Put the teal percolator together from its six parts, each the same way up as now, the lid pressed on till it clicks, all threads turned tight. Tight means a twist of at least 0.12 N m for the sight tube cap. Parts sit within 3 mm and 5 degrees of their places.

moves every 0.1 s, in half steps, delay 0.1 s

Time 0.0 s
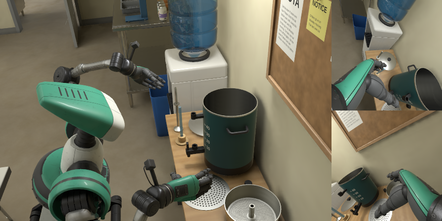C533 R504696453515544589599488490096t515488623i521606624m504606625r487607622l472604602e436748378 L479682580580552470494457410096t515512623i521394624m504394625r487393622l472396602e368679604

hold
R498494499 L498494499
R496480499e490476492 L496482499e499486504
R496464499501500498500e481454488 L496466500501500498500e497470507
R496450500e477438489 L494450500e496454509
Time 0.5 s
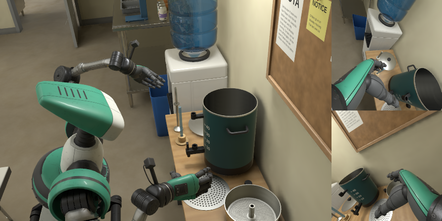C533 R504692453515543589599488490096t515488623i521606624m504606625r487607622l472604602e434743377 L479678580580552470493457410096t515512623i521394624m504394625r487393622l472396602e368676605

R496446500e479432487 L494446500e501446509
R498444499e482428486 L498444499e502442507
R501452498e482436491 L502452501500500500500e500446506
R500456500e483442493 L502454501e498448506
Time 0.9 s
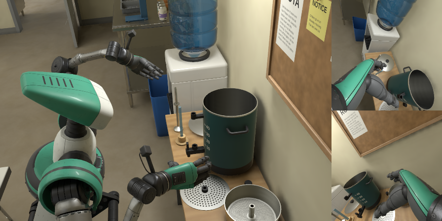C533 R503681453515543589599487490096t515488623i521606624m504606625r487607622l472604602e431729375 L478667580580551470493457410096t515512623i521394624m504394625r487393622l472396602e368665606

R500456500e483442493 L500456500e498448506
R500458500e483442493 L500458500e499448504
R500462500e483446493 L500460500e500450504
R502460501e485444494 L502458501e500452504
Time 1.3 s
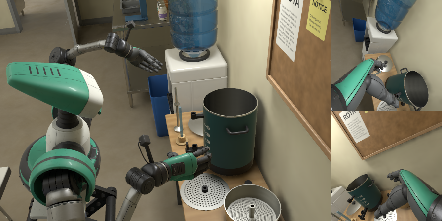C533 R503672453515543589599487490096t515488623i521606624m504606625r487607622l472604602e427717373 L478658580580551470493457410096t515512623i521394624m504394625r487393622l472396602e368654607

R502460501e485442494 L503458499e500450504
R502458501e486440492 L502458501e501448503
R502460501e486440492 L502460501499500502500e501450503
R503466499e484444492 L502466501e501454503
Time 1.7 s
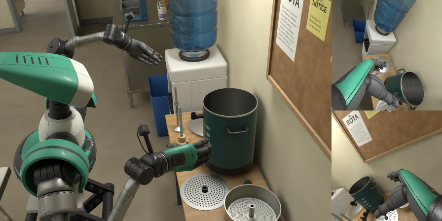C533 R504663453515543589599487490096t515488623i521606624m504606625r487607622l472604602e425705372 L479649580580552470493457410096t515512623i521394624m504394625r487393622l472396602e368644608

R503480499499500502500e483456493 L504480500e500464504
R503494499e489474496 Le503482503
hold
R502502501
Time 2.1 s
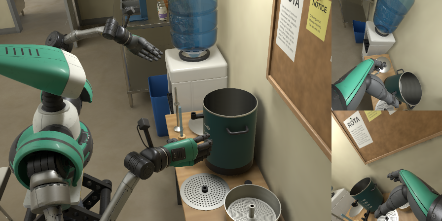C533 R504661453514544589599488490096t515488623i521606624m504606625r487607622l472604602e422699371 L479647580580552469494457410096t515512623i521394624m504394625r487393622l472396602e369639608

hold
hold
hold
R497494501502500501500
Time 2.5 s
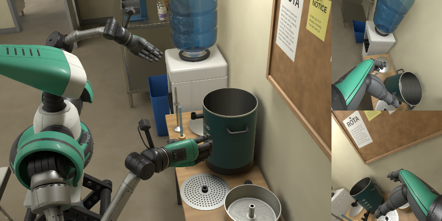C533 R504661453514544589599488490096t515488623i521606624m504606625r487607622l472604602e422699371 L479647580580552469494457410096t515512623i521394624m504394625r487393622l472396602e369640608

R497492507507498505500
R494486515516496508500e504498501
R490478520526494515500e504500501
R489472523533490520500e506498500
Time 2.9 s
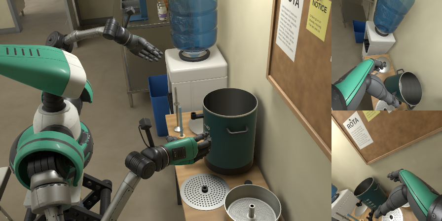C533 R503658456510535593600495492096t515488623i521606624m504606625r487607622l472604602e423698371 L479647580580552469494457410096t515512623i521394624m504394625r487393622l472396602e369639608

R487464527542488525500e509502504 L500500500
R485454528550486531500e513502505
R483446528556482537500e513502505
R486438525562480544500e515500506
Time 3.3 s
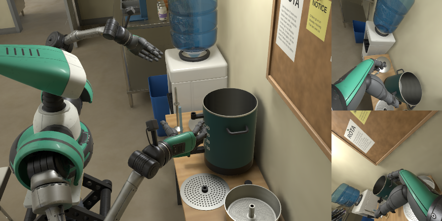C533 R499649462495502600598517504096t515488623i521606624m504606625r487607622l472604602e425699372 L480647580580552469494457410096t515512623i521394624m504394625r487393622l472396602e369640608

R489430517567478552500e517498507
R494426509573476561500e519500507
R502424501576472569500e520500508
R514422493580468575500e522498509
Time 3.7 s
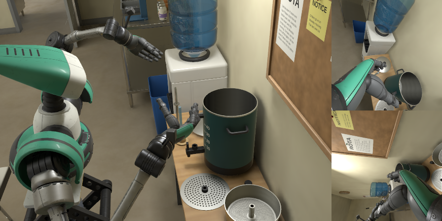C533 R498631463489449585581545537096t515488623i521606624m504606625r487607622l472604602e429698373 L479647580580552469494457410096t515512623i521394624m504394625r487393622l472396602e369640608

R526428482582466582500e522496509
R540436475581462588500e522496509
R553448469583458595500e523494511
R566462468583456600500e523492511
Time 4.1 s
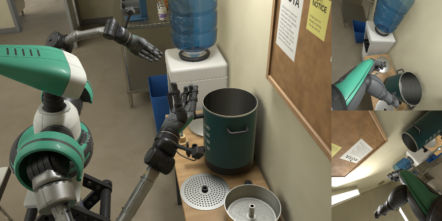C533 R507616457517411542534545583096t515488623i521606624m504606625r487607622l472604602e434697375 L479647580580552469494457410096t515512623i521394624m504394625r487393622l472396602e369639608

R576482472583454606500e524490510
R584500477582452608500e526490510
R588520485581450610500e526490510
R586538495581450610500
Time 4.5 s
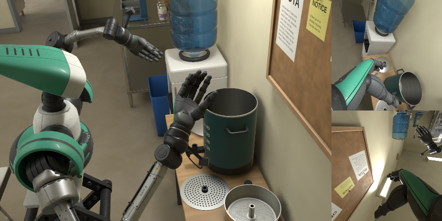C533 R526616450573432507484493598096t515488623i521606624m504606625r487607622l472604602e440695377 L479647580580552469494457410096t515512623i521394624m504394625r487393622l472396602e369640608

R579554507581452611500
R572566520578454613500
R563574525576460612500e523484511
R554580528571468610500e525486514
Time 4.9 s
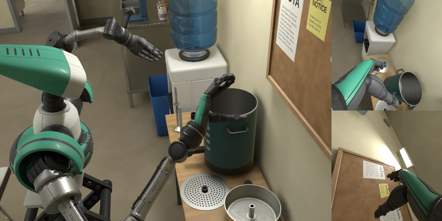C533 R543632453599499516488428568096t515488623i521606624m504606625r487607622l472604602e445691379 L479647580580552469494457410096t515512623i521394624m504394625r487393622l472396602e369639608

R545582528561476606500e526484515
R539580522550484602500e528480515
R533574515537492596500
R524566510522496586500
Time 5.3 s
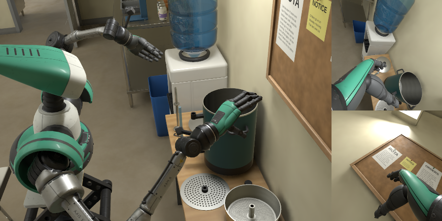C533 R551651459575554539541417537096t515488623i521606624m504606625r487607622l472604602e451688383 L480647580580552469494457410096t515512623i521394624m504394625r487393622l472396602e369640608

R512554503507496574500
R500540500495492561500e531478525
R493528497489488549500e530480527
R486520499485484539500e526480526
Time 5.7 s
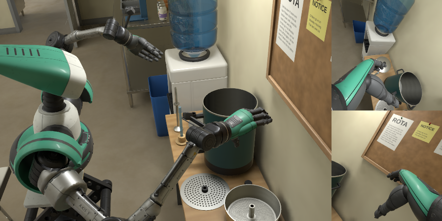C533 R550661460541581542572443540096t515488623i521606624m504606625r487607622l472604602e457683387 L479647580580552469494457410096t515512623i521394624m504394625r487393622l472396602e369640608

R480512496485482533500
R475506497485480526500
R475502499487480521500
R477498497490482515500
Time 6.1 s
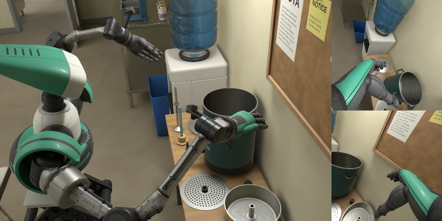C533 R545664459518591538575462555096t515488623i521606624m504606625r487607622l472604602e461678391 L479647580580552469494457410096t515512623i521394624m504394625r487393622l472396602e369640608

R481498499491484512500
R485496500494488509500
R489498500497492507500
R494498500499496504500
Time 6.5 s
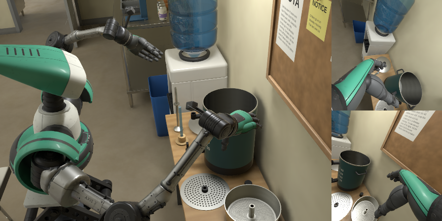C533 R541663459508593535572470563096t515488623i521606624m504606625r487607622l472604602e463676393 L480647580580552469494457410096t515512623i521394624m504394625r487393622l472396602e369640608

hold
hold
hold
B502505500
B506515500
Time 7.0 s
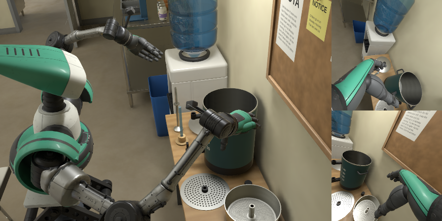C533 R541663459508593535572471563096t515488623i521606624m504606625r487607622l472604602e463676394 L479647580580552470494457410096t515512623i521394624m504394625r487393622l472396602e369640609

B511529500
B516541500
B519550500
B522556500
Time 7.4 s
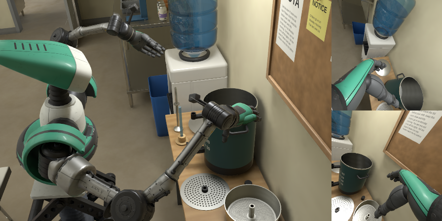C533 R545663475508593535572471563096t515488623i521606624m504606625r487607622l472604602e467676409 L484647596580552470494457410096t515512623i521394624m504394625r487393622l472396602e373639625

B523560500
B523560500
B521556501
B519549501
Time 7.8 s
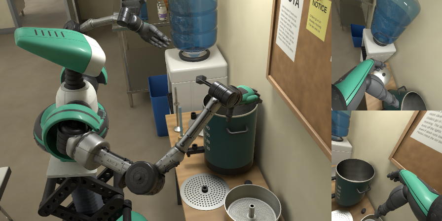C533 R552663504507594534572471563096t515488623i521606624m504606625r487607622l472604602e473676434 L491647625580552469494457410096t515512623i521394624m504394625r487393622l472396602e379640650

R498498495 B516540500
B511528500
B506515500
hold
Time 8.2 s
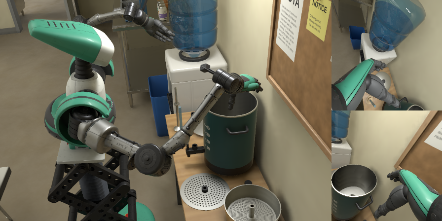C533 R555663515507594534572471564096t515488623i521606624m504606625r487607622l472604602e477676447 L494648636580552469494456410096t515512623i521394624m504394625r487393622l472396602e382640663

hold
hold
hold
hold
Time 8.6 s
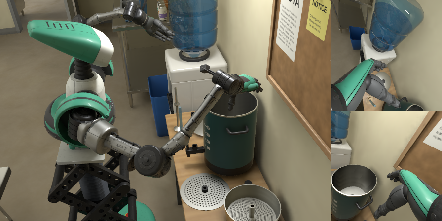C533 R555663513508593535572471563096t515488623i521606624m504606625r487607622l472604602e477676447 L493647634580552470494457410096t515512623i521394624m504394625r487393622l472396602e383640663

hold
hold
hold
hold
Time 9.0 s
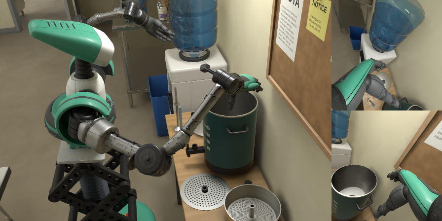C533 R555663513508593535572471563096t515488623i521606624m504606625r487607622l472604602e477676447 L493647634580552470494457410096t515512623i521394624m504394625r487393622l472396602e383640663

L501502496498502499500
L505506487496506500500
L510510474490512503500
L514512458486518503500e517502505
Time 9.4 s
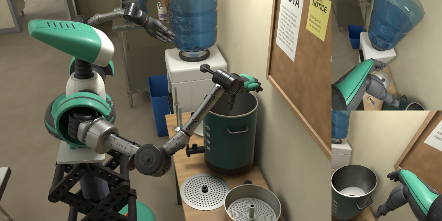C533 R555663514508594535572471563096t515488623i521606624m504606625r487607622l472604602e477676447 L494648631578551464490454412096t515512623i521394624m504394625r487393622l472396602e384640664

L516514444481524503500e519504507
L516516433477528504500e524510510
L516514422471534503500e529518514
L515510413462538502500e533524515
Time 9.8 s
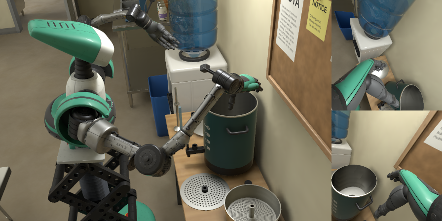C533 R555663513508594535572471563096t515488623i521606624m504606625r487607622l472604602e477676447 L497651617568546443476440424096t515512623i521394624m504394625r487393622l472396602e389642665

L511500407457538500500
L505490405451538498500
L502478408443538497500
L499464420436536494500e535556516
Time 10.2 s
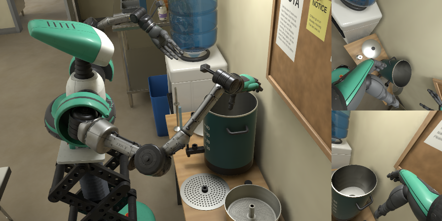C533 R555663513508594535572471563096t515488623i521606624m504606625r487607622l472604602e477676447 L497649597549521415460419457096t515512623i521394624m504394625r487393622l472396602e395647668

L501448438430530492500e533566515
L502434462424524491500e525568512
L506420490415514492500
L510406519404504499500
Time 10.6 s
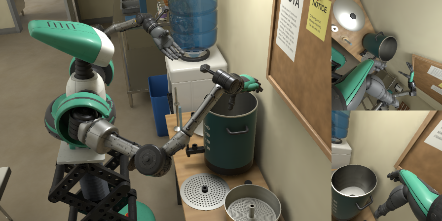C533 R555663514508594535572471563096t515488623i521606624m504606625r487607622l472604602e477676447 L497634587534472410453412510096t515512623i521394624m504394625r487393622l472396602e400660670

L512404539396496513500e499552504
L516410552393492531500e494530500
L522424558392494545500e491512501
L525438562390498555500
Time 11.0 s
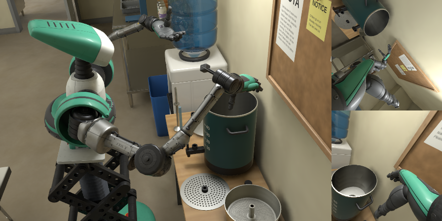C533 R555663514508593535572471563096t515488623i521606624m504606625r487607622l472604602e477676447 L501614598548427452467434567096t515512623i521394624m504394625r487393622l472396602e399667670

L533462564390502562500
L536482566390502566500
L539508565393504570500
L537530558395504570500
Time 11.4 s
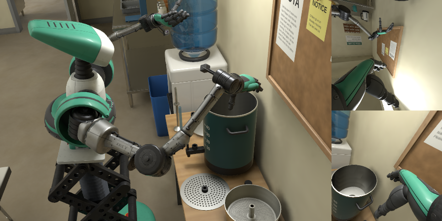C533 R555663514508593535572471563096t515488623i521606624m504606625r487607622l472604602e477676447 L511611613582443505487489599096t515512623i521394624m504394625r487393622l472396602e399667670

L532550549399502572500
L526568538402502573500
L521580530409500572500
L511588526415496569500
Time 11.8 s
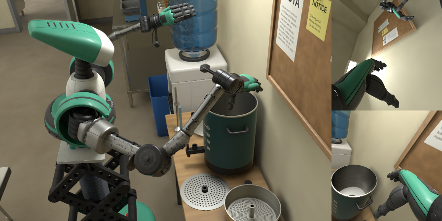C533 R555663513508593535572471563096t515488623i521606624m504606625r487607622l472604602e477676447 L518626623597503524478547585096t515512623i521394624m504394625r487393622l472396602e398667670

L500594526423494569500
L489596523432492568500e487508501
L477592521442490565500e486504499
L468588515449490564500e486506499
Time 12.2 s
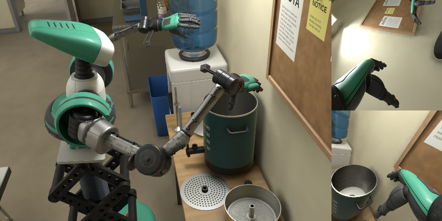C533 R555663514508593535572471563096t515488623i521606624m504606625r487607622l472604602e477676447 L515648627580558514445563554096t515512623i521394624m504394625r487393622l472396602e395669670

L460578510456492558500e481508499
L455570504462496554500e484506498
L453562499468498550500e488504497
L453550494472500545500e490504498
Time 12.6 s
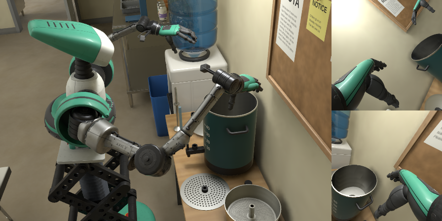C533 R555663514508593535572471563096t515488623i521606624m504606625r487607622l472604602e477676447 L505664628551586496421549535096t515512623i521394624m504394625r487393622l472396602e392670669

L456538491475502537500e488502497
L459528490479502532500e490500498
L465520490483502526500
L473516492487502521500
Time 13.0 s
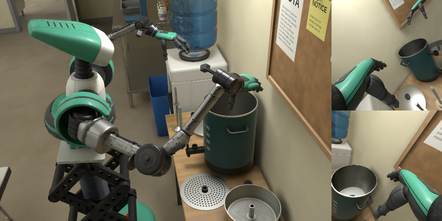C533 R555663514508593535572471563096t515488623i521606624m504606625r487607622l472604602e477676447 L496671626530594481411534530096t515512623i521394624m504394625r487393622l472396602e389671669

L483510495492502514500
L490504498
L494502498
hold
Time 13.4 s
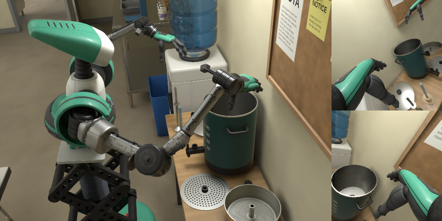C533 R555663514507593535572471563096t515488623i521606624m504606625r487607622l472604602e477676447 L493673625524595478409530530096t515512623i521394624m504394625r487393622l472396602e389672669

L500500500499500502500
hold
L500498500500500500500
Lr500502500
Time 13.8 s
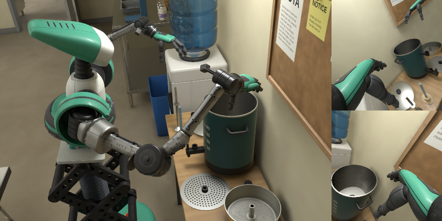C533 R555663514508593535572471563096t515488623i521606624m504606625r487607622l472604602e477676447 L493673625523595478409529530096t515512623i521394624m504394625r487393622l472396602e389671669

Li501500500m501500500r500525500l501510505
L500500500i502500500m502500500r501555484l504540505
Lr502560459l507562484
Li502500500r502540446l506553458
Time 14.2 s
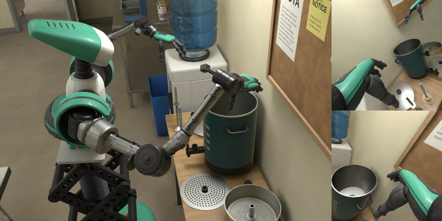C533 R555663513508593535572471563096t515488623i521606624m504606625r487607622l472604602e477676447 L493673625523595478409529530096t515512623i523394624m506394625r488446606l476436607e389671669

Ll503525457
Ll501504472
Ll500500492
L500502500t500497501i500506501m500503500l500500495
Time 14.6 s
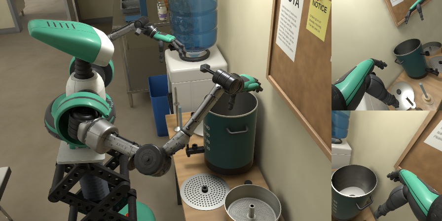C533 R555663514508593535572471563096t515488623i521606624m504606625r487607622l472604602e477676447 L493673625523595478409529530096t515512623i524395624m506394625r490460567l479461562e389671669

L501516498505504504500t500491501i500512501m500509500
L501536496510510508500t500489501i500514501m500512500
L505556493515514512500t500489500i500512500m500512500l501500499
L506568491518518516500t500489500i500511500m500512500
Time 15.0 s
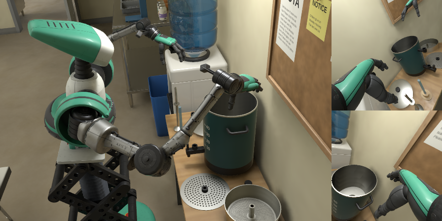C533 R555663514508593535572471563096t515488623i521606624m504606625r487607622l472604602e477676447 L493679624517597482410523536079t515501624i524409626m506405625r490460567l478461560e391670669

L506574491521518519500t500487500i500511500m500512500
L506574491521518519500t500486500i500511500m500512500
L505566493518516516500t500488500i500512500m501512500
L502556494515514512500t500489500i500507500m501512500
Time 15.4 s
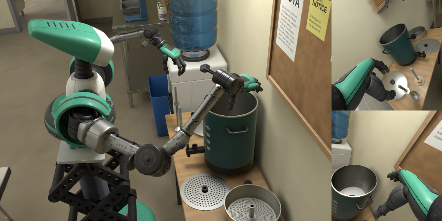C533 R555663514508594535572471563096t515488623i521606624m504606625r487607622l472604602e477676447 L494695623503600495414506550049t515486624i524423626m506420625r490460567l479461560e396667670

L501542496510510508500t500491500i500506500m500505500
L501532498507506505500t500498500i500503500m500505500
L500520500t500497500m500503500
L498512499t500498499i500503499r500499499
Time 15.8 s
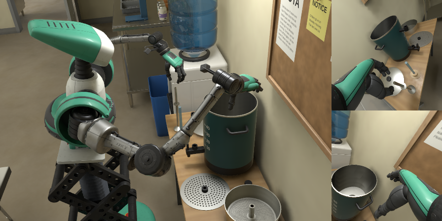C533 R555663514508593535572471563096t515488623i521606624m504606625r487607622l472604602e477676447 L494702623499600500416499554036t515479624i524429626m506428625r490460567l479461560e399665670

Lt501488497i499507498m500506498r500500497l500499498
Lt500498500i500501500m500501500r500500499l500499500
Lt500493499i500503500m500504499r500500499l500500499
Lt499505502i500496501m500498501r500500501l500500501
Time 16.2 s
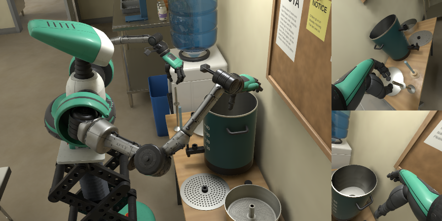C533 R555663513508593535572471563096t515488623i521606624m504606625r487607622l472604602e477676447 L494703623499600500416499554024t515472623i524433625m507432625r490460565l478461559e399666670

hold
Lm500497501
Lt500502500
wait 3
L502518501500502500500
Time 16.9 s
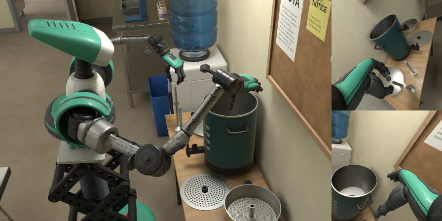C533 R555663514508593535572471563096t515488623i521606624m504606625r487607622l472604602e477676447 L494702623499600500416499554032t515477624i523430625m507430625r490460566l478460559e399666670

L502538501
L502546501
L500542500
L500530500501500498500
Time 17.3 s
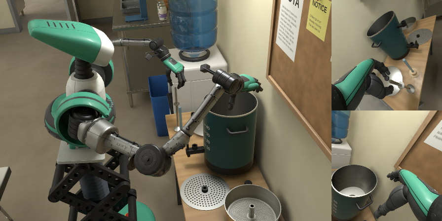C533 R555663514508593535572471563096t515488623i521606624m504606625r487607622l472604602e477676447 L494711623499600500416499555032t515477624i523430625m507430625r490460566l478460559e398666670

L498518499
hold
hold
hold
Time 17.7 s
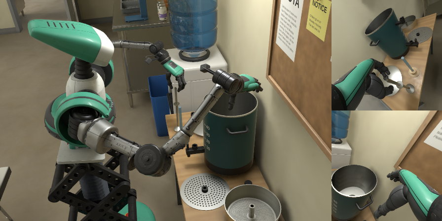C533 R555663514508593535572471563096t515488623i521606624m504606625r487607622l472604602e477676447 L494713623500600500416500555032t515477624i523430625m507430625r490460566l478460559e398667670

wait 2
Lt500495500i500505500m500505500
hold
L500500500t500495500m500506500
Lt500496500i500505500m500506500
Lt500496500i500505500m500506500
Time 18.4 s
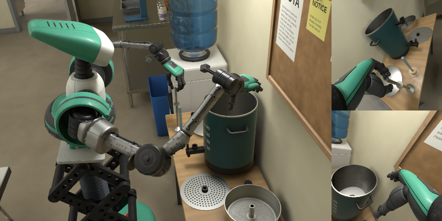C533 R555663514508593535572471563096t515488623i521606624m504606625r487607622l472604602e477676447 L494713623500600500416500555019t515471624i523436625m507437626r490460566l478460559e398667670

Lt500496500m500506500
Lt500496500i500505500m500506500
Lt500496500i500505500m500506500
Lt500496500i500505500m500506500
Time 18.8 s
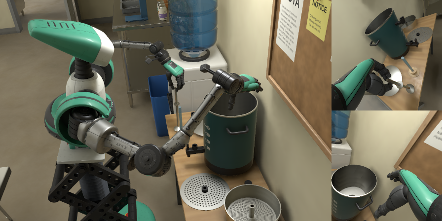C533 R555663514508593535572471563096t515488623i521606624m504606625r487607622l472604602e477676447 L494713623500600500416500555008t515466624i523442626m507444626r490460566l478460559e398667670

Lt500496500i500505500m500506499
Lt500501500i500505500m500501499
Li500506500
Lt500493498i500501499m499504498
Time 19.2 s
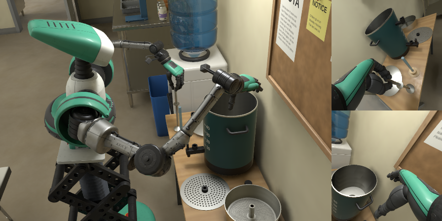C533 R555663513508593535572471563096t515488623i521606624m504606625r487607622l472604602e477676447 L494713623500600500416500555007t515468625i524446626m507445626r490460566l478460559e398667670

Lt501488497i499501498m499506498r500500497l501500498
Lt501490498i499499499m500505499
Li499501499l501500497
Lt500493498i500503499m500505498r500500497
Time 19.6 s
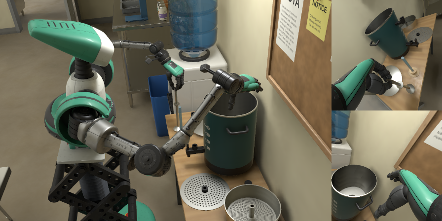C533 R555663514508593535572471563096t515488623i521606624m504606625r487607622l472604602e477676447 L494713623500600500416500555004t516465625i523445626m507446626r490460563l479460557e398667670

Ll500500498
hold
Lt499493498r500499498l500499498
Lt499492498r500499498l501499498e498508499
Li499503499
Re501502503 Lr500499498l500499498e503516499
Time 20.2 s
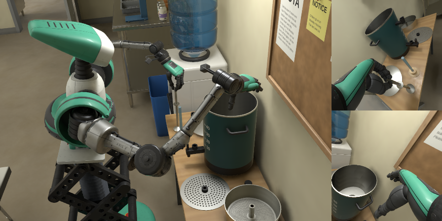C533 R555664513507594535572471563096t515488623i521606624m504606625r487607622l472604602e477677447 L494713623500600500416500555004t516465625i524445625m507446626r490460559l479459554e398668670

Lt499491497i499504499
Lm499505498e501516496
Lr500499499l500500499e501522498
Lt499491497m499506497r500499499e501524498
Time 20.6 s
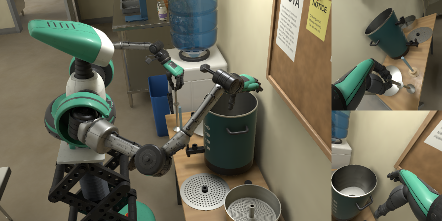C533 R555663514508593535572471563096t515488623i521606624m504606625r487607622l472604602e477676448 L494713623500600500416500555003t516465625i524446625m506446626r490459558l478459552e398671670

Lt499493498i499502499m500505498e503528497
Li499502499l501500500e504536495
Lm500504498r500500501l501500501e505546493
Le509558488
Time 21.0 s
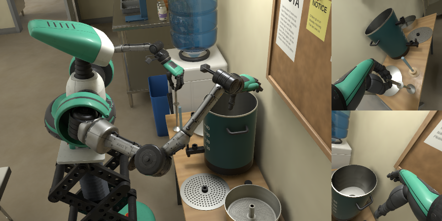C533 R555663513508593535572471563096t515488623i521606624m504606625r487607622l472604602e477676448 L494713623500600500416500555004t516465625i524446625m506446626r490458557l479459552e399678669

Le513568484
L500500500e515574478
L500496500e518568477
L498476499e520534487
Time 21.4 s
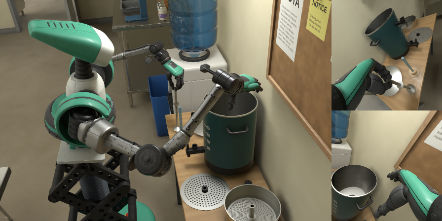C533 R555663514508594535572471563096t515488623i521606624m504606625r487607622l472604602e477676448 L494712623500600500417500555004t516465625i524446625m506446626r490458558l479459553e401693665

L500452500
L501424498
L503408497i499503499
L507396494t499491497m500505498r500500499
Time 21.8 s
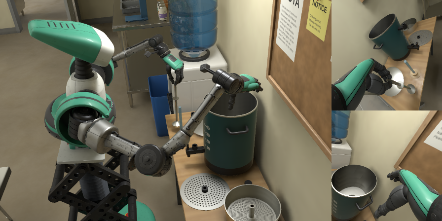C533 R555663514508594535572471563096t515488623i521606624m504606625r487607622l472604602e477676448 L495699623500600501417500555004t515465625i524446625m506446626r490458558l479459553e407688667

L509394493i499504499r500499498l500500499
L513394490
L517396485l500500499
L521396480i499504498
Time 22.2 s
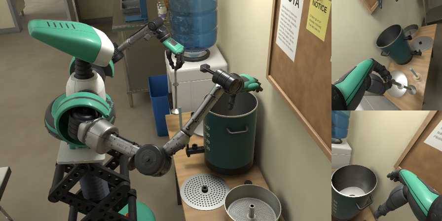C533 R555663514508594535572471563096t515488623i521606624m504606625r487607622l472604602e477676448 L497678621500600500416499555003t515464624i523446626m506446626r490457557l478459552e420680667

L524396477
L526396474e591456471
L529398471500500500500e572432475
L530400467e554416478
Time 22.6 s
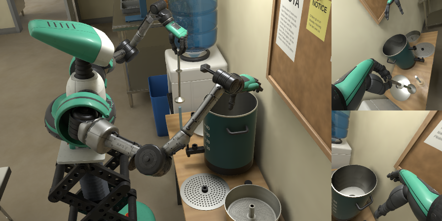C533 R555663514508594535572471563096t515488623i521606624m504606625r487607622l472604602e477676448 L502657615499600500416499555003t515465624i523446625m506446626r490457557l478459552e438671661

L531402465e553416469
L533404461e546416465
L536406458e542416459
Re502500501 L537414456e537420455
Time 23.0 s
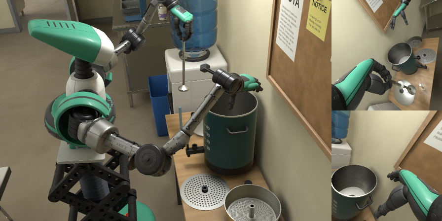C533 R555663514508594535572471563096t515488623i521606624m504606625r487607622l472604602e477676448 L509638608499600500416499555003t515465624i523446625m506446626r490457557l478459552e448653654

L538420453e539428444
L541430450
L544442444
L548466439
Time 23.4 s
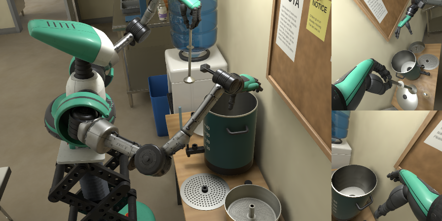C533 R555663514508594535572471563096t515488623i521606624m504606625r487607622l472604602e477676448 L518623597499600500416499555003t515465624i523446625m506446626r490457557l478459552e456640641

L549486436
L552498433
L553500431
L554500429
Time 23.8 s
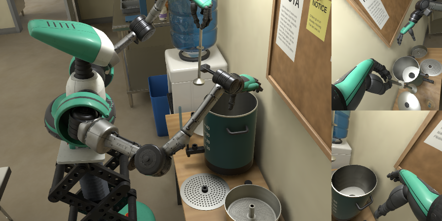C533 R555663514508594535572471563096t515488623i521606624m504606625r487607622l472604602e477676448 L528622583499600500416499555003t515465624i523446625m506446626r490457557l478459552e462635628

L554500429
L551500430
L549500436
L545500445
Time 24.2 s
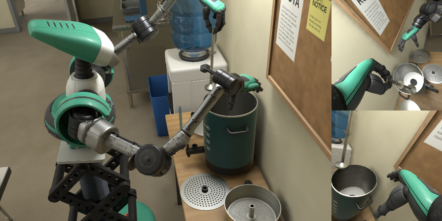C533 R555663513508594535572471563096t515488623i521606624m504606625r487607622l472604602e477676448 L539622569499600501416499555003t515465624i523446625m506446626r490457557l478459552e466630611

L543504452
L537528461
L531554469
L527580481
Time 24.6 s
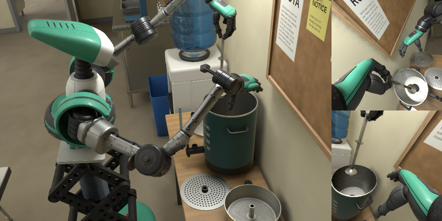C533 R555663513508593535572471563096t515488623i521606624m504606625r487607622l472604602e477676448 L546628560499600501416499555003t515465624i523446625m506446626r490457557l478459552e467630601

L524592488e525560546
L520600493
L514602493
L509606493
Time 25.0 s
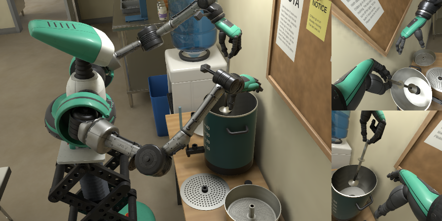C533 R555663514508593535572471563096t515488623i521606624m504606625r487607622l472604602e477676448 L551651558500600501416499555003t515465624i523446625m506446626r490457557l478459552e472643611

L506608496
L506610500
L504608501
L502600501
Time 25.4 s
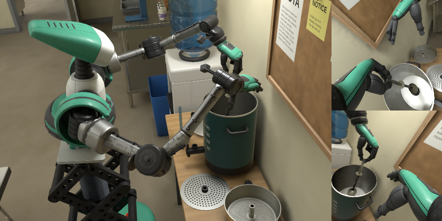C533 R555663513508593535572471563096t515488623i521606624m504606625r487607622l472604602e477676448 L552671557500600500416499555003t515465624i523446625m506446626r490457557l478459552e473658618

L500588500
L500570500
L498552499
L500532500
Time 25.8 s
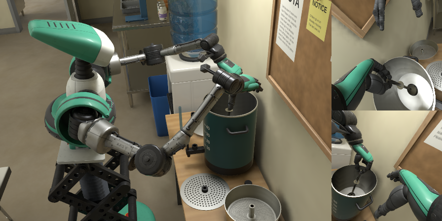C533 R555663513508593535572471563096t515488623i521606624m504606625r487607622l472604602e477676448 L552687557500600500416500555003t515465624i523446625m506446626r490457557l478459552e472667622

L500518500
hold
L498500499
hold
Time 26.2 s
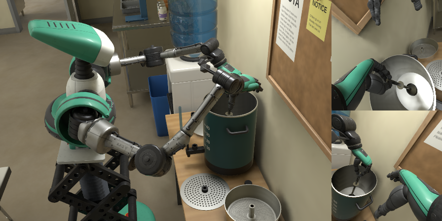C533 R555663513508593535572471563096t515488623i521606624m504606625r487607622l472604602e477676448 L552689557500600500416500555003t515465624i523446625m506446626r490457557l478459552e472668622

hold
L501504503t498491497m500506497l500499499
L501510503
L501516503
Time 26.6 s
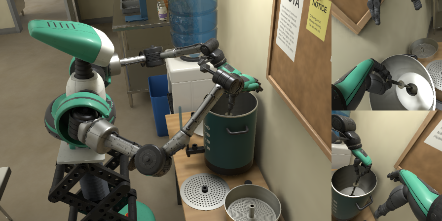C533 R555663513508593535572471563096t515488623i521606624m504606625r487607622l472604602e477676448 L553690558500600500416500555004t515465624i523446625m507446626r490457556l478458551e472669622

L502516501
L501516503
L501514503
L501518503
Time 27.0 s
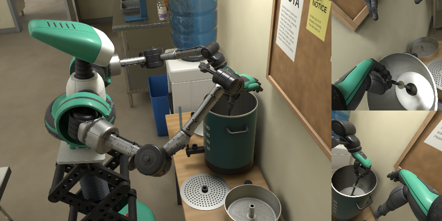C533 R555663513508593535572471563096t515488623i521606624m504606625r487607622l472604602e477676448 L553693558499600500416499555004t515465624i523446625m507446626r490457556l478458551e471671623

L500520500
L500522500
L500522500
L500520500
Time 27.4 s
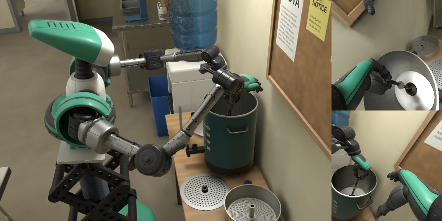C533 R555663513508593535572471563096t515488623i521606624m504606625r487607622l472604602e477676448 L553698558500600500416499555004t515465624i523446625m507446626r490457556l478458551e471673623

L498516499
L498510499t500490497i499503499r499500499
hold
hold
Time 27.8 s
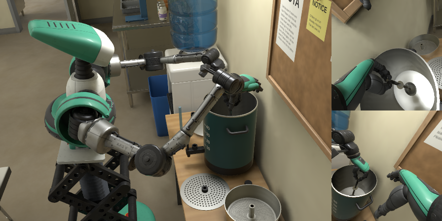C533 R555663513508593535572471563096t515488623i521606624m504606625r487607622l472604602e477676448 L553700558500600500416500555004t515465624i523446625m507446626r489457556l478458551e471674623

Lt500493498i500502499m499505498
Lt500498499i500501499m500502499
Lt500501500i500499500m500499500
Lt500501500m500498500
Lt500501500i500498500m500497500
Lt500502500i500497500m500497500
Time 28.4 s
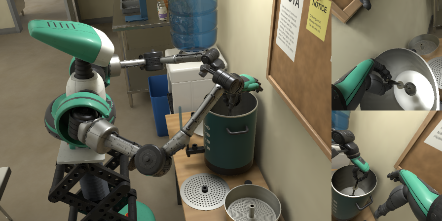C533 R555663513508593535572471563096t515488623i521606624m504606625r487607622l472604602e477676448 L553700558500600500416500555007t515467625i523445625m507445626r489457556l478458551e471674623

Lt500506500i500493500m500493500r500501502l500501501
Lt500508500i500490501m500489500r500501504l501502503
Lt500506500m500491500l501502506
Lt500502500m499495499r500501506l501501503
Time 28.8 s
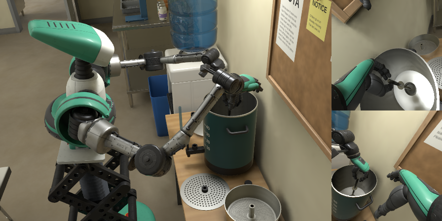C533 R555663513508593535572471563096t515488623i521606624m504606625r487607622l472604602e477676448 L553700558500600500416500555022t515473625i523436625m507436626r490458558l478459553e471674623

Lt500499500l501502503
Lr500500503l501502503
Lr500500502
Lr500500502l500500502
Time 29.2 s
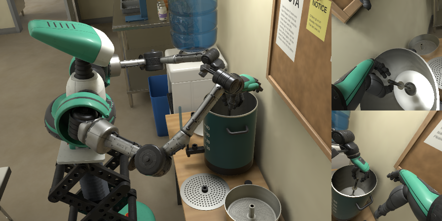C533 R555663513508593535572471563096t515488623i521606624m504606625r487607622l472604602e477676448 L553700558500600500416500555025t515473625i524434626m506433625r490459563l479462557e471674623

hold
Lr500500502l500499501
hold
L499496502t500502500i500497500m500498501
L499478502t500505500i500495500m500496501e502482501
L497458503t500504500m500496500
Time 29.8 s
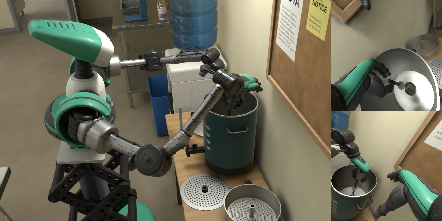C533 R555663514507593535572471563096t515488623i521606624m504606625r487607622l472604602e477676448 L553699558499600500416499555028t515475625i524431626m506431626r490459566l479461559e471673624

L483442510500504496500
L463438524499508491500
L436446543498512482500r500501500
L415458557496512473500
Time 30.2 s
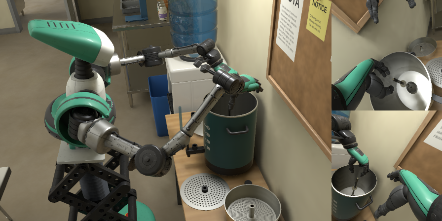C533 R555663513507593535572471563096t515488623i521606624m504606625r487607622l472604602e477676448 L546687563507600500419506559033t515477625i524429626m506429625r490459566l479461559e467671632

L403478565496514466500
L399492565497514469500
L400512564501514477500e389516596
L403526561503514488500e385504584
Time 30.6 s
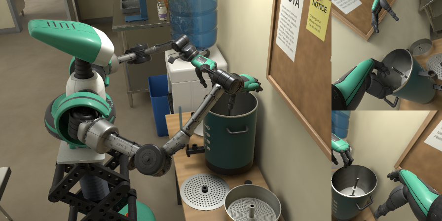C533 R555663514507593535572471563096t515488623i521606624m504606625r487607622l472604602e477676448 L527685576528596496428524566033t515477625i524429626m506429625r490460566l479461559e447676655

L410542559504514506500
L417552558505514519500
L425562554507514531500
L431568550508516535500
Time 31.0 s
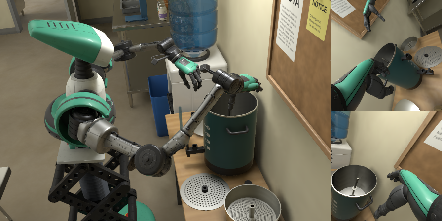C533 R555663514508593535572471563096t515488623i521606624m504606625r487607622l472604602e477676448 L510695588519598498433515573033t515477625i524429626m506429625r490460566l479461559e429675665

L441572546506514533500
L450570538504512527500
L466562525502510518500
L480550513
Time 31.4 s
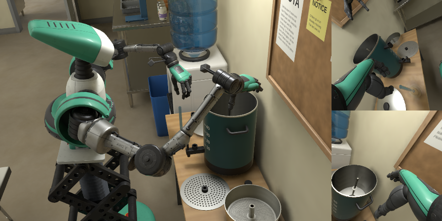C533 R555663514508593535572471563096t515488623i521606624m504606625r487607622l472604602e477676448 L499709596501600500439501579033t515477625i524429626m506429625r490460566l479461559e421675668

L491534505501502503500
L497520503
hold
L500502500
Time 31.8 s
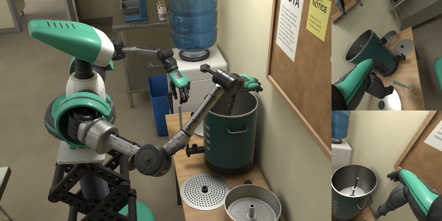C533 R555663514508593535572471563096t515488623i521606624m504606625r487607622l472604602e477676448 L498714597500600500439500580033t515477625i524429626m506429625r490460566l479461559e419676668

hold
hold
L499520497500502500500
L499538497
L499546497
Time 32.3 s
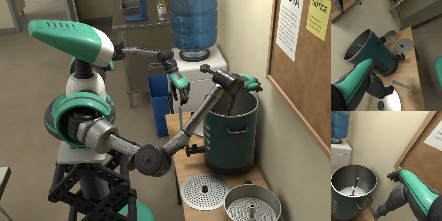C533 R555663513508593535572471563096t515488623i521606624m504606625r487607622l472604602e477676448 L498718596500600500440500580033t515477625i524429626m506429625r490460566l479461559e419677668

L500540500
L500528500
L500516500
L500506500
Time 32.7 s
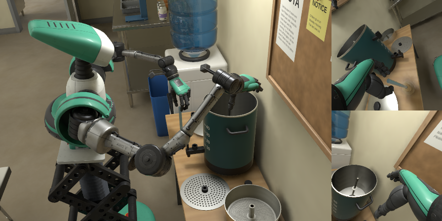C533 R555663514508593535572471563096t515488623i521606624m504606625r487607622l472604602e477676448 L498724596500600500440500580033t515477625i524429626m506429625r490460566l479461559e419678668

hold
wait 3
L500498500
L499496502t500496500i500504500m500503500
Lt500494500i500507500m500505500
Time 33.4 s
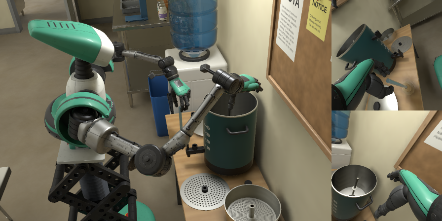C533 R555663513508593535572471563096t515488623i521606624m504606625r487607622l472604602e477676448 L498724597500600500440500580032t515477625i524430626m506429625r490460566l479461559e419678668

hold
Lt500495500i500507500m500505500
Lt500495500i500507500m500505500
Lt500495500i500507500m500505500
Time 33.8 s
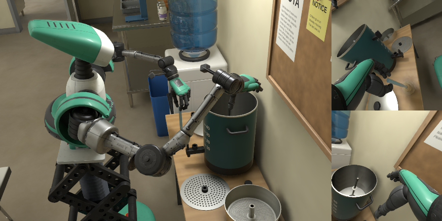C533 R555663514508593535572471563096t515488623i521606624m504606625r487607622l472604602e477676448 L498724597500600500440500580018t515470625i524438626m506436625r490460566l479461559e419678668

Lt500495500i500507499m500505500
Lt500495500i500507499m500505500
Lt500495500i500506500m500505500
Lt500500499i500501500m500505500
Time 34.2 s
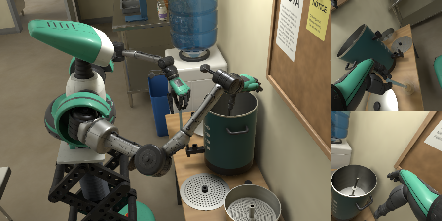C533 R555663514508593535572471563096t515488623i521606624m504606625r487607622l472604602e477676448 L498724597500600500440500580007t515466625i524446626m506441626r490460566l479461559e419678668

Lt500496498i499501499m500501499
Lt501491497i499502498m500502498r500499498l500500498
Lr500500497l501500497
Lt500494499i500502499m500502499
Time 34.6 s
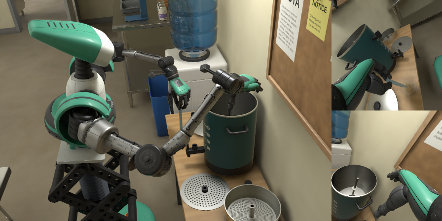C533 R555663514508593535572471563096t515488623i521606624m504606625r487607622l472604602e477676448 L498724597500600500440500580006t515464624i524446625m506441625r490460564l479461558e419678668

Lr500500497l501499498
Lm500503499r500500497l500499498
hold
L500496500
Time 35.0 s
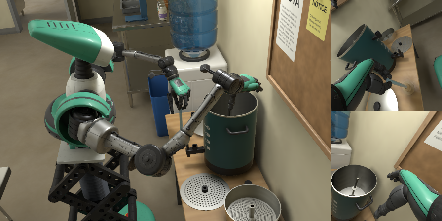C533 R555663514508593535572471563096t515488623i521606624m504606625r487607622l472604602e477676448 L498724597500600500440500580006t515464624i524446625m506441625r490460561l479460555e419678668

L500480500r500499498l500500499
L498458499
L499440497
L501428498
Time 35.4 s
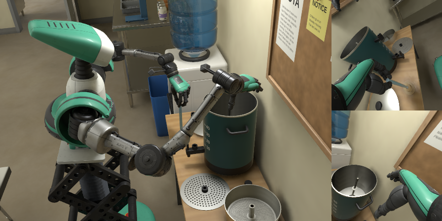C533 R555663514508593535572471563096t515488623i521606624m504606625r487607622l472604602e477676448 L498717597500600500440500580006t515464624i524446625m506441625r490459560l478460554e419676668

L503414493e523482496
L506400485e532482495
L507394477499500502500
L508396473
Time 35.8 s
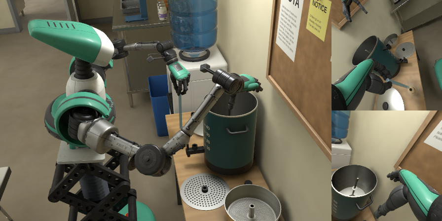C533 R555663514508594535572471563096t515488623i521606624m504606625r487607622l472604602e477676448 L499698594500600500440500580006t515464624i524446625m506441625r490459559l478460554e425673667

L511398466500498500500
L514398460500498500500
L514398454
L515398450e574462460
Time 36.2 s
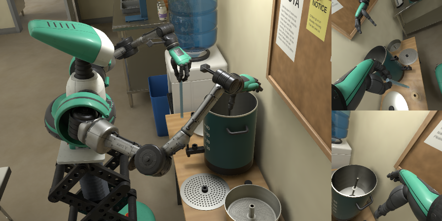C533 R555663514508594535572471563096t515488623i521606624m504606625r487607622l472604602e477676448 L501677586500600500439500580006t515464624i524446625m506441625r490459559l478460554e440669660

L517400446500498500500e572452453
L518402445e568448447
L518406443e561446444
L519412441
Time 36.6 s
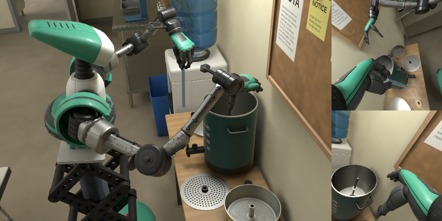C533 R555663514508594535572471563096t515488623i521606624m504606625r487607622l472604602e477676448 L505656575499600500439499579006t515464624i524446625m506441625r490459559l478460554e454659649

L520434439500498500500t501495498m500504498r500499500
L521456437t501494498i499503499m500505498r500499499l500499499
L521478442t501493498
L519492447
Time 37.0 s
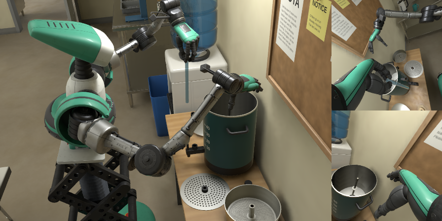C533 R555663513508594535572471563096t515488623i521606624m504606625r487607622l472604602e477676448 L509646562499600501438499579005t515464624i524446625m506441625r490458559l478459553e462650638

L516500455r500499499
L513502462
L509506471
L505512481
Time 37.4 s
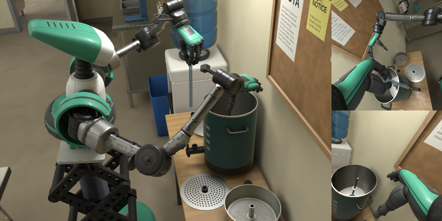C533 R555663513508593535572471563096t515488623i521606624m504606625r487607622l472604602e477676448 L512647554499600500438499578005t515464624i524446625m506441625r490457558l478459553e466649632

L504516491498498499500
L501514496
hold
hold
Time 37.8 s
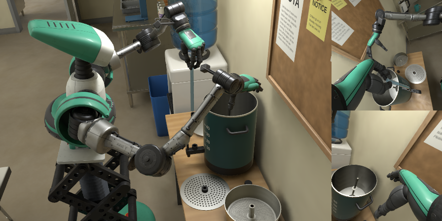C533 R555663514508593535572471563096t515488623i521606624m504606625r487607622l472604602e477676448 L513649553499600500437500578005t515464624i524446625m506441625r490457558l478459553e466651632

hold
L497508501501500496500
L497514501502500494500
L499514502
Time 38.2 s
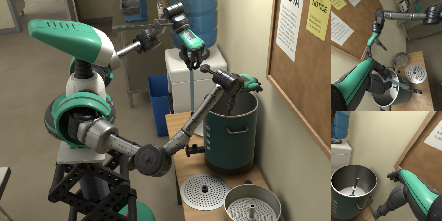C533 R555663513508593535572471563096t515488623i521606624m504606625r487607622l472604602e477676448 L512651553501600501437501578005t515464624i524446625m506441625r490457558l478459553e466652633

L499508502501500498500
L499506502
L498504499
L498504499
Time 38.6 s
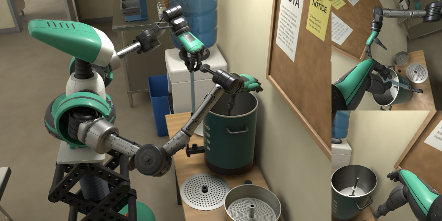C533 R555663513508593535572471563096t515488623i521606624m504606625r487607622l472604602e477676448 L512653553502600501437501578005t515464624i524446625m506441625r490457558l478459553e465653633

hold
hold
L500500500
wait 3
L499498502
L499496502
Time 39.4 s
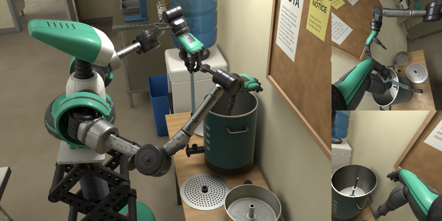C533 R555663513508593535572471563096t515488623i521606624m504606625r487607622l472604602e477676448 L512653553502600501437501578005t515464624i524446625m506441625r490457558l478459553e465653633

L499500502
L498506499
L498512499
L500510500
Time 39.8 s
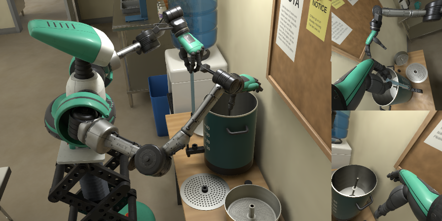C533 R555663513508593535572471563096t515488623i521606624m504606625r487607622l472604602e477676448 L512654553502600501437501578005t515464624i524446625m506441625r490457558l478459553e465653634

L499506502
hold
hold
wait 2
L501516498e498504506
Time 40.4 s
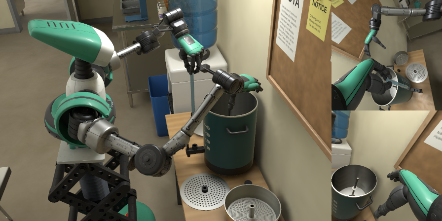C533 R555663513508593535572471563096t515488623i521606624m504606625r487607622l472604602e477676448 L512655553502600501437501578005t515464624i524446625m506441625r490457558l478459553e465654634

L501536498e496512509
L500552500e494524515
L500558500
L497570501
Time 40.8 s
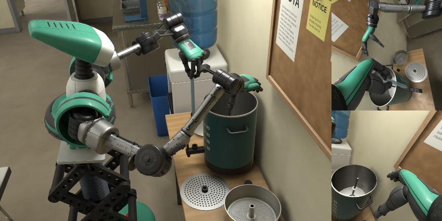C533 R555663513508593535572471563096t515488623i521606624m504606625r487607622l472604602e477676448 L512663553502600501437501578005t515464624i524446625m506441625r490457558l478459553e464658637

L498574499
L500578500
L500578500
L500576500
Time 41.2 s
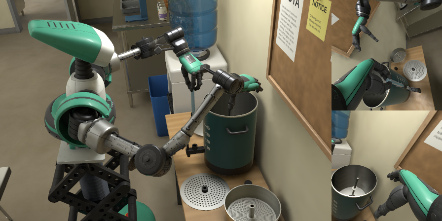C533 R555663513508593535572471563096t515488623i521606624m504606625r487607622l472604602e477676448 L512680553502600501437501578005t515464624i524446625m506441625r490457558l478459553e462667641

L500572500
L499562502e489522511
L497548501
L500530500
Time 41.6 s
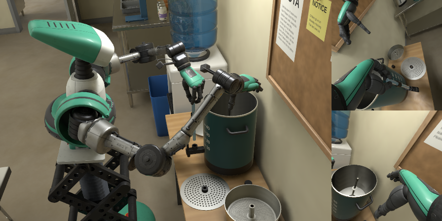C533 R555663513508593535572471563096t515488623i521606624m504606625r487607622l472604602e477676448 L512692553502600501437501578005t515464624i524446625m506441625r490457558l478459553e460672643

L500518500
hold
hold
hold
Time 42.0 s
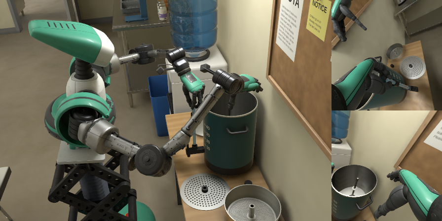C533 R555663513508593535572471563096t515488623i521606624m504606625r487607622l472604602e477676448 L512696553502600501437501578005t515464624i524446625m506441625r490457558l478459553e459674643

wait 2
L498502499i500502500m499505498r500500499l501500499
L498506499501500498500
L498510499
L500512500
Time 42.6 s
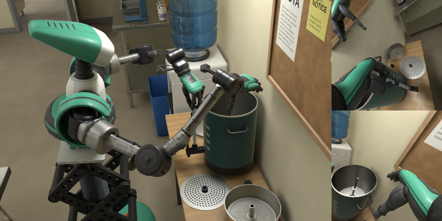C533 R555663513508593535572471563096t515488623i521606624m504606625r487607622l472604602e477676448 L512697553503600501437501578005t516464624i524446626m505441625r490458557l479459552e459674644

L500512500t500496499i499501499m501504498
L500512500r500500501l500500501
L500508500r500501502
Ll500501502
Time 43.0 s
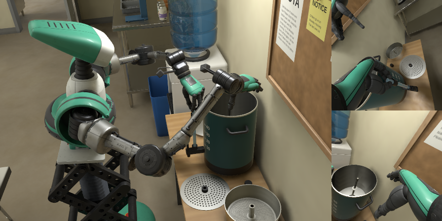C533 R555663513508593535572471563096t515488623i521606624m504606625r487607622l472604602e477676448 L512699553503600501437501578006t516464624i524446625m507441625r490458558l479459553e459675644

hold
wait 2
L500506500
L500514500
L498514499
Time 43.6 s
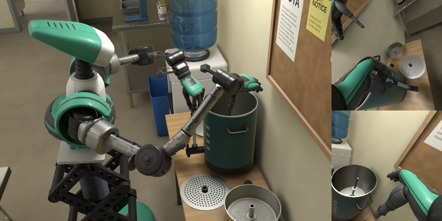C533 R555663513508593535572471563096t515488623i521606624m504606625r487607622l472604602e477676448 L512700553503600501437501578006t516464624i524446625m507441625r490459559l478460554e459676644

L500510500
L500504500
hold
hold
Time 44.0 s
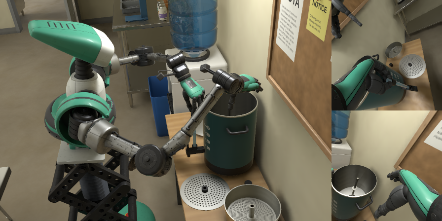C533 R555663513508593535572471563096t515488623i521606624m504606625r487607622l472604602e477676448 L512702553503600501437501578006t516464624i524446625m507441625r490459559l478460554e458676644

Lt500498499i500501500m500502499
Lt501500500i500501500m500501500
Lt500501500i500499500m500499500
Lt500502500i500498500m500498500
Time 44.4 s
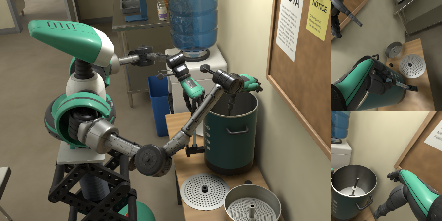C533 R555663513508593535572471563096t515488623i521606624m504606625r487607622l472604602e477676448 L512702553503600501437501578007t516466625i524446625m507441625r490459559l478460554e458676644

Lt500502500i500497500m500497500
Lt500503500i500496500m500497500
Lt500507500i500489500m500492500r500500502l500500502
Lm500495500r500502503
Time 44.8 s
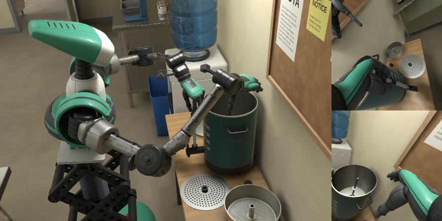C533 R555663513508593535572471563096t515488623i521606624m504606625r487607622l472604602e477676448 L512702553503600501437501578016t516469625i524440625m507436625r490459560l478460554e458676644

Lr500502503
Lt499502500r500502503l500500502
Lr500500502
Lr500500502l500500502
hold
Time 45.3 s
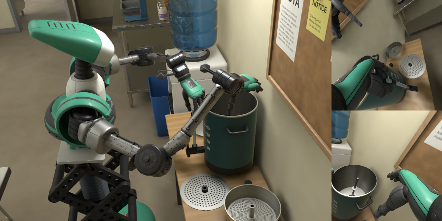C533 R555663513508593535572471563096t515488623i521606624m504606625r487607622l472604602e477676448 L512702553503600501437501578026t515474625i524433625m507433625r490461565l478460558e458676644

Lr500500502l500500501
Lr500499502l501501502
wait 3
Ri501500500r500492501l500498501
Ri502500500m501500500r500462496l502480507
Rm502500500r502437471l505448498
Ri502500500m502500500r502445450l507438471
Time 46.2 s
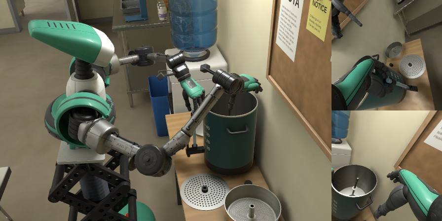C533 R555663513508593535572471563096t515488623i522605624m504606625r487582621l473593607e477676448 L512702553503600501437501578026t515474625i524433625m507433625r490460566l479461560e458676644

Rr502472451l505457452
Rr501495472l502486460
Rl501499484
Rr500501497l501500498
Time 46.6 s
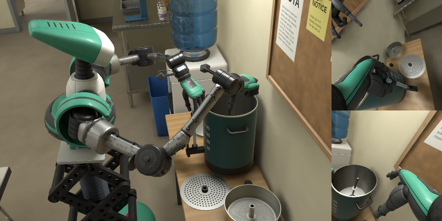C533 R555663513508593535572471563096t515488623i524605624m506606625r490540568l478539563e477676448 L512702553503600501437501578026t515474625i524433625m507433625r490460566l479461560e458676644

R500510496t500505501i500491501m500494500r500500498l500500498 L500488500
R501530486497502501500t500511501i500486501m500489500l500501497 L498470499
R505554472493506502500t500511501i500486500m500488500 L499448508498498499500
R508574462490508503500t500513500i500489500m500488500 L501432524494492500500
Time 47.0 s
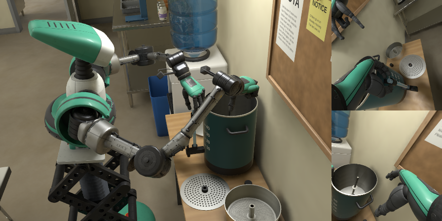C533 R555667512507594533572472563086t515495624i524594626m506599625r490540566l478539560e475679445 L512698553503600501437501578026t515474625i524433625m507433625r490460566l479461560e459674644

R509588456490508505500t500512500i500488500m500488500 L513428548488488497500
R509594454490508505500t500513500i500487500m500488500 L528432571484484496500
R508594454488508504500t500513500i500488500m500488500e471520471 L541442587482484497500e459486538
R509594454488510504500t500511500i500495500m500489500e471518476 L550450591482484497500
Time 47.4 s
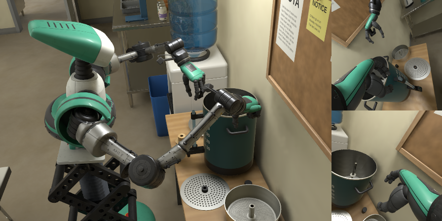C533 R557686502507596526577478560056t515510624i524579625m506584625r490540566l479539560e469684440 L516684564505600492431509571026t515474625i524433625m507433625r490460566l479461560e453671651

R510596452488510504500t500503500i500497500m500495500e474516479 L555454590484484496500
R508596452490508505500t500502500m500496500 L555456589484482496500
R508596452490508505500i500498500 L557458589484482498500
R510596452488510504500t500511498i499494499m500494498r500500498l500500498 L557458589482484497500
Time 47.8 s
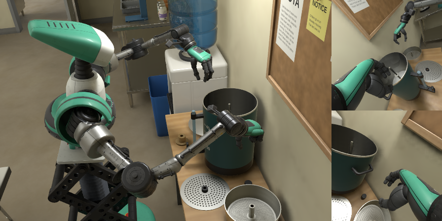C533 R559705492505598518581485557043t515517624i524575625m506576625r490540566l479539560e464688437 L528674582509598481423519561026t515474625i524433625m507433625r490460566l479461560e448670655

R509596454488510504500t500501500i500499500m500499500r501500500l501500500 L555460584484484496500
R509594454488510504500t500501500i500501500r500500501l501500500 L548464575486484497500
R509596456488508504500t500497501r500500501l500500501 L539470560489488496500
R508596458488508502500 L529476546493490497500
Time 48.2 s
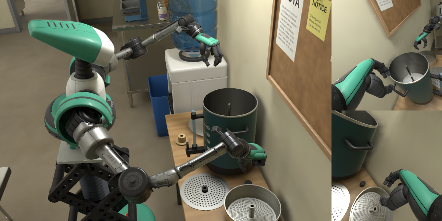C533 R561725482503600509585493552038t515520624i524573625m506574625r490540566l479539559e461692436 L539667598513595471417526550026t515474625i524433625m507433625r490460566l479461560e448669655

R507592462490508503500 L521484530494494498500
R506584468490508503500 L510490517496496499500
R504570478491506501500 L505496509
R503554488493504502500
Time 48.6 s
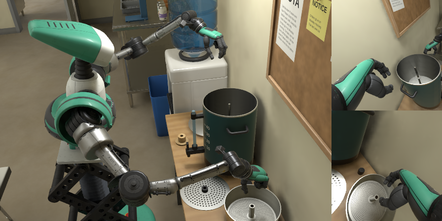C533 R562744475501600503588498547039t515520624i524574625m506574625r490540566l478539560e461696438 L543664603516594468416529545026t515474625i524433625m507433625r490460566l479461560e448669655

R500536496
R498522499498502499500
R498512499
hold
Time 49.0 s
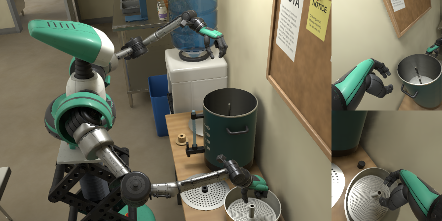C533 R562751474500600500589500546039t515520624i524574625m506574625r490540566l478539560e461698439 L543664603516594468416529545026t515474625i524433625m507433625r490460566l479461560e448669655

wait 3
R500498500
L499498502
R500496500
hold
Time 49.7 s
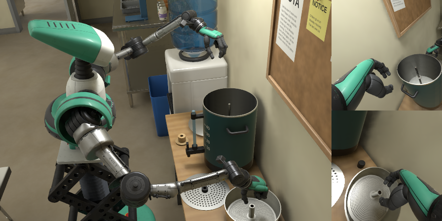C533 R562751474501600500589499546039t515520624i524574625m506574625r490540566l478539560e461698439 L543663604516594468416529545026t515474625i524433625m507433625r490460566l479461560e448669655

hold
R500500500
R500502500
R502516501
R504532501
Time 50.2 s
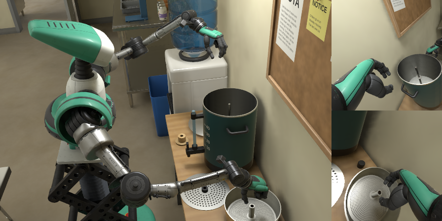C533 R563752474501600500589499546039t515520624i524574625m506574625r490540566l478539560e461698439 L543663604516594468416529545026t515474625i524433625m507433625r490460566l479461560e448669655

R504542501e506508511
R502542501
R500534500
R500528500500500500500
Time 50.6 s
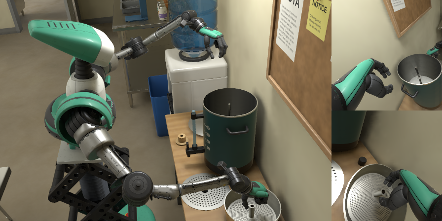C533 R563760474500600500589500546039t515520624i524574625m506574625r490540566l478539560e462700442 L543664604516594468416529545026t515474625i524433625m507433625r490460566l479461560e448669655

R500518500
R500512500
hold
hold
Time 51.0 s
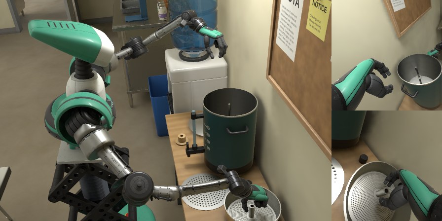C533 R563763474500600500589500546039t515520624i524574625m506574625r490540566l478539560e462701443 L543663604516594468416529545026t515474625i524433625m507433625r490460566l479461560e448669655

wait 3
R498500499
R499500497t500504500i500498500m500497500
Rt500506500i500495500m500495500
hold
Rt500505500i500496500m500495500
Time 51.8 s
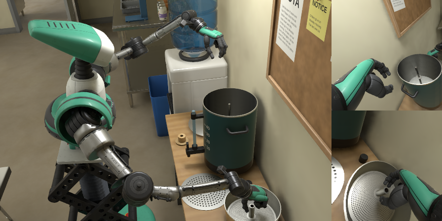C533 R563763474500600500589500546030t515525624i524570625m506570625r490540566l478539560e462701443 L543663604516594468416529545026t515474625i524433625m507433625r490460566l479461560e448669655

Rt500504500i500496500m500495500
Rt500504500i500496500m500495500
Rt500504500i500496500m500495500
Rt500504500i500495500m500495500
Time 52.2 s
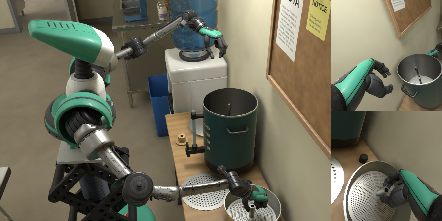C533 R563763474500600500589500546021t515529624i524565625m506564625r490540566l478539560e462701443 L543663604516594468416529545026t515474625i524433625m507433625r490460566l479461560e448669655

Rt500504500i500496500m500495500
Rt500499500i500495500m500495500
Ri500495500m500497500
Rt500503499i500499500m500499499
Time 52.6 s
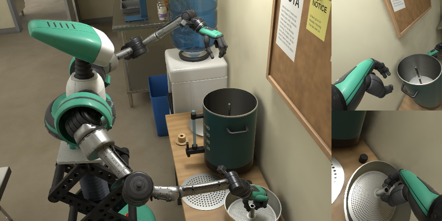C533 R563763474500600500589500546016t515528625i524560626m506559626r490540566l478539560e462701443 L543664604516594468416529545026t515474625i524433625m507433625r490460566l479461560e448669655

Rt500511497i499499499m500498498r500500499l500500499
Rt501516496i499498499m500496498r500500497l501500497
Rt501511498m500496499
R500500500i500496499r500500497l501501497
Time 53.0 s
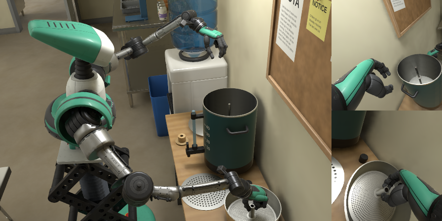C533 R563763474500600500589500546013t515533624i524562626m506560625r490540564l479539557e462701443 L543663604516594468416529545026t515474625i524433625m507433625r490460566l479461560e448669655

Rt500508498i499495498m500495498r500500497l501501497
hold
Rr500500497l500500498
Rr500500497l500500498
hold
Rr500501498l500501498
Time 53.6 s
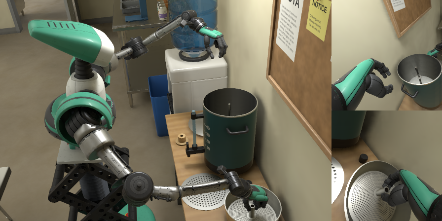C533 R563763474500600500589500546013t515532625i523561625m506560625r490540559l479540554e462701443 L543664604516594468416529545026t515474625i524433625m507433625r490460566l479461560e448669655

hold
hold
R498478499t501510497r499501499l500501499
R498452499m500495498
R499418497t501511497l500501499
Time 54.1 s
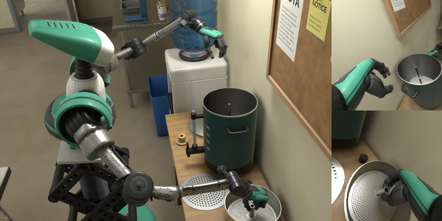C533 R563759474500600500589500546013t515532624i523561625m506560625r490541557l478542552e461700441 L543664604516594468416529545026t515474625i524433625m507433625r490460566l479461560e448669655

R494398498i500495498m500494497r500501499
R492386499t501513496i499494498
R491384501r500502499
R490384503
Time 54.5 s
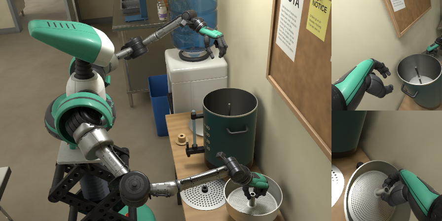C533 R562741473501600500589499546013t516532624i524561625m506560625r490542556l478542551e460693436 L543663604516594468416529545026t515474625i524433625m507433625r490460566l479461560e448669655

R489384506
R487384512e507460488
R484384518
R485386522
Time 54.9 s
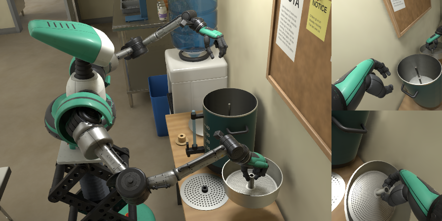C533 R559718475501600500589499546013t516533624i523561625m506560625r490543556l478542551e461686433 L543664604516594468416529545026t515474625i524433625m507433625r490460566l479461560e448669655

R486390531
R486392542502500501500
R486396551
R487402561
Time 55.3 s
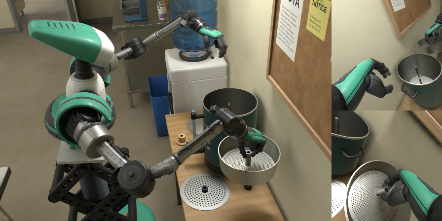C533 R556695482501600501589499546013t516533624i523561625m506560625r490543556l478542551e467680436 L543664604516594468416529545026t515474625i524433625m507433625r490460566l479461560e448669655

R487410570
R487420581
R489430588
R490440597e541466555
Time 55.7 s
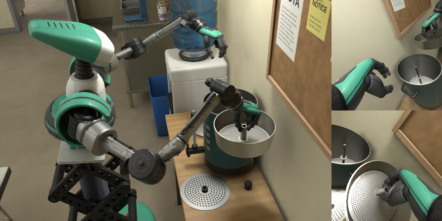C533 R554678497500600501589499546013t516533624i523561625m506560625r490543556l478542551e476675446 L543663604516594468416529545026t515474625i524433625m507433625r490460566l479461560e448669655

R492452602
R494464607
R495476612
R496486613
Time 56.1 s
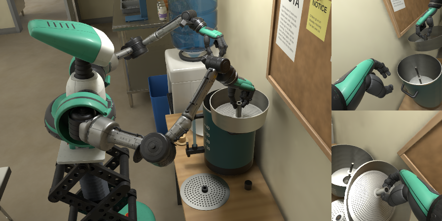C533 R553669518500600501589500546013t516533624i523561625m506560625r490543556l478542551e484669459 L543664604516594468416529545026t515474625i524433625m507433625r490460566l479461560e448669655

R498496613
R498506613
R498514609
R499522596
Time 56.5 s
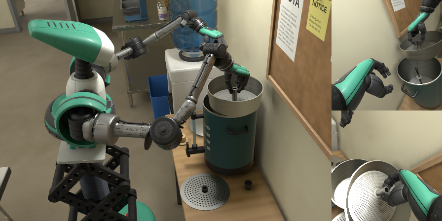C533 R553669542499600501589500546013t516533624i523561625m506560625r490543556l478542551e488667475 L543664604516594468416529545026t515474625i524433625m507433625r490460566l479461560e448669655

R498528581
R499530558e503500531
R499530536501502498500e500506515
R499520514
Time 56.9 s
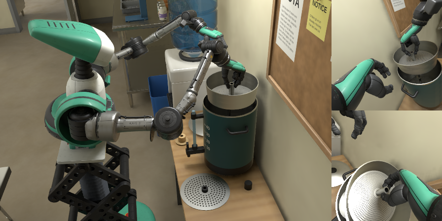C533 R553675557500600500589500546013t516533624i523561625m506560625r490543556l478542551e489667483 L543664604516594468416529545026t515474625i524433625m507433625r490460566l479461560e448669655

R498514506
R498506499
hold
hold
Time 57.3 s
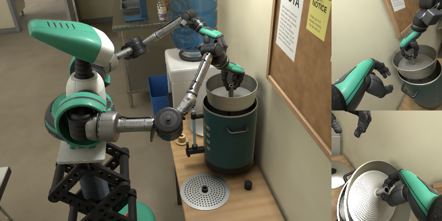C533 R553678558500600501589499545013t516533624i523561625m506560625r490543556l478542551e489669483 L543664604516594468416529545026t515474625i524433625m507433625r490460566l479461560e448669655

hold
hold
R494508498497500501500
R490518498496500500500
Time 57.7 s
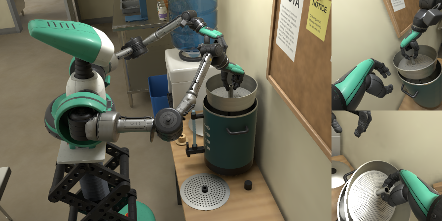C533 R553678558500600501589499545013t516533624i523561625m506560625r490543556l478542551e489669483 L543664604516594468416529545026t515474625i524433625m507433625r490460566l479461560e448669655

R492524499496500500500
R496522500
R498520499
R500518500
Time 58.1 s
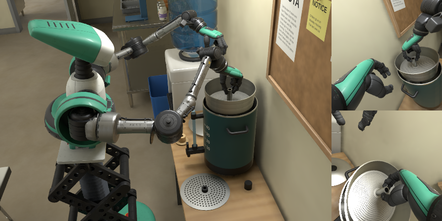C533 R551684558500600498589501545013t516533624i523561625m506560625r490543556l478542551e489671482 L543664604516594468416529545026t515474625i524433625m507433625r490460566l479461560e448669655

R500514500
R500508500
R498504499
hold
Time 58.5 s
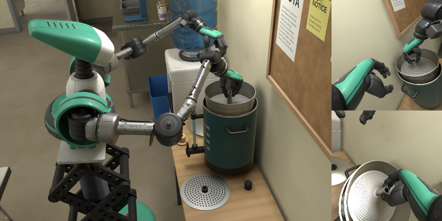C533 R552686558500600498589501545013t516533624i523561625m506560625r490543556l478542551e489673482 L543664604516594468416529545026t515474625i524433625m507433625r490460566l479461560e448669655

hold
hold
hold
R500514500
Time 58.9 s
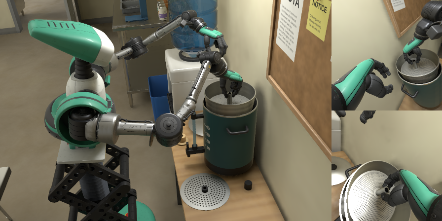C533 R552687558500600498589501545013t516533624i523561625m506560625r490543556l478542551e489673481 L543664604516594468416529545026t515474625i524433625m507433625r490460566l479461560e448669655

R500530500
R500540500
R500540500
R500542500
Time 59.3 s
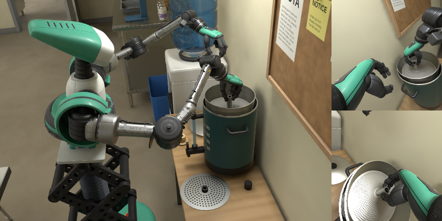C533 R552693558500600498589501545013t516533624i523561625m506560625r490543556l478542551e488677480 L543664604516594468416529545026t515474625i524433625m507433625r490460566l479461560e448669655

R498540499
R498540499
R500540500
R500540500t500512496i500495499
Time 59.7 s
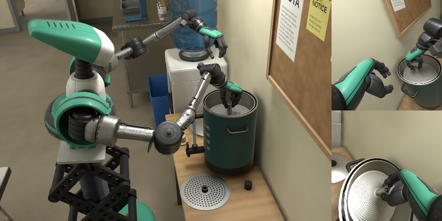C533 R552702558500600498589501545013t516533624i523561625m506560625r490543556l478542551e487682479 L543664604516594468416529545026t515474625i524433625m507433625r490460566l479461560e448669655

R500534500
R498524499
R498512499
hold
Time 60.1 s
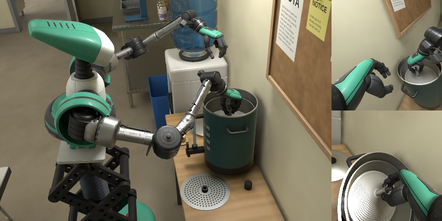C533 R552708558500600498589501545013t515533624i524561625m506560625r490543556l478542551e486684478 L543664604516594468416529545026t515474625i524433625m507433625r490460566l479461560e448669655

hold
hold
R500500500t500507498i499497499m499496498
Rt500501500i500499500m500499500
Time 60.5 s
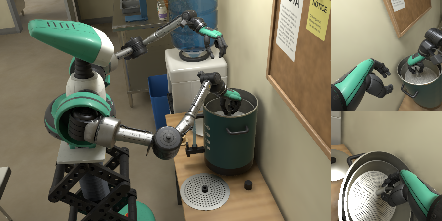C533 R552709558500600498589501545013t515533624i524561625m506560625r490543556l478542551e486684478 L543664604516594468416529545026t515474625i524433625m507433625r490460566l479461560e448669655

Rt500499500i500501500m500501500
Rt500499500i500502500m501502500
Rt500499500i500503500m500502500
Rt500498500i500503500m500503500
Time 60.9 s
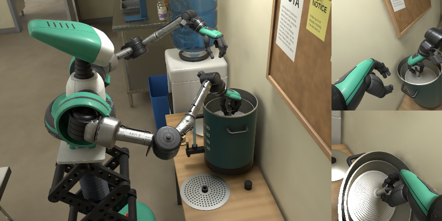C533 R552709558500600498589501545017t515530624i524563625m507562625r490543556l478542551e486684478 L543664604516594468416529545026t515474625i524433625m507433625r490460566l479461560e448669655

Rt500492500i500507500m500508500r500498502l500499502
Rr500497504
Rt500495500r500498507l501498506
Rl500499503
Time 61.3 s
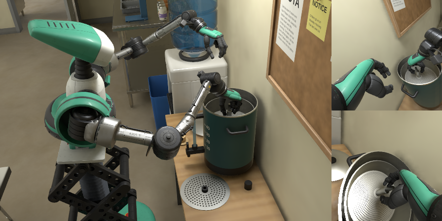C533 R552709558500600498589501545031t515523624i524570625m507570625r490540560l478541554e486684478 L543664604516594468416529545026t515474625i524433625m507433625r490460566l479461560e448669655

Rr500500503l501498504
Rr500500502l501499503
Rr500500502l501499503
Ri499500500r500500502
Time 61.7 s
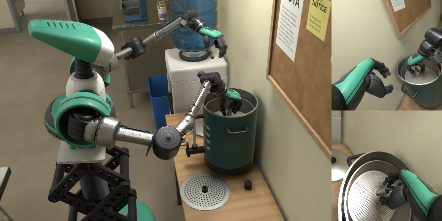C533 R552709558500600498589501545032t515523625i524570625m507570625r490541565l479539559e486684478 L543664604516594468416529545026t515474625i524433625m507433625r490460566l479461560e448669655

Rr500500502l500500501
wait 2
R500480500t500496500i500504500m500504500e504484500
R500456500t500493500i500507500m500507500
R501436498
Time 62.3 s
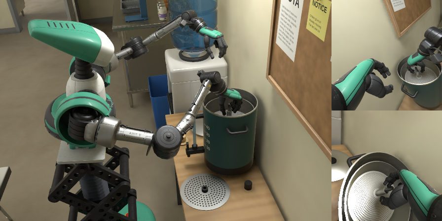C533 R552705558500600498589501545038t515520625i523574625m507574625r490541566l479539559e487682479 L543664604516594468416529545026t515474625i524433625m507433625r490460566l479461560e448669655

R497430497
R487422478
R475422454501502496500
R463440425506504490500
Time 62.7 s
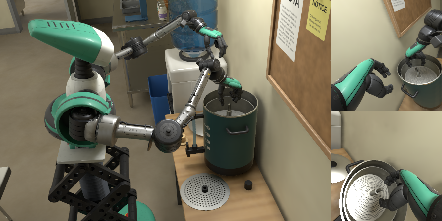C533 R549690554501600499589500545046t515516624i523577625m507577625r490541566l479539559e488676476 L543664604516593468416530545026t515474625i524433625m507433625r490460566l479461560e448669655

R451462407508504486500
R444484396509504482500e456522377
R443498394511504478500
R443518398511504478500
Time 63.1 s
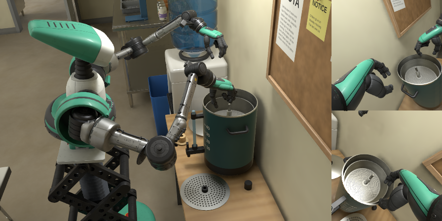C533 R538685531517598506589482541046t515516624i523577625m507577625r490541566l479539559e479680452 L543664604516594468416529545026t515474625i524433625m507433625r490460566l479461560e448669655

R444538407510504480500
R451566423508506484500
R459588441506504490500
R469604460503504497500 L500500500
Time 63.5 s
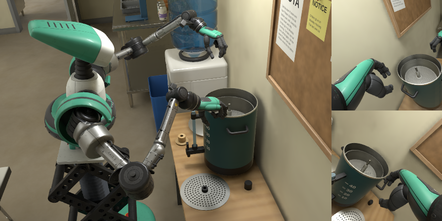C533 R529699517528595510588470536046t515516625i523577625m507577625r490541566l479539559e459685431 L543663604516593468416530545026t515474625i524433625m507433625r490460566l479461560e448669655

R474610473500504504500
R479612481497504512500
R482612486495504517500e481514495
R485612488494504521500e494518504
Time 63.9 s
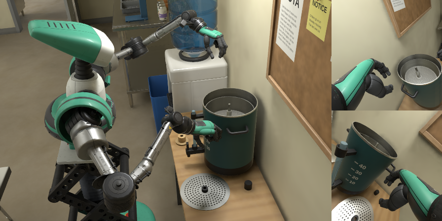C533 R525719514522597509591477534046t515516625i523577625m507577625r490541566l479539559e451688427 L543664604516594468416529545026t515474625i524433625m507433625r490460566l479461560e448669655

R487612490491504522500e500524511
R487614490490504524500
R488610491491504522500
R488604491493504517500
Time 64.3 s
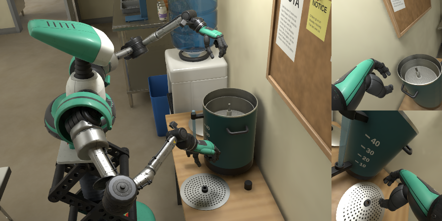C533 R522743511505600503594494532046t515516624i523577625m507577625r490541566l479539559e451693429 L543663604516594468416529545026t515474625i524433625m507433625r490460566l479461560e448669655

R490590492496504511500
R491572494498504506500
R494554498
R498534499
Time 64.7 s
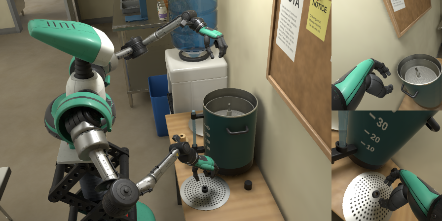C533 R520759510500600501595500530046t515516625i523577625m507577625r490541566l479539559e450699432 L543664604516594468416529545026t515474625i524433625m507433625r490460566l479461560e448669655

R499520497
hold
hold
R500498500
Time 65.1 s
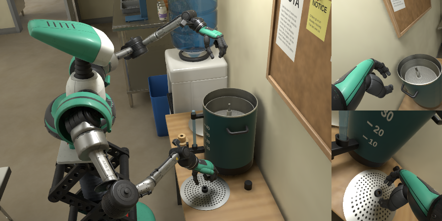C533 R520761510500600501595500530046t515516624i523577625m507577625r490541566l479539559e449700432 L543663604516594468416529545026t515474625i524433625m507433625r490460566l479461560e448669655

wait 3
R502520501500502500500
R503540503
R501550503497502501500
R501544503
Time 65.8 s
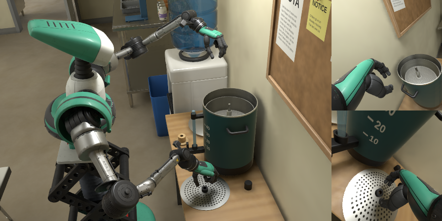C533 R521767510500600501596500529046t515516625i523577625m507577625r490541566l479539559e449703434 L543663604516594468416529545026t515474625i524433625m507433625r490460566l479461560e448669655

R500530500
R498518499
R498508499
hold
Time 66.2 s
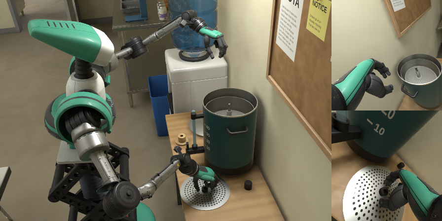C533 R521772510500600500596500529046t515516625i523577625m507577625r490541566l479539559e449705435 L543663604516594468416529545026t515474625i524433625m507433625r490460566l479461560e448669655

hold
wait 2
Rt500506500i500495500m500495500
hold
Rt500506500i500495500m500495500
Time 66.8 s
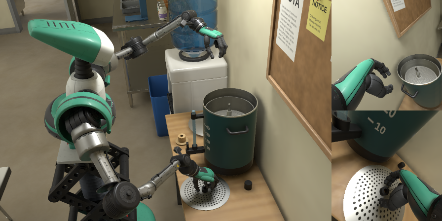C533 R521773510500600500596500529038t515520625i523574625m507574625r490541566l479539559e449705435 L543663604516594468416529545026t515474625i524433625m507433625r490460566l479461560e448669655

Rt500505500i500495500m500495500
Rt500504500i500495500m500495500
Rt500504500i500495500m500495500
Rt500505500i500495500m500495500
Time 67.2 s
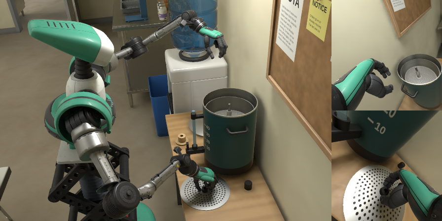C533 R521773510500600500596500529027t515525625i523568625m507568625r490541566l479539559e449705435 L543664604516594468416529545026t515474625i524433625m507433625r490460566l479461560e448669655

Rt500505500i500495500m500495500
Rt500505500i500495500m500495500
Rt500501500i500499500m500499500
Rt500507498i500498499m499497498r500500499
Rt501512496i499496498m499495497r500500497l500500498
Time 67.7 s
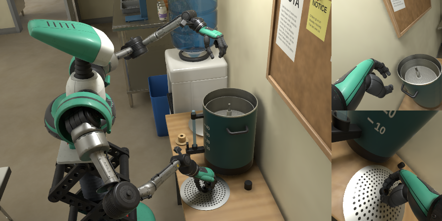C533 R521772510500600500596500529022t515527625i524565626m507565626r490541566l479539559e449705435 L543664604516594468416529545026t515474625i524433625m507433625r490460566l479461560e448669655

Rt501515496i499494498m499493497l501500497
Rt501513496r500500497
Ri499493499m500493498r500500497l501501497
hold
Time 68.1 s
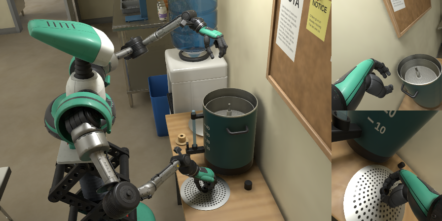C533 R521773510500600500596500529020t515529624i523564626m506565625r490540562l479539555e449705435 L543664604516594468416529545026t515474625i524433625m507433625r490460566l479461560e448669655

Rt501512497i499493498r500500497l500500498
Rr500501497l500500498
hold
R500488500r500501497l500501498e505490493
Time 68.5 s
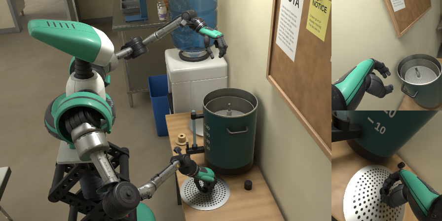C533 R521773510500600500596500529020t515528624i523564625m506564625r490541559l479540553e449705435 L543664604516594468416529545026t515474625i524433625m507433625r490460566l479461560e448669655

R501466498
R498438493
R495412485i499495499r500501499l500501499
R490400477
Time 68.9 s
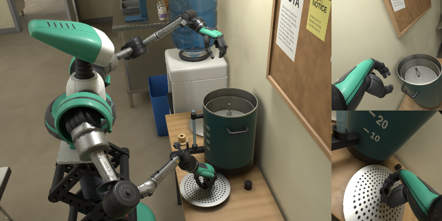C533 R520762509500600500596500529020t515528624i523564625m506564625r490542557l478541552e449699432 L543664604516594468416529545026t515474625i524433625m507433625r490460566l479461560e448669655

R489394472
R488394471500500500500
R489392472
R491390473
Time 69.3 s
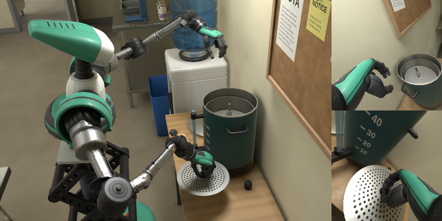C533 R518740503501600500596499529020t515529624i523564626m506564625r490542556l478541551e447688425 L543664604516594468416529545026t515474625i524433625m507433625r490460566l479461560e448669655

R492388476
R495388479
R498388484502500501500
R503388493e511472500
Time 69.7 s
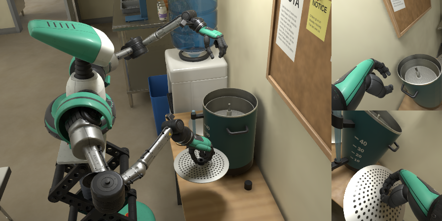C533 R516717499501600500596499529020t515529624i523564626m506564625r490542556l478541551e445679421 L543663604516594468416529545026t515474625i524433625m507433625r490460566l479461560e448669655

R508388501e528482511
R516390515e550496526
R521394528
R530404544
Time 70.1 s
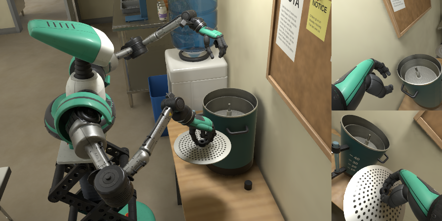C533 R519695501501600501596499529020t515529624i523564626m506564625r490542556l478541551e454677425 L543663604516594468416529545026t515474625i524433625m507433625r490460566l479461560e448669655

R537416558t499513497i499493498r499501499
R542430573
R547444583
R551460589
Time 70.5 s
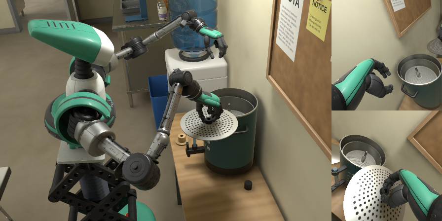C533 R528680515500600501596500529020t514529625i523564625m506564625r490543556l478541551e473677442 L543664604516594468416529545026t515474625i524433625m507433625r490460566l479461560e448669655

R554474592499500497500
R553486594
R554496597e542478585
R554504597
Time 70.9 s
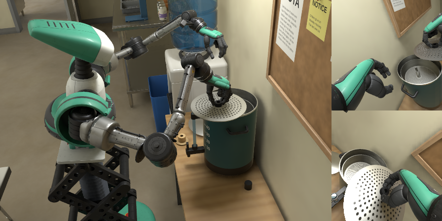C533 R539676534500600500596500529020t514529625i523564625m506564625r490543556l478541551e484672461 L543664604516594468416529545026t515474625i524433625m507433625r490460566l479461560e448669655

R553512594t502513496
R549516588
R543522577
R535526559
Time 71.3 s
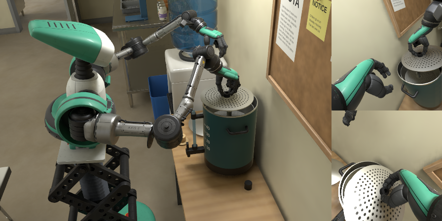C533 R549679552500600500596500529020t515529624i523564625m506564625r490543556l478541551e489669479 L543664604516594468416529545026t515474625i524433625m507433625r490460566l479461560e448669655

R524528537
R514526519
R506520507
R502512501
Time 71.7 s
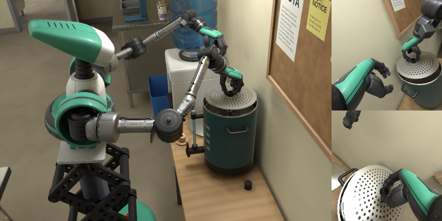C533 R553684558500600500596500529020t515529624i523564625m506564625r490543556l478541551e489671483 L543664604516594468416529545026t515474625i524433625m507433625r490460566l479461560e448669655

R501504498501500498500
hold
hold
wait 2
R495514502
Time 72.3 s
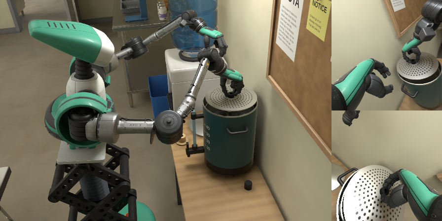C533 R553685558501600500596499529020t515529624i523564625m506564625r490543556l478541551e489671483 L543664604516594468416529545026t515474625i524433625m507433625r490460566l479461560e448669655

R490528503
R491534501
R496526500501500498500
R498524499
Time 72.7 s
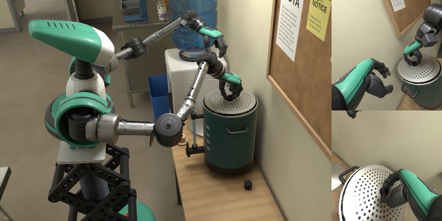C533 R552690558501600500596499529020t515529624i523564625m506564625r490543556l478541551e489675481 L543664604516594468416529545026t515474625i524433625m507433625r490460566l479461560e448669655

R498522499
R498518499
R500512500
R500506500
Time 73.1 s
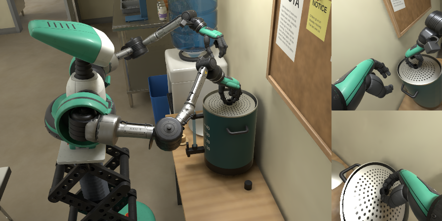C533 R551695558502600501596498529020t515529624i523564625m506564625r490543556l478541551e488677481 L543664604516594468416529545026t515474625i524433625m507433625r490460566l479461560e448669655

hold
hold
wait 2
R501512498
R501526498499500502500e498504495
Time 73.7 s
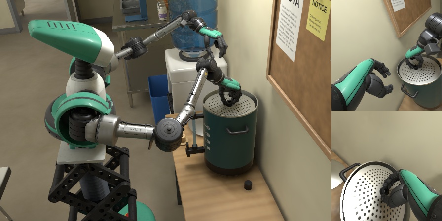C533 R552696558502600501596498529020t515529624i523564625m506564625r490543556l478541551e488678480 L543664604516594468416529545026t515474625i524433625m507433625r490460566l479461560e448669655

R501526498
R501514498
R500508500
hold
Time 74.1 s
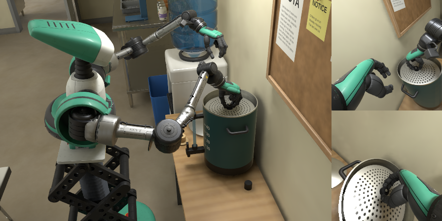C533 R552700558501600500596499529020t515529624i523564625m506564625r490543556l478541551e488679480 L543664604516594468416529545026t515474625i524433625m507433625r490460566l479461560e448669655

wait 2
Rt500506499i500497499m500497499
Rt500500501i500499500m500499500
Rt500499500i500501500m500501500
Rt500499500i500502500m500502500
Rt500499499i500503500m500503500
Rt500498500i500503500m500503500
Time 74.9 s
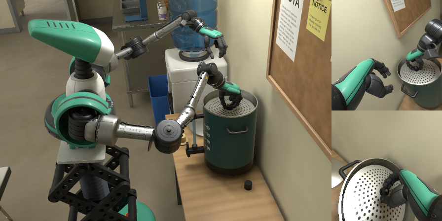C533 R552700558501600500596499529024t514526625i524565625m506566626r490543556l478541551e488679480 L543664604516594468416529545026t515474625i524433625m507433625r490460566l479461560e448669655

Rt500493500i500508500m500507500r500499504l500499502
Rt501494500r500499503l501498505
Ri500505500r500498507
Rr500500504
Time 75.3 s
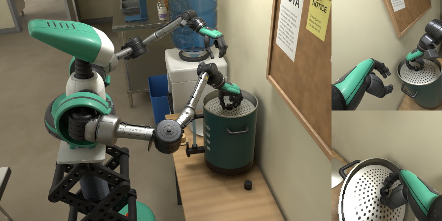C533 R552700558501600500596499529037t515521625i524573625m506572626r490542559l478540554e488679480 L543664604516594468416529545026t515474625i524433625m507433625r490460566l479461560e448669655

Rr500501503l500500502
Rr500500502l500500502
Rr500500502
Rl500500502
Rr500500501
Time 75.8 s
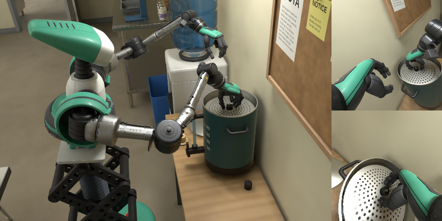C533 R552700558501600500596499529038t515520624i524573626m506573626r490542565l478539559e488679480 L543664604516594468416529545026t515474625i524433625m507433625r490460566l479461560e448669655

Rr500499501l501500501
Rl501500501
R498488499r500499501
R498466499
R500450500
R500450500
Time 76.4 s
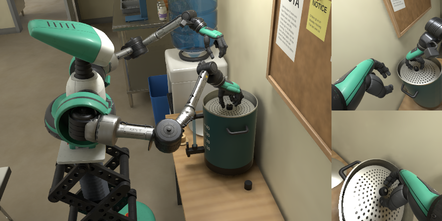C533 R552696558501600500596499529038t515520624i524573626m506573626r490540566l479539560e488676481 L543664604516594468416529545026t515474625i524433625m507433625r490460566l479461560e448669655

R500462500
R500474500
R500486500
hold
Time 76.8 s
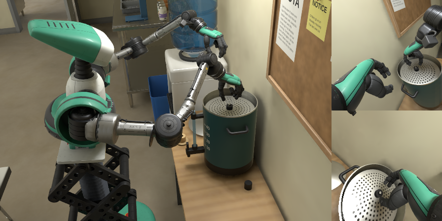C533 R552689558501600500596499529038t515520624i524573626m506573626r490540566l479539560e489673482 L543664604516594468416529545026t515474625i524433625m507433625r490460566l479461560e448669655

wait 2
Rt500497501i500505501m500496498
Rt499487502i497515502m499483487
R500498500t500476500i494525500m499473469
Rt500474498i493523498m500475460
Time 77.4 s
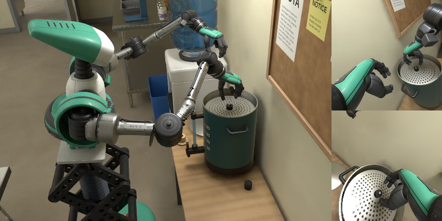C533 R552689558501600500596499529045t515512626i522583627m505562618r490540566l479539560e489673482 L543664604516594468416529545026t515474625i524433625m507433625r490460566l479461560e448669655

Rt500480497i494517496m501487466
Rt500489498
Rm501499492
Rm500500495
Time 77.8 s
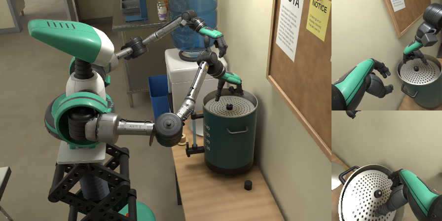C533 R552689558501600500596499529070t515488623i515605624m506543578r490540566l479539560e489673482 L543664604516594468416529545026t515474625i524433625m507433625r490460566l479461560e448669655

Ri500501500m500501496
Rm500501498
hold
hold
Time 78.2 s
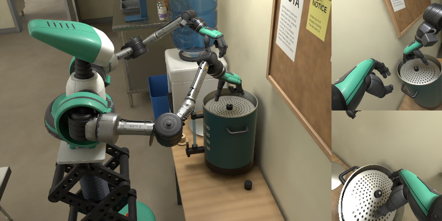C533 R552689558501600500596499529072t515488623i515606623m506544574r490540566l479539560e489673482 L543664604516594468416529545026t515474625i524433625m507433625r490460566l479461560e448669655

R504488478501496498500t500508501i500496501
R509476454501492498500t500514501i500490502
R519472424501486492500t500515501i500489502
R527476405503482486500t500512500i500487500
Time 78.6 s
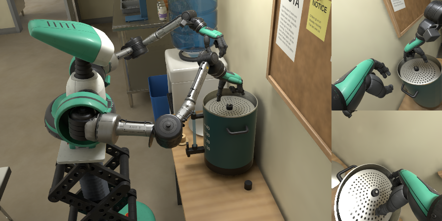C533 R553686552502600501594498533058t515498624i515599625m506544574r490540566l479539560e488673475 L543664604516593468416530545026t515474625i524433625m507433625r490460566l479461560e448669655

R531490394505480481500t500512500i500488500
R534504393507480477500t500507500i500490500e464524400
R536526398505480476500t500507500
R538544403505480476500t500504500i500495500
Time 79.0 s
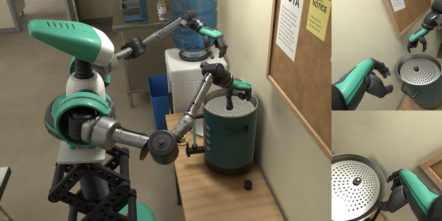C533 R561686529519598506586481547038t515511624i515584626m506544574r490540566l479539560e481678456 L543663604516594468416530545026t515474625i524433625m507433625r490460566l479461560e448669655

R536564415504480480500i500496500
R534578425502480484500i500496500
R532590440497480490500t500503500i500496500m500500499
R529598449494482498500t500501500i500499500m500500499
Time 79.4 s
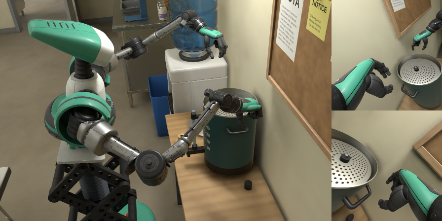C533 R568698514529595510577471557033t515514624i515580626m506544574r490540566l479539560e472686445 L543663604516594468416529545026t515474625i524433625m507433625r490460566l479461560e448669655

R524604462493482508500m499500500
R518608475490480515500t500499500m500500501
R511610489488480519500
R503610499487480523500
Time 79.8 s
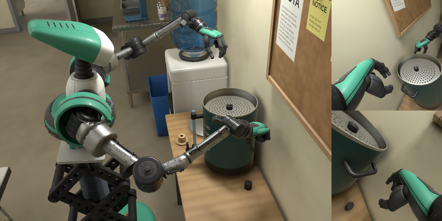C533 R572720507521597508570479569031t515515624i515579626m506544574r490540566l479539560e473691449 L543663604516594468416529545026t515474625i524433625m507433625r490460566l479461560e448669655

R492610510489480523500
R484606519489480522500e520514549
R479598522491482518500
R477584519495484513500
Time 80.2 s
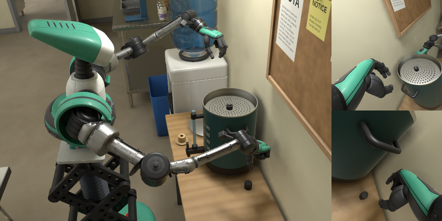C533 R570743509504600502561496579032t515514624i515579626m506544575r490540566l479539560e477694459 L543664604516594468416529545026t515474625i524433625m507433625r490460566l479461560e448669655

R482568512498488506500
R491552507499492502500
R497532501
R499518502500498500500
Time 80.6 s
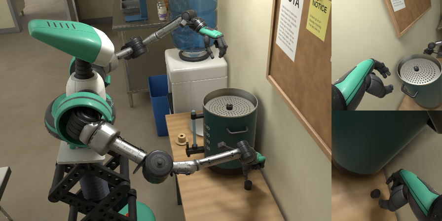C533 R567756512500600501555500584032t515514624i515579626m506544575r490540566l479539560e478698464 L543663604516594468416529545026t515474625i524433625m507433625r490460566l479461560e448669655

hold
hold
hold
hold
R500516500
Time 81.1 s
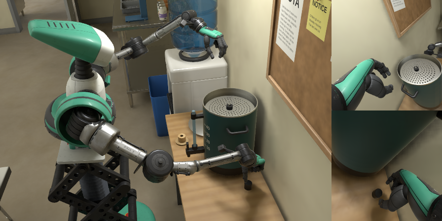C533 R567758512500600501554500584032t515514624i515579626m506544575r490540566l479539560e478698465 L543663604516594468416529545026t515474625i524433625m507433625r490460566l479461560e448669655

R501534503
R501544503
R501542503
R502538501
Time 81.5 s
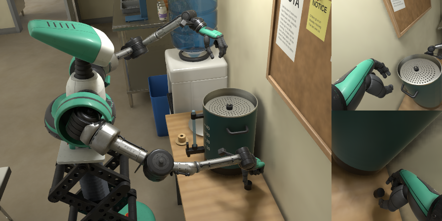C533 R567764512500600501554500584032t515514624i515579626m506544575r490540566l479539560e478700469 L543664604516594468416529545026t515474625i524433625m507433625r490460566l479461560e448669655

R500530500
R500518500
R500510500
R500504500
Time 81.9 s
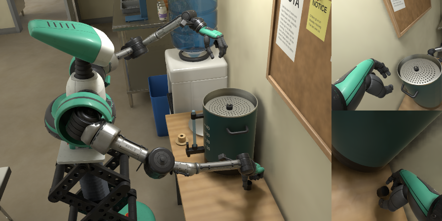C533 R567770512500600501554500584032t515514624i515579626m506544575r490540566l479539560e478701472 L543663604516594468416529545026t515474625i524433625m507433625r490460566l479461560e448669655

hold
hold
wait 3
R501498498t500503500i500497500
Rt500505500i500495500
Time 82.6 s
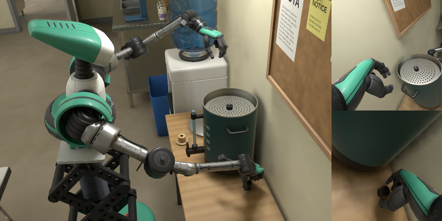C533 R567771512500600501554500584032t515514624i515579626m506544575r490540566l479539560e478701472 L543664604516594468416529545026t515474625i524433625m507433625r490460566l479461560e448669655

Ri500495500
Rt500504500i500495500
Rt500504500i500494500
Rt500504500i500494500
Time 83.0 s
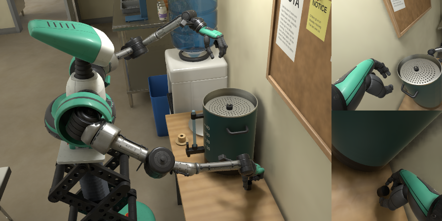C533 R568770512500600501554500584024t515519624i515573626m506544575r490540566l479539560e478701472 L543664604516594468416529545026t515474625i524433625m507433625r490460566l479461560e448669655

Rt500504500i500494500
Rt500504500i500494500
Rt500501500i500498500
Rt500506499i500493498m500500499l500500499
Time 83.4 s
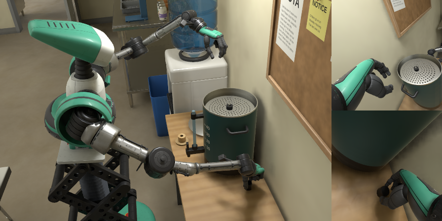C533 R568770512500600501554499584018t515522625i515568626m506544575r490540566l479539560e478701472 L543664604516594468416529545026t515474625i524433625m507433625r490460566l479461560e448669655

Rt501513497i502487496m500500497r500500497l500500497
Rt501518495i502482494l501500497
Ri502484495m500500497r500500497
Rt501518495i502483495m500500497r500500497l501501498
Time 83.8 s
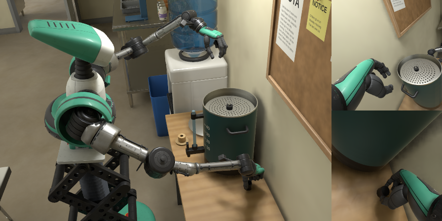C533 R568770512500600501554500584016t515524624i515566625m506544572r490540563l479539557e478701472 L543664604516594468416529545026t515474625i524433625m507433625r490460566l479461560e448669655

Rt502518496m500500497l501500498
Rm500500497r500500497l500500498
Rm500500497r500501497l500500498
R500494500
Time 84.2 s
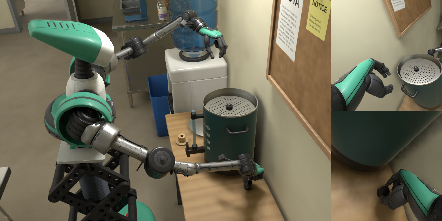C533 R568770512500600501554500584016t515524624i515566625m506544568r490540560l479540554e478701472 L543664604516594468416529545026t515474625i524433625m507433625r490460566l479461560e448669655

R500476500500498500500m500500497r500501497l500501498
R498452499500496500500
R490426492500488500500m500500497r500501498l500501498
R480408479500482500500e495474442
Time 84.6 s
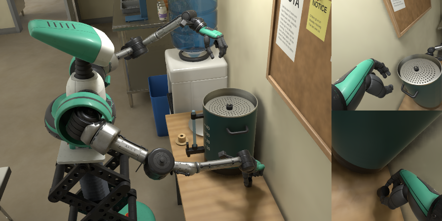C533 R567762512500600500551500586016t515524624i515566625m507544565r490541557l478541552e478699467 L543664604516594468416529545026t515474625i524433625m507433625r490460566l479461560e448669655

R468402468500480500500e487470428
R454406458499478502500t501517496m500501499r500501499l500501499
R442412456501478503500
R439414459501478503500
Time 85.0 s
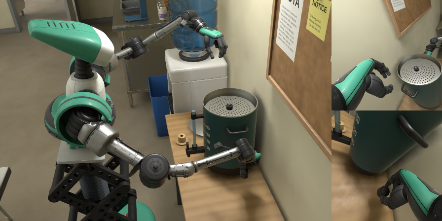C533 R558742504501600500538500593016t515524624i515566625m507545563r490543556l478542551e474694452 L543664604516594468416529545026t515474625i524433625m507433625r490460566l479461560e448669655

R435414468501478503500
R435410479501478503500
R435406496501478503500
R439404513501476503500
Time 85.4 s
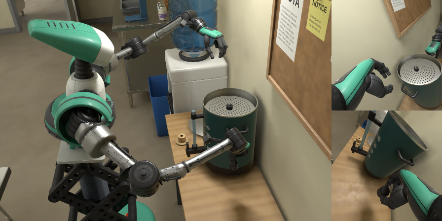C533 R545724500501600500523500597016t515524624i515566625m507545563r490543556l478542551e468689441 L543664604516594468416529545026t515474625i524433625m507433625r490460566l479461560e448669655

R443408531501476503500
R446410545499478502500e514472501
R449414557499478502500e523472513
R452418567501478503500
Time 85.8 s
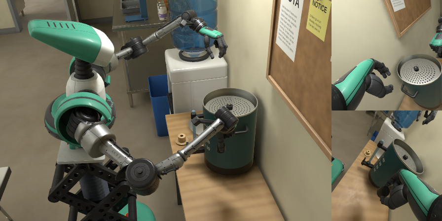C533 R534706508501600500508500600016t515524624i515566625m507545563r490543556l478542551e469684440 L543664604516594468416529545026t515474625i524433625m507433625r490460566l479461560e448669655

R455426577501478503500
R457432582499478502500
R459440587499478502500
R460446592502478501500
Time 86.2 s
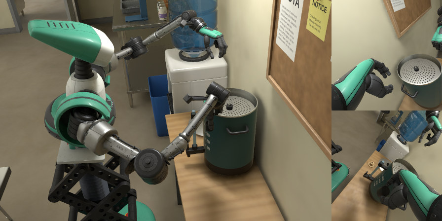C533 R525692525500600499492501600016t515524624i515566625m507545563r490543556l478542551e477680449 L543664604516594468416529545026t515474625i524433625m507433625r490460566l479461560e448669655

R460454596502478501500
R460462596500478500500e534478565
R462478590500480500500
R467492579500484500500
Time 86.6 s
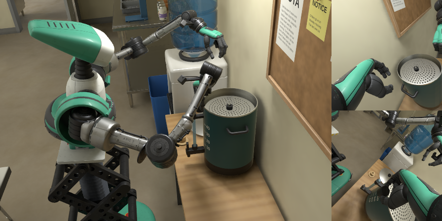C533 R517684544500600499476501597016t515524624i515566625m507545563r490543556l478542551e484676463 L543664604516594468416529545026t515474625i524433625m507433625r490460566l479461560e448669655

R476506560502488501500
R485516537502490501500
R493520519
R498514506
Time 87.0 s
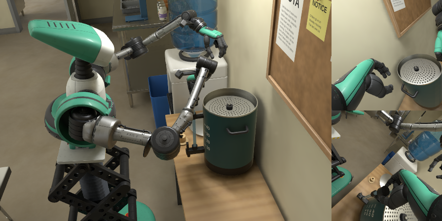C533 R514687553499600500470500595016t515524624i515566625m507545563r490543556l478542551e486678469 L543664604516594468416529545026t515474625i524433625m507433625r490460566l479461560e448669655

R500506500
hold
R498500499
hold
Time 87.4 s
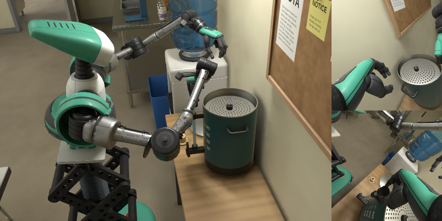C533 R514688554499600500470500595016t515524624i515566625m507545563r490543556l478542551e486678469 L543663604516594468416529545026t515474625i524433625m507433625r490460566l479461560e448669655

hold
hold
R496516500
R494530500
R496536500
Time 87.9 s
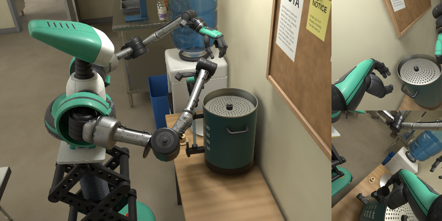C533 R513691554499600500470500595016t515524624i515566625m507545563r490543556l478542551e485680468 L543664604516594468416529545026t515474625i524433625m507433625r490460566l479461560e448669655

R497532501
R497532501
R498530499
R500522500
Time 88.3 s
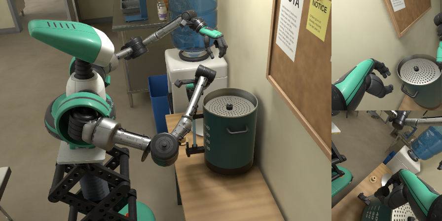C533 R513697554499600500470500595016t515524624i515566625m507545563r490543556l478542551e484683467 L543664604516594468416529545026t515474625i524433625m507433625r490460566l479461560e448669655

R500514500
hold
hold
hold
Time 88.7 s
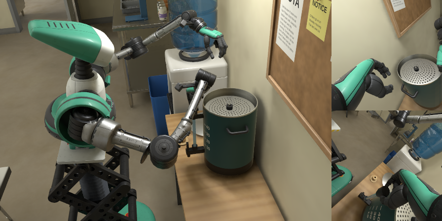C533 R513699554500600500470500595016t515524624i515566625m507545563r490543556l478542551e484684467 L543664604516594468416529545026t515474625i524433625m507433625r490460566l479461560e448669655

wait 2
R498502499498546499500
R498502499498592499500
R499500497501614498500e480492443
R499500497501616498500
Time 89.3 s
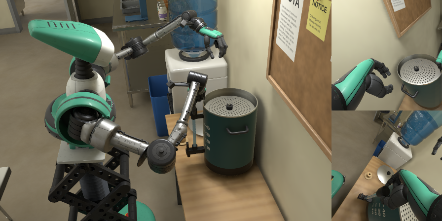C533 R513699554500600499520501598016t513524624i515567625m507545563r490543556l478542551e481684459 L543663604516594468416529545026t515474625i524433625m507433625r490460566l479461560e448669655

R498502499500616500500
R497502501500616500500
R497500501501618498500
R497500501499618497500
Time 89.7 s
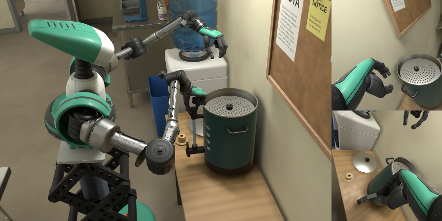C533 R513700554499600501585500552016t513525624i515567625m507545563r490543556l478542551e483682461 L543664604516594468416529545026t515474625i524433625m507433625r490460566l479461560e448669655

R497500501498618499500e532458582
R497500503498618499500e532420582
R497500501498618499500e525392583
R497500501498616499500t505517496e511368586
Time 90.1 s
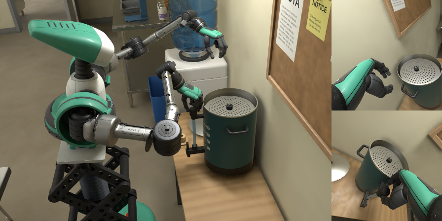C533 R513700553500600501596501472016t512525624i515567625m507545563r490543556l478542551e489668476 L543664603516594468416529545026t515474625i524433625m507433625r490460566l479461560e448669655

R497500501498618499500e494360590
R498500499498618499500e481376591
R500498500497618501500e473410590 Le500500500
R500498500499610502500e473438580
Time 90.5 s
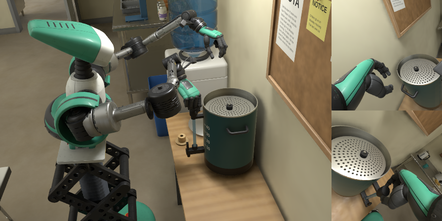C533 R513700553500600500545500411016t514525624i515567625m507545563r490543556l478542551e486644494 L543663604516594468416529545026t515474625i524433625m507433625r490460566l479461560e448669655

R501498503500572500500
R501498503500530500500
hold
hold
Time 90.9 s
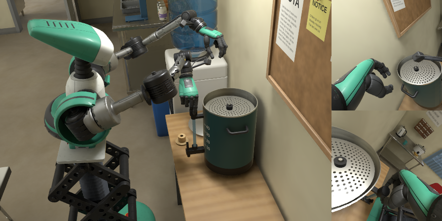C533 R513700554500600500514500401016t514525624i515567625m507545563r490543556l478542551e484641500 L543663604516594468416529545026t515474625i524433625m507433625r490460566l479461560e448669655

Rt502513497i502486497
Rt501504499i501495499
Rt500499500i500501500
R500500500t500498500
Rt500498500i500501500
Rt500498500i500502500
Rt500496500i500504500
Rt500497500
Rt501498500m500499504r500498502l500499501
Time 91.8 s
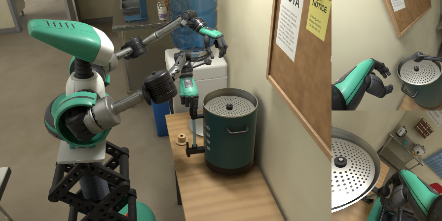C533 R513700554500600500514500401024t513520624i514573626m507545563r490543556l478542551e484641500 L543664604516594468416529545026t515474625i524433625m507433625r490460566l479461560e448668655

Rt501500500m500500506r500498506l501498505
R500498500500492500500m500500506r500500505l500498504e494484500
R500498500500454500500m500500506r500499504l501498504e481448488
R500496500500414500500t501500500m500499505r500500502l500499505e475432464
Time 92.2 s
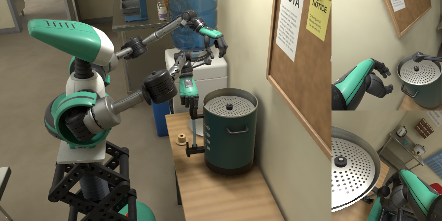C533 R513700554500600500519500402024t514520624i514574626m507544569r490541561l478540555e483637499 L543664604516594468416529545026t515474625i524433625m507433625r490460566l479461560e448669655

R499494497500390500500m500500502r500500502
R497498497500384500500m500500502r500500502
R499496497500384500500r500500502
R500496500500386500500r500500502
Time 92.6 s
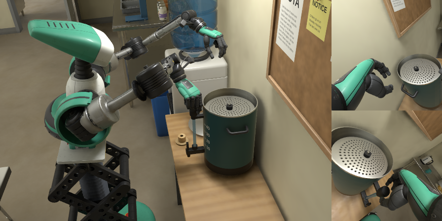C533 R513700554500600500582500443024t515520624i515574626m507544573r490541563l478539559e480630484 L543663604516593468416530545026t515474625i524433625m507433625r490460566l479461560e448669655

R500498500502386501500m500500501r500500502l501500500e490512389
R500498500502384501500
R498498499502384501500
R501500498502386501500e484542410
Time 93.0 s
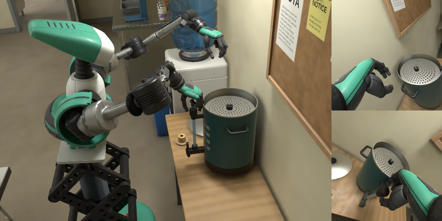C533 R513699554500600500598500522023t515520624i515574626m507544574r490541565l479539559e478635462 L543663604516593468416530545026t515474625i524433625m507433625r490460566l479461560e448669655

R503500499502394501500
R503500499502404501500
R503500499502408501500
R502500501501408503500e516568487
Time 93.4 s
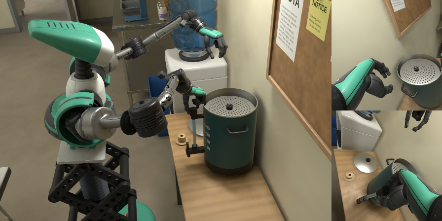C533 R512699554501600499551500586024t515520624i515574626m507544574r490541566l479539559e477643452 L543663604516594468416530545026t515474625i524433625m507433625r490460566l479461560e448669655

R502502501501406503500e528594507 Le500498500
R502504501500400504500
R503504499501390503500
R500504500501384503500
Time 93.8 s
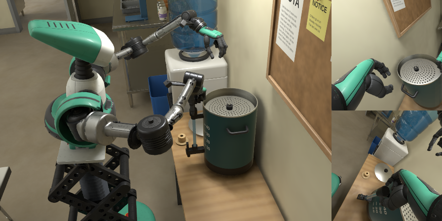C533 R513699553500600499492501600024t515520624i515574626m507544574r490541566l479539559e483659457 L543663603516594468416530545026t515474625i524433625m507433625r490460566l479461560e448669655

R497502501501384503500
R499502502499384502500e529510606
R499502502499390502500e520492607
R499500502497428501500
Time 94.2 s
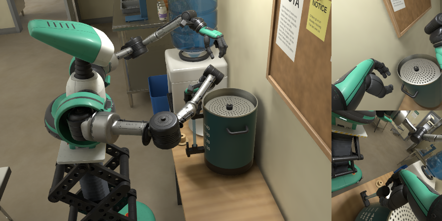C533 R513700553500600501422500562024t515520624i515574626m507544574r490541566l479539559e489662476 L543664604516594468416529545026t515474625i524433625m507433625r490460566l479461560e448669655

hold
R499498497498496499500
Rt500502500i500496500
Rt500504500i500493500
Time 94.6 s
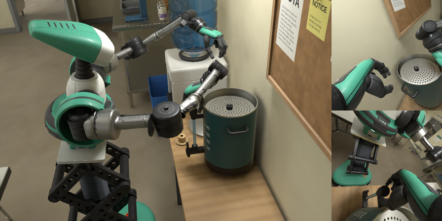C533 R513700554500600500410500544023t515520624i515574626m507544574r490541566l479539559e489662480 L543663604516594468416530545026t515474625i524433625m507433625r490460566l479461560e448669655

Rt500504500
Rt500504500i500494499
Rt500504500i500498499
Rt500502500i501494499
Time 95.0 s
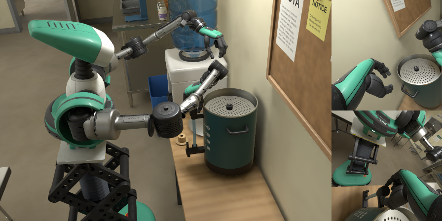C533 R513700554500600500410500544017t515524624i515569625m507544574r490541566l479539559e489662480 L543663604516594468416529545026t515474625i524433625m507433625r490460566l479461560e448669655

Rt501509498i502488497m500500498r500500498l500500498
Rt501515496i503482495m500500497r500500497
R500500500500508500500t501516496i503481495m500500497l501500497
R501500498500546500500t501516496i503481495m500500497r500500497
R501500498501588498500m500500497r499500497l501501497e485498412
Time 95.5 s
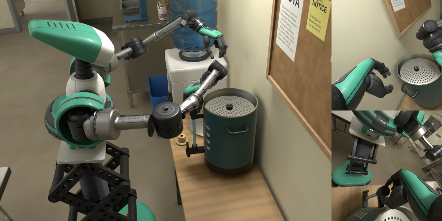C533 R513700554500600499416500554015t515525624i516567626m507544571r491541562l479539557e489662477 L543664604516593468416530545026t515474625i524433625m507433625r490460566l479461560e448669655

R501500498501610498500m500500497
R501500496500616500500t502516496m500500497r500500497l500500498e469482399
R501500498500614500500m500500497l500500498
R501500498501612498500m500500497r500501497l500500498
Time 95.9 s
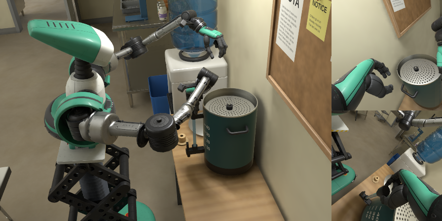C533 R513700554500600499489501599015t515525624i516567626m507544566r490540559l479540553e483659458 L543664604516594468416529545026t515474625i524433625m507433625r490460566l479461560e448669655

R499500497503606499500e467454446
R499500497503602499500m500500497l500501498
R499500497500598500500
R498500499500596500500t503516496m500501498r500501499l500501499
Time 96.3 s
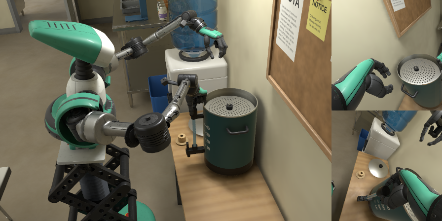C533 R513700554499600500550500587015t515525624i516567626m507544563r490541557l478540551e478649451 L543664604516594468416529545026t515474625i524433625m507433625r490460566l479461560e448669655

R498500499499598497500e509476527
R498500499499606497500
R498500499498614499500
R498498499498618499500e524462598
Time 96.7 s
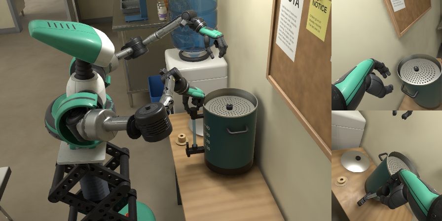C533 R513700553499600501595500531016t515525624i516567626m507545562r490542556l478541551e481644460 L543663603516594468416529545026t515474625i524433625m507433625r490460566l479461560e448669655

R497498501498618499500e519464609
R499498502496616499500e513468615
R499498502496616499500e506478614
R499498502498618499500e500486608
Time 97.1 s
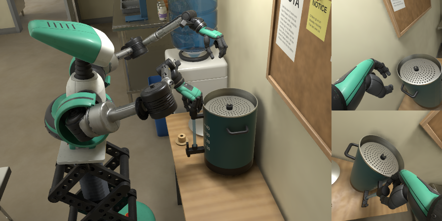C533 R513700553500600501587501451016t515525624i516567626m507545562r490542556l478541551e484638481 L543664604516594468416529545026t515474625i524433625m507433625r490460566l479461560e448669655

R500498500498618499500e489478603
R500498500498616499500e476466598
R500498500498606499500e472468588
R499496502498568499500t505517496r499501499l500501500
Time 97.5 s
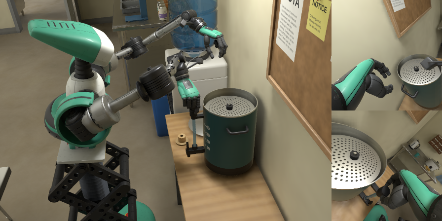C533 R513700553500600500526500403016t515525624i516567626m507545562r490542556l478541551e481633500 L543663604516594468416529545026t515474625i524433625m507433625r490460566l479461560e448669655

hold
R502498501
hold
Rt503512497i501487496
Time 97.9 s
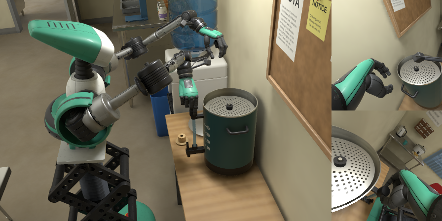C533 R512700553500600500515500401016t516525624i516567626m507545562r489543556l478542551e480633503 L543663603516594468416529545026t515474625i524433625m507433625r490460566l479461560e448669655

Rt500503499i500496499
Rt500499500i500501500
Rt500499500i501501500
Rt501498500i501502500
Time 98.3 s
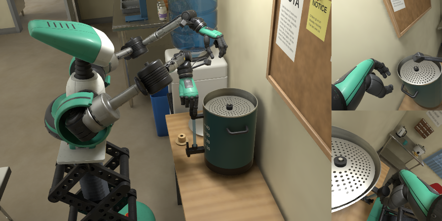C533 R513700554500600500515500401019t515523624i516569626m507545562r489543556l478542551e480633503 L543663604516594468416529545026t515474625i524433625m507433625r490460566l479461560e448669655

Rt501498500i501502500
Rt500496500i500505500m500499502r500499502l500499501
Rt500498500m500499506r500498504l501498503
Rt499499500i499502499r501497505l501498506
Rm499500506r500499506l500500504
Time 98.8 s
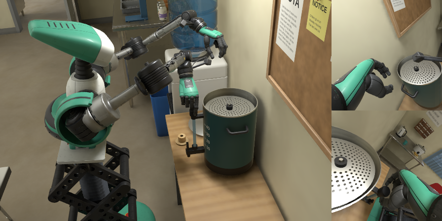C533 R513700554500600500515500401023t515520624i516574626m507544567r490541560l478540554e480633503 L543664604516594468416529545026t515474625i524433625m507433625r490460566l479461560e448669655

R498498499500490500500m499500506l500500503
R498498499500450500500r500500504l500500502e494478476
R501498498500410500500m500500502
R499496497500388500500m500500502r500500502l501500502
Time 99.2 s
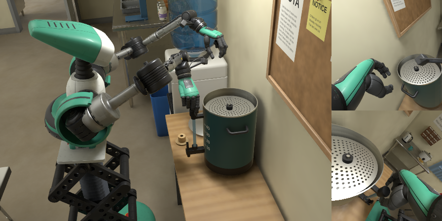C533 R513700554500600500545500411023t515520624i515574625m506543573r490540565l478540558e479629498 L543664604516593468416530545026t515474625i524433625m507433625r490460566l479461560e448669655

R498496499500384500500e493474415
R498498499500384500500r500500501
R500498500499384502500l500499501e492496396
R500498500501384503500
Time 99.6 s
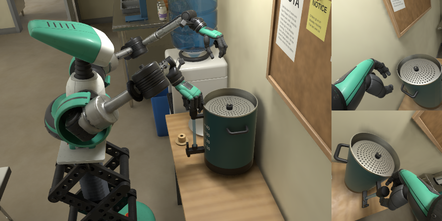C533 R513700554500600500596500473023t515520624i515574625m506543574r490540566l479540559e478626479 L543664604516593468416530545026t515474625i524433625m507433625r490460566l479461560e448669655

R499498497502384501500e488524388
R499500497502386501500
R501500498502388501500
R503500499502396501500e493548431
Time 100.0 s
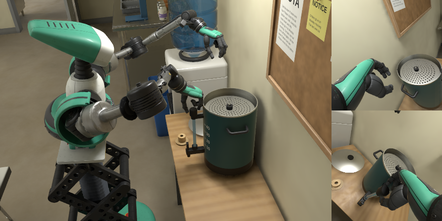C533 R512699553500600499585501552023t515520624i515573625m506543574r490540566l478539560e476633459 L543663604516594468416530545026t515474625i524433625m507433625r490460566l479461560e448669655

R503500499502406501500
R502500501502410501500
R502502501501412503500e524588484
R502502501501410503500e530606499
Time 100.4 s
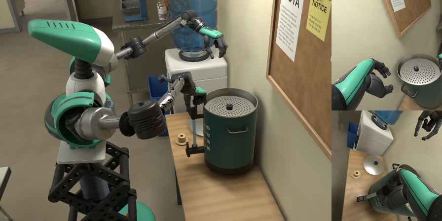C533 R512699554501600499535500593023t515520624i515573625m506543574r490540566l478539560e477645452 L543663604516594468416530545026t515474625i524433625m507433625r490460566l479461560e448669655

R503506499500402504500e534598524
R500504500501392503500
R499502502501384503500
R499502502499382502500
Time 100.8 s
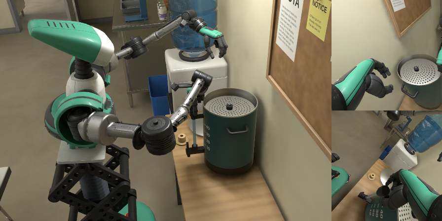C533 R513700553500600500463500593023t515520624i515573625m506543574r490540566l478539560e484661460 L543663603516594468416529545026t515474625i524433625m507433625r490460566l479461560e448668655

R499502502499382502500e529512606
R497502501499388502500e523492610
R497500501499424502500
hold
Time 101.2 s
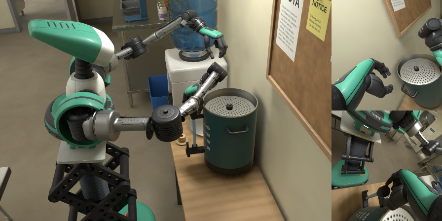C533 R513700554499600501411499545023t515520624i515573625m506543574r490540566l478539560e489662479 L543664604516594468416529545026t515474625i524433625m507433625r490460566l479461560e448669655

R499498497498494499500
Rt500502500i500499500
Rt500505500i500494500
Ri500491500
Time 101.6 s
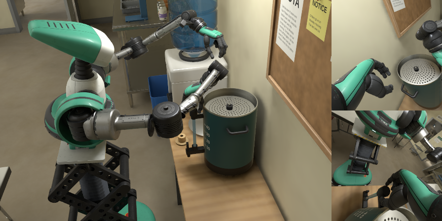C533 R513700553500600500409500542021t515522624i515572625m506543574r490540566l478539560e489661480 L543663603516594468416529545026t515474625i524433625m507433625r490460566l479461560e448669655

Rt500504500i500497500
Rt500501500i500501500
Rt500507499i500495499m500500499r500500499l501500499
Rt501513497i501488497m500500497r500500497l501500497
Rt501517496i502484496
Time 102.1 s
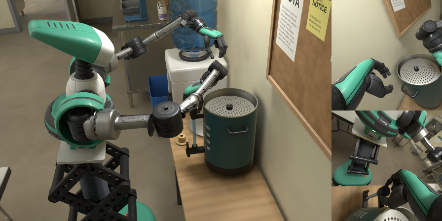C533 R513700553500600500409500542016t515525624i515569625m506543573r490540565l479539559e489661480 L543664604516594468416529545026t515474625i524433625m507433625r490460566l479461560e448669655

R499500502500504500500m500500497r500500497l501500497
R500500500500542500500t501517496i502484496m500500497r500500497l501500497
R500500500498586499500m500500497e484494414
R501500498500610500500m500500497r500500497l500500498
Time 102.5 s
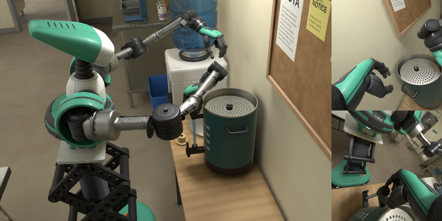C533 R513700554500600499425500566015t515525624i516568625m506543569r490540561l479539555e488661472 L543664604516594468416529545026t515474625i524433625m507433625r490460566l479461560e448669655

R501500498501616498500t501517495m500500497r500500497l500500498e469482398
R501500498501614498500
R500500500503612499500m500500497r500501498l500501498e464460428
R500500500503606499500e465442447
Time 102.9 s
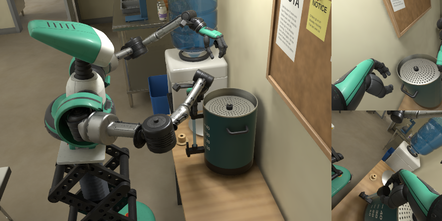C533 R513700554499600499496501600015t515526624i515568625m506544566r490540558l479539553e481656455 L543664604516594468416529545026t515474625i524433625m507433625r490460566l479461560e448669655

R501498498503598499500
R501498498500594500500m500501498r500501499l500501499e480438492
R500500500500594500500
R500498500500594500500e494436532
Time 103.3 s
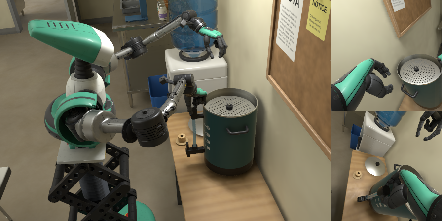C533 R513700554499600500560500580015t515526624i515568625m506544563r490541557l479541551e477644452 L543663604516593468416530545026t515474625i524433625m507433625r490460566l479461560e448668655

R501498498498602499500i502483495m500501499r499501499l500501499
R501498498498610499500e509444576
R500498500498616499500
R501498498498618499500e514464607
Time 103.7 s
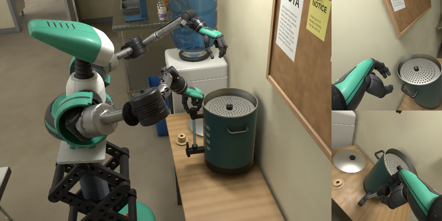C533 R513701554499600501598500517016t516526624i515568625m506545562r490542556l478542551e478633466 L543664604516594468416529545026t515474625i524433625m507433625r490460566l479461560e448669655

R501498498498618499500
R501498498499618497500e510490611
R500498500498616499500
R501498498500616500500e506514595
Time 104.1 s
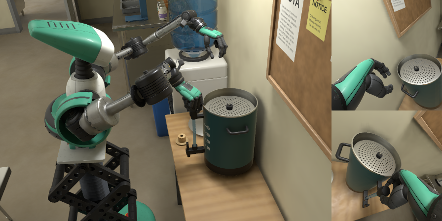C533 R513701554500600501579500439016t516525624i515567625m506545562r490542556l478542551e481631487 L543663604516594468416529545026t515474625i524433625m507433625r490460566l479461560e448669655

R501498498500616500500
R499498497498612499500e493510577
R498498499498578499500
R498496499500536500500
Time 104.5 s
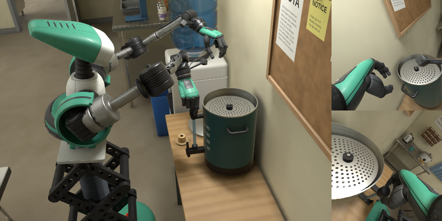C533 R513701554501600499517499402016t515525624i515568625m506545562r490542556l478542551e481633502 L543664604516594468416529545026t515474625i524433625m507433625r490460566l479461560e448668655

hold
hold
Rt501515497i503487497r500501499
Rt500506499i501494499
Rt500499500i499500500r500499500
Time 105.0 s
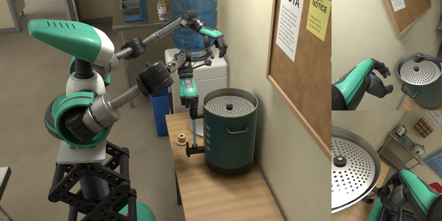C533 R513701554500600500514500401017t515524624i515568625m506545562r490542556l478542550e481634502 L543664604516594468416529545026t515474625i524433625m507433625r490460566l479461560e448669655

Rt500499500i499501500r500499501
Rt500498500i500502500
Rt500498500i500502500
Rt500498500i500502500
hold
Ri500502500m500499504r500500502l501498502
Rt500499500m500498507r500499506l501498505
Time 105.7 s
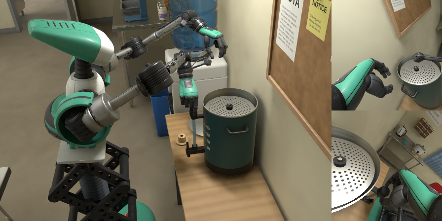C533 R513700553500600500514500401022t515521624i515572625m506545564r490541558l479541552e481634502 L543664604516594468416529545026t515474625i524433625m507433625r490460566l479461560e448669655

R500500500500496500500m500499508l500499504
R500500500500464500500m500499507r500499503l500499506e495484485
R500498500500422500500m500500505r500500502
R499496497500394500500m500500502r500500502l501499504
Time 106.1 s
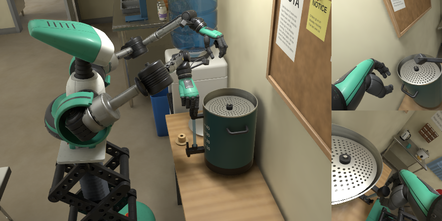C533 R513701554500600500539500408022t515520624i515573625m506543572r490540562l478539558e480631499 L543664604516594468416529545026t515474625i524433625m507433625r490460566l479461560e448669655

R499496497500388500500m500500502r500500502e492470422
R498496499500388500500r500500502
R500498500500388500500r500500502
R499498502502386501500e491504393
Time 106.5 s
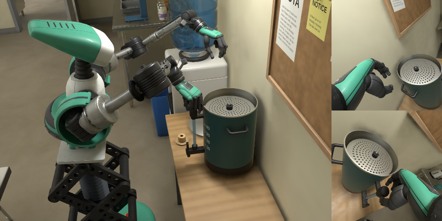C533 R513700553500600500593500464022t515520624i515573625m506543574r490540565l479539559e479627481 L543663604516593468416530545026t515474625i524433625m507433625r490460566l479461560e448669655

R500498500502386501500
R499498497502388501500
R499498497502390501500i500501500e487540402
R501500498502396501500m500501500
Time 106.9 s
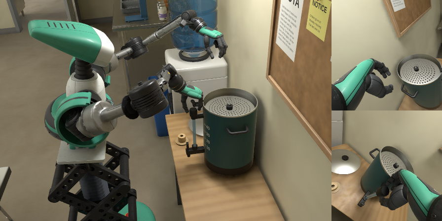C533 R512700553500600500591500542022t515520624i515573625m506543574r490540566l479539560e476633460 L543663604516594468416530545026t515474625i524433625m507433625r490460566l479461560e448669655

R502500501502402501500
R502502501501408503500
R502502501501410503500
R502502501501410503500e523590490 Le500498500
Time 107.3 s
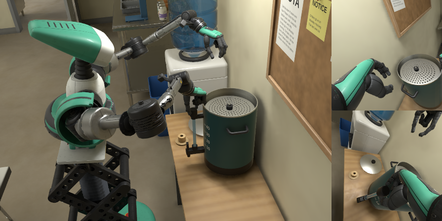C533 R512700554500600499544501590023t515520624i515574625m506544574r490540566l479539560e476643452 L543663604516594468416530545026t515474625i524433625m507433625r490460566l479461560e448669655

R502502501501404503500e532608511
R503504499500396504500
R500504500500388504500
R499504502501386503500
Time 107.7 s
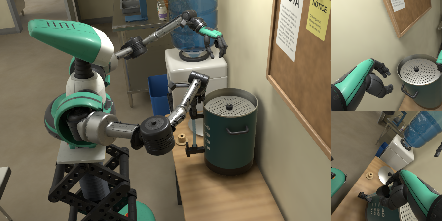C533 R513700553501600499473501596023t515520624i515574625m506544574r490540566l479539560e483660458 L543663603516594468416529545026t515474625i524433625m507433625r490460566l479461560e448668655

R499502502501386503500
R497502501499390502500e526502603
R497500501499422502500
R497498501499464502500
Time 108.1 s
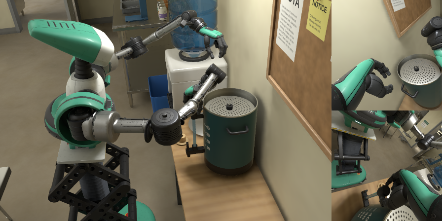C533 R513701554500600501417500555023t515520624i515574625m506544574r490540566l479539560e489662476 L543664604516594468416529545026t515474625i524433625m507433625r490460566l479461560e448669655

hold
R499500497497500501500t500502500i500498500
Rt500505500i500495500
Rt500505500
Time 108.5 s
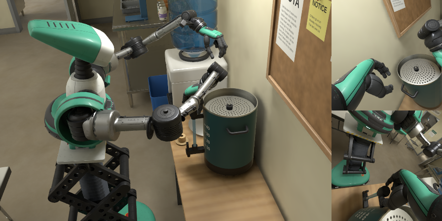C533 R513700553499600500415500552021t515522624i515572625m506544574r490540566l479539560e489662477 L543663603516594468416529545026t515474625i524433625m507433625r490460566l479461560e448669655

Rt500505500i500495500
Rt500501500i500498500
Rt500507498i501492498m500500499r500500499l500501499
Rt501514496i502486496m500500497r500500497l500500497
Rt501518495i502483495l501500497
R500498500500504500500t501513497i502488497m500500497r500500497l501500497
R500498500500536500500t500507499i500494499m500500497r500500497l501501497e493492463
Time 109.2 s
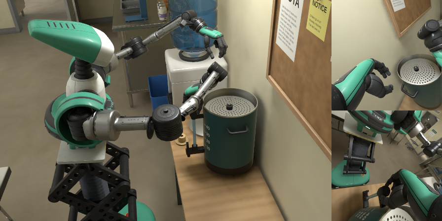C533 R513701553499600500415500552016t515525624i515568625m506544571r490540563l479539557e489662477 L543664604516594468416529545026t515474625i524433625m507433625r490460566l479461560e448669655

R500500500501578498500i501494499m500500497
R501500498501606498500t500509498i500492498m500500497r500500497l500500498
R501500498501614498500t501511498i501490498m500500497r500501497l500500498e467478403
R500500500500612500500t501512497i501488497m500500497l500500498
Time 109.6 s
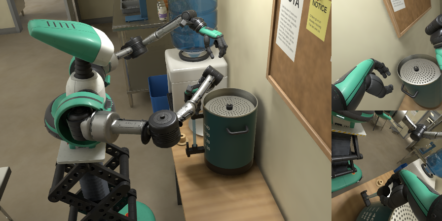C533 R513701553500600499455501589016t515525624i515569625m506544568r490540560l479540554e484660460 L543663604516594468416530545026t515474625i524433625m507433625r490460566l479461560e448668655

R500498500502610501500t501514496i502486496m500500497r500501498l500501498
R500498500503604499500t501515496i502483496m500500497r500501498e470450456
R501498498501598498500t501516496m500501498
R500498500501596498500i502484496r499501499l500501499
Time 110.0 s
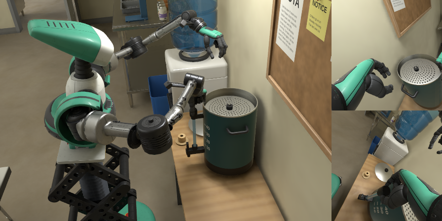C533 R513701554500600500529500596016t515525624i515569625m507544564r490541557l479540552e478650451 L543664604516594468416529545026t515474625i524433625m507433625r490460566l479461560e448669655

R500498500500598500500m500501499r499501499
R500498500500600500500l500501499
R500498500500604500500e513458559
R500498500501610498500
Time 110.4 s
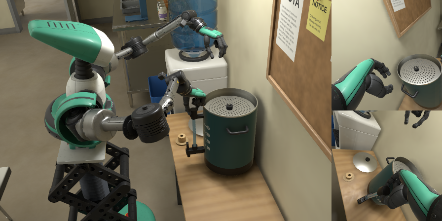C533 R513701554499600500583501555016t515526624i515569625m506545563r490542556l478542551e479641457 L543663604516594468416529545026t515474625i524433625m507433625r490460566l479461560e448669655

R501498498499614497500e518460595
R502498501498614499500
R502498501498614499500e514480607
R501498498500614500500
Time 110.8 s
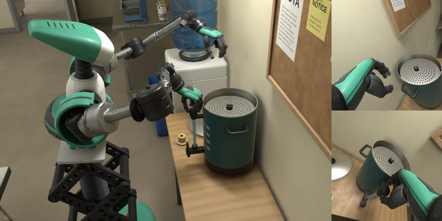C533 R513701554500600501598500479016t516525624i516568625m506545563r490542556l478542551e483636477 L543664604516594468416529545026t515474625i524433625m507433625r490460566l479461560e448669655

R501498498500614500500e506504599
R501498498500614500500e499502596
R499498497498614499500e483482592
R499498497498606499500e476476583
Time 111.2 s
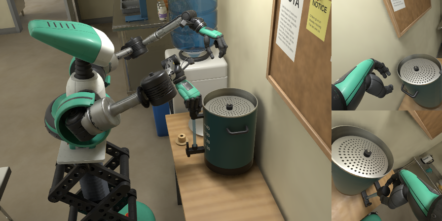C533 R513701554501600501552500415017t515525624i516568625m506545563r490542556l478542551e482635496 L543664604516594468416529545026t515474625i524433625m507433625r490460566l479461560e448669655

R500496500500568500500e482484551
R500496500502528501500
Rt502514496i501487496r500501500
Rt502509498i501493498
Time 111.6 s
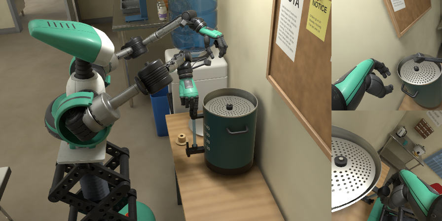C533 R513701554501600500514500401017t515525624i515568625m506545563r490543556l478542551e480633503 L543664604516594468416529545026t515474625i524433625m507433625r490460566l479461560e448669655

Rt502507499i500495499
Rm500500501
Rl500500501
R499494497i501493498
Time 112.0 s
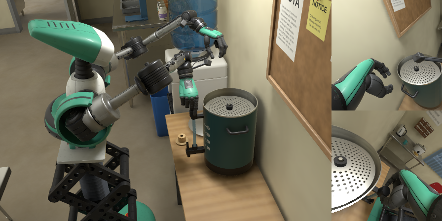C533 R513701554501600500514500401017t515524624i515569625m506545563r490543556l478542551e480633503 L543664604516594468416529545026t515474625i524433625m507433625r490460566l479461560e448669655

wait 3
Rt500506498i500496499
Rt500502500i500499500
Rt500499500i500501500
Rt500499500i500501500
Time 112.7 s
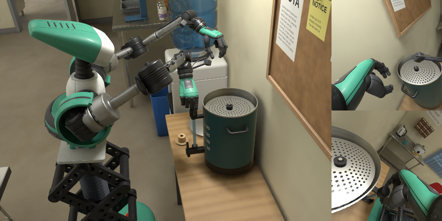C533 R513701553501600500514500401019t515523625i515569625m506545563r490543556l478542551e480633503 L543664604516594468416529545026t515474625i524433625m507433625r490460566l479461560e448669655

Rt500498500i500502500
Rt500498500i500503500
Rt500498500
Rt500498500i500501500m500499503r500499502l500500501
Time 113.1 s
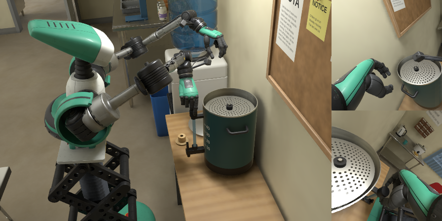C533 R513700553501600500514500401022t515521625i515572625m506545563r490543556l478542551e480633503 L543664604516594468416529545026t515474625i524433625m507433625r490460566l479461560e448669655

R500500500500492500500t500499500i500501500m500499506r500498505l501497503
R500500500500456500500m500500506r500499504l501499503
R500498500500414500500m500500506r500497504l501498505e493470457
R498496499500392500500m500499505r500498504
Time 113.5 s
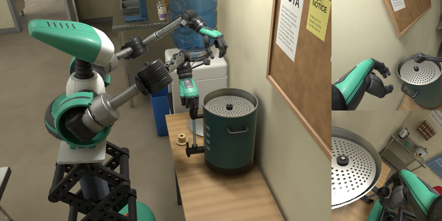C533 R513700554500600500534500406024t515520625i515573625m506544569r490542560l478540554e480630498 L543664604516594468416529545026t515474625i524433625m507433625r490460566l479461560e448669655

R498496499500388500500m500499504l500499504
R498498499500388500500e492482411
R500498500500388500500r500500502
R498498499500388500500l501500501
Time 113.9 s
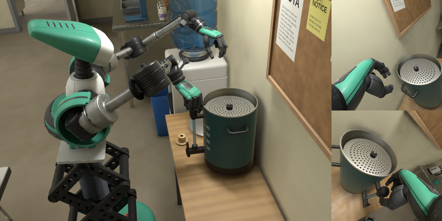C533 R513700554500600500591500459023t515520625i515573625m506543574r490539564l478539559e478626481 L543664604516594468416529545026t515474625i524433625m507433625r490460566l479461560e448669655

R498498499500388500500e489520390
R499498497502388501500r500501501
R501498498501390503500e488540405
R503500499502396501500
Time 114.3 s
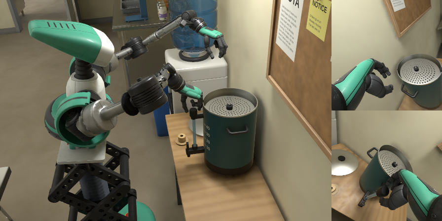C533 R512700554500600500593500536023t515520625i515573625m506543574r490540566l479539559e476632460 L543664604516594468416529545026t515474625i524433625m507433625r490460566l479461560e448669655

R502500501502404501500
R503502499502410501500
R502502501501412503500e516570481
R502502501501410503500e526600493
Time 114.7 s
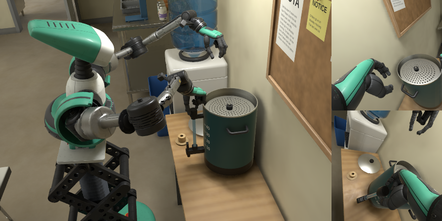C533 R513699553501600499549500587023t515520625i515573625m506543574r490540566l479539559e477643452 L543663604516594468416530545026t515474625i524433625m507433625r490460566l479461560e448669655

R502504501501402503500e535610516
R501504498501394503500
R500504500500388504500
R499502502501386503500e536528587
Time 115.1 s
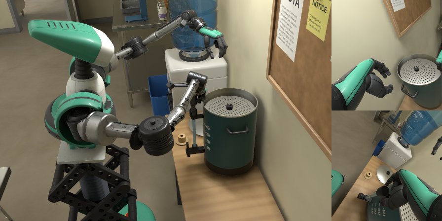C533 R513700553501600500481501598023t515520625i515573625m506543574r490540566l479539559e484660459 L543663603516594468416529545026t515474625i524433625m507433625r490460566l479461560e448669655

R497502503499386502500
R497502501499394502500
R497500501499430502500
hold
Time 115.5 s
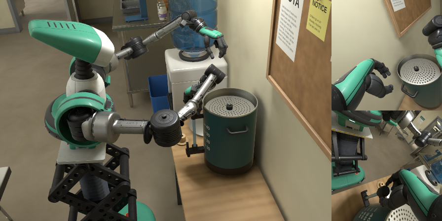C533 R513700554500600501418499558023t515520625i515573625m506543574r490540566l479539559e489663476 L543664604516594468416529545026t515474625i524433625m507433625r490460566l479461560e448669655

hold
Rt500504499i500498500
Rt500506499i500496500
Rt500506500
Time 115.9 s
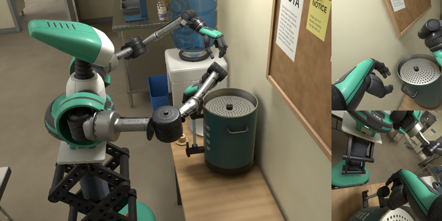C533 R513700553500600500415500553021t515521624i515572625m506543574r490540566l479539559e489663477 L543663603516594468416529545026t515474625i524433625m507433625r490460566l479461560e448669655

Ri500496500
Rt500498500i500496500
Rt500503499i500497499
Rt501513497i502489497m500500498r500500498l500500498
Rt502522494i503482494m500500497r500500497
R500500500500506500500t502524493i503480494m500500497l501500497e498492493
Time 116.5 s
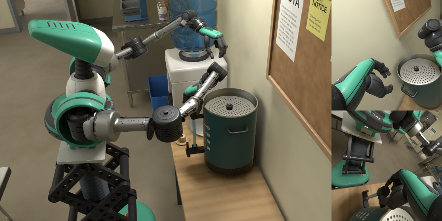C533 R513700554500600500416500554016t515525624i516568625m507543573r490540565l479539559e489663477 L543664604516594468416529545026t515474625i524433625m507433625r490460566l479461560e448669655

R500498500500546500500i502480494m500500497r500500497e491492453
R500498500498588499500m500500497r500500497l501501497
R499498497501612498500m500500497e473492399
R501498498501616498500m500500497r500500497l500500498
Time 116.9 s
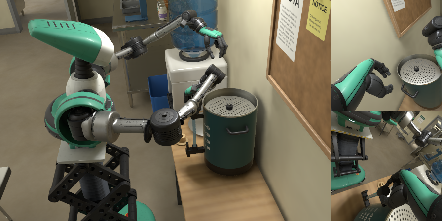C533 R513701554500600499444501583015t516526624i515568625m507543569r490540561l479540555e485662464 L543663604516593468416530545026t515474625i524433625m507433625r490460566l479461560e448669655

R500498500503612499500m500500497l500500498e464464421
R500498500503606499500t502521494i504479494m500500497r500501497l500500498
R500498500501600498500
R500498500500598500500m500501498r500501498l500501498
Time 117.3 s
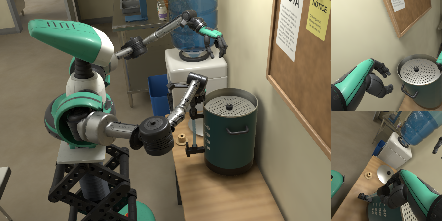C533 R513701553500600500518500598014t515526624i516568625m507543565r490540558l479540553e479654451 L543663604516593468416530545026t515474625i524433625m507433625r490460566l479461560e448668655

R500498500500598500500
R500498500500600500500e507476520
R500498500500604500500m500501499r499501499l500501499
R500498500500610500500
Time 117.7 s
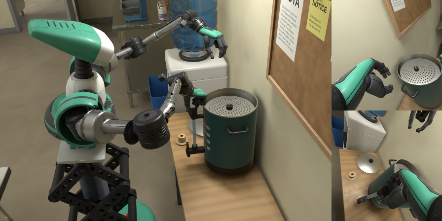C533 R513701553499600501583500556015t514526624i517568625m507545564r490541557l478541551e479648454 L543664604516594468416529545026t515474625i524433625m507433625r490460566l479461560e448669655

R500498500498614499500e524460591
R500498500496618499500t504522493r500502499e522458608
R500498500496620499500e516462616
R500498500497620501500e511476614
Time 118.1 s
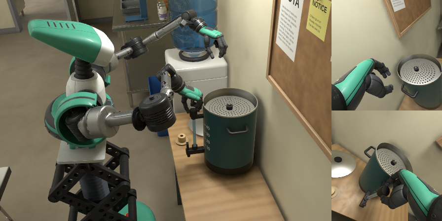C533 R513701553500600502598500478015t514526624i517568625m507545563r490543556l478542551e484641473 L543664604516594468416529545026t515474625i524433625m507433625r490460566l479461560e448669655

R500496500497618501500e497466617
R500498500497618501500e490472608
R500496500497612501500t507522493e481472596
R498496499497574501500
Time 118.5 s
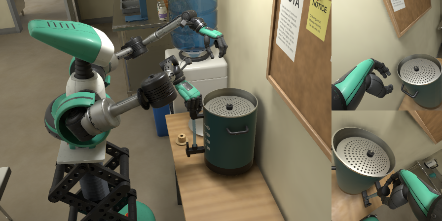C533 R513701554501600501559500419015t510526624i518567625m507545563r490543556l478542551e483635494 L543664604516594468416529545026t515474625i524433625m507433625r490460566l479461560e448669655

Rt512522493e492490527
hold
Rt515523493i500481493
R498496499500506500500
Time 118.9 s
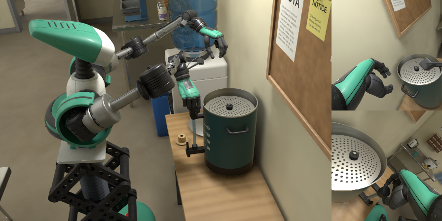C533 R513701554501600500540500408015t509526624i518566625m507545563r490543556l478542551e482634498 L543663604516594468416529545026t515474625i524433625m507433625r490460566l479461560e448669655

R498496499500532500500e490490524
R498496499500554500500
R498496499500544500500t516524493i500482494
hold
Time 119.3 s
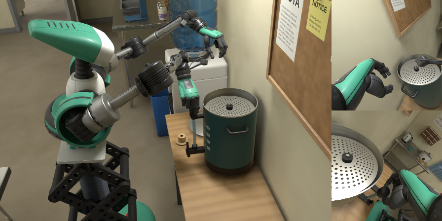C533 R512701553501600500518499402015t509526624i517566625m507545563r490543556l478542551e481634502 L543663604516594468416530545026t515474625i524433625m507433625r490460566l479461560e448669655

R504496500
hold
Rt512518495i501487496
Rt505506499i500496499
Rt500499500i500501500
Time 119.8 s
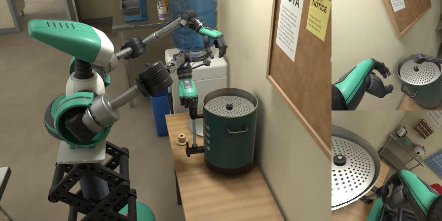C533 R512701554500600500515499401015t509526624i516567625m507545563r490543556l478542551e481634502 L543663604516594468416530545026t515474625i524433625m507433625r490460566l479461560e448669655

Ri500501500
Rt501498500i500502500
Rt502498500i500502500
Rt503495500i500505500m500499502r500499501l500499501
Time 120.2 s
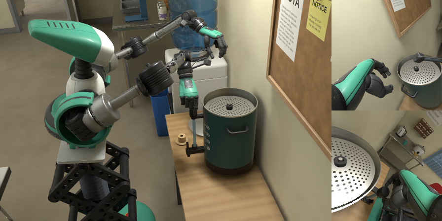C533 R513701554500600500514500401021t509522624i516570625m507545563r490543556l478542551e481634503 L543664604516594468416529545026t515474625i524433625m507433625r490460566l479461560e448669655

Rt505495500m500499505r500499502
Rt505497500m500498507r500498506l500499504
Rt504500500m500499507r500499504l501499504
Rm500500506r500498507l501499506
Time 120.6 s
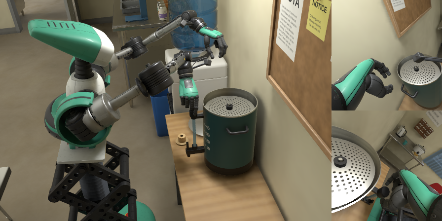C533 R513701553500600500514500401025t514518624i516574625m507543570r490541560l478540554e481634502 L543664604516594468416529545026t515474625i524433625m507433625r490460566l479461560e448669655

Ri499500501r500499505
Rt501501501l500500503
Rr500500502l500500502
Rm500500501
hold
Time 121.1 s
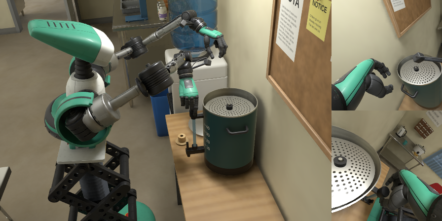C533 R513701553500600500514500401024t515520625i515574626m507544574r490540566l478539559e481634502 L543664604516594468416529545026t515474625i524433625m507433625r490460566l479461560e448669655

hold
R500500500
R500502500
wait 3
R500480500e486476503 L498520506501496503500t500505500i500494500m500494500
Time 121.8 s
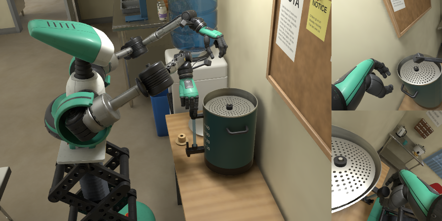C533 R513701554500600500514500401024t515520625i515574626m507544574r490540566l478539559e481634503 L543664604516594468416529545026t515474625i524433625m507433625r490460566l479461560e448669655

R501460498e477460504 L497544514505492504500t500511500i500489500m500489500
R501454496501490498500e479460494 L494570521507490505500t500516500i500484500m500484500
R504460495501480496500 L492584527509488506500
R511464489502470494500 L493596529508486507500
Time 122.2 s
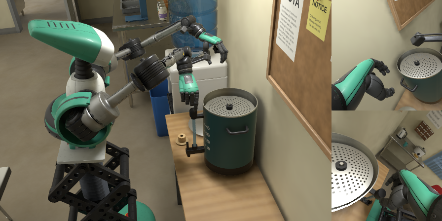C533 R513693553502600500521500402024t515520625i515574626m507544574r490540566l478539559e477627502 L542676608515595473412525540055t515488625i524418625m507418625r490460566l479461560e443672658

R516466482502466494500 L495598530510484508500
R520470478503462493500 L493600529510484508500e471514514
R522474477501462492500 L492598531510484508500e471514512
R523476475501462492500 L491598533510484508500e477514510
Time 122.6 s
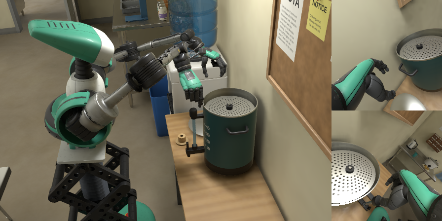C533 R517687549506600503546500411024t515520625i515574626m507544574r490540566l478539559e475622492 L541697615512597481407517531059t515490625i524416625m507416625r490460566l479461560e437676661

R523478475501462492500 L492600531510486508500e480518507
R526478474503462493500 L495600530510486508500e483518504
R526478472503462493500 L495598530510484508500
R526482472503462493500 L493600529510484508500
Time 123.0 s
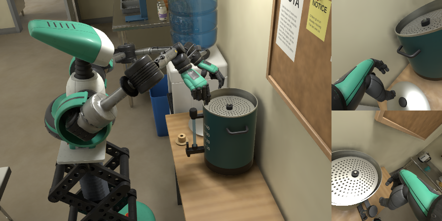C533 R523683544511599507568498427024t515520625i515574626m507544574r490540566l478539559e473620480 L540718621507599489403510522059t515490625i524416625m507416625r490460566l479461560e434680662

R524482473501462492500e494510433 L493600529510484508500
R526482472501462492500e492512432 L493600529510486508500
R528484472503462493500 L493596528510486506500
R528482472503464493500 L496586522509486506500
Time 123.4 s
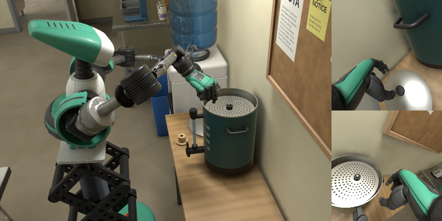C533 R528679538514598511585494448024t515520625i515574626m507544574r490540566l478539559e471622466 L538738628503600496401503512059t515490625i524416625m507416625r490460566l479461560e433685661

R526484472503464493500 L496578516507488505500
R527484470503462493500 L498560510505492504500
R527484470503462493500 L500544506506494502500
R527484470503462493500 L499528502
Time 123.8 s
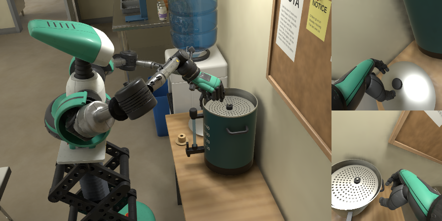C533 R534676533515597517596490472024t515520625i515574626m507544574r490540566l478539559e468626453 L538752630500600500400500506059t515490625i524416625m507416625r490460566l479461560e434689659

R526484472503462493500 L500516500
R526484472503462493500e480528451 L500506500500500500500
R526484472503462493500e480524458
R528484472501462492500
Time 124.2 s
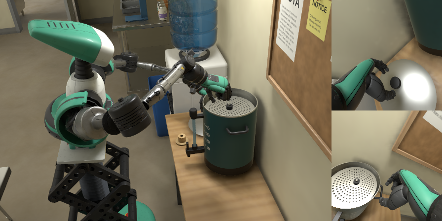C533 R539672527514596522599485499024t515520625i515574626m507544574r490540566l478539559e464632443 L538754630500600500400500505059t515490625i524416625m507416625r490460566l479461560e434690659

R529484471503462493500
R529484471503462493500
R529482471503462493500
R528484472503462493500
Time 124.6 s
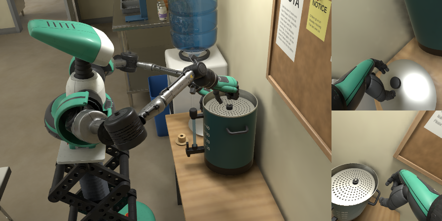C533 R545669521513595527595480525024t515520625i515574626m507544574r490540566l478539559e462638436 L538754630500600500400500505059t515490625i524416625m507416625r490460566l479461560e434690658

R528484472503462493500
R528484472501462492500
R528484472501464492500
R525484475503466493500
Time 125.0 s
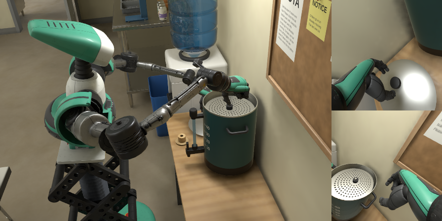C533 R551666516510594531583475549024t515520625i515574626m507544574r490540566l478539559e463644435 L538754630500600500400500505059t515490625i524416625m507416625r490460566l479461560e434690658

R521486478503470493500
R515490484502476494500
R511494489501484496500
R506496491501490498500
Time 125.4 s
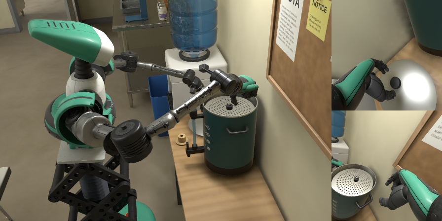C533 R554663512508594534573471562024t515520625i515574626m507544574r490540566l478539559e466647436 L538754630500600500400500505059t515490625i524416625m507416625r490460566l479461560e434690658

R504496495
R501498498500498500500
hold
R500500500
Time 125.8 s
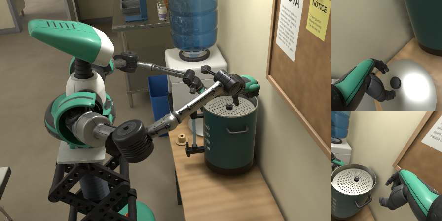C533 R555663511507593535571471564024t515520625i515574626m507544574r490540566l478539559e466647437 L538754630500600500400500505059t515490625i524416625m507416625r490460566l479461560e434690658

hold
L500502500
L498520499
L499540497
L499550497
L500544500
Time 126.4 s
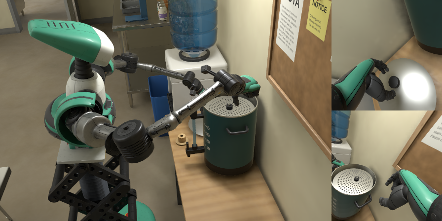C533 R555663511507593535571471564024t515520625i515574626m507544574r490540566l478539559e466647437 L538759630499600500400499505059t515490625i524416625m507416625r490460566l479461560e435692657

L500530500
L500518500
hold
hold
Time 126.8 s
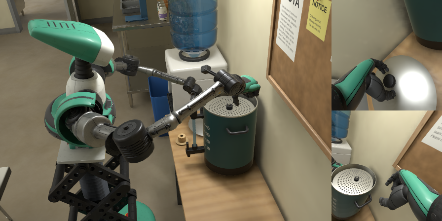C533 R555663511507593535571471564024t515520625i515574626m507544574r490540566l478539559e466647437 L538765630500600500400500505059t515490625i524416625m507416625r490460566l479461560e435694656

hold
L500500500
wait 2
Lt500494500i500505500m500505500
hold
Lt500494500i500505500m500505500
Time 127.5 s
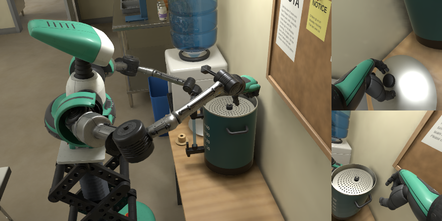C533 R555663511507593535571471564024t515520625i515574626m507544574r490540566l478539559e466647437 L538765630500600500400500505054t515488625i524419625m507418625r490460566l479461560e436694656

Lt500496500i500505500m500505500
Lt500496500i500505500m500505500
Lt500496500i500505500m500505500
Lt500496500i500505500m500505500
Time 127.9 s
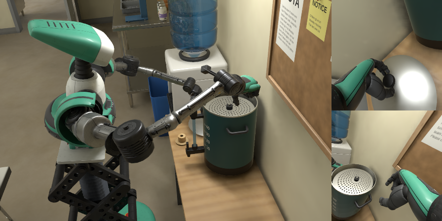C533 R555663511507593535571471564024t515520625i515574626m507544574r490540566l478539559e466647437 L538765630500600500400500505043t515482625i524425625m507425625r490460566l479461560e436694656

Lt500496500i500505500m500505500
Lt500496500i500505500m500505500
Lt500499500i499500500m500501500
Lt501490498i499504499m499504498r500500498l500500499
Lt502480495i499508498m499509497r500500497l500500497
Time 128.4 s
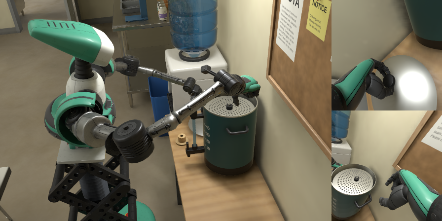C533 R555663511507593535571471564024t515520625i515574626m507544574r490540566l478539559e466647437 L538765630500600500400500505036t515480625i524429625m507428626r490460566l479461560e436694656

Lt502473492i499513497m499512495l501500497
Lt502475493m500512496r500500497
Lt502475493i498514497m500514496r500500497l501499497
Lm500513496
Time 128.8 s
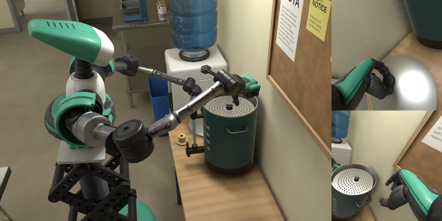C533 R555663511507593535571471564024t515520625i515574626m507544574r490540566l478539559e466647437 L538765630500600500400500505033t515478624i524430625m506429625r491460562l479461556e435694656

Lr499500497
Lr499500497l500500498
hold
L500486500r500499497l500500498e500488506
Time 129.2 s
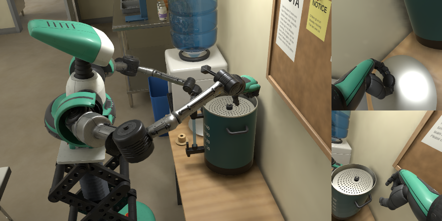C533 R555663511507593535571471564024t515520625i515574626m507544574r490540566l478539559e466647437 L538765630500600500400500505033t515478624i524430625m506430625r490460559l479460553e435694656

Re497490501 L500464500
L501432503
L500406500t502474492r500499499l500499499
L501388503
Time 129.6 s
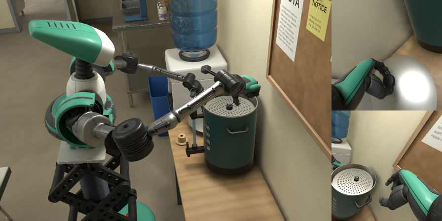C533 R555663512507593535571471564024t515520625i515574626m507544574r490540566l478539559e466646437 L538754630500600500400500505033t515478624i524430625m506430625r490459557l479460552e435689659

L502384505
L505382509r500499499l500499499
L505382510e503460510
L506382513e506460507
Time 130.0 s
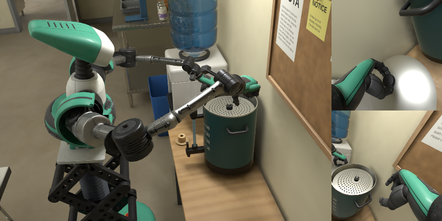C533 R555663512507593535571471564024t515520625i515574626m507544574r490540566l478539559e466646437 L539730632500600501400500505033t515477624i524430626m506429625r490458556l478458551e434682661

L505382515
L507384514498500499500
L507384509
L508384501
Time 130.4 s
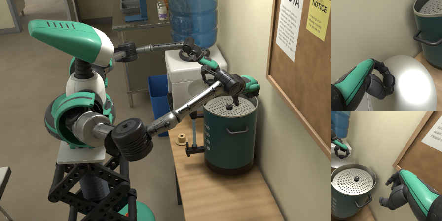C533 R555663512507593535571471564024t515520625i515574626m507544574r490540566l478539559e466646437 L540707635500600500400500505033t515477624i524430626m506429625r490458556l478458551e436675662

L507386488
L506392468e537466482
L504400446e539464479
L502416423e543466474
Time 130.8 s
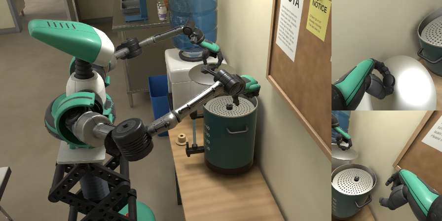C533 R555663512507593535571471564024t515520625i515574626m507544574r490540566l478539559e466646437 L541685629500600500400500505033t515477624i524430626m506429625r490458556l478458551e444669658

L504432409
L506446399
L508456393
L509466390
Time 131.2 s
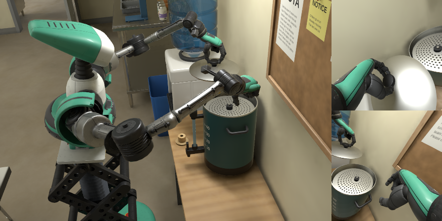C533 R555663511507593535571471564024t515520625i515574626m507544574r490540566l478539559e466646437 L542673609500600500400500505033t515477624i524430626m506429625r490458556l478458551e454664650

L512474389
L514482387e550478440
L519490387e547480435
L521496386e545484430
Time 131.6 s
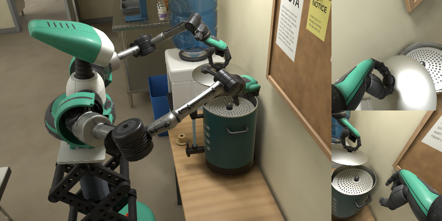C533 R555663511507593535571471564024t515520625i515574626m507544574r490540566l478539559e466646437 L545669586500600500400500505033t515477624i524430626m506429625r490458556l478458551e464660638

L525508387e542488426
L526514396e534490430
L526522411
L522526433
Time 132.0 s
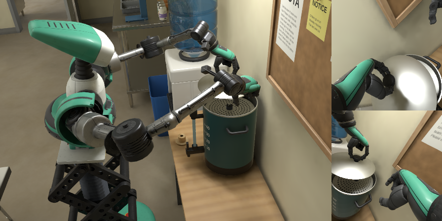C533 R555663511507593535571471564024t515520625i515574626m507544574r490540566l478539559e466646437 L550672564500600500400500505033t515477624i524430626m506429625r490458556l478458551e471658623

L516530455
L510526476
L504518491
L501508498
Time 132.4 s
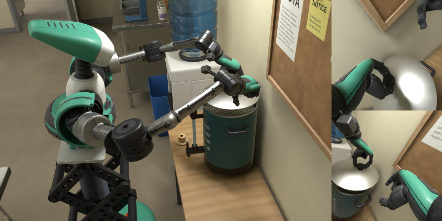C533 R555663511507593535571471564024t515520625i515574626m507544574r490540566l478539559e466646437 L553678558500600500400500505033t515477624i524430626m506429625r490458556l478458551e473660618

L498502499
hold
hold
Lt501475492r499499500
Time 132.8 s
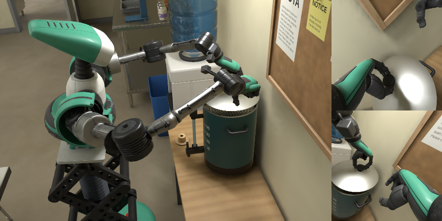C533 R555663511507593535571471564024t515520625i515574626m507544574r490540566l478539559e466646437 L552678558500600500400500505033t515477624i524430626m506429625r490458556l478458551e473660618

hold
hold
L497510503
L497524503498502499500
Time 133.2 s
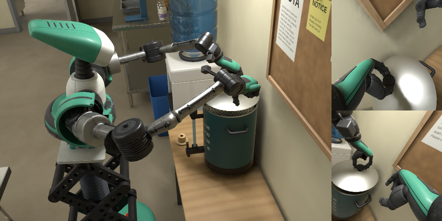C533 R555663511507593535571471564024t515520625i515574626m507544574r490540566l478539559e466646437 L552679558500600500400500505033t514478624i524430626m506429625r490457556l478458551e473660618

L497530503
L497526501
L498520499
L498518499
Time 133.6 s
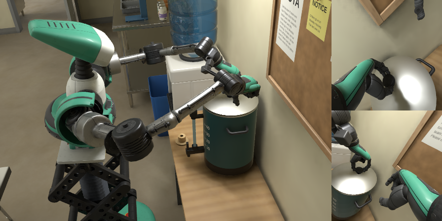C533 R555663511507593535571471564024t515520625i515574626m507544574r490540566l478539559e466646437 L552684558501600499400501506033t514478624i524430625m506429625r490457556l478458551e473664620

L499522502
L501522503
L501526503
L501530503
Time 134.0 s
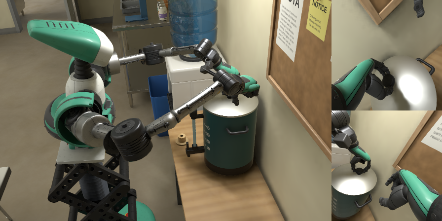C533 R554663511508593535571470564024t515520625i515574626m507544574r490540566l478539559e466646437 L552685558502600499400502506033t514478624i524430625m506429625r490457556l478458551e472665620

Lt503474493
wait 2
L501518503
L501510503
L501502503
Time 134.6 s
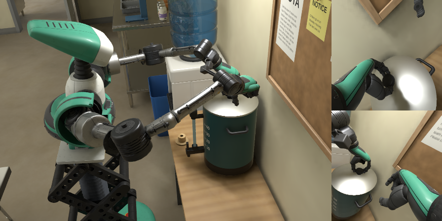C533 R555663511507593535571470564024t515520625i515574626m507544574r490540566l478539559e466646437 L552685558502600499400502506033t514478624i524430625m506429625r490457556l478458551e473665620

L499496502
L499494502
L499492502
hold
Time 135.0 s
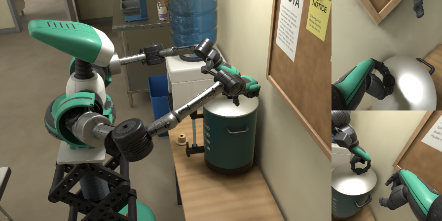C533 R555663511507593535571471564024t515520625i515574626m507544574r490540566l478539559e466646437 L552685558500600499400500506033t514478624i524430625m506429625r490457556l478458551e473664620

L499492502
hold
hold
L499496502
L499500502
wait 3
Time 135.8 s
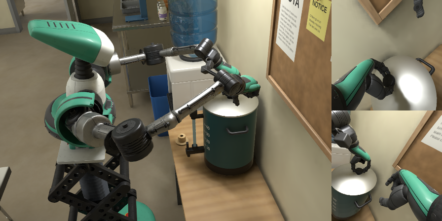C533 R555663511507593535571471564024t515520625i515574626m507544574r490540566l478539559e466646437 L552685558501600499400501506034t514479624i524429626m506429625r490457556l478458551e473664620

L499500502t501486497i499506498m500506498
Lt500499500i500500501m500501500
Lt500501500i500499500m500499500
Lt500501500i500499500m500498500
Lt500502500i500498500m500498500
Lt500502500i500497500m500497500
Lt500508500i500491500m500492500r500502503l500501503
Lt500507500m500493500r501503504
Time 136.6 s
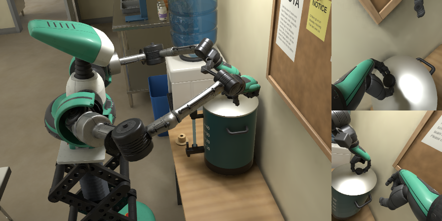C533 R555663512507593535571471564024t515520625i515574626m507544574r490540566l478539559e466646437 L552685558500600499400501506043t514483624i524425626m506424626r490458557l478458551e473664620

Lt501505500i500495500r500502506l501502506
Lt501501500l500501503
Lr500500503l500500503
Lr500500502l500500502
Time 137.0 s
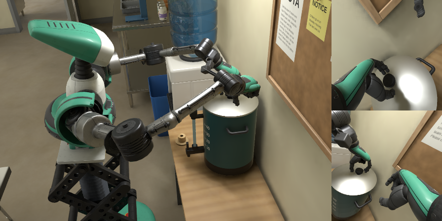C533 R555663511507593535571471564024t515520625i515574626m507544574r490540566l478539559e466646437 L552685558500600499400500506052t515487624i524420626m506420626r490460563l478460557e473664620

Lr500500502
Lr500500502
Lr500500502l501500501
Lr500500502
hold
L498490499l500501501e500488500
L497472501
L498454510499502497500
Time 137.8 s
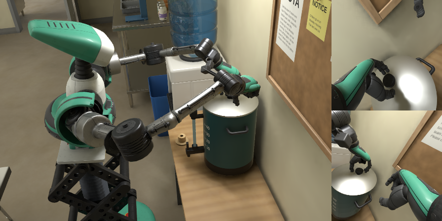C533 R555663511507593535571471564024t515520625i515574626m507544574r490540566l478539559e466646437 L552684558500600499400501506052t515487624i524420626m506420626r490460566l479461559e473662620

L495446519495508496500
L489444543490516492500
L483452575487522489500
L481462598484526487500
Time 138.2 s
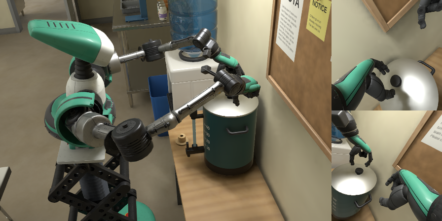C533 R555663511507593535571471564024t515520625i515574626m507544574r490540566l478539559e466646437 L551673564504600494401505514052t515487624i524420626m506420626r490460566l478461559e469662629

L478470605482528486500e444526592
L478476605484528487500
L479478603484528487500
L480482595485526488500
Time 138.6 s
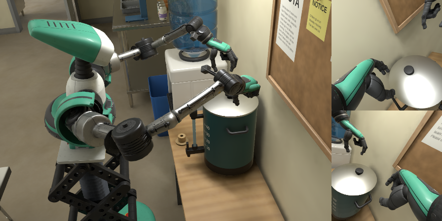C533 R555663512507593535571471564024t515520625i515574626m507544574r490540566l478539559e466646437 L547667587512597480408519533052t515487624i524420626m506420626r490460566l478461559e458667646

L482484583487522489500
L487488566490516492500
L491490550491512494500
L494494532494510498500
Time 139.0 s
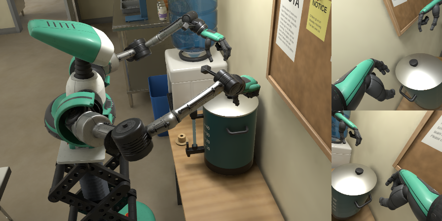C533 R555663512507593535571471564024t515520625i515574626m507544574r490540566l478539559e466646437 L544664600516594471414527542052t515487624i524420626m506420626r490460566l478461559e451671652

L496496520496506499500
L498498510
hold
hold
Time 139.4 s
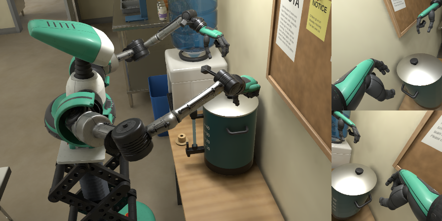C533 R555663511507593535571471564024t515520625i515574626m507544574r490540566l478539559e466646437 L544663604516594468416529545052t515487624i524420626m506420626r490460566l478461559e450672653

L498498499
hold
hold
L500500500
hold
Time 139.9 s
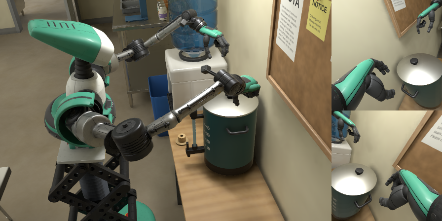C533 R555663511507593535571471564024t515520625i515574626m507544574r490540566l478539559e466646437 L543663604516594468415529545052t515487624i524420626m506420626r490460566l478461559e450671653

hold
hold
hold
hold
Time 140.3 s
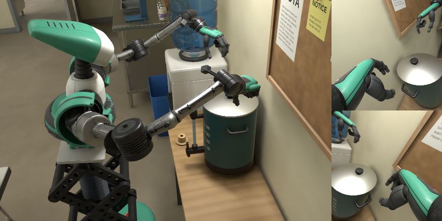C533 R555663511507593535571471564024t515520625i515574626m507544574r490540566l478539559e466646437 L543663604516594468415529545052t515487624i524420626m506420626r490460566l478461559e450671653

hold
hold
hold
hold
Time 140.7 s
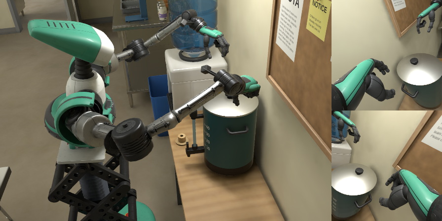C533 R555663511507593535571471564024t515520625i515574626m507544574r490540566l478539559e466646437 L543663604516594468415529545052t515487624i524420626m506420626r490460566l478461559e450671653

done
